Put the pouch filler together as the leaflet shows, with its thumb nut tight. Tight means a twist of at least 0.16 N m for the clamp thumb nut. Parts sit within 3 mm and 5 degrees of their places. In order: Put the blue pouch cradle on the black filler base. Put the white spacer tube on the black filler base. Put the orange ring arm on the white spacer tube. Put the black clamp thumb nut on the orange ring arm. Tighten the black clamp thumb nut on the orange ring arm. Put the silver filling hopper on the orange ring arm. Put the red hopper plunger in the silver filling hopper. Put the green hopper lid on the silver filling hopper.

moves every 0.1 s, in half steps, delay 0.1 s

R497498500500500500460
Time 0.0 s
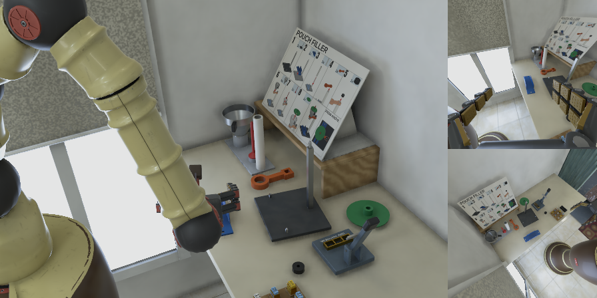C533 R470675472492545589600503508132e433549424

R498506514497500500460
R499522537493498499460
R500538565486496498500
R501550585481496497500
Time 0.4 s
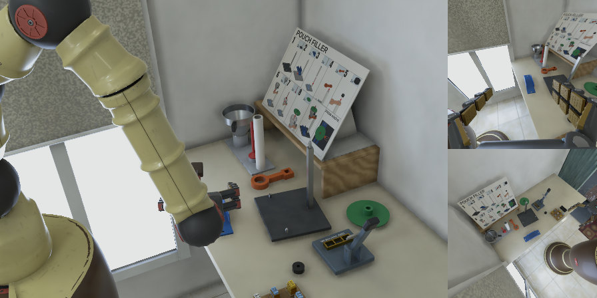C533 R471678477491548587600503509130e434550426

R500552595477496495460
R500552595476496494462
R500552595476496494500
R501554593478496494500
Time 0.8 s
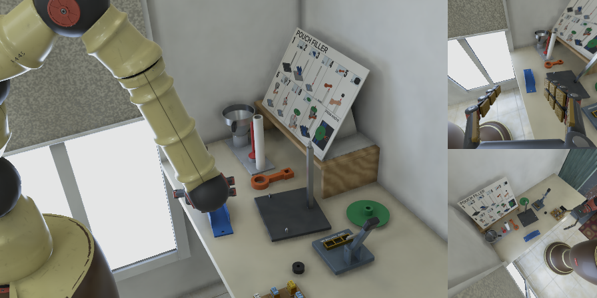C533 R472691498489562578599502513098e437551441

R501554593478496494500
R500558592478496494500
R501558591478498494500
R501562588478498494500
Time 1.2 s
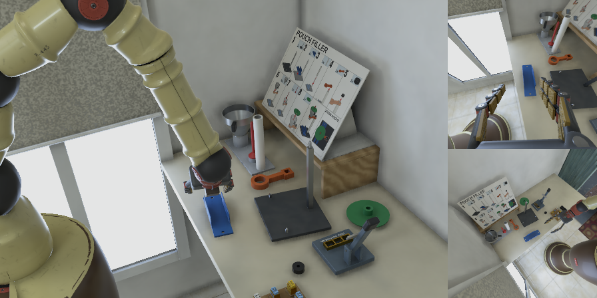C533 R472704518488574566599502517082e440556459

R502564586477496493500
R502568583477496493500
R501572579481496494500
R500574574487498494500
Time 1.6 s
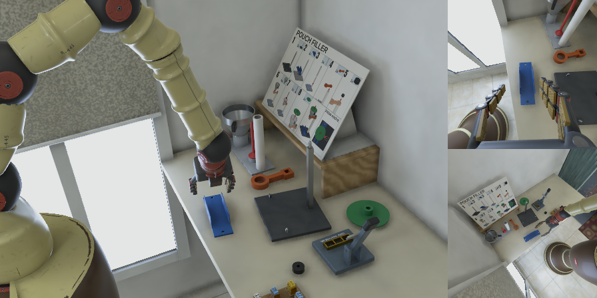C533 R473719537488585552598501520082e442564478

R500568554491500495500
R500554533496500496500
R501532514
hold
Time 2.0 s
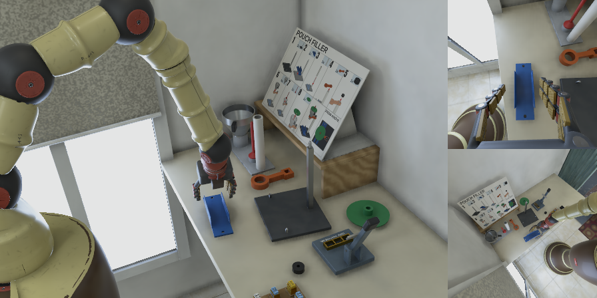C533 R474733547489588546598501521082e445575491

hold
hold
hold
hold
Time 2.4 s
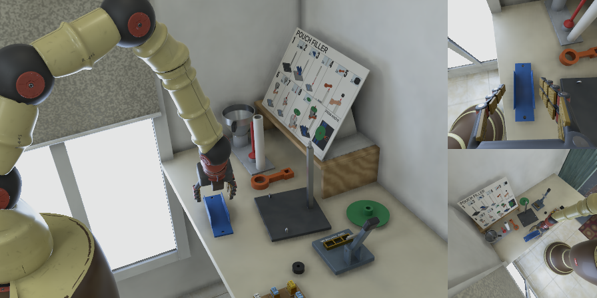C533 R474733548490588547598500521082e445577491

hold
R497494500
hold
hold
R497496497
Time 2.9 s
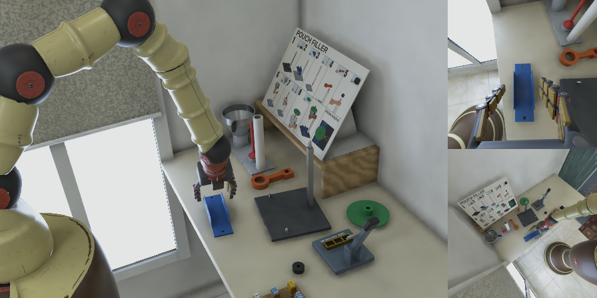C533 R474733548490588547598500521082e445577492

hold
R499502499
R501522496
R501544496499502499500
R500554500
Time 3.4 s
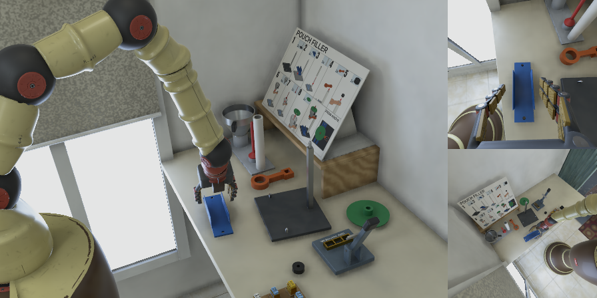C533 R474737547490588547598500521082e446578492

R497552506500502500490
R497538503
R496522499
R497508497
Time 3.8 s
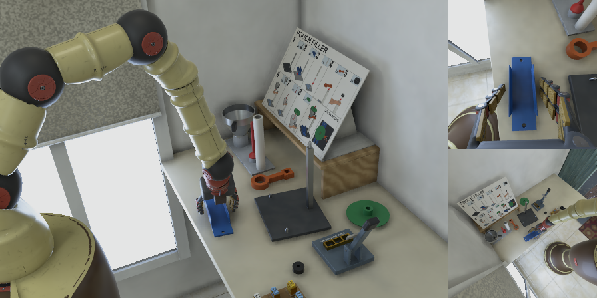C533 R474747548490588546598500520082e449588495

hold
hold
R499496499500500500476
hold
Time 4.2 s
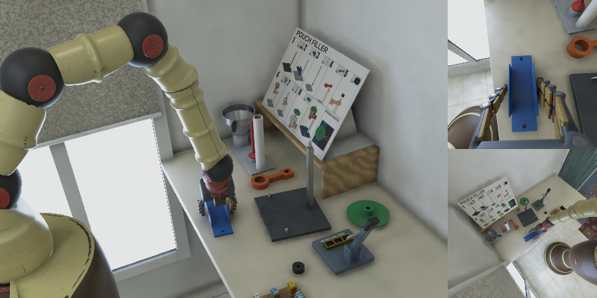C533 R474748548491588547598500519071e450589495

hold
hold
hold
hold
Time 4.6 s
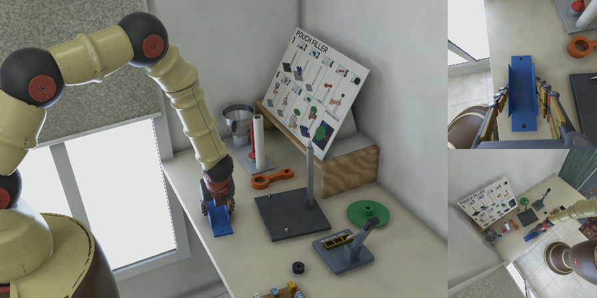C533 R474748548490588547598500519057e450589495

hold
hold
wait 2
R499482499
R499466499
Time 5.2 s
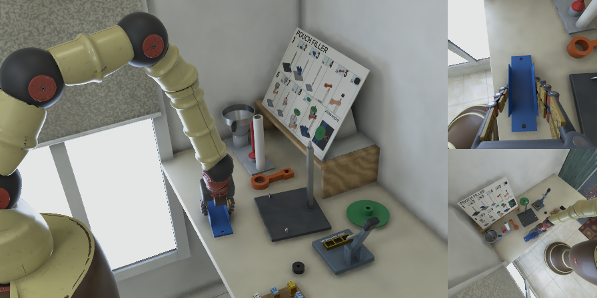C533 R474748548490588547598500519057e450589495

R499454499
R494452497
R497458500
R497472500
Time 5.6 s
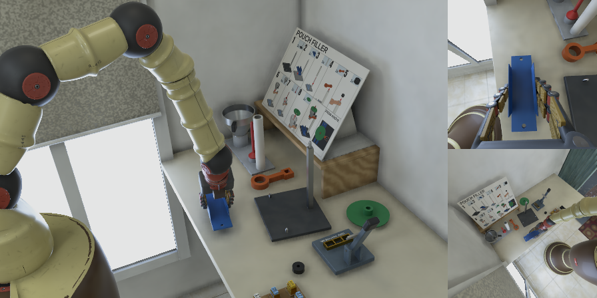C533 R474740548491588547598500519057e447582493

R499484499
hold
hold
hold
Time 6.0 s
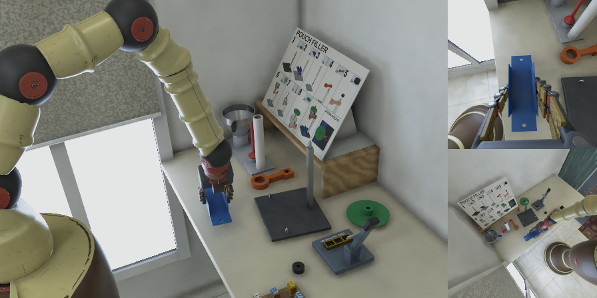C533 R474737548490588546598500519057e446579493

hold
hold
R496496499
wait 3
R524486495
R553474489
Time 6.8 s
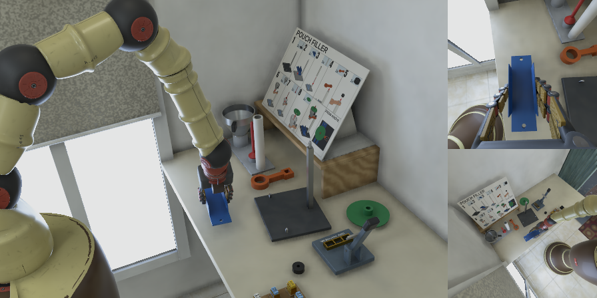C533 R474737548490588546598500519057e446579493

R580462486
R593460484
R601462484
R604470484
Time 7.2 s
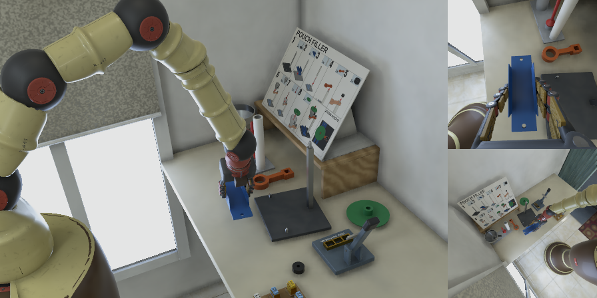C533 R492730545490588547598501520057e452578488

R605486483
R601506484
R580526486
R555536490
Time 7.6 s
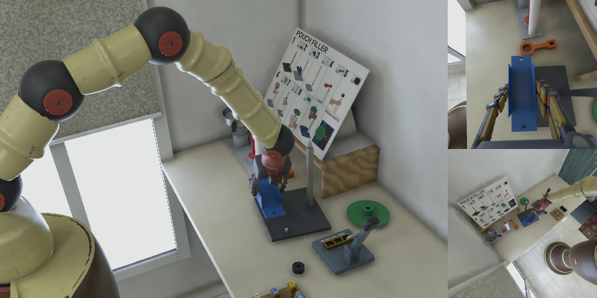C533 R515729542489588546598501520057e462584483

R525530496
R506518497
R496512499
R496508499501500499500
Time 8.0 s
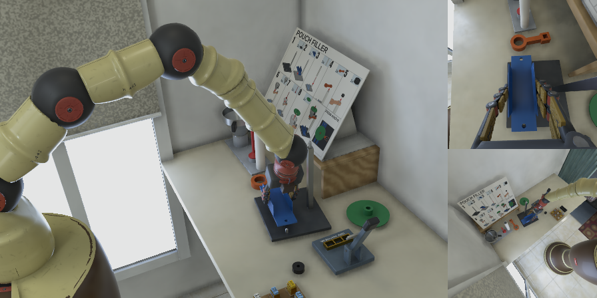C533 R520736541490588546598501520057e466592483

R499504499
hold
hold
hold
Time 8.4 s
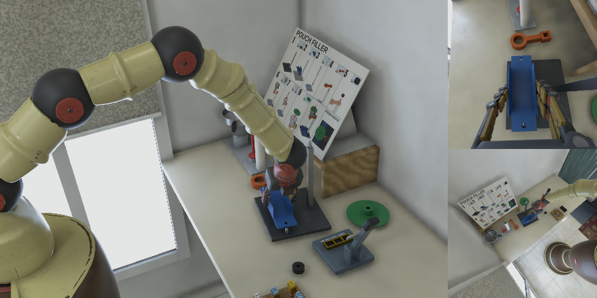C533 R520737541491588547598500520057e467594483

hold
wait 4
R498502496
R500508492
R500514492
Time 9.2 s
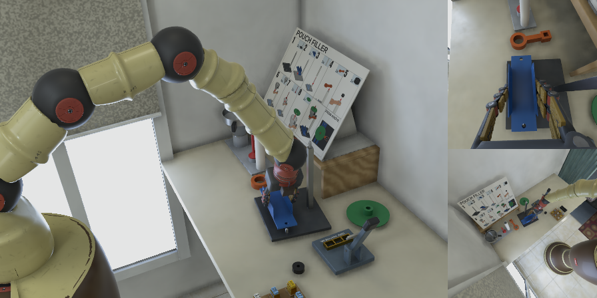C533 R520738541490588547598500520057e467594483

R498516496
R496522499
R497522500
R499512499
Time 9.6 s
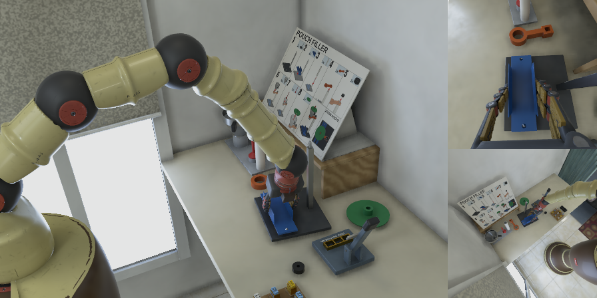C533 R520743540490588547598500520057e468598483

hold
hold
R496498499500500500517
hold
hold
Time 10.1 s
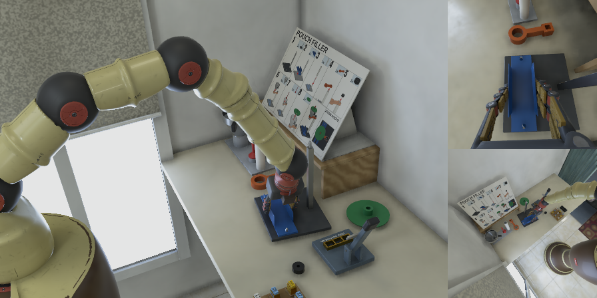C533 R521744540490588547598500519057e469599483

hold
hold
R499496499
hold
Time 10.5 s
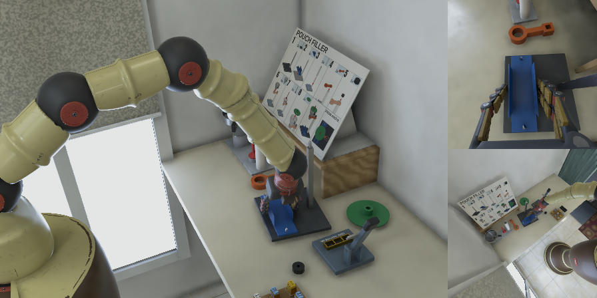C533 R520745540490588547598500519074e469599483

hold
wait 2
R500472492
R499446486501500499482
R500428494
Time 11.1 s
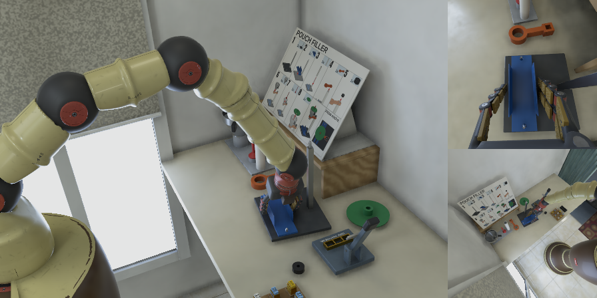C533 R521743539490588547598501520074e469598483

R493426510500502500500
R491430546499508501500
R485434576499516501500
R481438591500522500500
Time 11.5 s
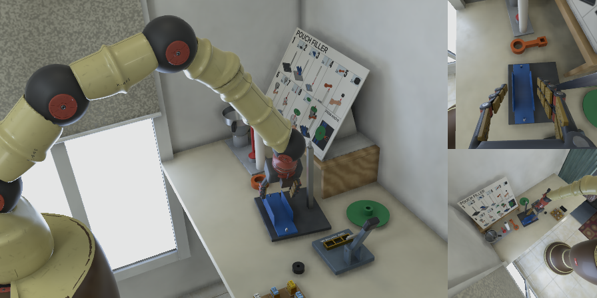C533 R520728542492588547599500516070e464587483

R480436593500526500500
R480436590500528500500
R480436590500528500500
R480440590500528500500
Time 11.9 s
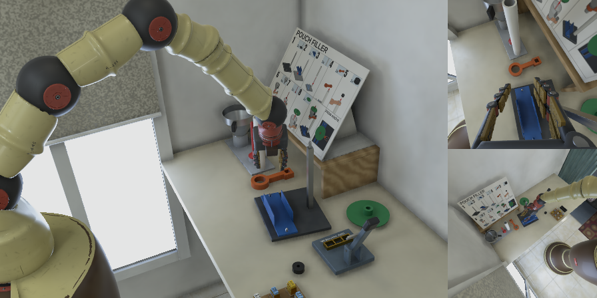C533 R517716562501588547600500498056e454578492

R480442593500528500500
R482442594500528500500
R482442594501528499500
R482446594501524499500
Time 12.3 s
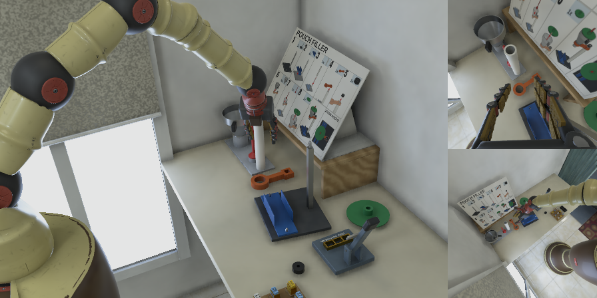C533 R513704583511588545597500477056e445573501

R481448589500520500500
R485456573500514500500
R488470551
R493482526
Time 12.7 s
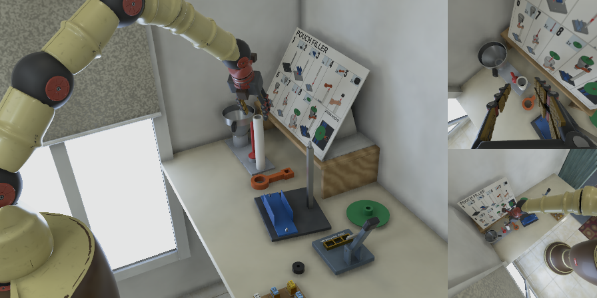C533 R510694602518589543593500463056e438572509

hold
hold
R497496497
R499500499
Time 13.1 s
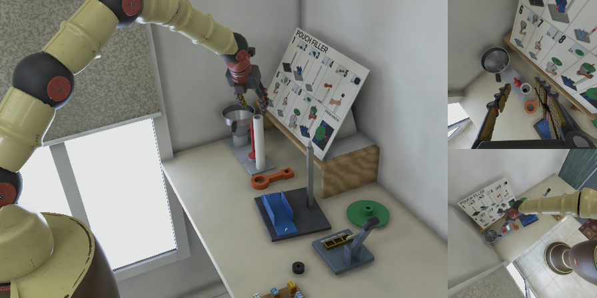C533 R510692605518589543593500462056e437573510

R506516500500502500500
R513536498
R513552501
R509558505503500500489
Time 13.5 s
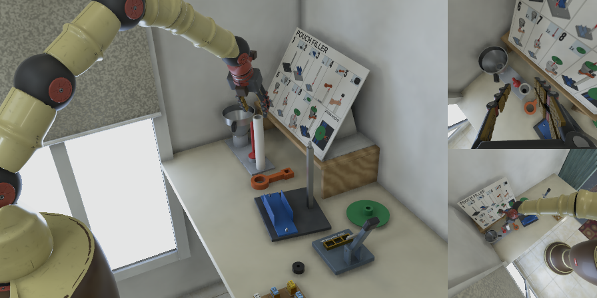C533 R511697605518589543592500462056e439576512

R502554507
R497546506
R496532502
R496520499
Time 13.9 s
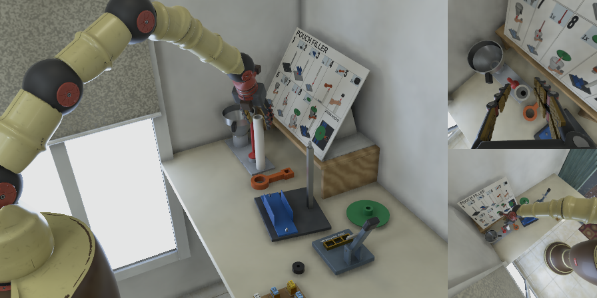C533 R513709607518588543592500462056e442585515

R499506499
hold
hold
R497496497500500500477
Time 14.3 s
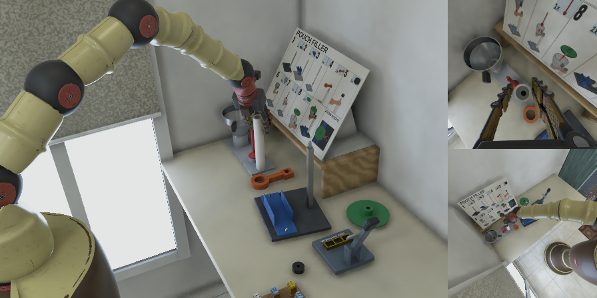C533 R513712607518588544592500462045e443587516

hold
hold
hold
hold
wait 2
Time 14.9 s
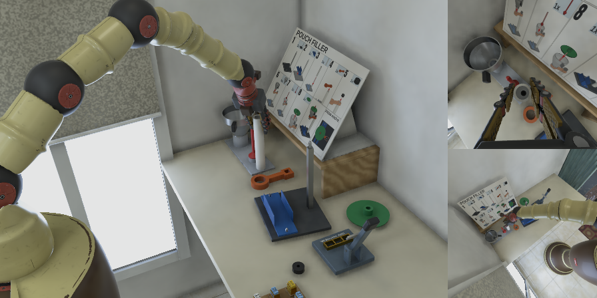C533 R513712607518588544592500462033e443587516

hold
hold
hold
hold
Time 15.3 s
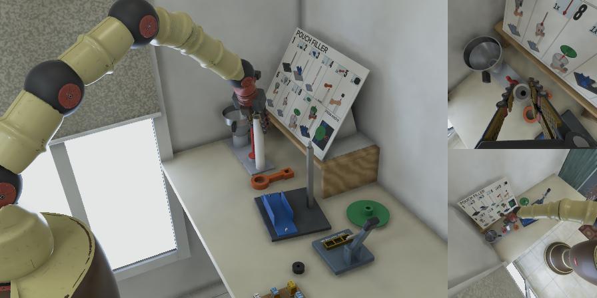C533 R513712607518588543592500462030e443587516

hold
R499478499
R499460499
R497438497
R497430497
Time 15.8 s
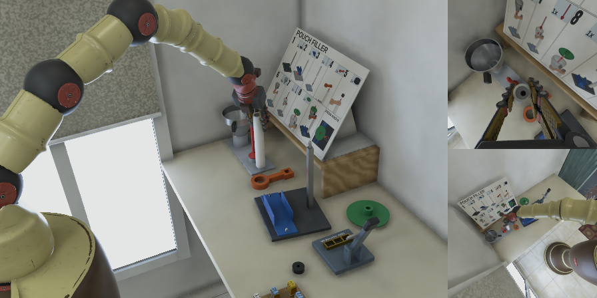C533 R513709607518588543592500462030e442585515

R496426499
R496436499
R499450499
R500466500
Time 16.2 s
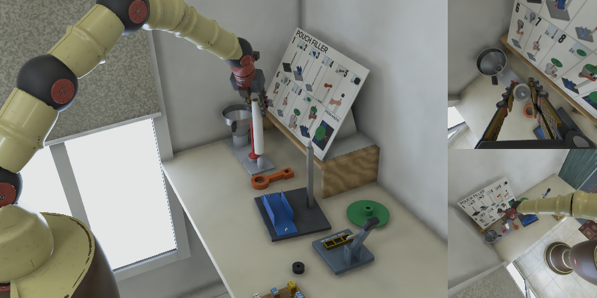C533 R513695607518588544592500461030e439577512

R499480499
hold
hold
hold
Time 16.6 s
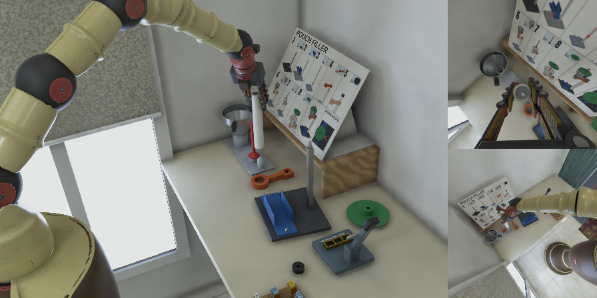C533 R513691607518588543592500462030e438575511

R508478480500502500500
R519458458500506500500
R529432442501510499500
R531420436500512500500
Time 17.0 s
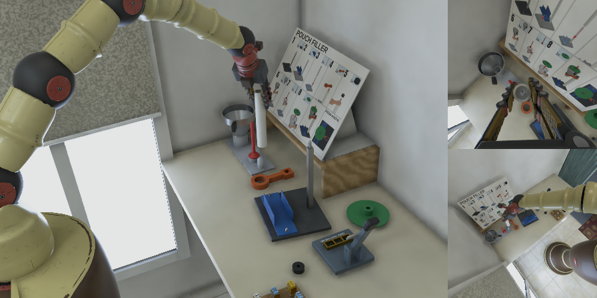C533 R516686602519588543591500459030e438572508

R530406441499512499500
R526402448497512500500
R526400451497514500500
R527404446500514500500
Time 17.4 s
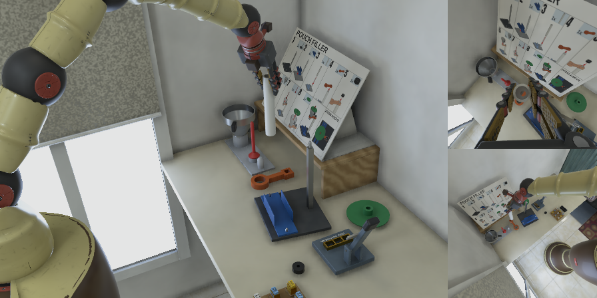C533 R523667589523588541587500451030e436560498

R534410436500512500500
R539422425500512500500
R544440413499514499500
R547458407497514500500
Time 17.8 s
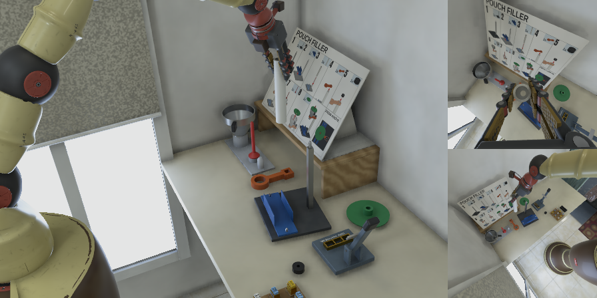C533 R531649575528588539582500442030e433552489

R549474404499512501500
R551486403500512500500
R544498413
R534504431499504499500
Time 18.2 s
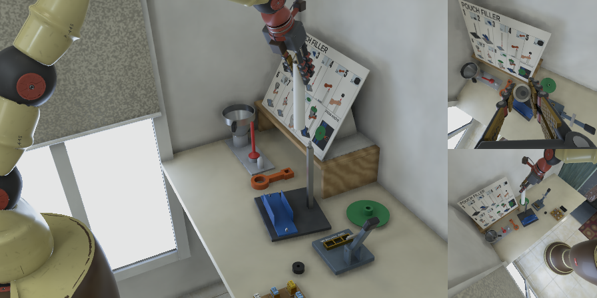C533 R542645555531588536576500435030e435548480

R518508460
R506510481
R498510496
R496508499
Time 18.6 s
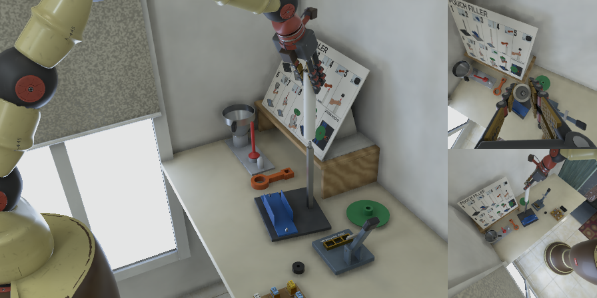C533 R546648547531588535576500435030e437548476

hold
hold
hold
R497496497
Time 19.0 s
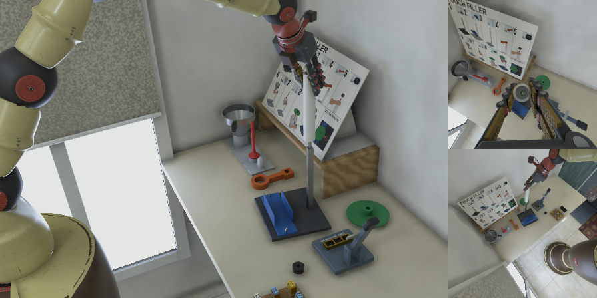C533 R546649547531588535576500435030e438549476

hold
hold
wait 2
R498504496
R501516496
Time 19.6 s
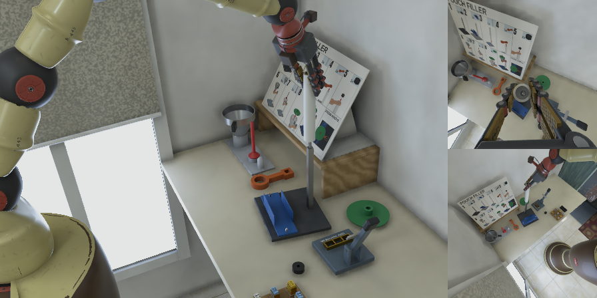C533 R546649547531588535576499435030e438549476

R500524497
R499524499
R496520499501500499500
R494514497
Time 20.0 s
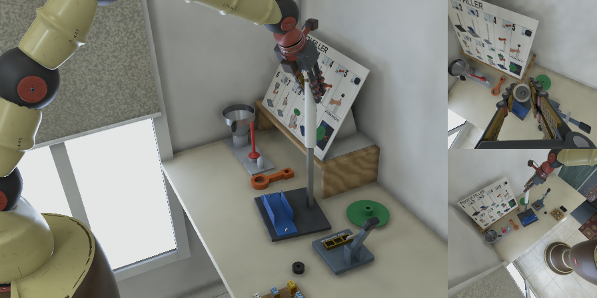C533 R546655547531588535576500435030e439551477

R496510496
R497508497
R499506499
hold
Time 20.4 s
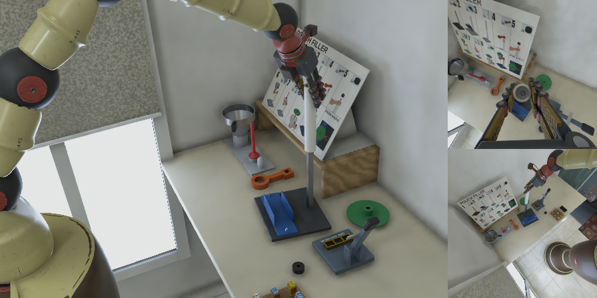C533 R546658547531588536576500435030e440551477

hold
hold
hold
R497518497
R497546497
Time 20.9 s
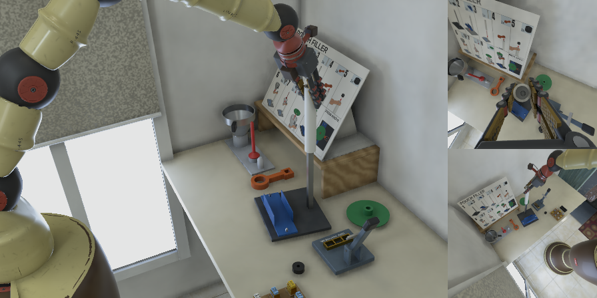C533 R546658547531588536576500435030e440552477

R497574497
R499586499
R496594499
R494596497
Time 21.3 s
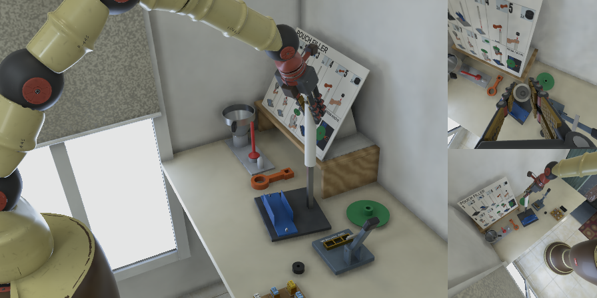C533 R546673547531588536576500435030e445557480

R496596496
R497596497
R497588497
R497574497
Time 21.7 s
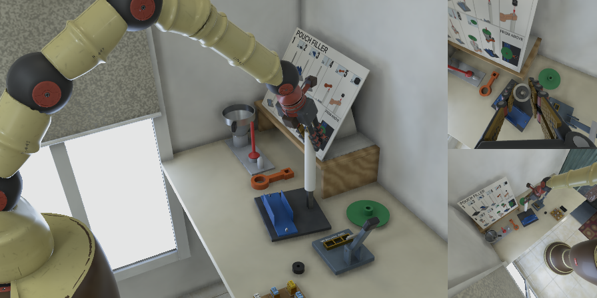C533 R546695547531588536576500435030e452567484

R497552497
R496534496
R497520497
R497518497
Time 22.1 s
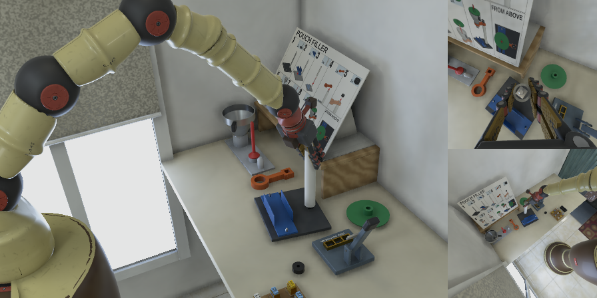C533 R546708547531588536576500435030e456575486

hold
hold
hold
R497500497500500500518
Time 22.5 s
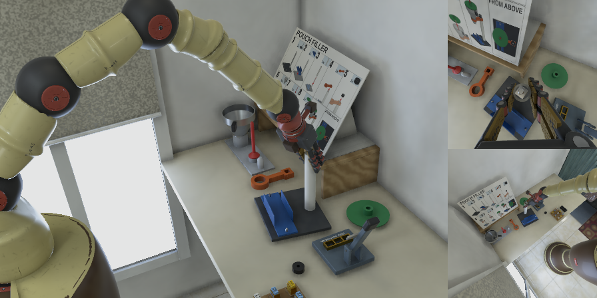C533 R546711547532588536576499435030e457577486

hold
hold
hold
hold
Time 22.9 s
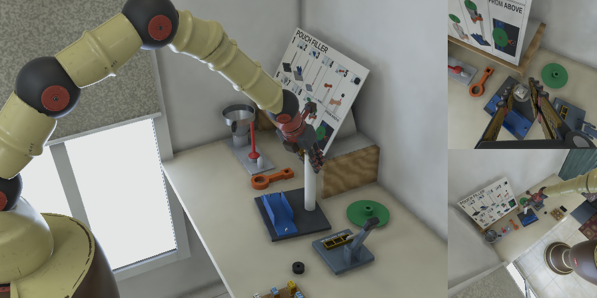C533 R546711547531588536576500435033e457577487

hold
hold
hold
R496496499
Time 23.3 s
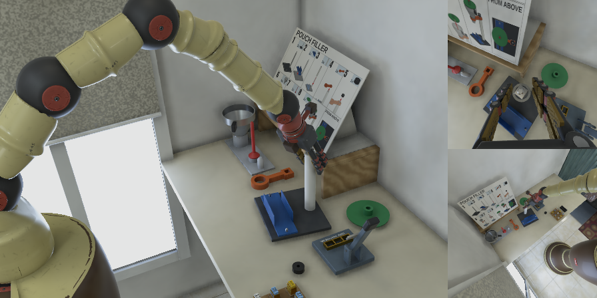C533 R546711547532588536576499435048e457577486

hold
hold
hold
R482486481
R464476462500500500510
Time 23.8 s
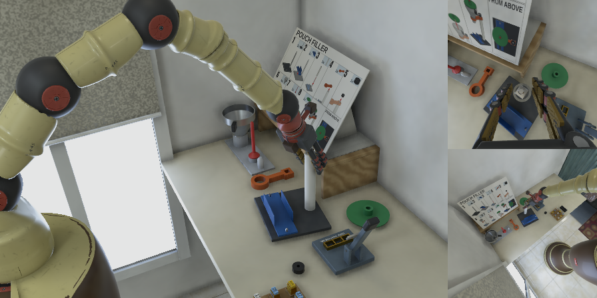C533 R546711547531588536576499435048e457577487

R447472451
R436482455500502500500
R420502484500508500500
R413522518500516500500
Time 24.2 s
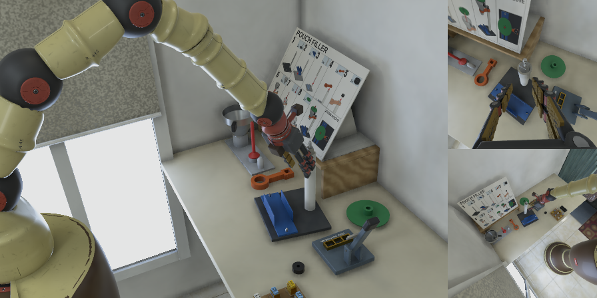C533 R534707538532588536575499433049e451568482

R428532558500520500500
R456530584501522499500
R484526588503520497500
R498526579504518496500
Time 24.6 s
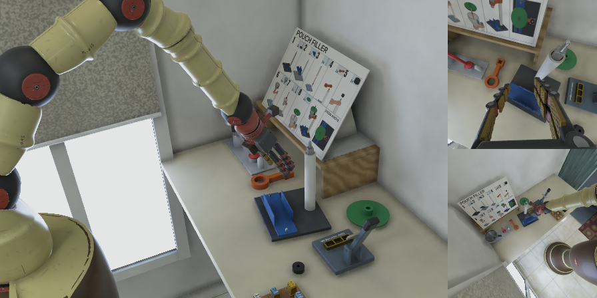C533 R522713552538587531564499423058e445568492

R508522578505520494500
R512522587508522491500
R514524586507520490500
R513522566503516494500
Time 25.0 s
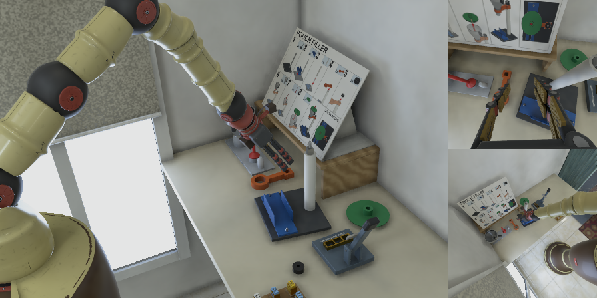C533 R524720570547584528552500414058e445576506

R513516548500512500500
R512514538500510503500
R509514535500508503500
R509522541499510504500
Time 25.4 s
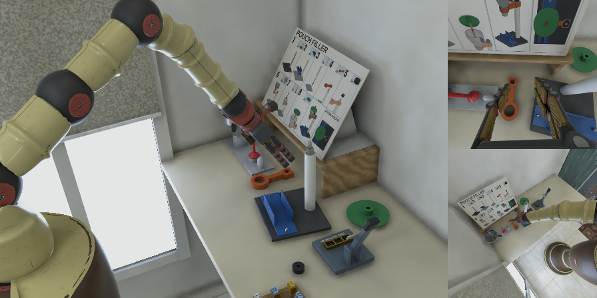C533 R528725580549584523543499410058e445586515

R511540553498512509500
R510556558496512510500
R506554541
R501538520
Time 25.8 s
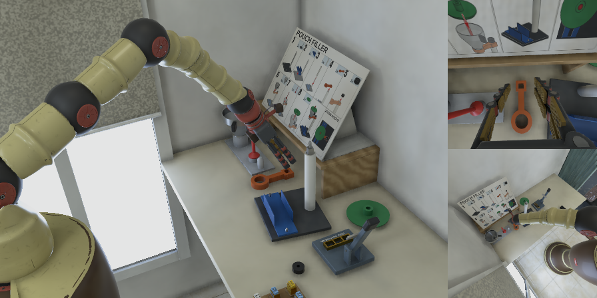C533 R530735591545588516536499407058e446601521

R497514503
hold
R497494497501502499500
hold
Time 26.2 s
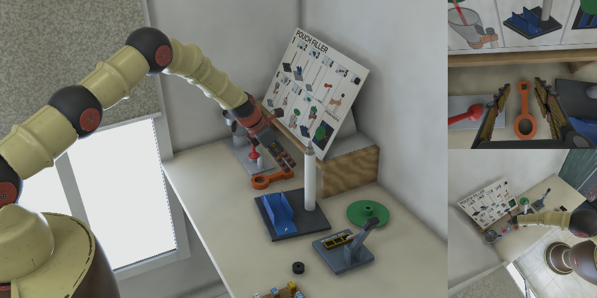C533 R531739593545588517536500407058e446607523

hold
R503512497
R507526493503500500490
R507534493
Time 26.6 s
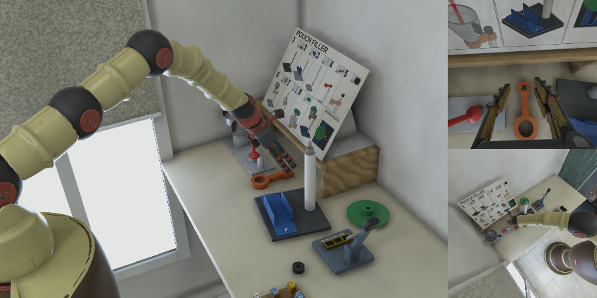C533 R531741593545588517535500406058e447608524

R507524498
R501518499500502500500
R498512496
R497504497
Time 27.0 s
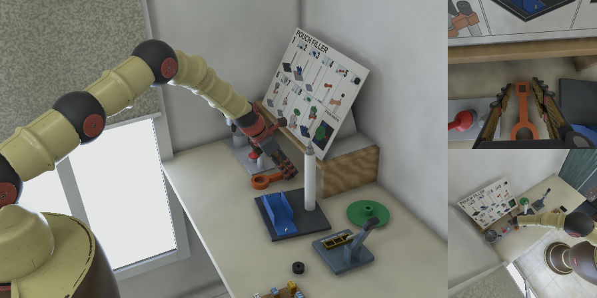C533 R533748593545588517534500406048e448615524

hold
hold
R497496497500500500476
hold
hold
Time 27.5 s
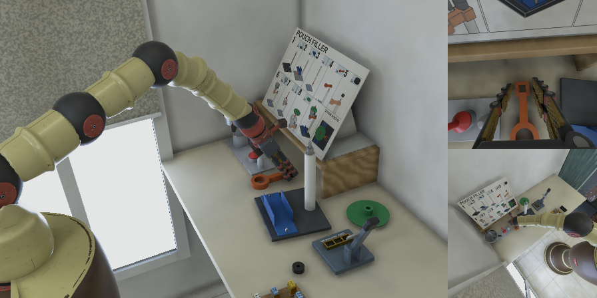C533 R533748592545588517534500406048e449616524

hold
hold
hold
hold
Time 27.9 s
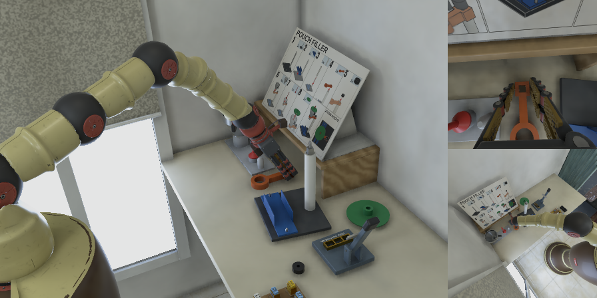C533 R533748592545588517534500406034e449616524

hold
hold
hold
hold
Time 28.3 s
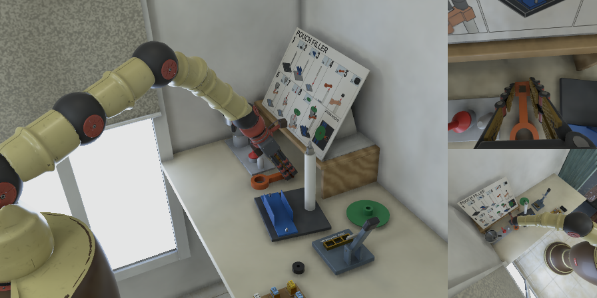C533 R533748592545588517534500406034e449616524

hold
R497482497
R497466497
R497450497
R496446496
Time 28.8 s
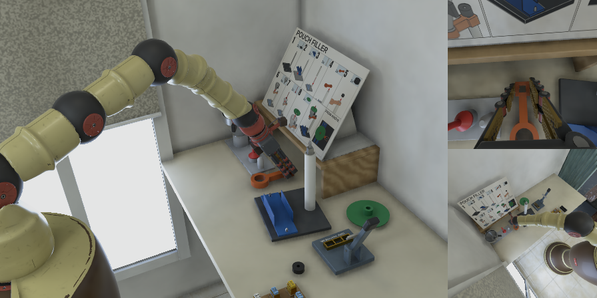C533 R533746592545588517534501406033e448613524

R497456497
R497470500
R496484499
hold
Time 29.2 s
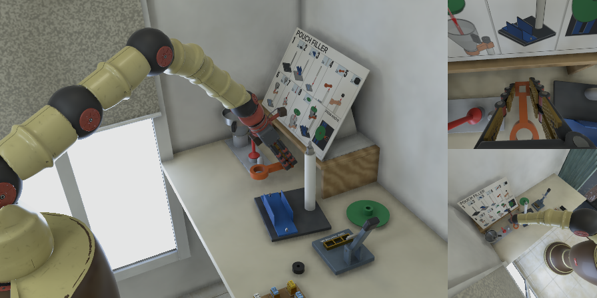C533 R533738592545588517534501406033e447607523

R497494497
hold
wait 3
R497492497
hold
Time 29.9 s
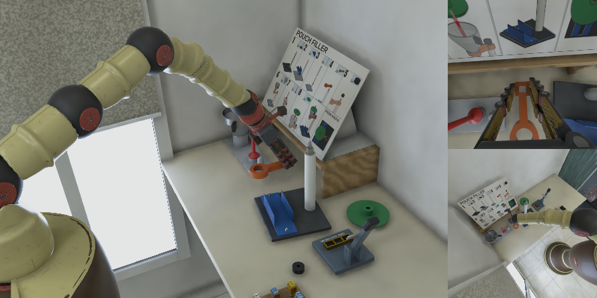C533 R533737592545588517534500406033e447606523

R496494496
hold
hold
R495472485
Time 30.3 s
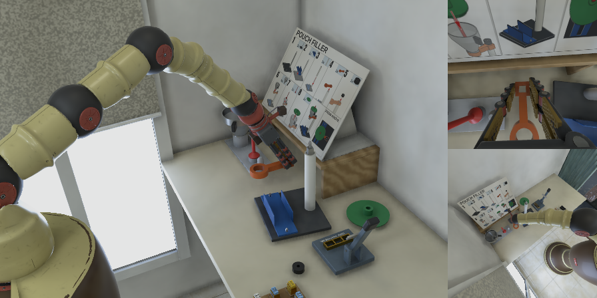C533 R533737592545588517534500406033e447606522

R494444471500502500500
R494416459500506500500
R494404451
R496396451499506501500
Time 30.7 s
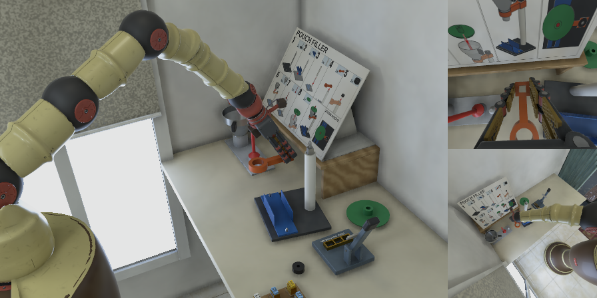C533 R532725586546587516532501405033e446596519

R501394452499508501500
R505394456497508500500
R508394456497508500500
R511396453499508501500
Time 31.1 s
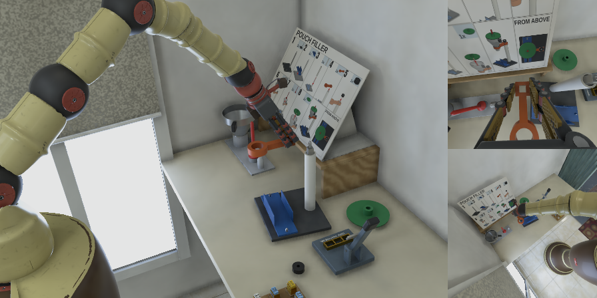C533 R533704576547587514528500404033e442578511

R515398448499506501500
R520400442500506500500
R524410435500508500500
R529432421
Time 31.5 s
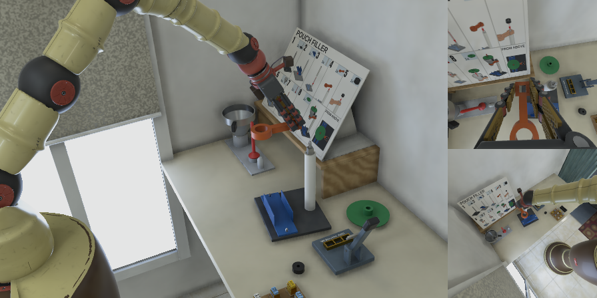C533 R537683565548587512523500403033e439564501

R533460414499506501500
R528494422
R519520441
R508524467499502499500
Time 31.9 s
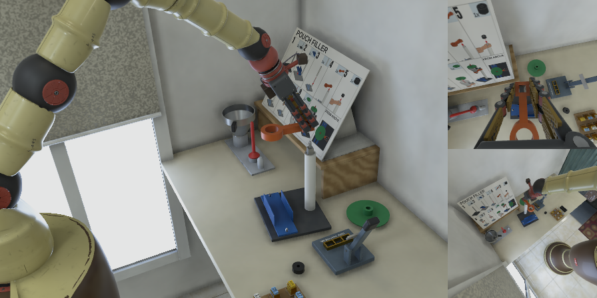C533 R543678548547588510520500402033e440557491

R501514487
R494508497
R494506497
R497502497
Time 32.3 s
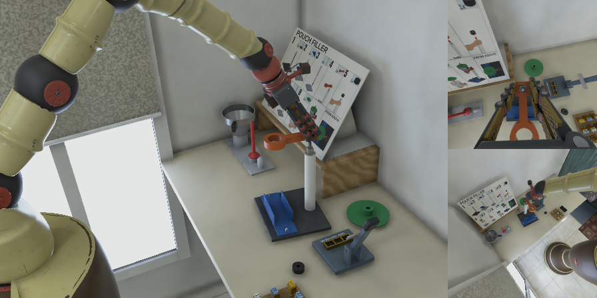C533 R544683546548587509519500402033e442559490

hold
hold
hold
hold
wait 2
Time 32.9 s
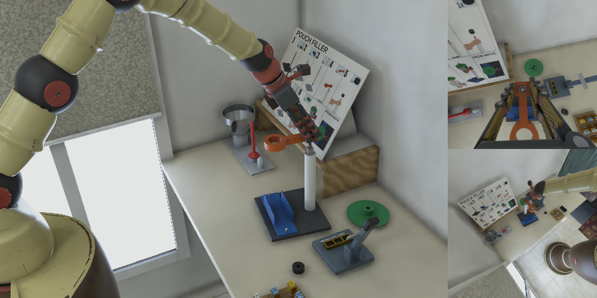C533 R544683546548587509519500402033e442559491

R496508499
R496520499
R497528497
R497526497
R497522497
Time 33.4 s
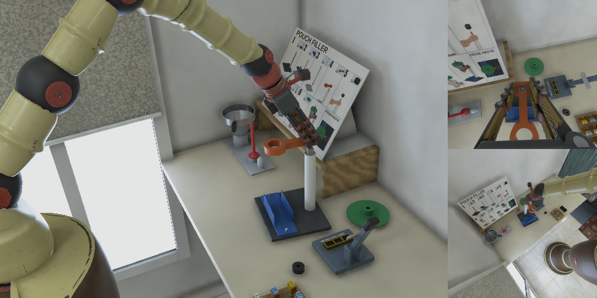C533 R544687546548587509519500402033e443561492

R496514499
R496510499
R496512499
R496512499
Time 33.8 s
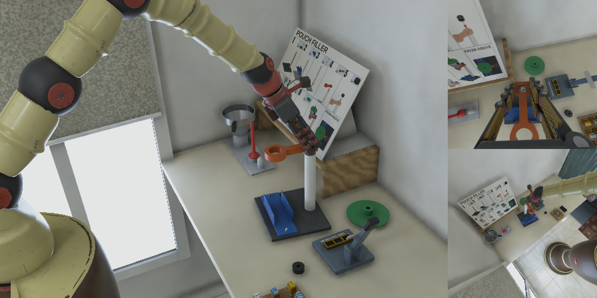C533 R544692546548587509519500402033e445563493

R496510499
R496504499
hold
hold
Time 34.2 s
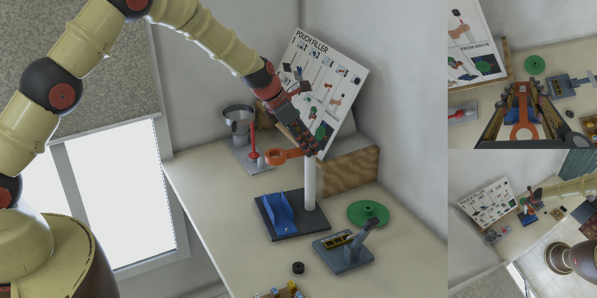C533 R544695546548587509520500402033e446565493

R496500499500500500516
hold
hold
hold
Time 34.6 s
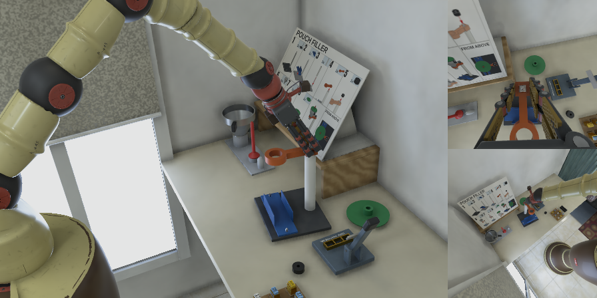C533 R544695546548587509520500402033e446565494

hold
hold
hold
hold
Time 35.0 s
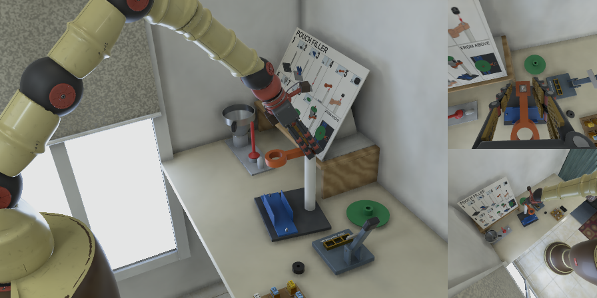C533 R544695546548587509520500402050e446565494

hold
hold
R490472496
R480448490501500499505
R466434469501500496500
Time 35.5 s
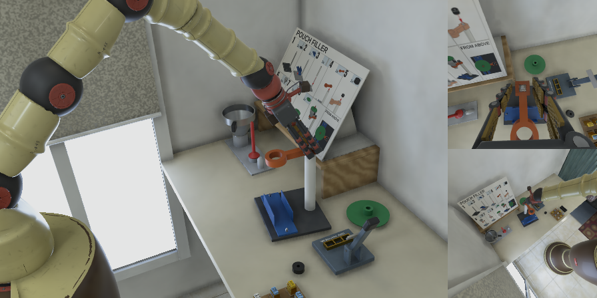C533 R543694546548587509520500402050e445564493

R458444445501500496500
R465470438501498493500
R476498440502494491505
R480514441501492493500
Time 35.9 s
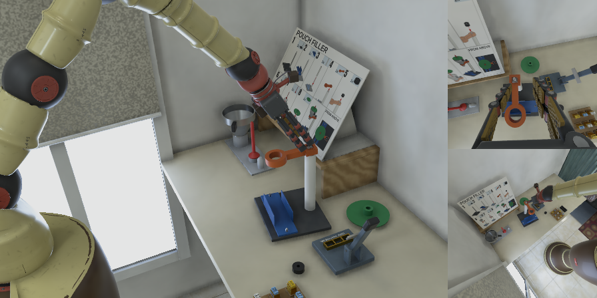C533 R536683537551585511520500402054e437552486

R482514451500492494500
R484512467500490497500
R488510478499486501500
R491510481499484501500
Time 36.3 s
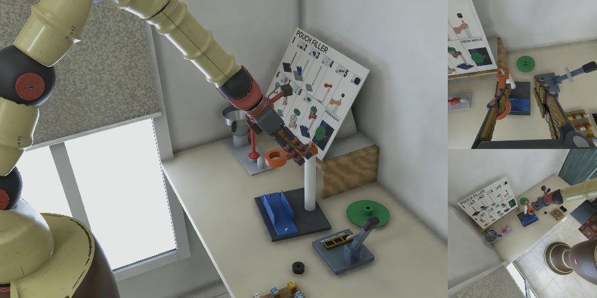C533 R533686527554583515527500404055e436550480

R493512480500486503503
R492512479500486503503
R493510480499486501503
R493512480499486501503
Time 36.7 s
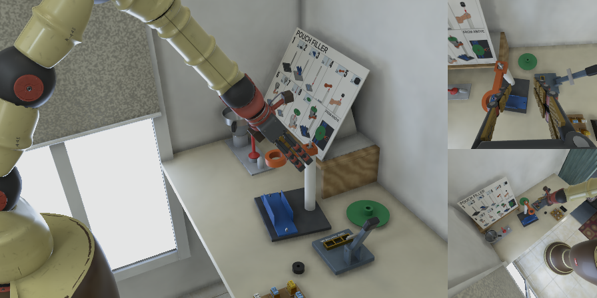C533 R532689523550584520537500407055e438550477

R494510483499486501503
R492514482499482504495
R491518481497478506500
R492520476495474509500
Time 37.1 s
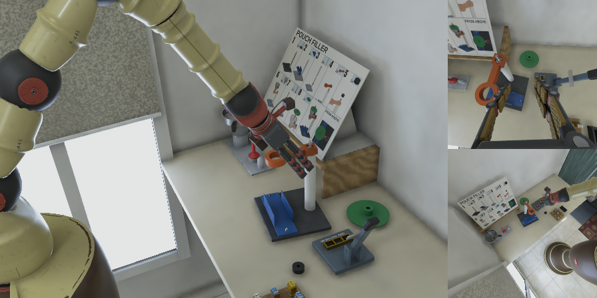C533 R531692520546585525548500412058e441550474

R493520478493472510504
R490520475492472509500
R492524473493466507500
R491532468489452509500
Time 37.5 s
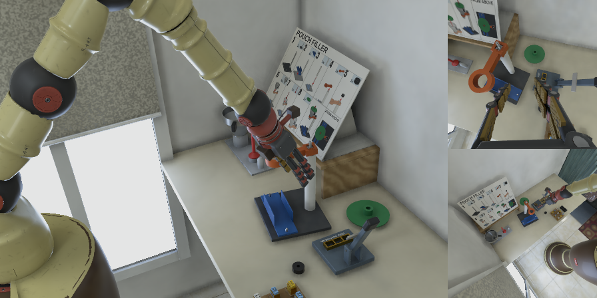C533 R531697516536588530564500423058e446552471

R493542461484438512500
R494548456479432514500
R495548458479432511500
R494546459478430507500
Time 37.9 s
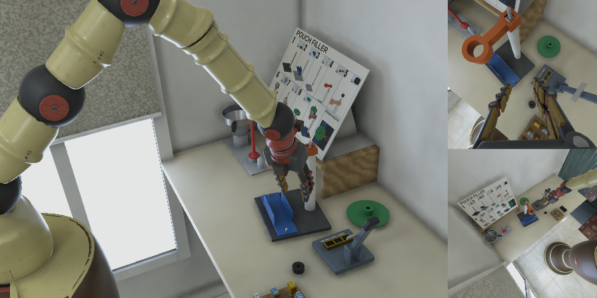C533 R530706508515594531590500456052e455560467

R493546461476430502500
R494548459476432500500
R497552459479432497500
R498556458478430494500
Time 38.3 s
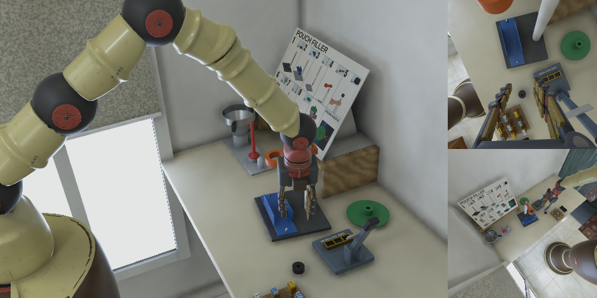C533 R529717500499598517600500507052e463569468

R498560455480434492500
R495568455484442491500
R494572459488454492500
R496562475494474495500
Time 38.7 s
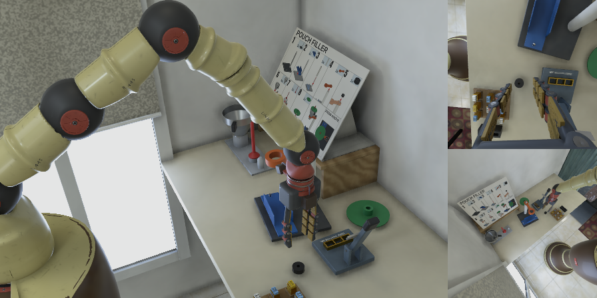C533 R529731490498600503585501553052e468578470

R497542489
R498518496
hold
hold
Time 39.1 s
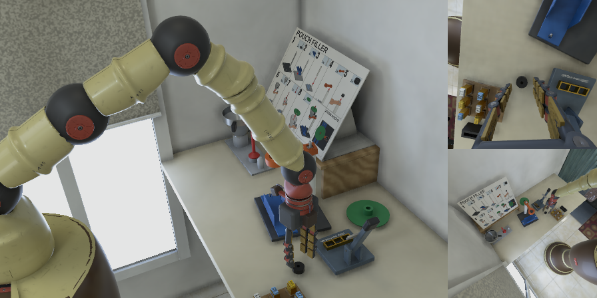C533 R528741487499600500578501562052e471585471

R496496499
hold
hold
hold
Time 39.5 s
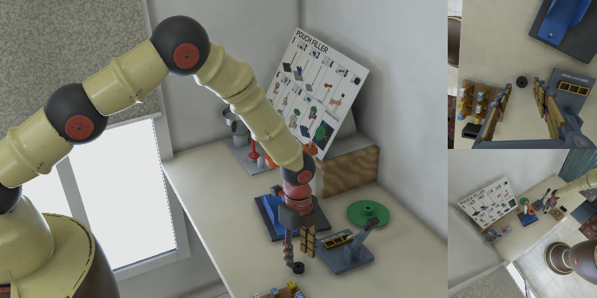C533 R528741487500600500579500562052e471585471

R499498501
hold
hold
hold
R497512497500498500500
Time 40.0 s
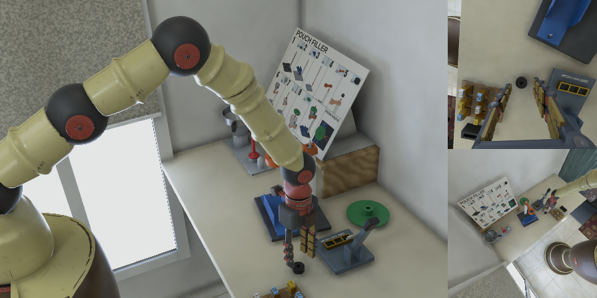C533 R528741487500600500579500562052e471585471

R496528496500498500494
R494536497
R499528499501500499500
R496520499501500499504
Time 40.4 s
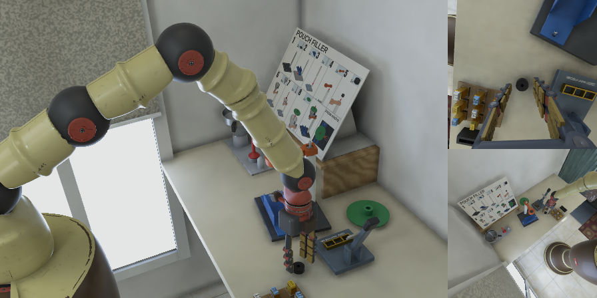C533 R528746487499600500578501563051e473589471

R494514497
R497506497
hold
R500496500
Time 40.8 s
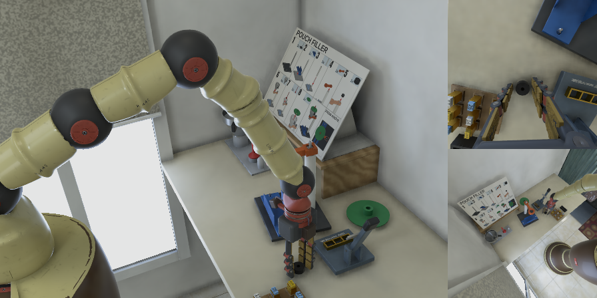C533 R528751486500600500578500563045e474592472

R497496500499500499476
hold
hold
R499496499
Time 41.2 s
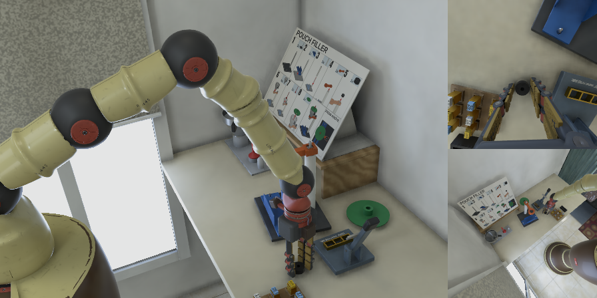C533 R528751487500600499578500563035e474592472

hold
hold
hold
hold
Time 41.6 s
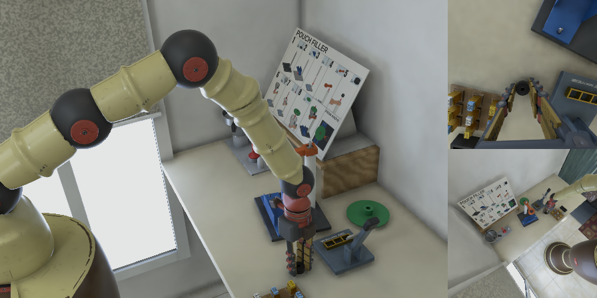C533 R528751487500600499578500563030e474592472

R499482499
R499466499
R499454499
R496452499
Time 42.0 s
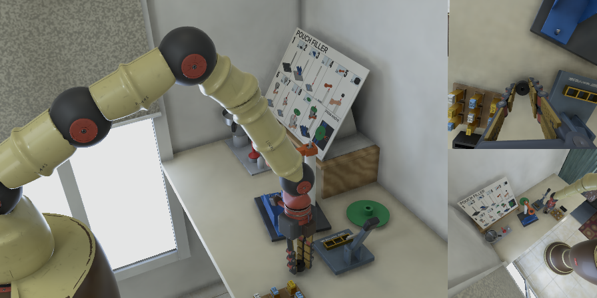C533 R528747487500600500578500563029e473589472

R499458499
R499470499501500501500
R499484499
hold
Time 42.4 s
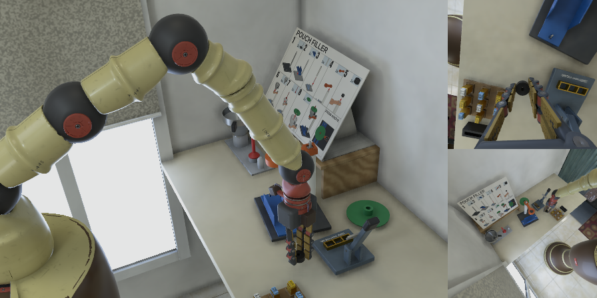C533 R528740487500600500578500563029e471584471

hold
R499480513500482500500
R503462530500460500500
R506442544499438499500
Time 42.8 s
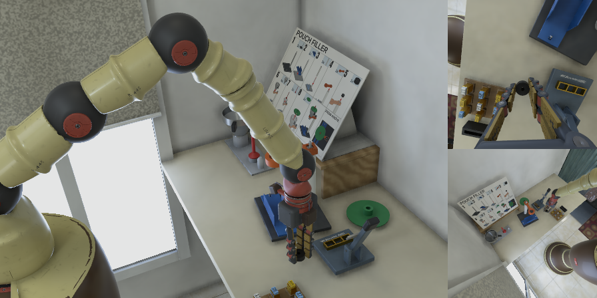C533 R528738488500600500575500566029e470583471

R507434552500422500500
R510426563500410500500
R512420567500400500500
R514418570500396500500
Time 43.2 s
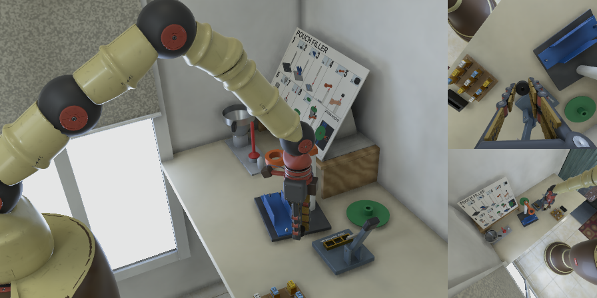C533 R530725499500600500529500596029e465577476

R516416569501396501500
R519416566501396501500
R519416566500394500500
R520416564500394500500
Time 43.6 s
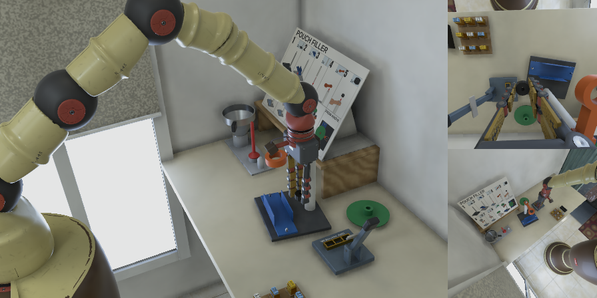C533 R534708514500600500454500589029e460572481

R519416566500396500500
R520416564500396500500
R519414566501396499500
R518416563501404499500
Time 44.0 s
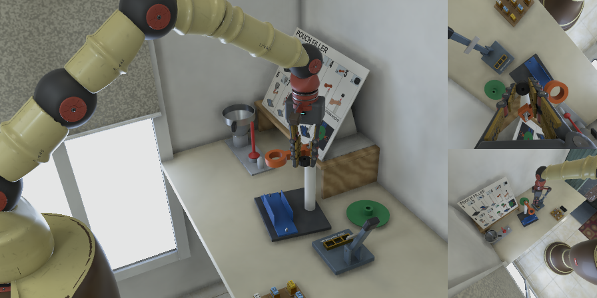C533 R539691528500600499405500530029e457572486

R517420562501416499500
R515430555500442500500
R512444546500470500500
R508468529
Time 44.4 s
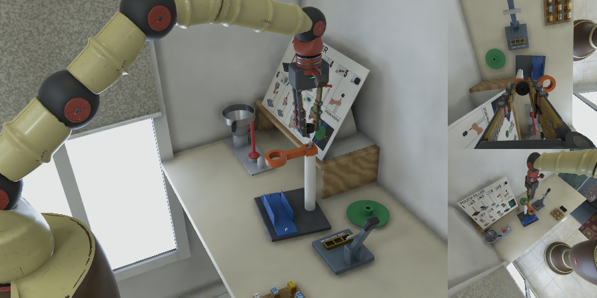C533 R544674541500600499404500471029e456575491

R503488511503498500500
R497504500
R497506497
hold
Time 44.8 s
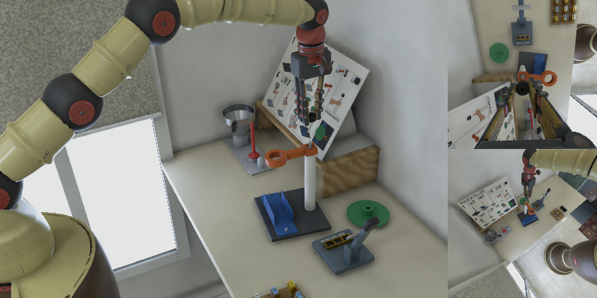C533 R545671546500600500406500466029e457577493

hold
hold
hold
hold
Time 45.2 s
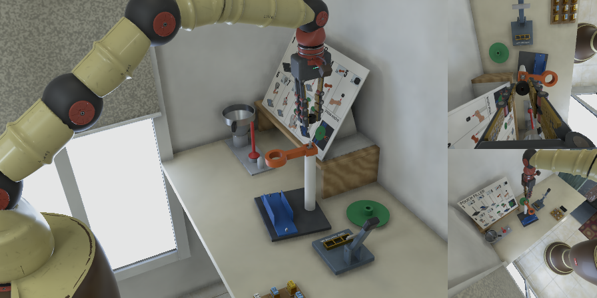C533 R545672546500600500406500466029e457578493

hold
R496496496
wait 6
R497510497499500499500
R497528497
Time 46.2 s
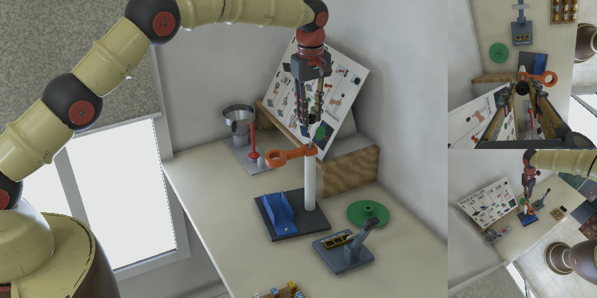C533 R545672546500600500406500466029e457577493

R497550497
R499556499
R497548497
R496532499499496499500
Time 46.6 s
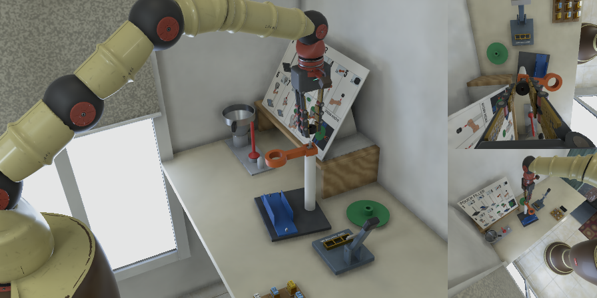C533 R545682546500600499406500466029e459581494

R494514497499480499500
R496504499501458499500
R497500497501428499500
R497500497500404500500
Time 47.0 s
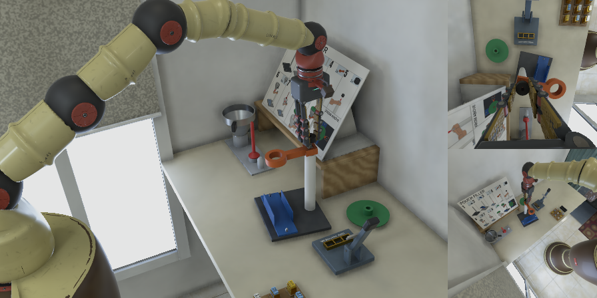C533 R545687546501600499412500452029e459583494

R497502497499396501500
R497502497499398501500
R497502497500410500500
R497498497500430500500
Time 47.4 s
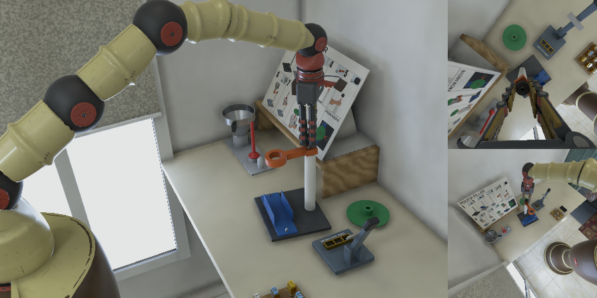C533 R545688546500600499467499406029e460584495

R496496496500460500500
hold
hold
hold
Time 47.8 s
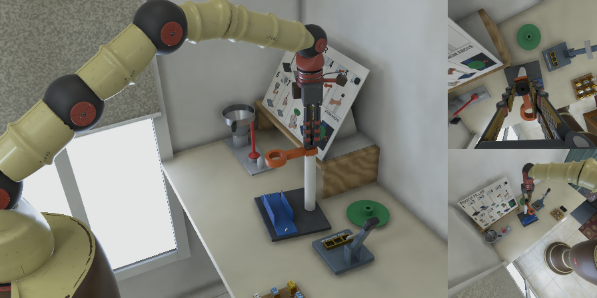C533 R545689546500600499500499400029e460583495

R497506497
R497514497
hold
hold
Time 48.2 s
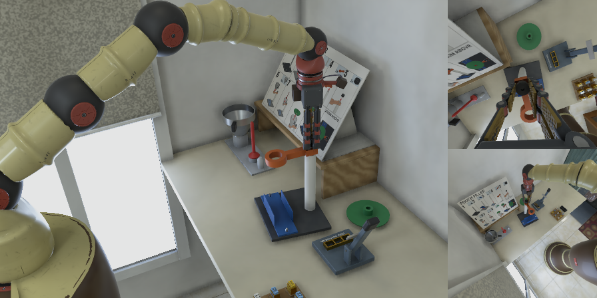C533 R545691546500600499500499400029e460584495

R497500494
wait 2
R497500494499548499500
R497500494499598499500
R497500494500618500500
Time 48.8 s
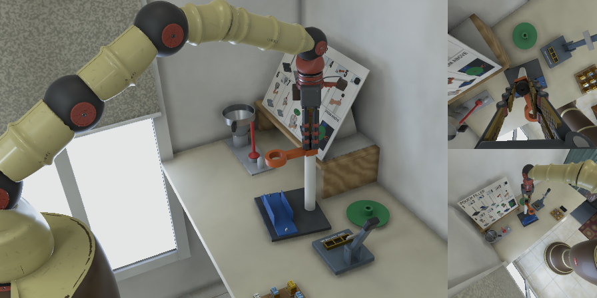C533 R545691546500600499477499403029e460585495

R497500494500612500500
R496496496499572499500
R497492497
hold
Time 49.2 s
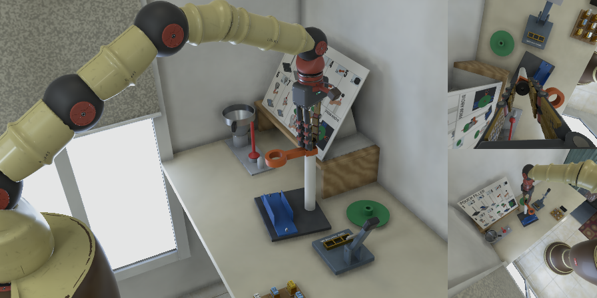C533 R545691546500600499424499435029e460585495

hold
hold
R498494496501550499500
R498496496501600499500
R497496497499620499500
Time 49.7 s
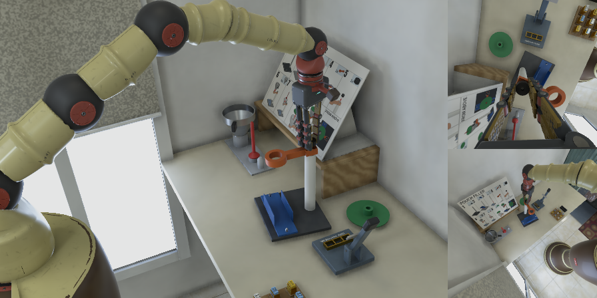C533 R545691546500600499416500446029e460584495

R497496497499620499500
R497496497501620499500
R497496497500618497500
R497496497500618497500
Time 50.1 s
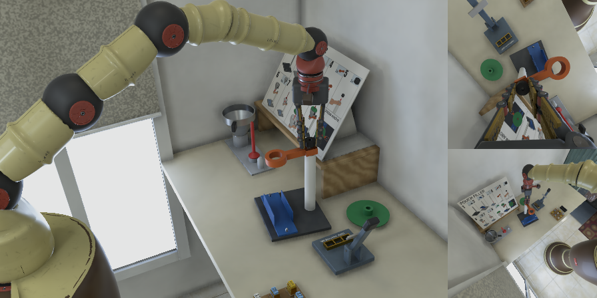C533 R545691546500600499405500531029e460585495

R497496497500618497500
R497496497500618497500
R499496499500618497500
R500496497500620497500
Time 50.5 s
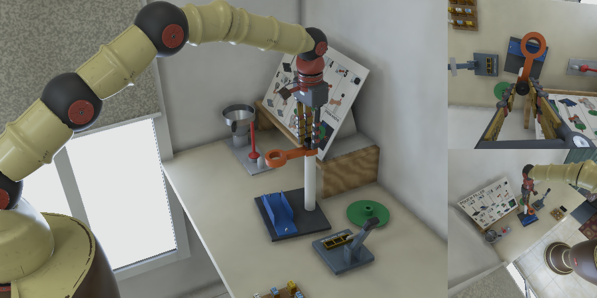C533 R545691546500600499463500593029e460585495

R500496497500620497500
R500496497499618499500
R500496497499618499500
R500496497500618497500
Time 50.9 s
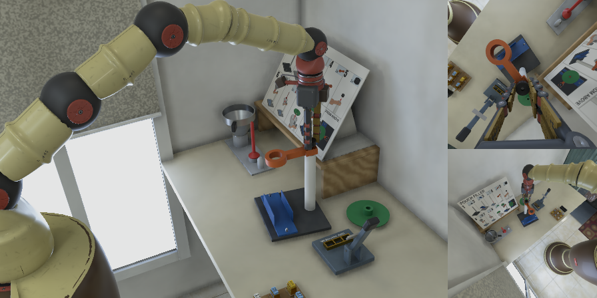C533 R545691546500600499548501588029e460585495

R500496497499618499500
R500496497499618499500
R498496496500620497500
R498496496500620497500
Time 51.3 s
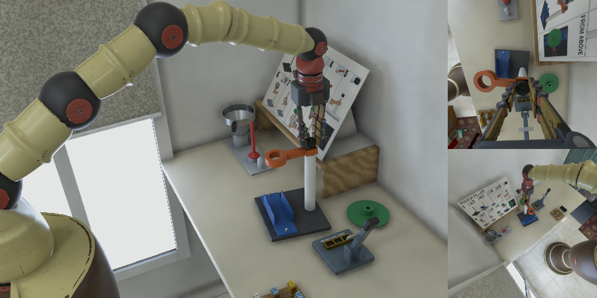C533 R545691546500600499598500519029e460585495

R498496496499610499514
R498496496499568499512
R498496496499526499500
hold
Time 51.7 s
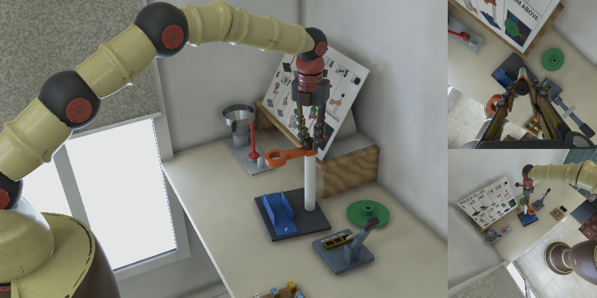C533 R545691546500600499586500448029e460585495

hold
hold
hold
hold
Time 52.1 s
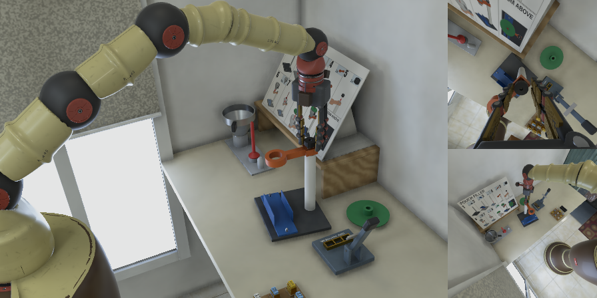C533 R546691545500600499584499446042e460585495

hold
R497496497
hold
hold
hold
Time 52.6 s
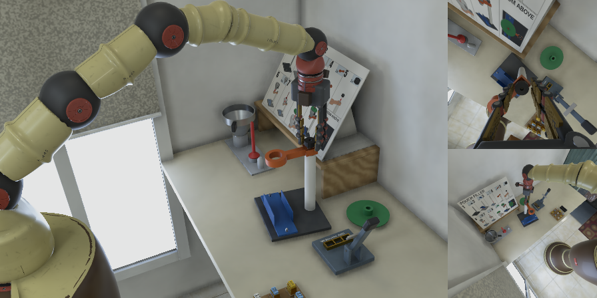C533 R545691545500600499585499447042e460585495

R496496499500450500500
R496496499500402500500
R497494497500384500500
R497494497500382500500
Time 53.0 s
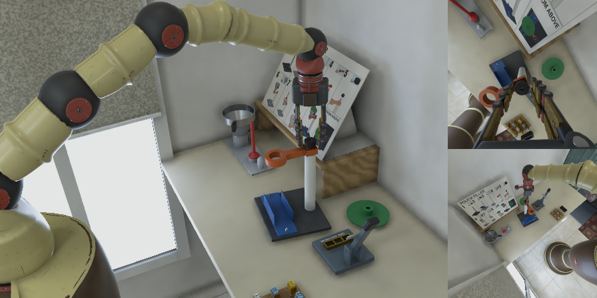C533 R545691546500600499599499490042e460585495

R497496497500382500500
R497498497499382501500
R497496497499382501500
R497496500500382500500
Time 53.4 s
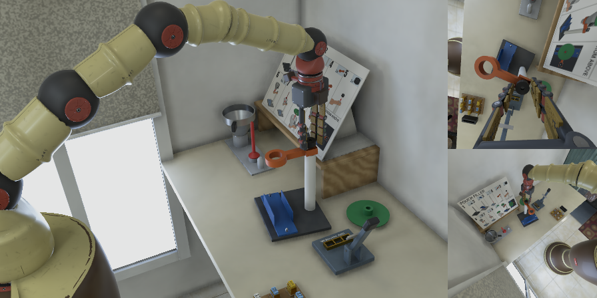C533 R545691545500600499571501570042e460585495

R497494500500382500500
R497496497499382501500
R497496497499382501500
R497498497500382500500
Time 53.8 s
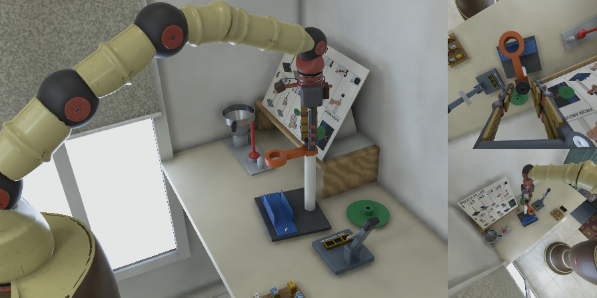C533 R545691545500600499492501600042e460585495

R496496499500380500500
R496496496500380500500
R497494497500382500500
R497496497499382501500
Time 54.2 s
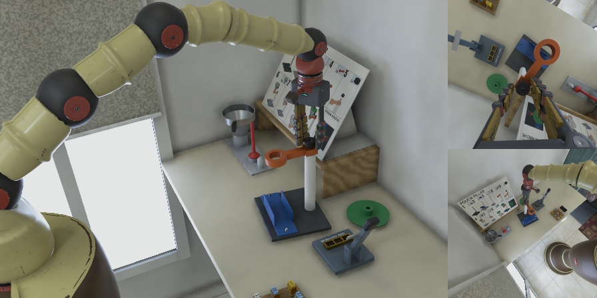C533 R545691545500600499418501557042e460585495

R497494500499382501500
R496496499500382500500
R497496497500382500500
R497496497500382500500
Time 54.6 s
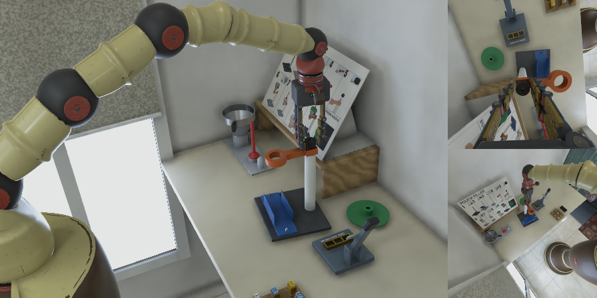C533 R545691545500600499404500473042e460585495

R496496499500382500500
R496496499500382500500
R497494497500382500500
R497494497500390500479
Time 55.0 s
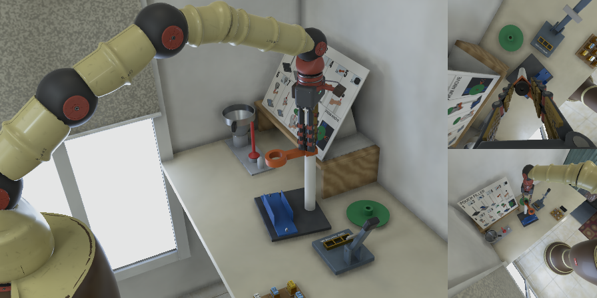C533 R545691545500600499459499409042e460585495

R497496497500430500500
hold
hold
hold
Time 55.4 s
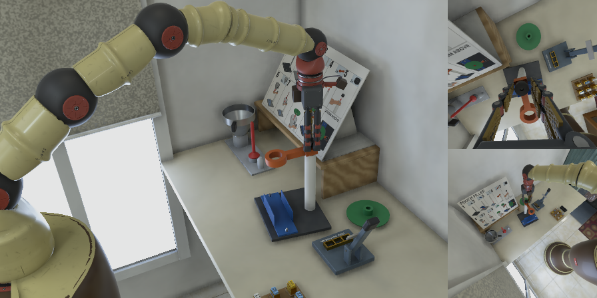C533 R545691545500600499500499400040e460585495

R497494500500500500500
hold
hold
hold
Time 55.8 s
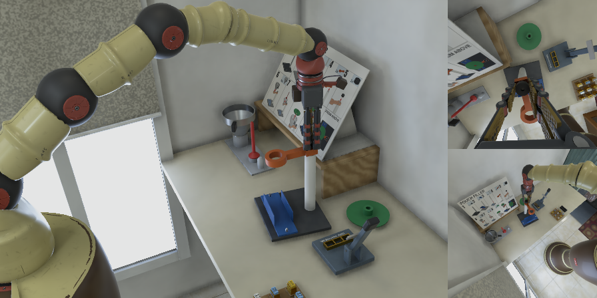C533 R545691546500600499500499400030e460586495

hold
hold
hold
R497494494500548500500
R497494494500598500500
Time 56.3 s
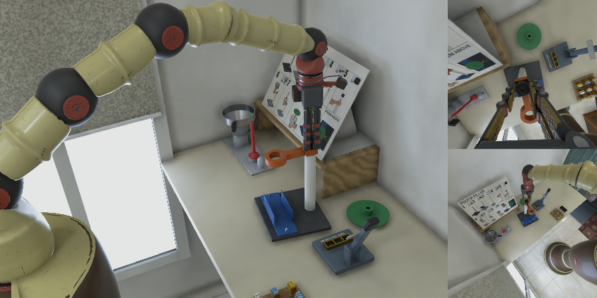C533 R545691546500600499496499400029e460585495

R496494496500618500500
R496494496500620497500
R496494496500620497500
R497494497501620499500
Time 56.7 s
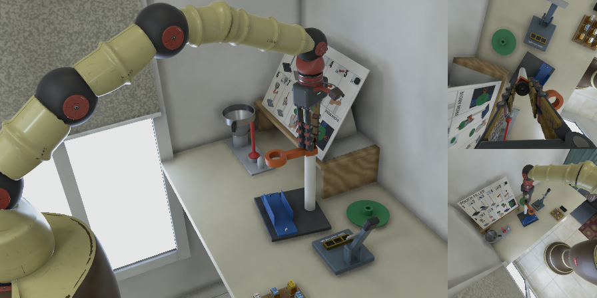C533 R545691546500600499422499437029e460585495

R497494497501620499500
R497494497501620499500
R497494497501618499500
R497494497500618497500
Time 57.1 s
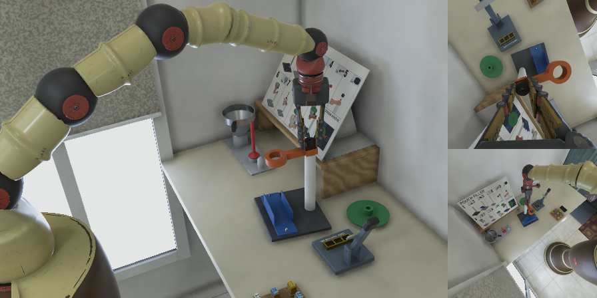C533 R545691545500600499402500520029e460586495

R497494497500618497500
R499494499500618497500
R499494499500618497500
R500494497500620497500
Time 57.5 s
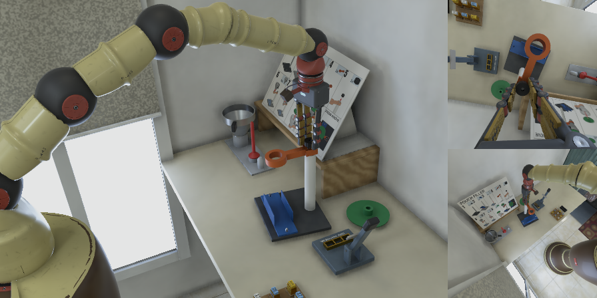C533 R545691545499600499453500588029e460586494

R500494497500620497500
R500494497500618497500
R500494497499618499500
R500494497499618499500
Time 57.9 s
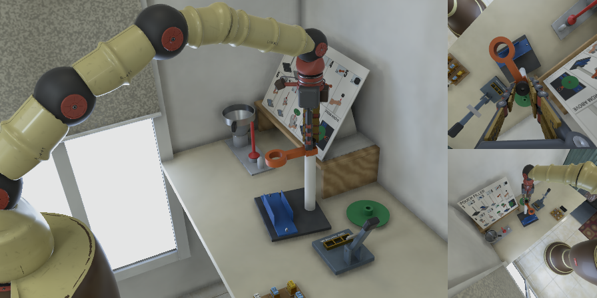C533 R545691546499600500538500592029e460586494

R500494497497618497500
R500494497499618499500
R498494496499618499500
R500494494499618499500
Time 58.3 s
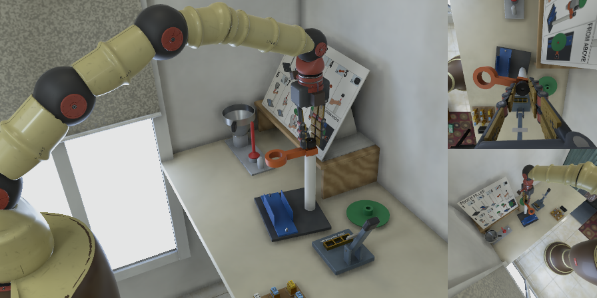C533 R545691546500600500595500530029e460586494

R500494494499618499500
R500494494499612499514
R498494496499570499512
R498494496499526499500
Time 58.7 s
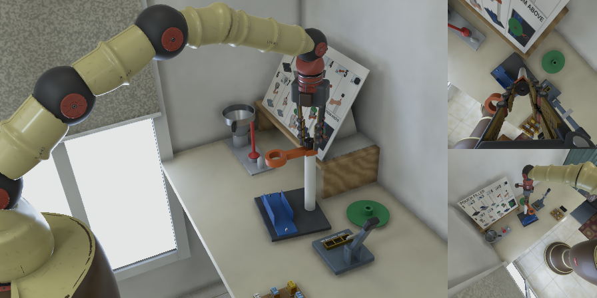C533 R545691546500600500587500451029e460586494

hold
Re506506508
hold
hold
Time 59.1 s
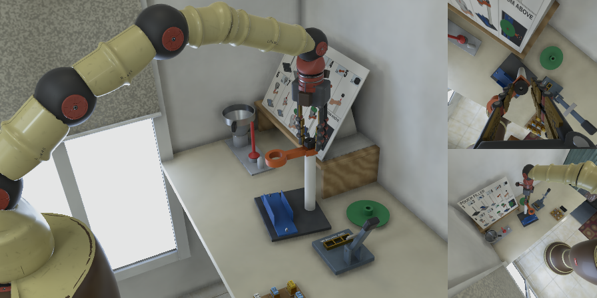C533 R546691545500600499584499447042e460586495

R494498497
hold
hold
hold
R497496497500452500500
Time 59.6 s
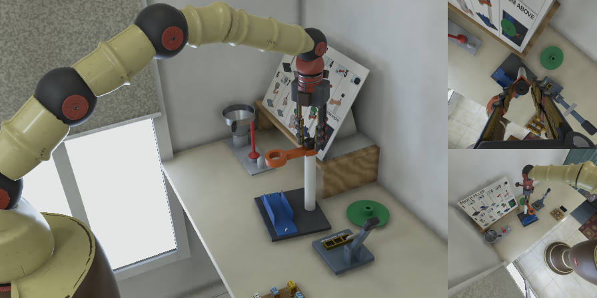C533 R545691545500600499585499447042e460586495

R497496497500402500500
R497496497500382500500
R496496499499382501500
R496496499499382501500
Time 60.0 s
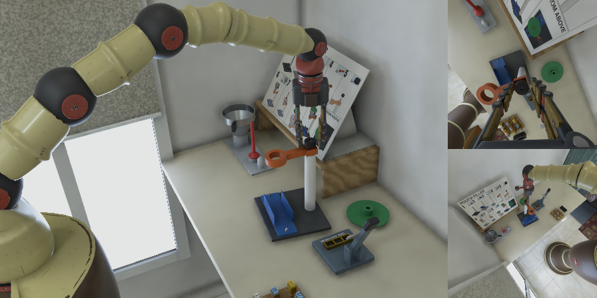C533 R545691545501600499600499501042e460586495

R497496497500382500500
R497496497500382500500
R497494497500382500500
R499494499499382501500
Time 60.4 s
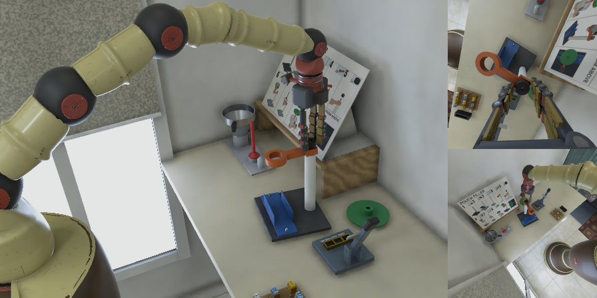C533 R545691545501600499563500577042e460586495

R499494499499382501500
R496496499500382500500e507512507
R496496499500382500500
R497494497500382500500
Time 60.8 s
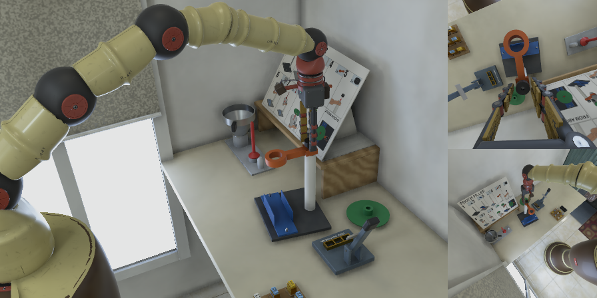C533 R545691545500600499481501598042e460586495

R497498497499382501500
R497496497500382500500
R496496499500380500500
R497494497500382500500
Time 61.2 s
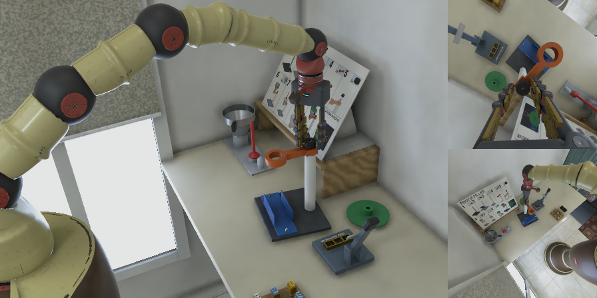C533 R545691545500600499412501548042e460586495

R497496497500382500500
R497496497500382500500
R496496499499382501500
R497494500500382500500
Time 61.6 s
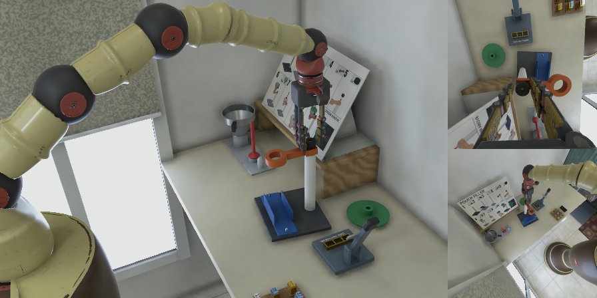C533 R545691545500600499407500463042e460585494

R497496500500382500500
R497496497500382500500
R497496497500390500479
R497496497500430500500
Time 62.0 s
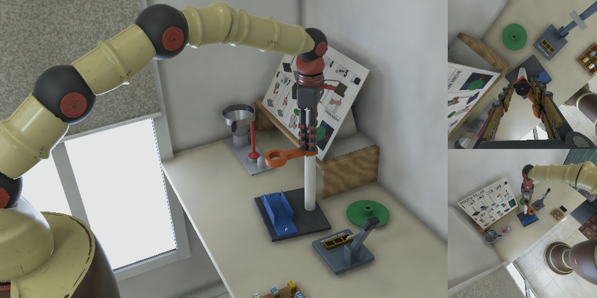C533 R545691546500600499469499405042e460586495

R496496499500474500500
hold
hold
hold
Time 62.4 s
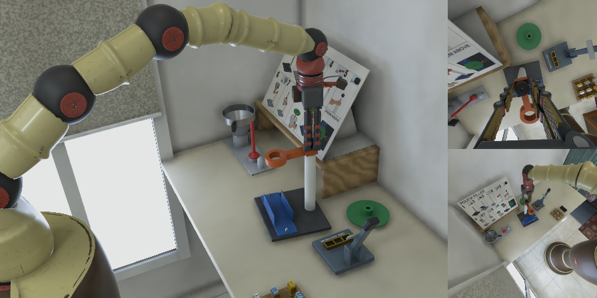C533 R545691546500600499500499400034e460586495

hold
hold
hold
hold
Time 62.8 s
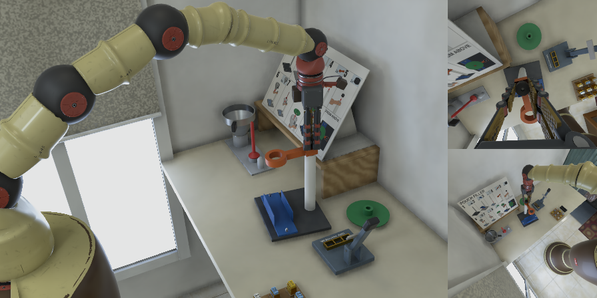C533 R545691546500600499500499400030e460586495

R496494496500548500500
R496494496500598500500
R496494496500618497500
R496494496500620497500
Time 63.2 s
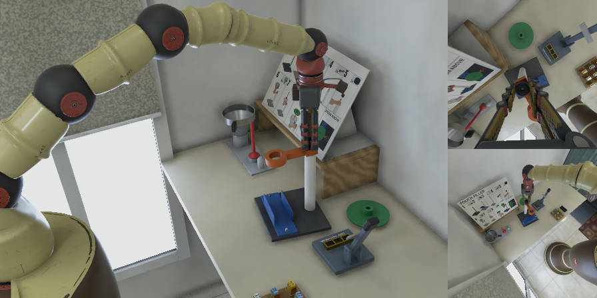C533 R545691546500600499466499406029e460586495

R496494496501620499500
R497494497501620499500
R497494497501620499500
R497494497501620499500
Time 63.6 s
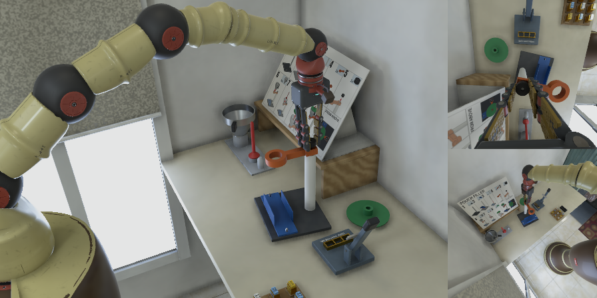C533 R545691546500600499406500466029e460586495

R497494497501618499500
R497494497500618497500
R499494499500618497500
R499494499500618497500
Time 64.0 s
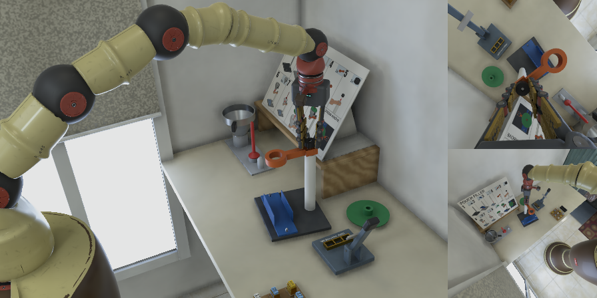C533 R545691545499600499414500551029e460586495

R499494499500618497500
R500494497500618497500
R500494497498618496500
R500494497498618496500
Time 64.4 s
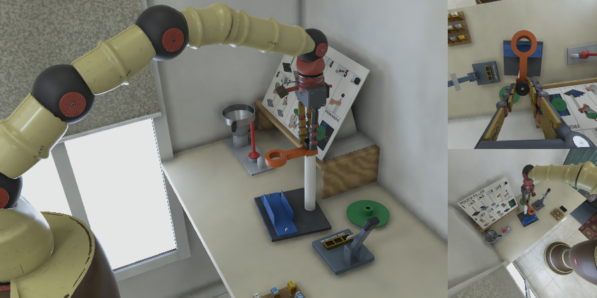C533 R545691546499600500484500599029e460586494

R500494497499618499500
R500494497499620499500
R500494497499620499500
R500494497499618499500
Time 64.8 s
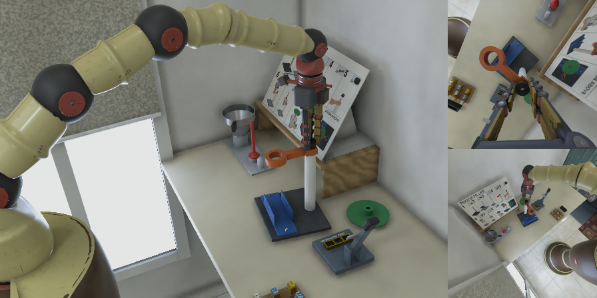C533 R545691546500600500566500575029e460586494

R500494494499618499500
R500494494499618499500
R500494494499618499500
R500494494499610499514
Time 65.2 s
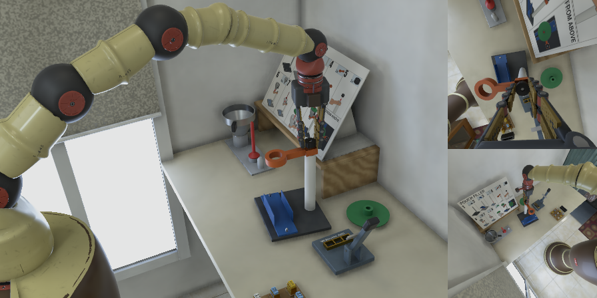C533 R545692546500600500600500497029e460586494

R498494496499570499511
R497494494499526499500
hold
hold
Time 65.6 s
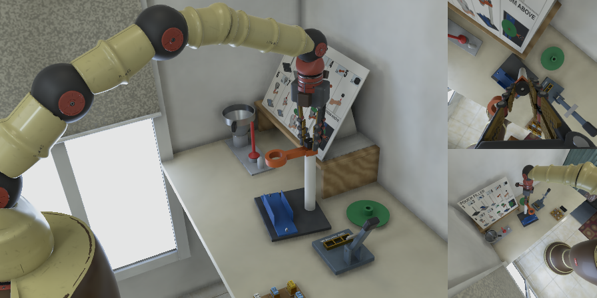C533 R545692546500600500585500447029e460586494

hold
hold
R497496497
hold
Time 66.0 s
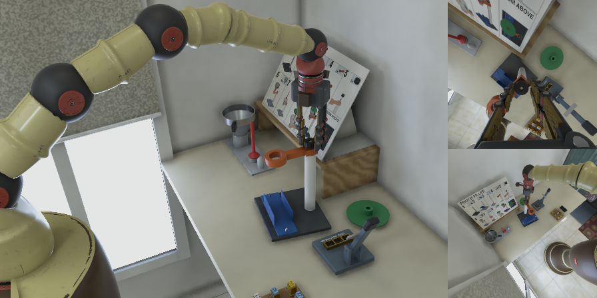C533 R545691545500600499585499447041e460586494

hold
hold
hold
hold
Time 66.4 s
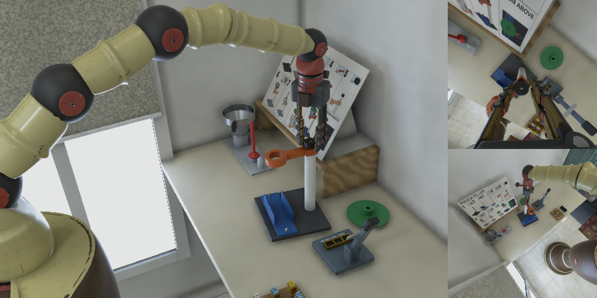C533 R545691546500600499585499447041e460586495

R497496497500452500500
R497496497500402500500
R497496497500382500500
R496494499500382500500
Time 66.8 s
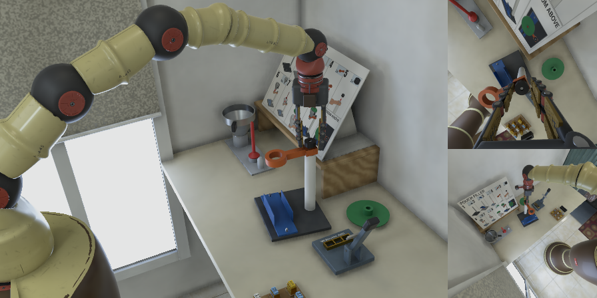C533 R545691545501600499599499490041e460586495

R496496499499382501500
R497496497499382501500
R497496497500382500500
R497496497500382500500
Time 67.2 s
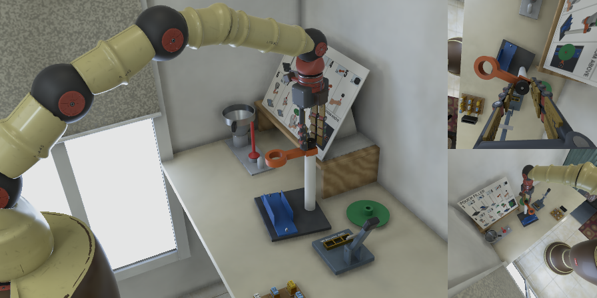C533 R545691545500600499571501570041e460587495

R496496499499382501500
R496496499499382501500
R497496497500382500500
R497496497500382500500
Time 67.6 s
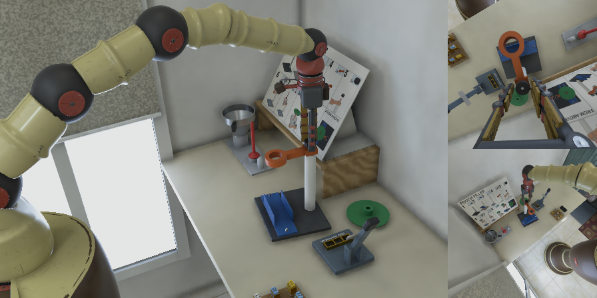C533 R545691546500600499492501600041e460587495

R497496497500382500500
R497496497500382500500
R497496497499382501500
R496494499499382501500
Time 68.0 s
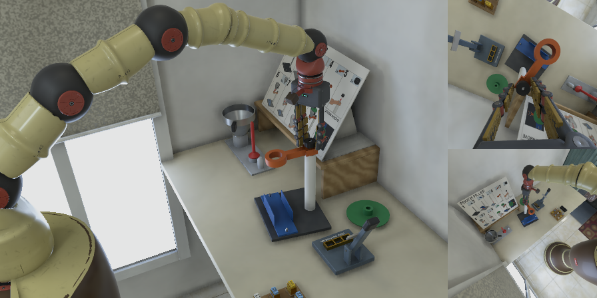C533 R545691545500600499418501557041e460586494

R497496500500382500500
R499496499500382500500
R497496497500382500500
R496496499500382500500
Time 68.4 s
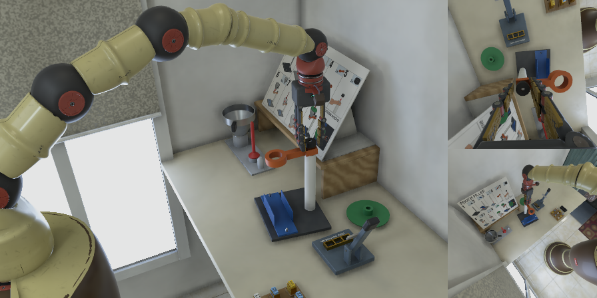C533 R545691545500600499404500474041e460587495

R496496499500382500500
R497494497500382500500
R497494497500382500500
R497496497500390500480
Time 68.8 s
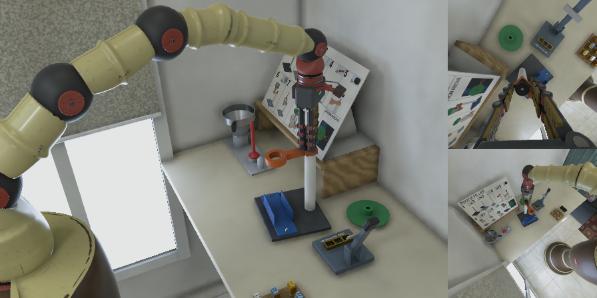C533 R545691545500600499459499409041e460587495

R496496499500430500500
R496496499500474500500
hold
R497496497
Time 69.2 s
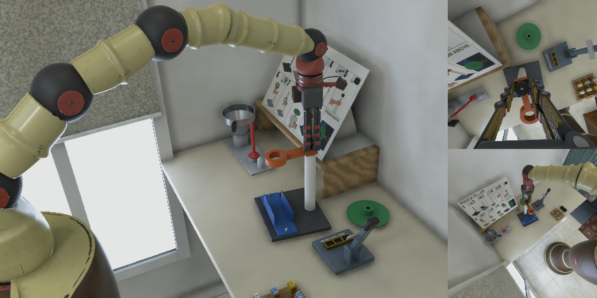C533 R545691546500600499500499400032e460587495

hold
hold
hold
hold
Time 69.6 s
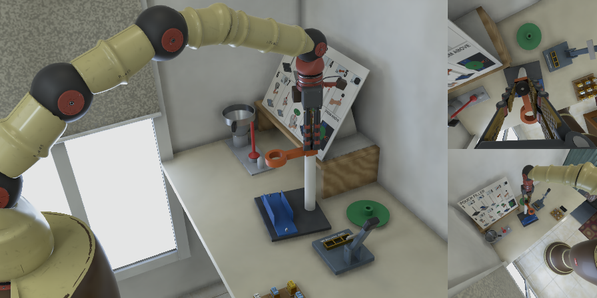C533 R545691546500600499500499400030e460587495

hold
R497494494500548500500
R497494494500598500500
R497494494500618500500
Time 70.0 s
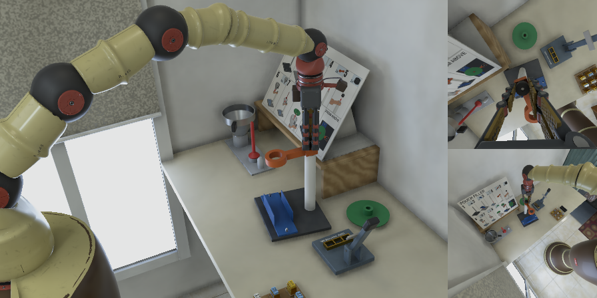C533 R545692546500600499477499403029e460587495

R497494497501620499500
R497494497501620499500
R497494497501620499500
R497494497500620497500
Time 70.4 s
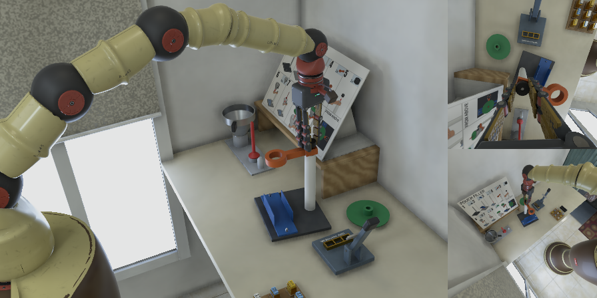C533 R545692546500600499410499456029e460587494

R497494497500620497500
R497494497500620497500
R497494497500618497500
R497494497500618497500
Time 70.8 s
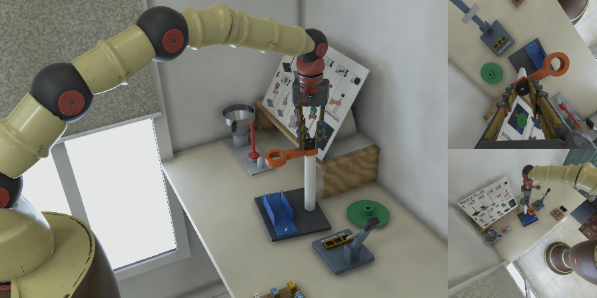C533 R545692546500600499409500541029e460587494

R497494497500618497500
R500494497500618497500
R500494497500618497500
R500494497500618497500
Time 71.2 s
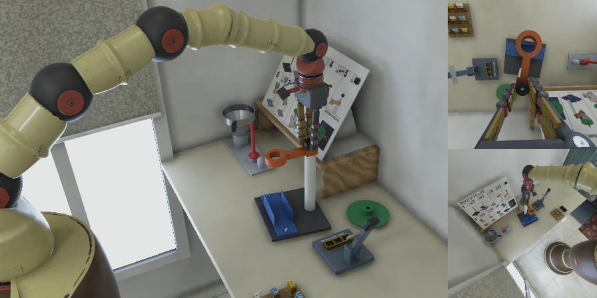C533 R545692546499600500473500596029e460587494

R500494497499620499500
R500494497499620499500
R500494497499618499500
R500494497499618499500
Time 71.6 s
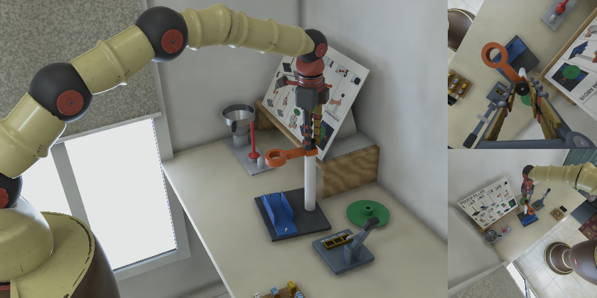C533 R545692546500600500557500582029e460587494

R498494496499618499500
R498494496499618499500
R498494496499618499500
R498494496499618499500
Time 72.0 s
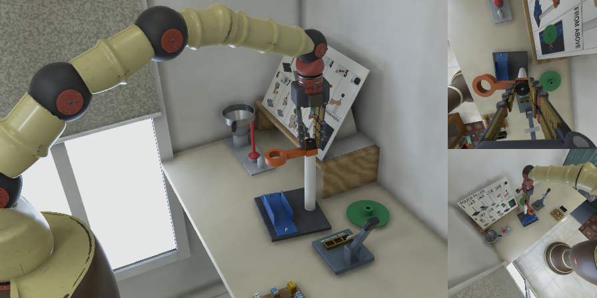C533 R545692546500600500600500508029e460587494

R498494496499612499515
R498494496499570499511
R498494496499526499500
hold
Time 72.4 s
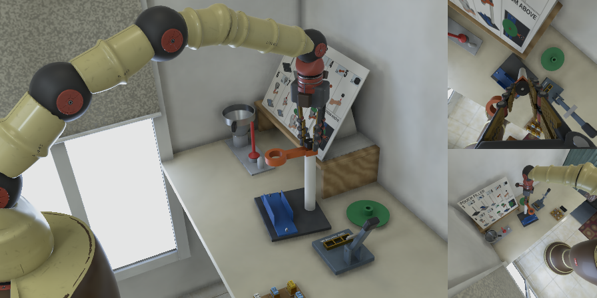C533 R545692546500600500585500447029e459587494

hold
hold
hold
Re512514508
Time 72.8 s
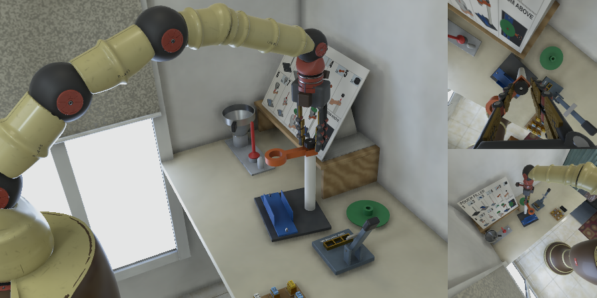C533 R546691545501600499585499447041e459587494

hold
hold
hold
R496496496500452500500
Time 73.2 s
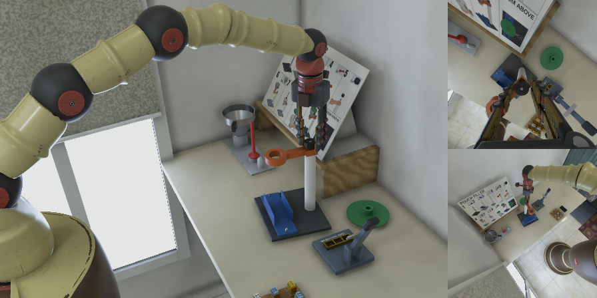C533 R545692546501600499585499447041e460587495

R496496496499402501500
R497496497499382501500
R497496500500382500500
R496496499500382500500
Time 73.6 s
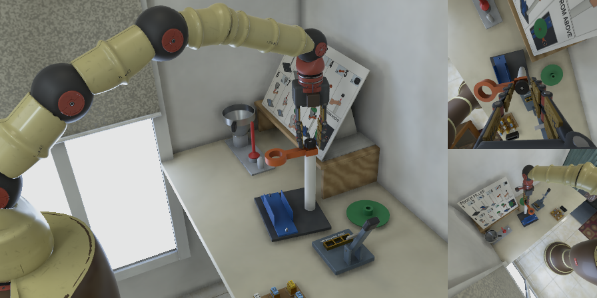C533 R545692545500600499599500512041e460587495

R496496496500382500500
R497496497499382501500
R499496499499382501500
R499496499500382500500
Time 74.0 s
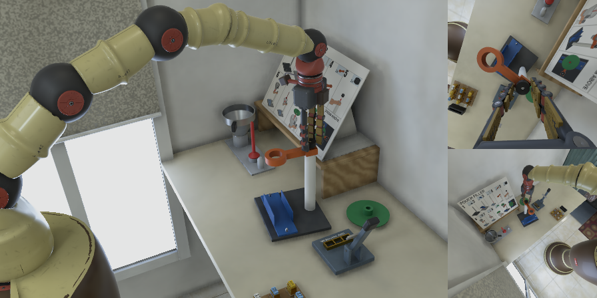C533 R545692545500600499555501584041e460587495

R497496497500382500500
R496494496499382501500
R496494499499382501500
R497496500500382500500
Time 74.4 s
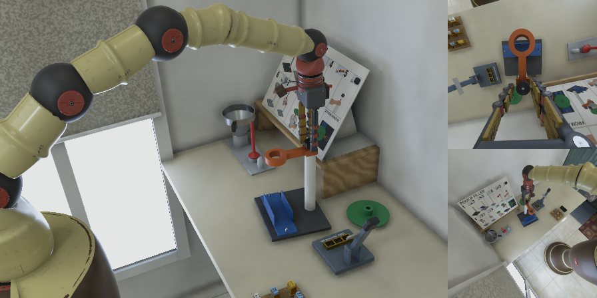C533 R545692545500600499470501596041e460587495

R499496499500380500500
R497496497500380500500
R497496497500382500500
R496496499500382500500
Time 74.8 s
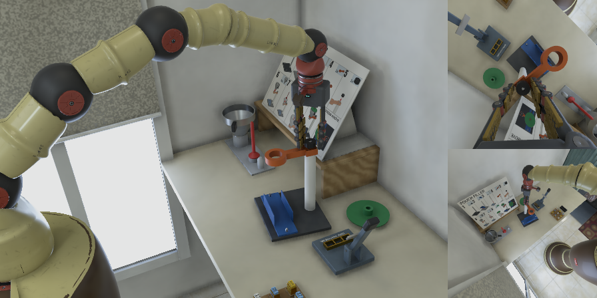C533 R545692545500600499407501537041e460587495

R496494499500382500500
R497494497499382501500
R497496497499382501500
R499496499500382500500
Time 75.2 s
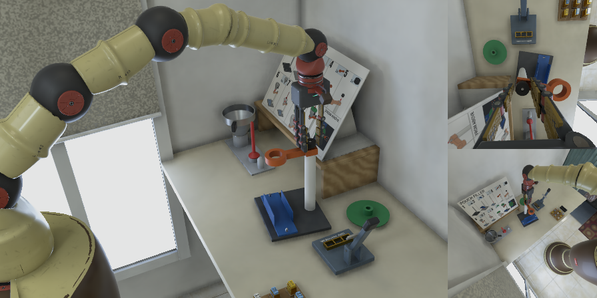C533 R545691545500600499412499453041e460587495

R496496499500382500500
R496496499500382500500
R496496499500390500480
R497496497500430500500
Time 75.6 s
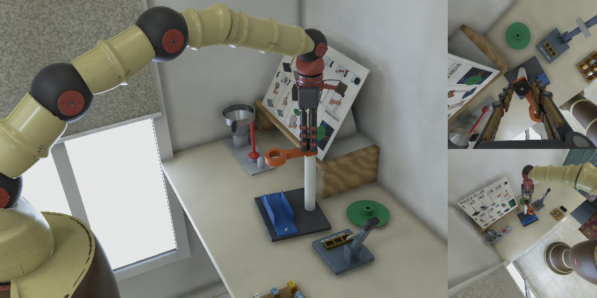C533 R545692546500600499479499402041e460587495

hold
hold
hold
hold
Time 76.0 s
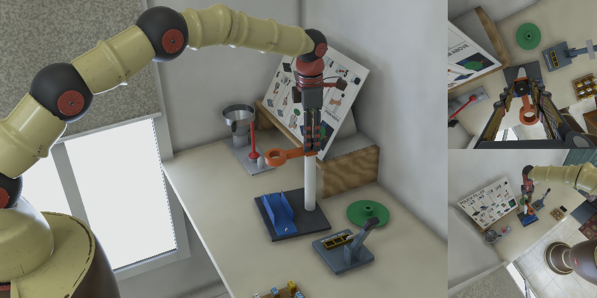C533 R545692545500600499500499400034e460587495

hold
hold
hold
R496494496500500500500
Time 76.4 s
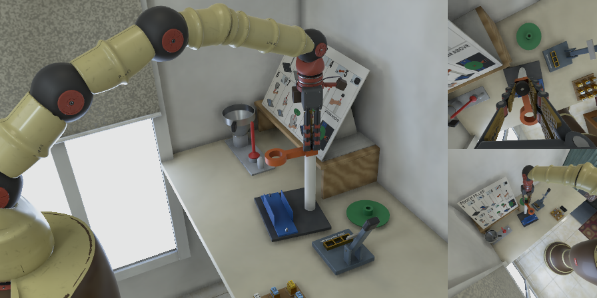C533 R545692546500600499500499400030e460587495

hold
hold
R497494494500548500500
R497494494500598500500
R496494496501618499500
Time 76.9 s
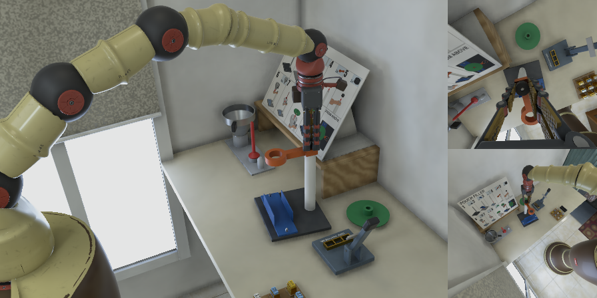C533 R545692546500600499487499401030e460587494

R497494497501620499500
R497494497501620499500
R497494497501620499500
R497494497500620497500
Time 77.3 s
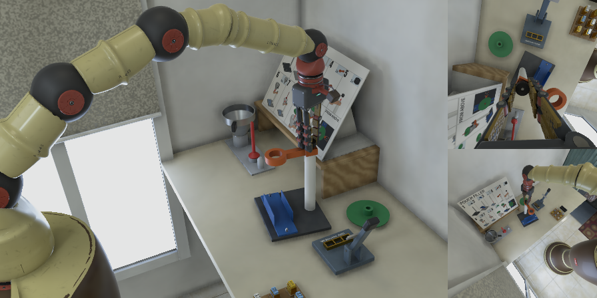C533 R545692546500600499416499446030e460587494

R497494497500618497500
R497494497500618497500
R497494497500618497500
R497494497500618497500
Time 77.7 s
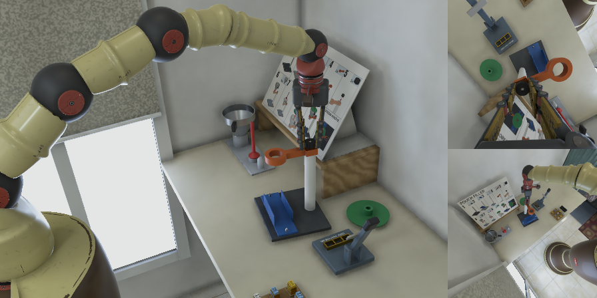C533 R545692546499600499405500531030e460587494

R500494497500618497500
R500494497500620497500
R500494497500620497500
R500494497500618497500
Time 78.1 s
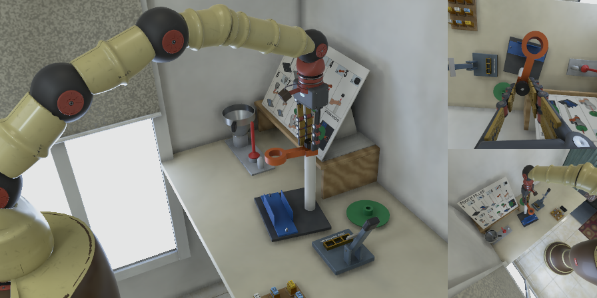C533 R545692546499600500463500593029e460587494

R500494497497618497500
R500494497499618499500
R500494497499618499500
R498494496499618499500
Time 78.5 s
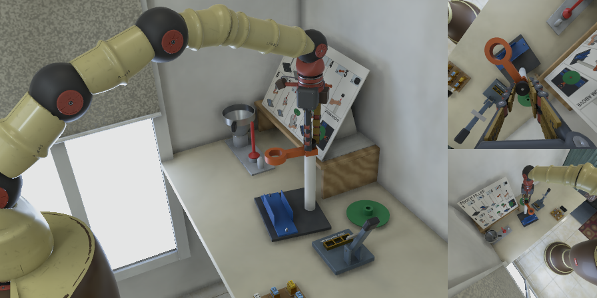C533 R545692546500600500548500588030e460587494

R498494496499620499500
R498494496499622499500
R500494497499622499500
R498494496499622499500
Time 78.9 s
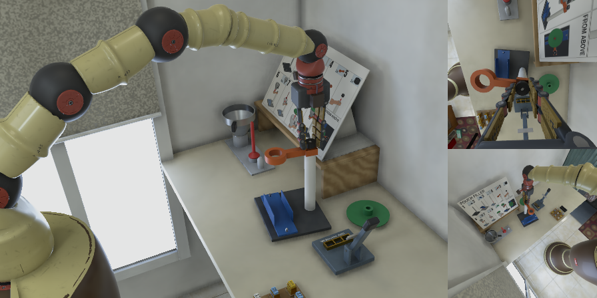C533 R545692546500600500598500520030e460587494

R498494496499614499500
R498494496499572499500
R498494496501528499500
hold
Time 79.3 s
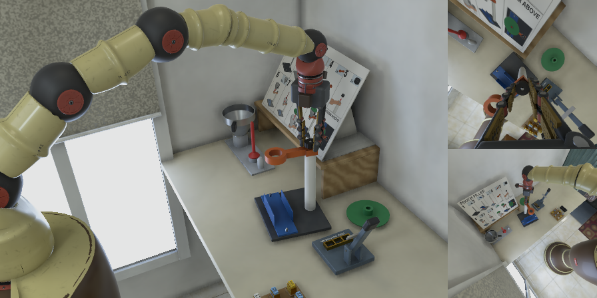C533 R545692546500600499586499450030e460587495

hold
R498494496500504500514
R498494496500502500512
hold
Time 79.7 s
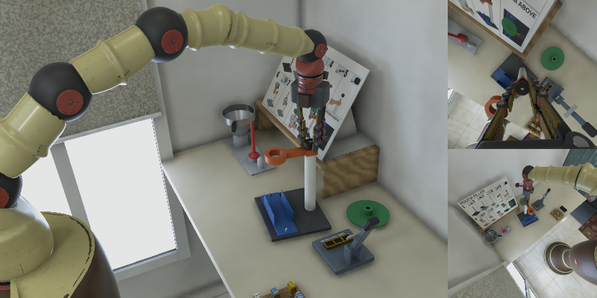C533 R545692546500600499585499448029e460587494

hold
Re506506508
R497494497
hold
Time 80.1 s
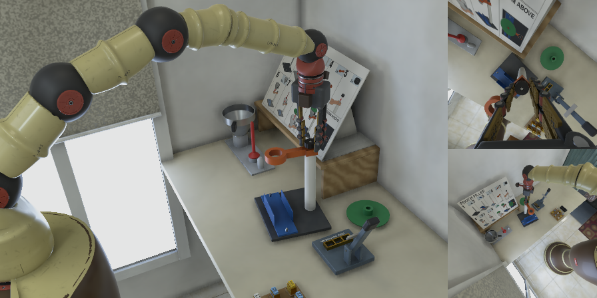C533 R546692545500600499585499447038e460587494

hold
hold
hold
hold
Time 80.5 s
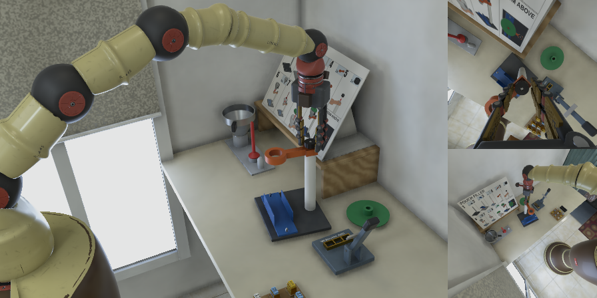C533 R545692545500600499585499447042e460587495

R497470497500500500485
R493446505
R482436535503500497500
R465448568504500496500
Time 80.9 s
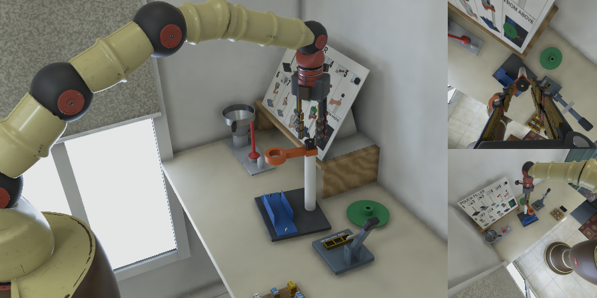C533 R545685547500600499585499447042e459584494

R455458591508498494500
R453468598512496492500
R453476598517496491500
R453484598519496491500
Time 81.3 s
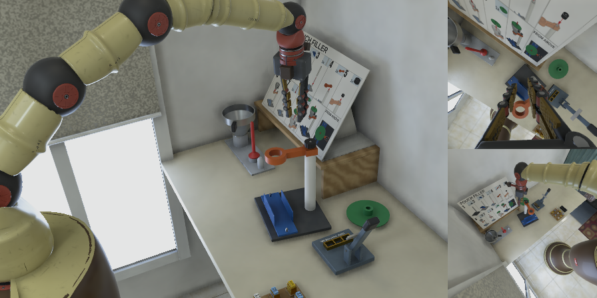C533 R536678567505600506586499449027e452580500

R452496597519496491500
R455508597519496491500
R455522597519498491500
R456532595519498491500
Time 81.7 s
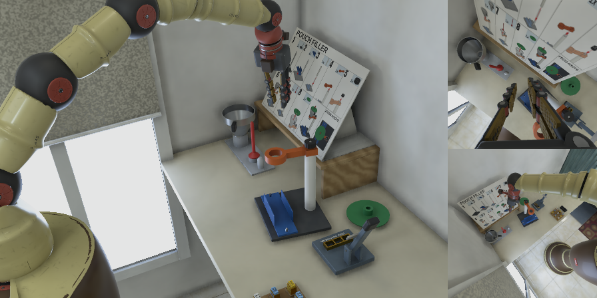C533 R527678588512597519587499451027e445578506

R458538594519496491500
R459542592519496491500
R459542592519496491500
R459540592521496489500
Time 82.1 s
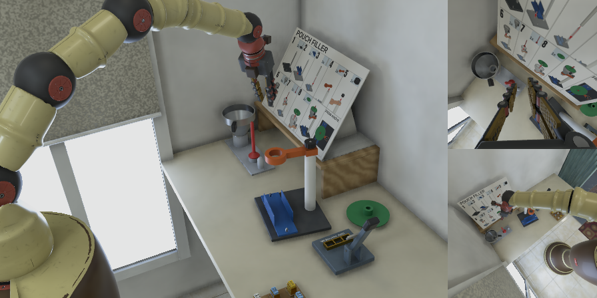C533 R519688609517593532588500453027e440583513

R460542591521496489500
R462544590519498491500
R465550582515498492500
R470556568510498495500
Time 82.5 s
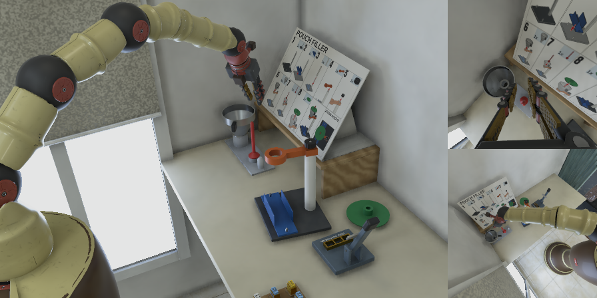C533 R511697629522587544589500455026e436591522

R482550540507498498500
R491538516
R497518500
hold
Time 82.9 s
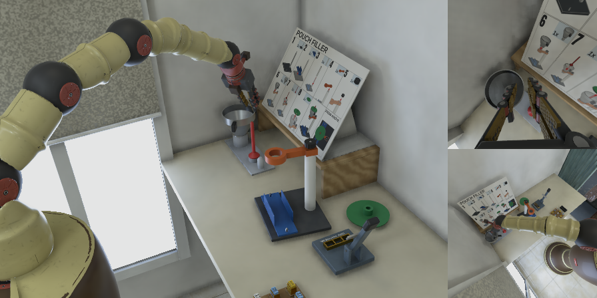C533 R508708637523585547590500456026e435602527

hold
hold
hold
hold
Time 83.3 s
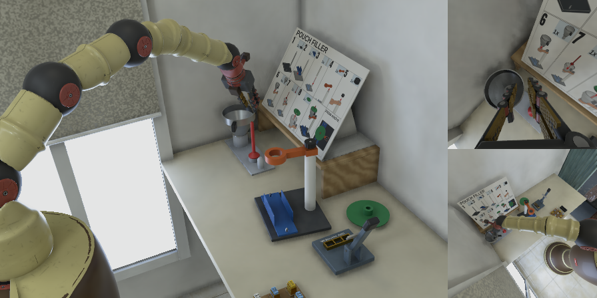C533 R508708637523585547590500456027e435603527

hold
R499496499
hold
hold
hold
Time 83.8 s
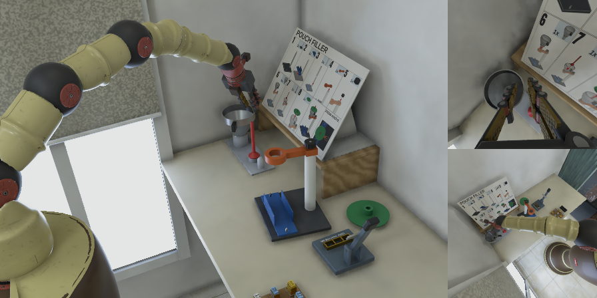C533 R508708637523585547590500456027e436603527

R501516499501500499500
R506538500
R506554503
R506548505501502499492
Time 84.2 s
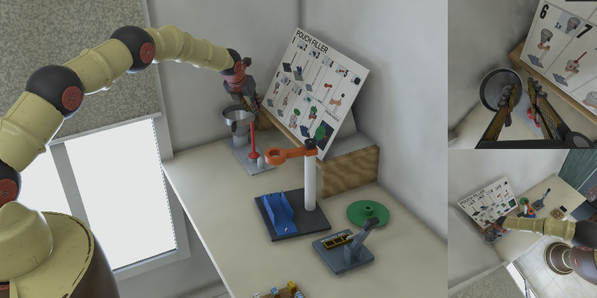C533 R509714637523585547590500456027e436607528

R499536501
R496520499
R496504496
hold
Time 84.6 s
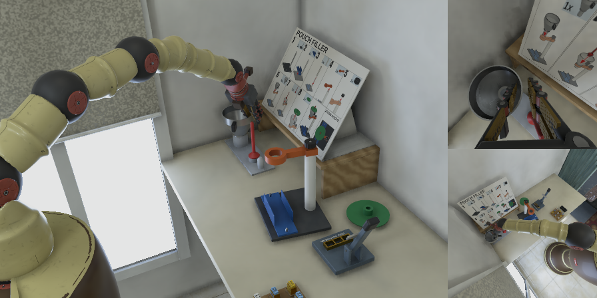C533 R510722639524585548589500455025e437614530

hold
R499496499500498500482
hold
R497496497500500500500
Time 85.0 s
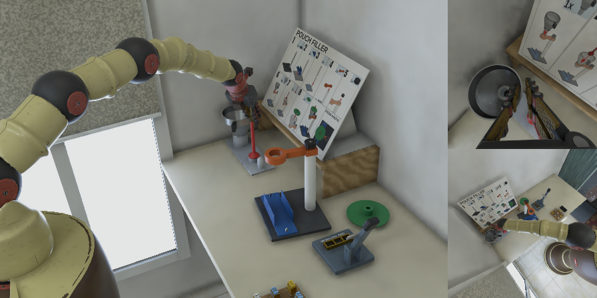C533 R510722638524585548590500456012e437614530

hold
hold
hold
hold
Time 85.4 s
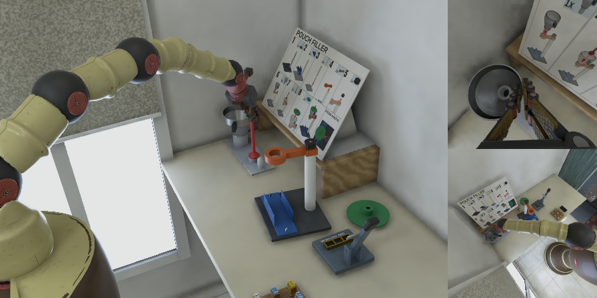C533 R510722638524585548590499456002e437614530

hold
R496492499
hold
R496492496
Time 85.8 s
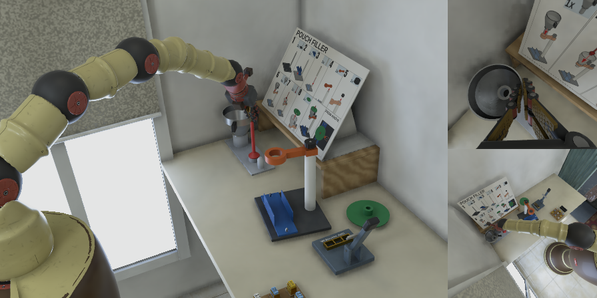C533 R510722639524585547590499456002e437614530

hold
hold
R497472497
R499450499
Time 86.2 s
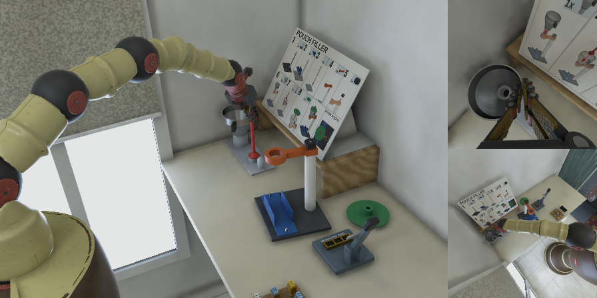C533 R510722638524585547590499456002e437614530

R499426499
R496420496
R497432497
R496454499
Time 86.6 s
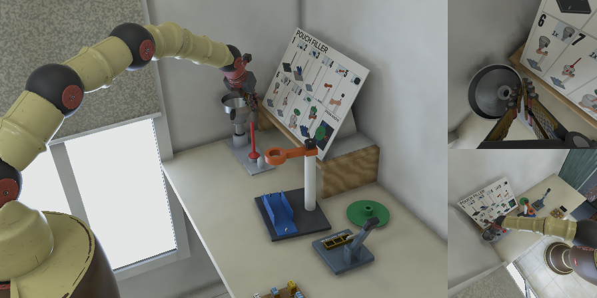C533 R510708638524584548590499456002e436605528

R496478499
hold
hold
hold
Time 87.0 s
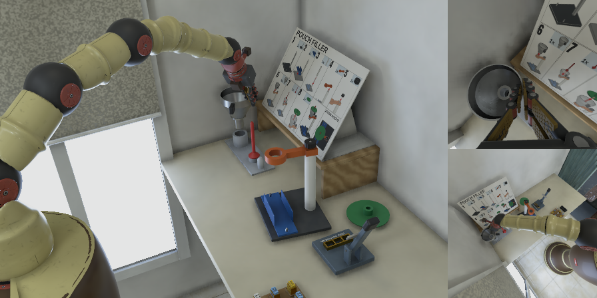C533 R510704639524585547590499456002e435602527

R495478473500498500500
R493464448500494500500
R492444425501492501500
R490438413499490501500
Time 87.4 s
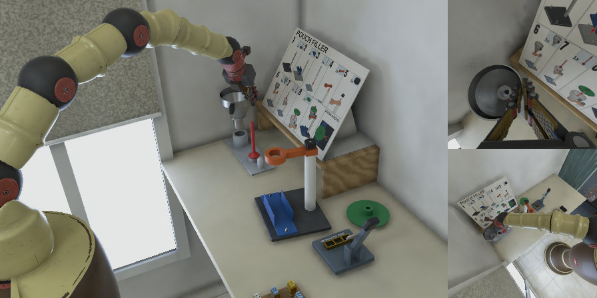C533 R509700632524584548591499458002e435595524

R493432407497488500500
R497432408497486500500
R503430411499486501500
R505428412499488501500
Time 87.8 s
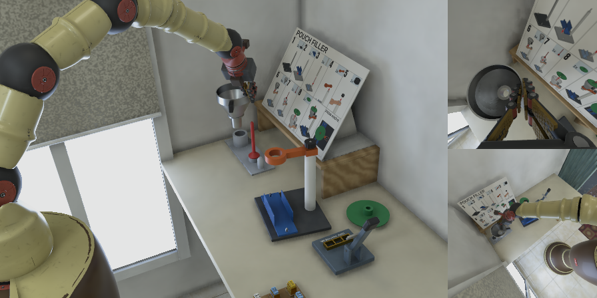C533 R508686612520584550594498466002e434576511

R507426412499488501500
R510426412497486500500
R514428410497486500500
R516430409500488500500
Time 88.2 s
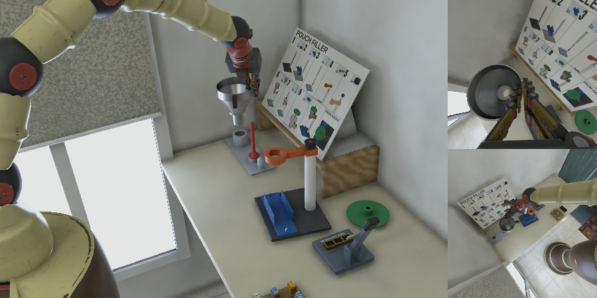C533 R510672594516585551597497475002e432563497

R517432410500488500500
R519434409499486501500
R521438406497486500500
R524444403499488499500
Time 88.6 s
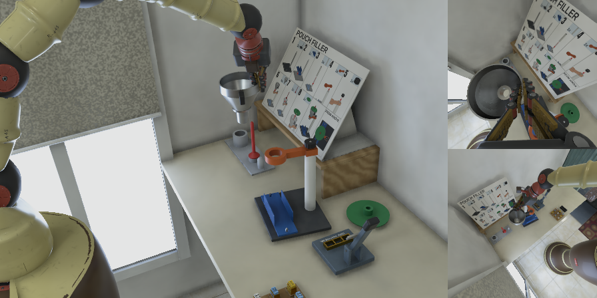C533 R514658574511585552599497484002e430553484

R524452400500488500500
R524458397500488500500
R525474393500488500500
R522492393499490501500
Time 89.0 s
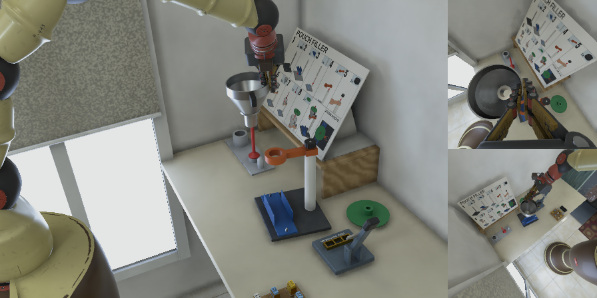C533 R520649553508584553600495493002e430548472

R517518413499494501500
R511532437
R503534467
R498522487
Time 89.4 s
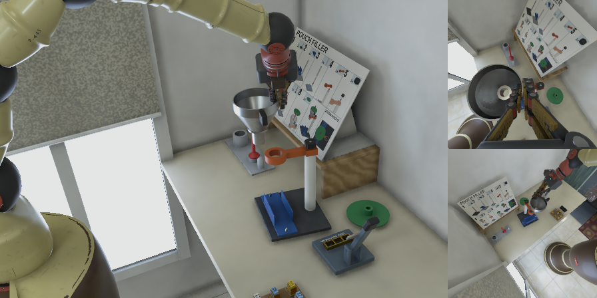C533 R523654536505584553600496497002e432548465

R498510496
R497506497
R498502496
R497498497500500500500
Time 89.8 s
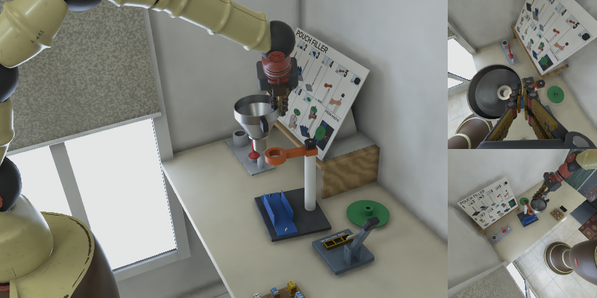C533 R523658536506585553600495497002e433549465

hold
hold
hold
Re509496505
hold
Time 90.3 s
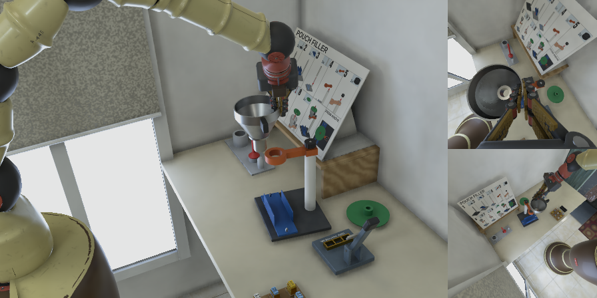C533 R523658536506585553600495497002e433549465

hold
R497496497
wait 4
R496496499
R496498499
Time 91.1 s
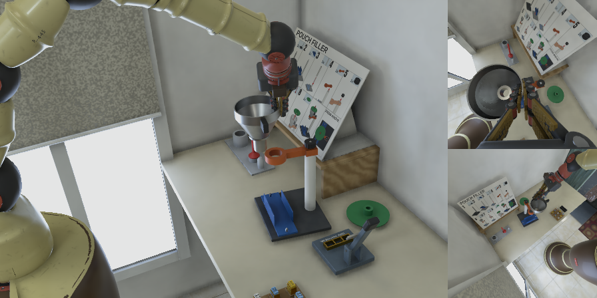C533 R524658536506585553600495497002e434548465

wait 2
R497494497
R499494499
R513496504
R527500512
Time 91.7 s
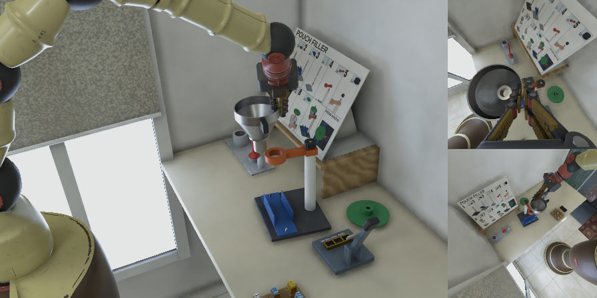C533 R524658536506585553600495497002e434549465

R536504517
R538504518500500500500
R527506512
R516508506
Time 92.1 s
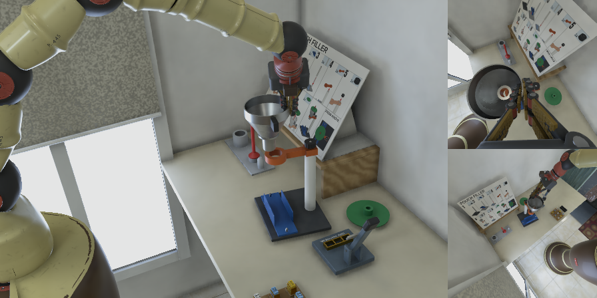C533 R531660539505585552600496497002e440553468

R504512501
R499514499
R497514497
R499510499
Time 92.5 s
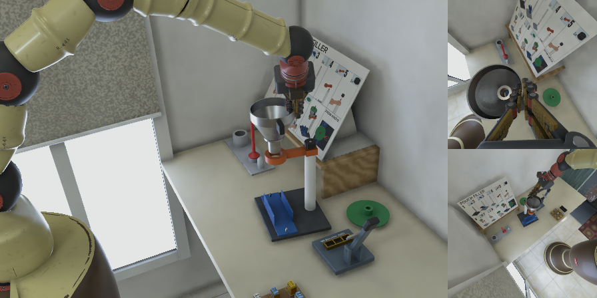C533 R534664540506585553600495497002e443556469

R499508499
R497508497
hold
R494498497
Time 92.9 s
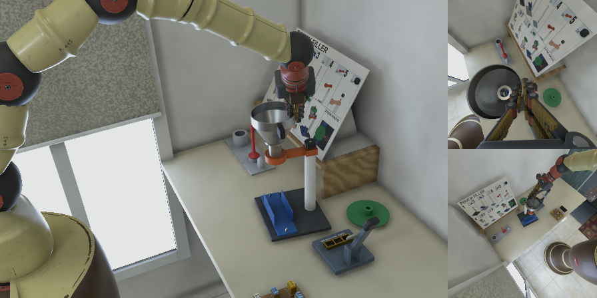C533 R534667541506585553600495497002e444557470

hold
hold
R498512496
R500528494
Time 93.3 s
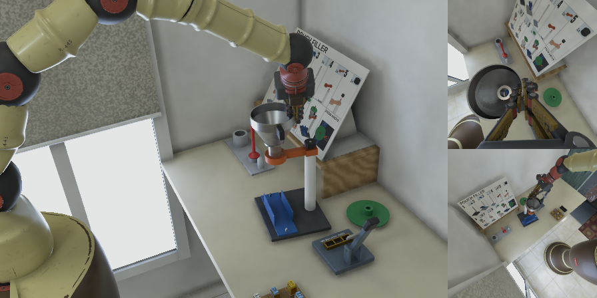C533 R534667541506585553600495497002e444557470

R500536494
R500528494
R498518496
R497510497
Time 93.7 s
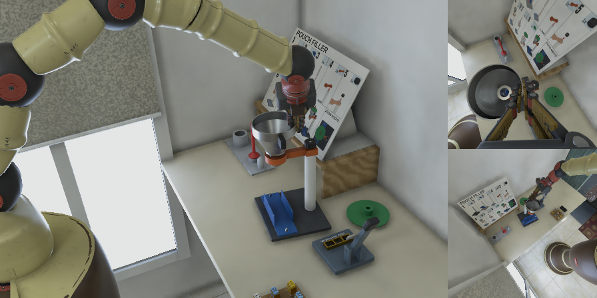C533 R534674540506585553600495497002e446561470

R496502499
hold
hold
hold
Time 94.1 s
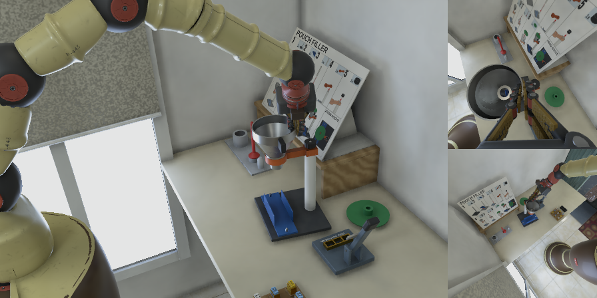C533 R534676540506585553600495497002e447562471

R497496497500500500514
R497496497500500500512
hold
hold
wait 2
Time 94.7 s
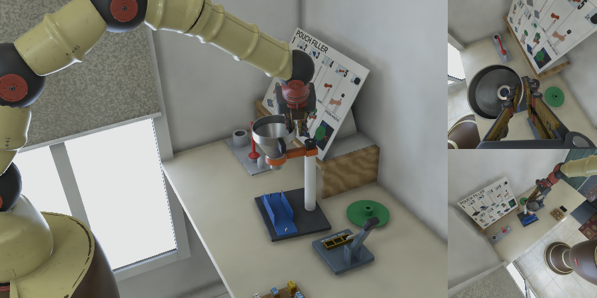C533 R534676540506585553600495497017e447562471

hold
hold
R495472493
R495448490500500500522
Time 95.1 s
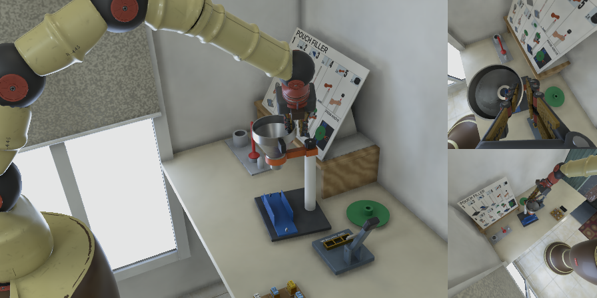C533 R534676540505585553600495497018e447562471

R493436502
R486442525
R479458562500504500500
R473476589499506501500
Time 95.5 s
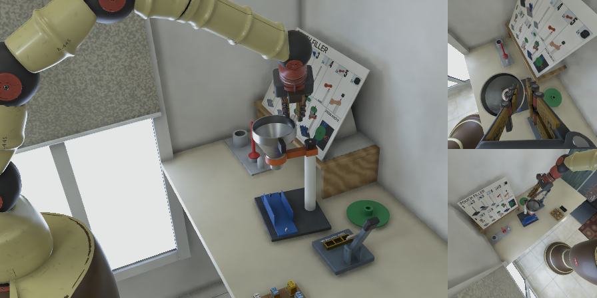C533 R533664543506585553600495496020e443557470

R468490603499510501500
R468494603501512501500
R466502599501512501500
R466510596501512501500
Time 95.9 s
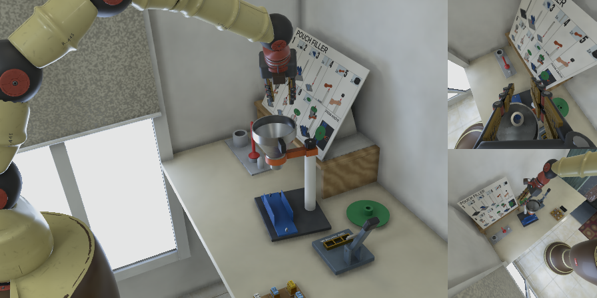C533 R527663565509585551599497489040e440557480

R465526592501512501500
R463540588503512500500
R463554582503512500500
R462562574501512501500
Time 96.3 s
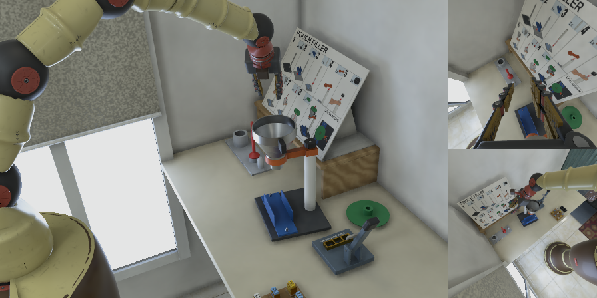C533 R520671585512585551598498480040e438562491

R462564571501512501500
R461562573503512500500
R459560574503514500500
R461562573501512501500
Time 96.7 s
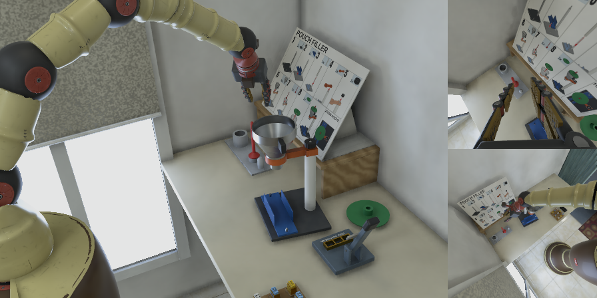C533 R512685602516585550596499472040e437570502

R468564565501508501500
R475566551503506500500
R486556528
R493538507
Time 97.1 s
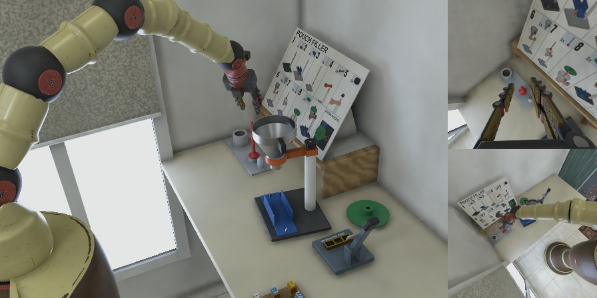C533 R506699615518585549594500466040e436581513

R497516497
hold
hold
hold
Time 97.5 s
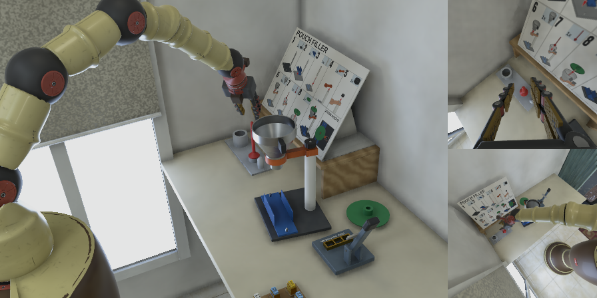C533 R506703615518585550594500466040e436584515

hold
hold
R500496497
hold
hold
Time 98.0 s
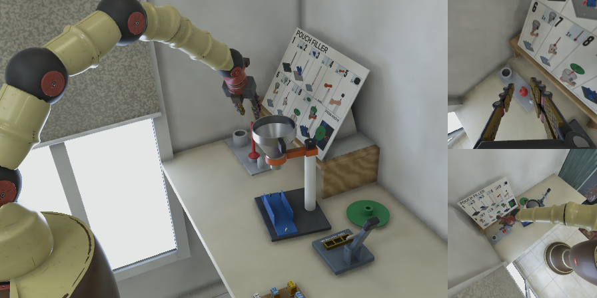C533 R506703615518585550594500466040e437585515

hold
R500516497
R503538500500502500500
R504556501
R503556506500500500486
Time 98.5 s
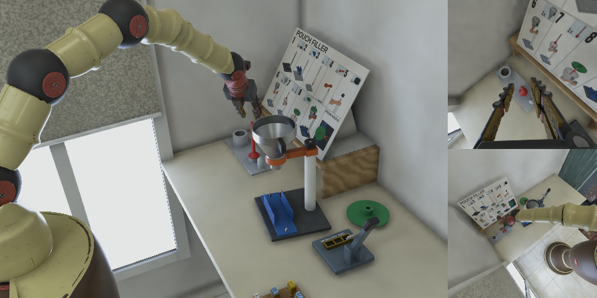C533 R507708615518585549594500466040e438588516

R500552506
R499544504
R497530500
R497520497
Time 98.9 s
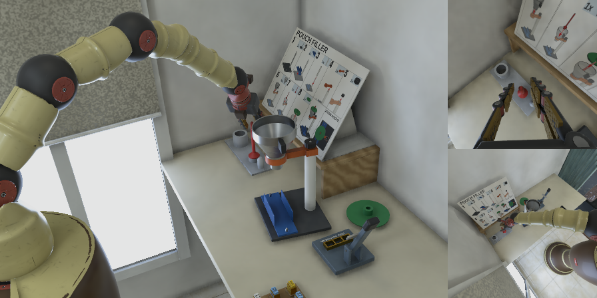C533 R508720617518585549594500466040e440597519

hold
hold
hold
R497498497500500500474
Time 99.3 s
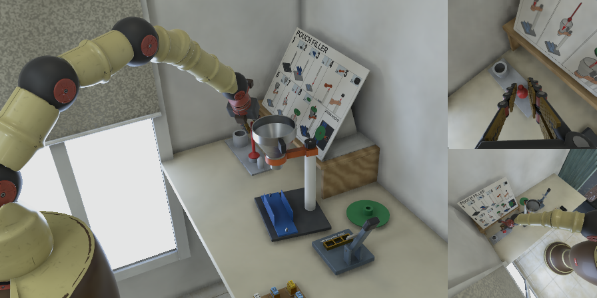C533 R508722617518585549594500466026e440599520

hold
hold
hold
hold
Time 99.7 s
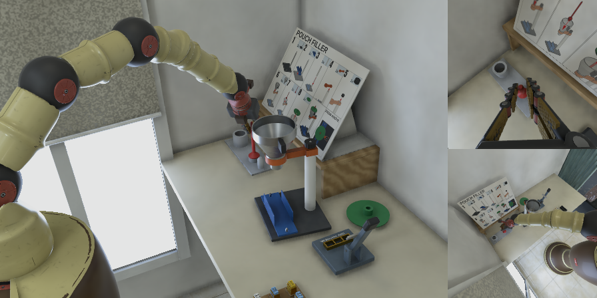C533 R508723617518585549594500466016e440599520

hold
hold
hold
hold
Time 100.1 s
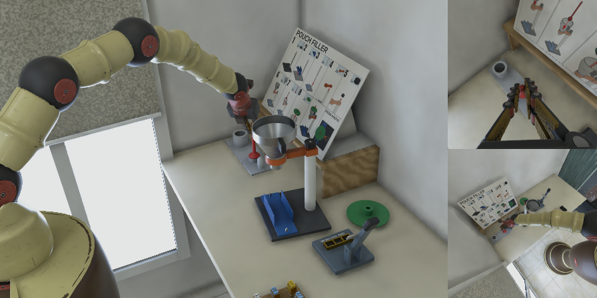C533 R508723617518585549594500466011e440599520

hold
R497480497
R497466497
R497452497
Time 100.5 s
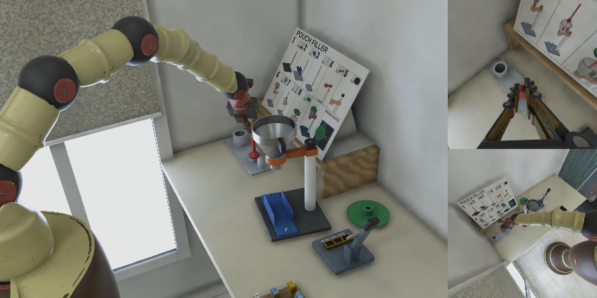C533 R508721617518585549594500465011e440599519

R497450497
R497456500
R497470500
R499484499
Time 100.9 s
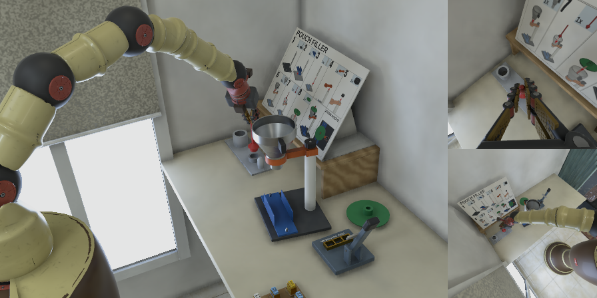C533 R508712617518585549594500465011e439592518

hold
R497496497
hold
hold
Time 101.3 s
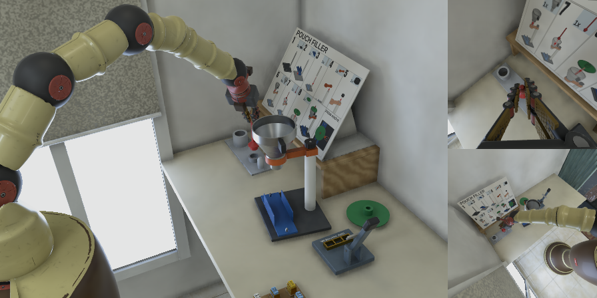C533 R508711617518585549594500466011e439591518

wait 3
R494496497
hold
R497496497
hold
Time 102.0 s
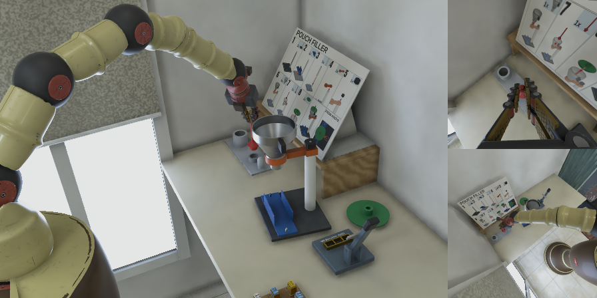C533 R508711617518585549594500466011e438591518

R498482493
R501456484501504499500
R503426473501506499500
R504404463500508500500
R505394459499508501500
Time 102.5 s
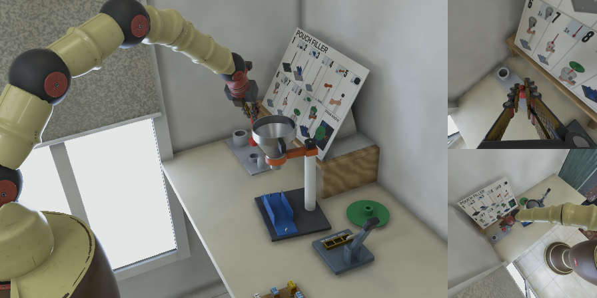C533 R508704615520585549593500463011e437584515

R505392456499508501500
R505396453499508501500
R508394450499510499500
R509396446499510499500
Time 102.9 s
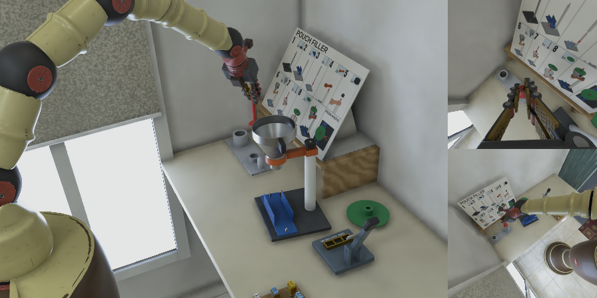C533 R510682605522585548590500457011e433568506

R507398442500510500500
R507402436499508501500
R508406432497508500500
R511410426499510499500
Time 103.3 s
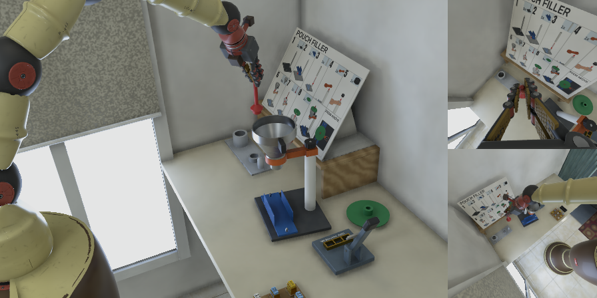C533 R512661593526584547587500451011e427554495

R511416420500510500500
R512426410499510501500
R511436405497510500500
R514450399499508499500
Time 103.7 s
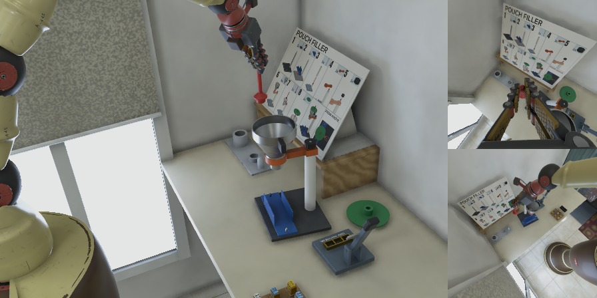C533 R514644576530584545583500445011e421543482

R514464393499508499500
R513484388499508501500
R513504388499506501500
R511536407
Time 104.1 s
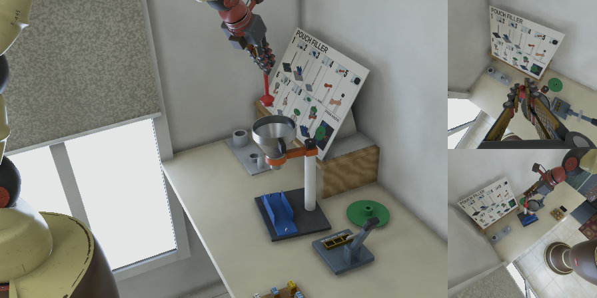C533 R517637554533584543580500440011e415536470

R506570443497502500500
R502590474
R498590493
R497570497
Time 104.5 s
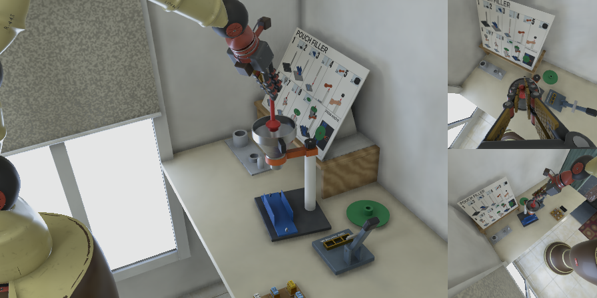C533 R519650541533585542579500439011e418538467

R497542497
R497518494
R497510494
R497508497
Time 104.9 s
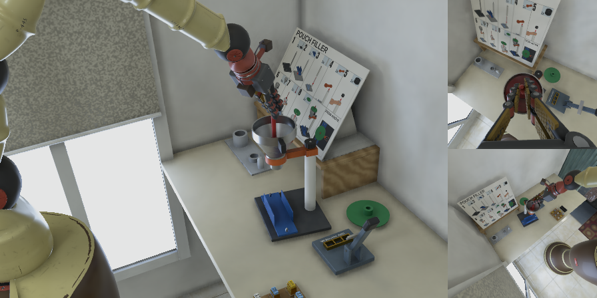C533 R519662541533585542579499439011e422542469

hold
hold
hold
hold
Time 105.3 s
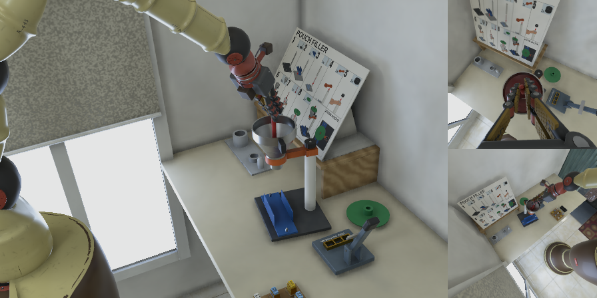C533 R520663541533585542579499439011e423543469

hold
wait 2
R496502499
R497508497501500499500
R497512497
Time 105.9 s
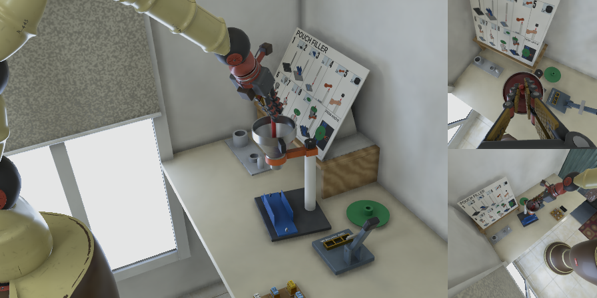C533 R519664541533585542579499439011e423543470

R499508499
R499508499
R497512497
R497514497
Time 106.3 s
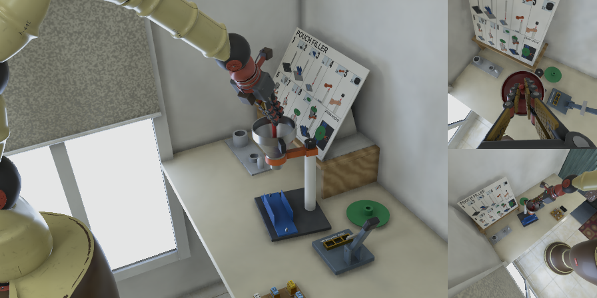C533 R520667541533584542579499439011e424544470

R497512497
R499506499
hold
hold
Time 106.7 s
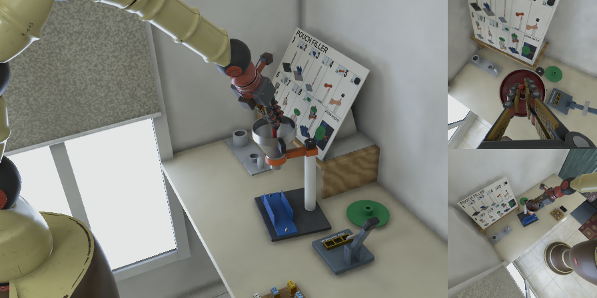C533 R520670541533584542579499439011e425545471

hold
R497496497500500500517
hold
hold
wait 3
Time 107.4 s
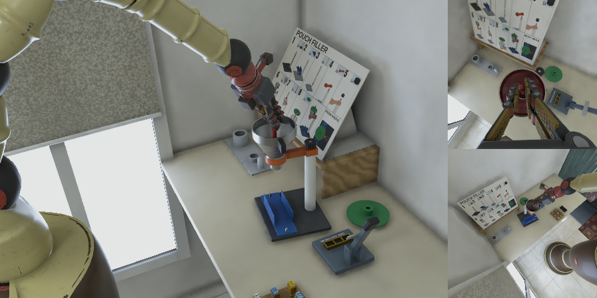C533 R520670540533584542579499439015e425545471

hold
hold
hold
hold
R484480482
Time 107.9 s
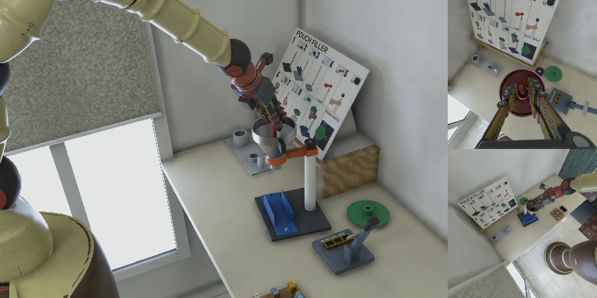C533 R520670540533584542579499439028e425545471

R473462464500500500524
R472454439
R485462421
R520480416500502500500
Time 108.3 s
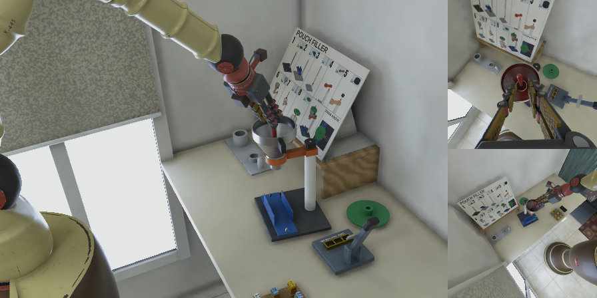C533 R515663531534584542579499439028e419541465

R559496421499504501500
R590512446497506503500
R602520474499506501500
R599538501499506501500
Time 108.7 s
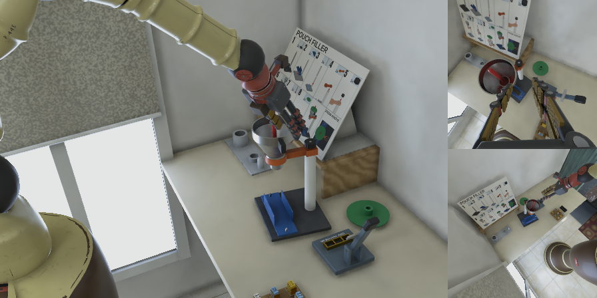C533 R529663518534585541577500436052e424542460

R588550516499506499500
R579564523499508499500
R572572525
R566582525500506497500
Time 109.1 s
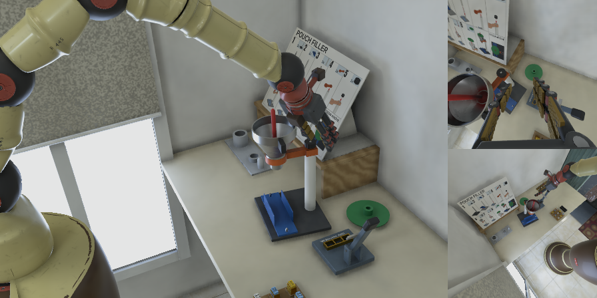C533 R549676521534586538574500433052e442554465

R563584525500508497500
R561586526500508500500
R556590524500506500500
R553592522500506497500
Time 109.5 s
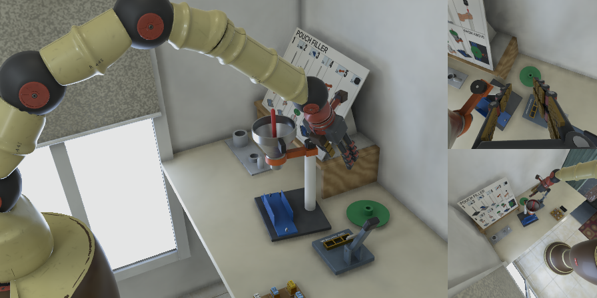C533 R563695526535587536571501430052e457571472

R551592522500508497500
R549594520501508499500
R549596520501506499500
R546596518500504497500
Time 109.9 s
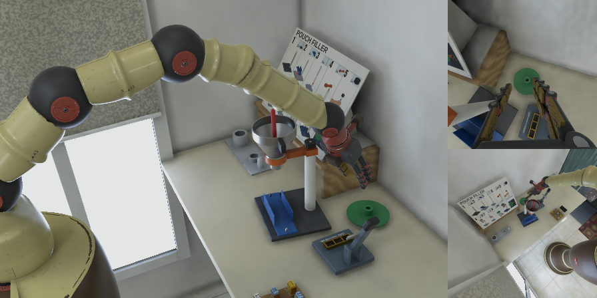C533 R575716530536587534568501427052e468591477

R542590517500504497500
R532574513
R520552508
R507524504
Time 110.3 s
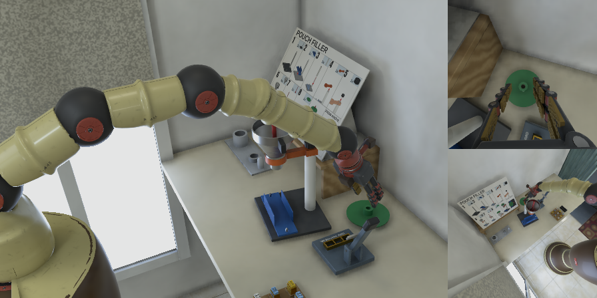C533 R584735534536587533567500425052e475613480

hold
hold
hold
hold
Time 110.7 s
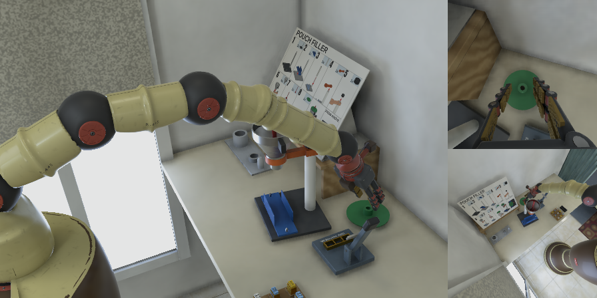C533 R584737534537587533566500425052e476617481

R499496499
R500494500
hold
hold
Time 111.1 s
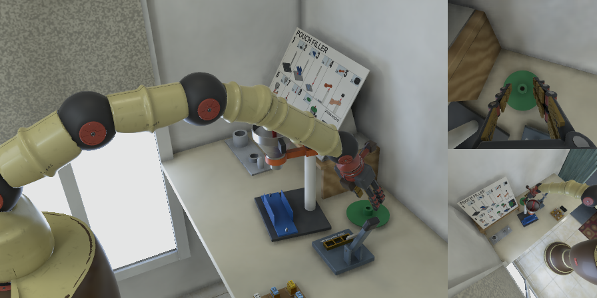C533 R585737534537587533566500425052e476618481

hold
R499512499
R501528501501502499490
R501536501
R501526501
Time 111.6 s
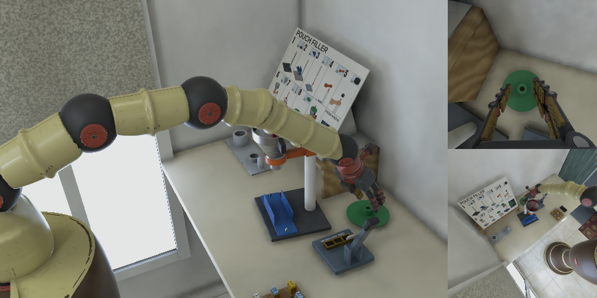C533 R585740534538587533566500425052e477621481

R500516500
R496512499
hold
hold
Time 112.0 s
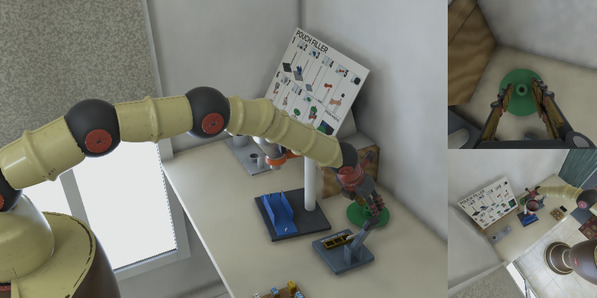C533 R586746535538586533566500425042e477627482

hold
R497496497500500500476
hold
hold
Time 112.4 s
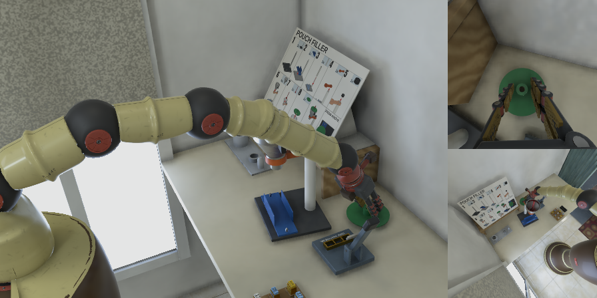C533 R586746535538586533566500425039e477627482

hold
hold
hold
hold
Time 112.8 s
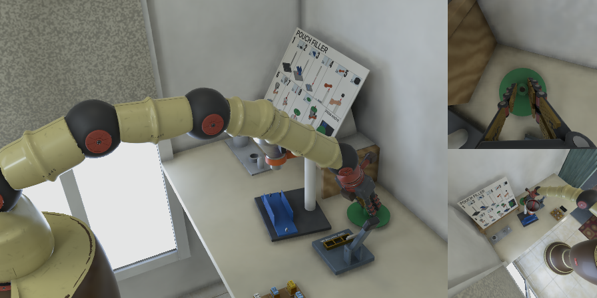C533 R586746535538586533566500425025e477627482

R496494499501498501504
hold
R497496497500500500500
hold
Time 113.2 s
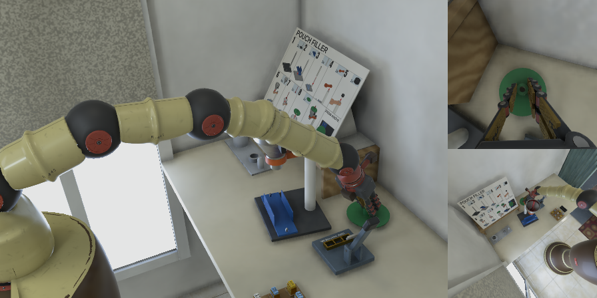C533 R586746535537587533566501425025e477627481

hold
hold
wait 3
R494496497
hold
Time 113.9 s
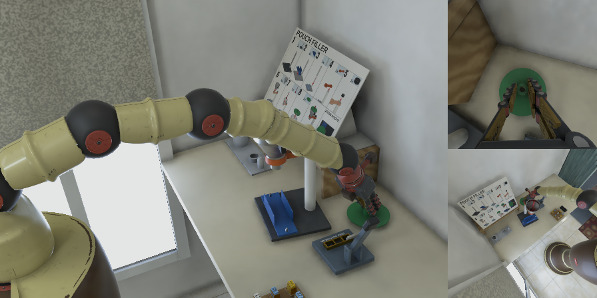C533 R586746535538587533566500425025e477627481

hold
hold
R496480499
R496466499
R499450499
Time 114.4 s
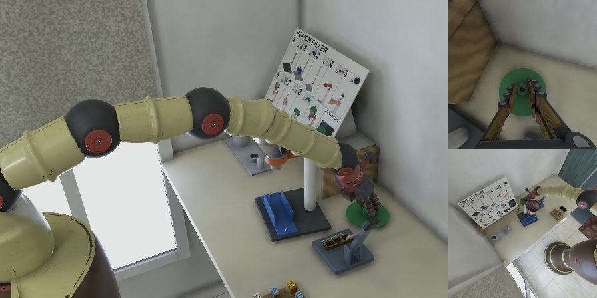C533 R585746535537587533566500425025e477626481

R496450499
R496456499
R496468499
R497484497
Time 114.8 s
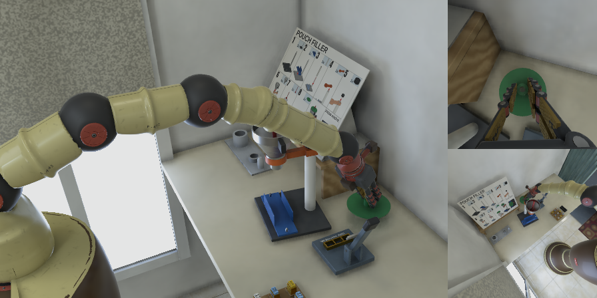C533 R586736535538587533566500425025e476618481

R499492499
hold
hold
hold
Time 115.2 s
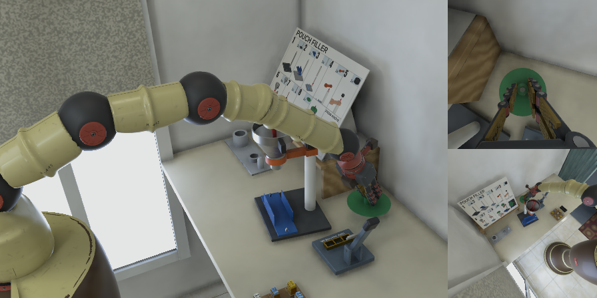C533 R586735535537587533566500425025e476618481

hold
R488470495
R481444491501498499500
R471414487501496499500
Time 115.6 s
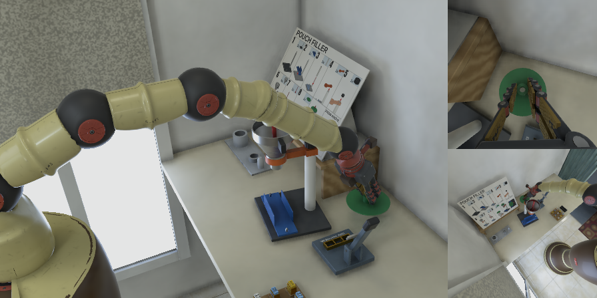C533 R585732534538586533566500425025e476615481

R463404485500494500500
R463396485499494501500
R463398488499494501500
R461398489
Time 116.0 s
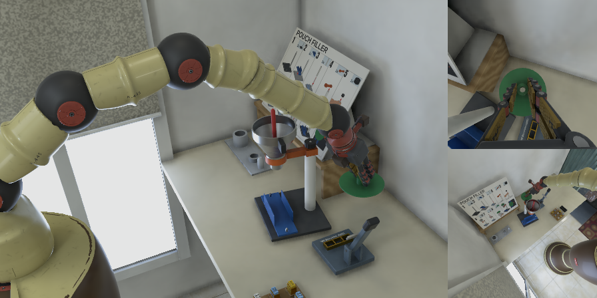C533 R577712532537586535569500427025e470595478

R460396490499494501500
R459396492499494501500
R456398492500494503500
R454398494501494501500
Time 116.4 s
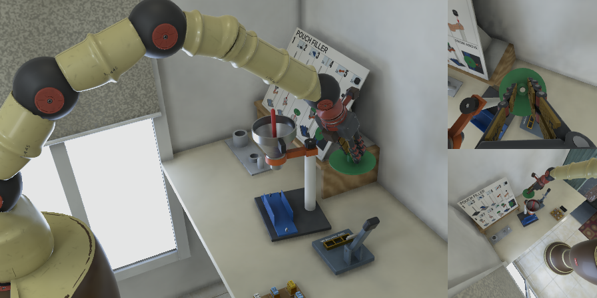C533 R569691530536586536571499430025e461577475

R455398496500494500500
R450400501499494501500
R446402502499494501500
R442404507
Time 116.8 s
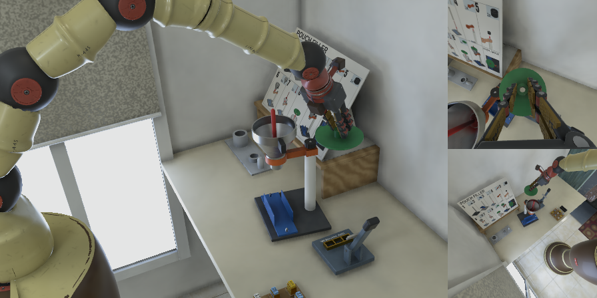C533 R559670530535586537574499433025e450561471

R440406510501494501500
R434410513
R430416514500494500500
R422424521500494500500
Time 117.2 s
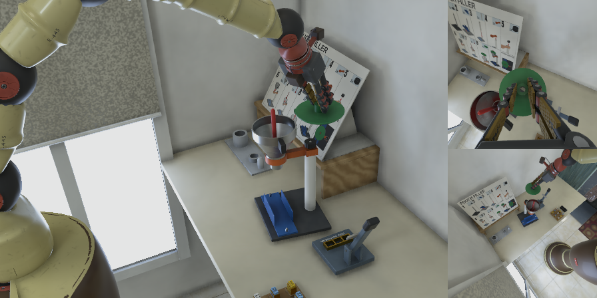C533 R547652532534585539576499435025e437548468

R413438524499494501500
R406464525
R405490527500496503500
R423516522
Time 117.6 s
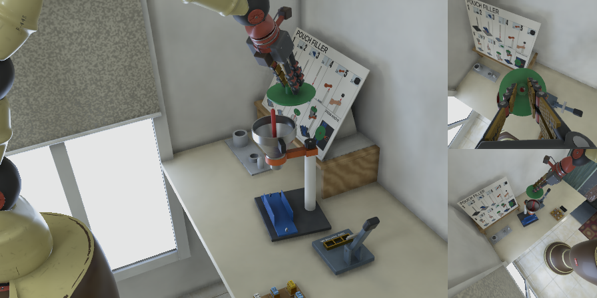C533 R528642537533586540578499437025e422539466

R448528512500498500500
R473528503
R490516499
R496508499
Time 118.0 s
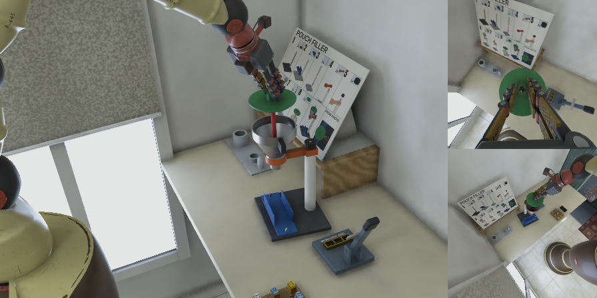C533 R519647540533586540579499438025e417537466

R496508499
hold
hold
hold
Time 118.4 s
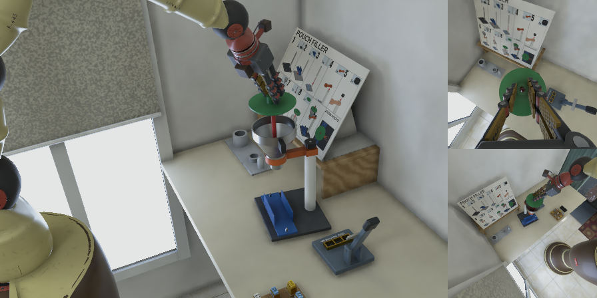C533 R519649540532586540579499438025e418537467

R497496497
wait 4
R499506499
R500516497
R500522497
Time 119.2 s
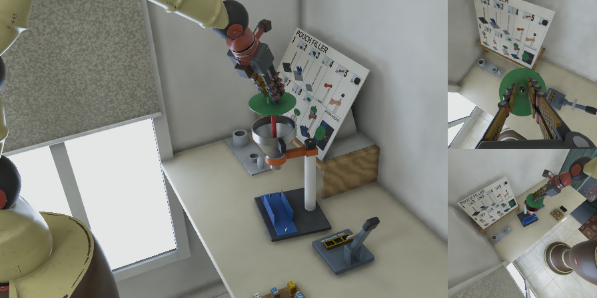C533 R519650540532586540579499438025e418538467

R499520499503500500500
R496524499
R497530497
R497538497
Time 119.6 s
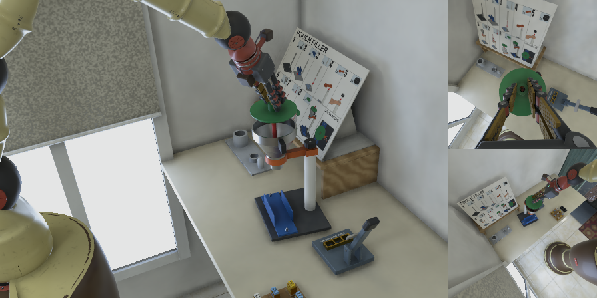C533 R519656540532585541579500438025e420540468

R499542499
R497534497
R497522497
R499510499
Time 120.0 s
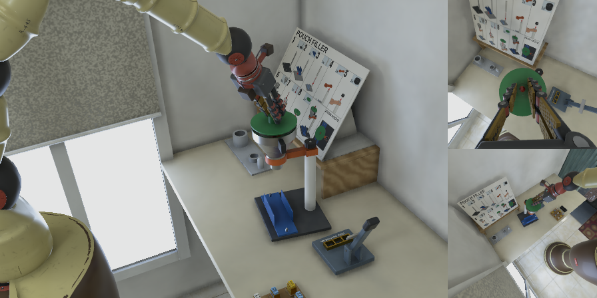C533 R519665540532585541579500438025e424543470

R499508499
hold
hold
R499498499500500500500
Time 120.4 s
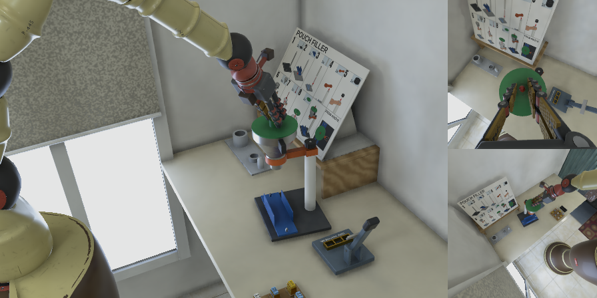C533 R520667540532585541579500438025e425544471

hold
hold
hold
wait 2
R497498500500500500519
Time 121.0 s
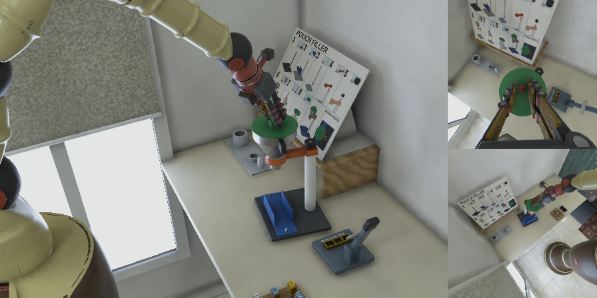C533 R520667540532585541579500438025e425544471

hold
hold
R497498497
hold
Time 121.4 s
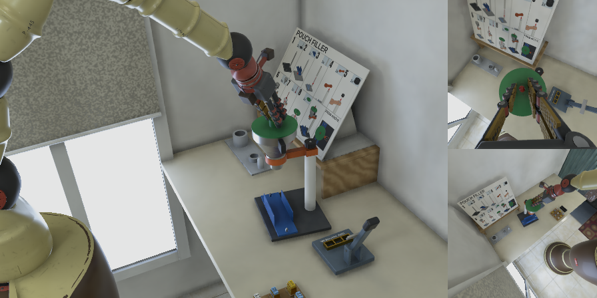C533 R520667540532586540579500438029e425544471

hold
hold
hold
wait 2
R484482482
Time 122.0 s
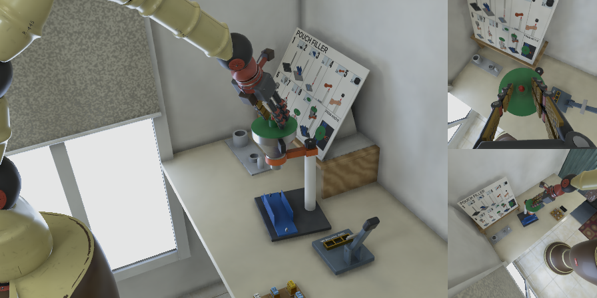C533 R520667540532586541579500438044e425544471

R470466465500500500540
R458450448501500499540
R452448440500500500540
R452446437499500501540
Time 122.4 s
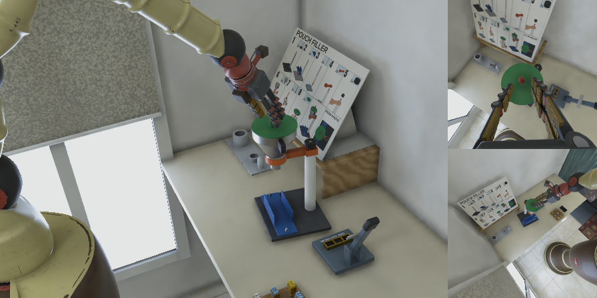C533 R515662534533585541579500438045e418539465

R455450440499500501540
R464460453499500501540
R475474469499500501540
R487486485499500501540
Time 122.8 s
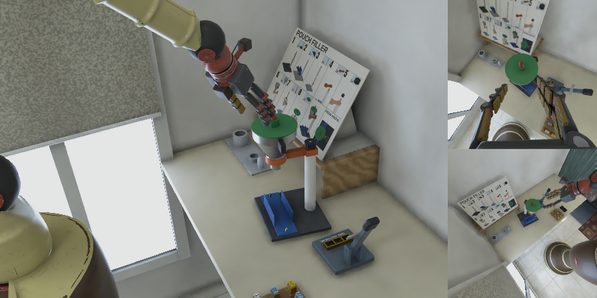C533 R505652522533585541579500438076e406533456

R494494495500500500540
R499498499500500500538
hold
hold
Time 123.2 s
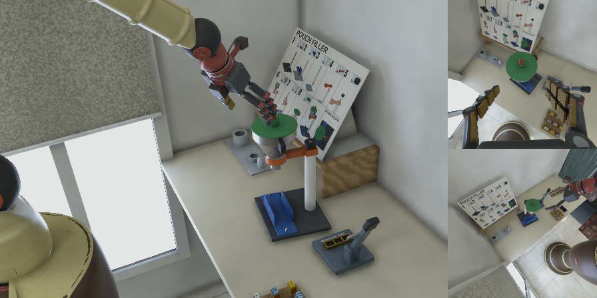C533 R504651520533585541578500438111e404532455

hold
hold
hold
hold
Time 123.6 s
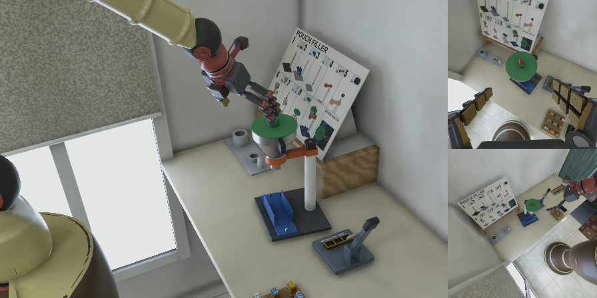C533 R504650520532585541578500438132e404532455

hold
hold
hold
hold
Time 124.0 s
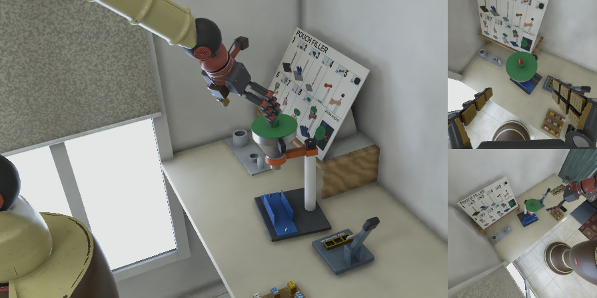C533 R504651520532585541578500438132e404532455

hold
hold
hold
hold
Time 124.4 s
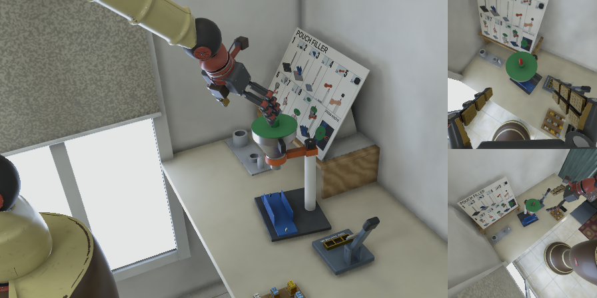C533 R504651520532585541578500438132e404532455

done
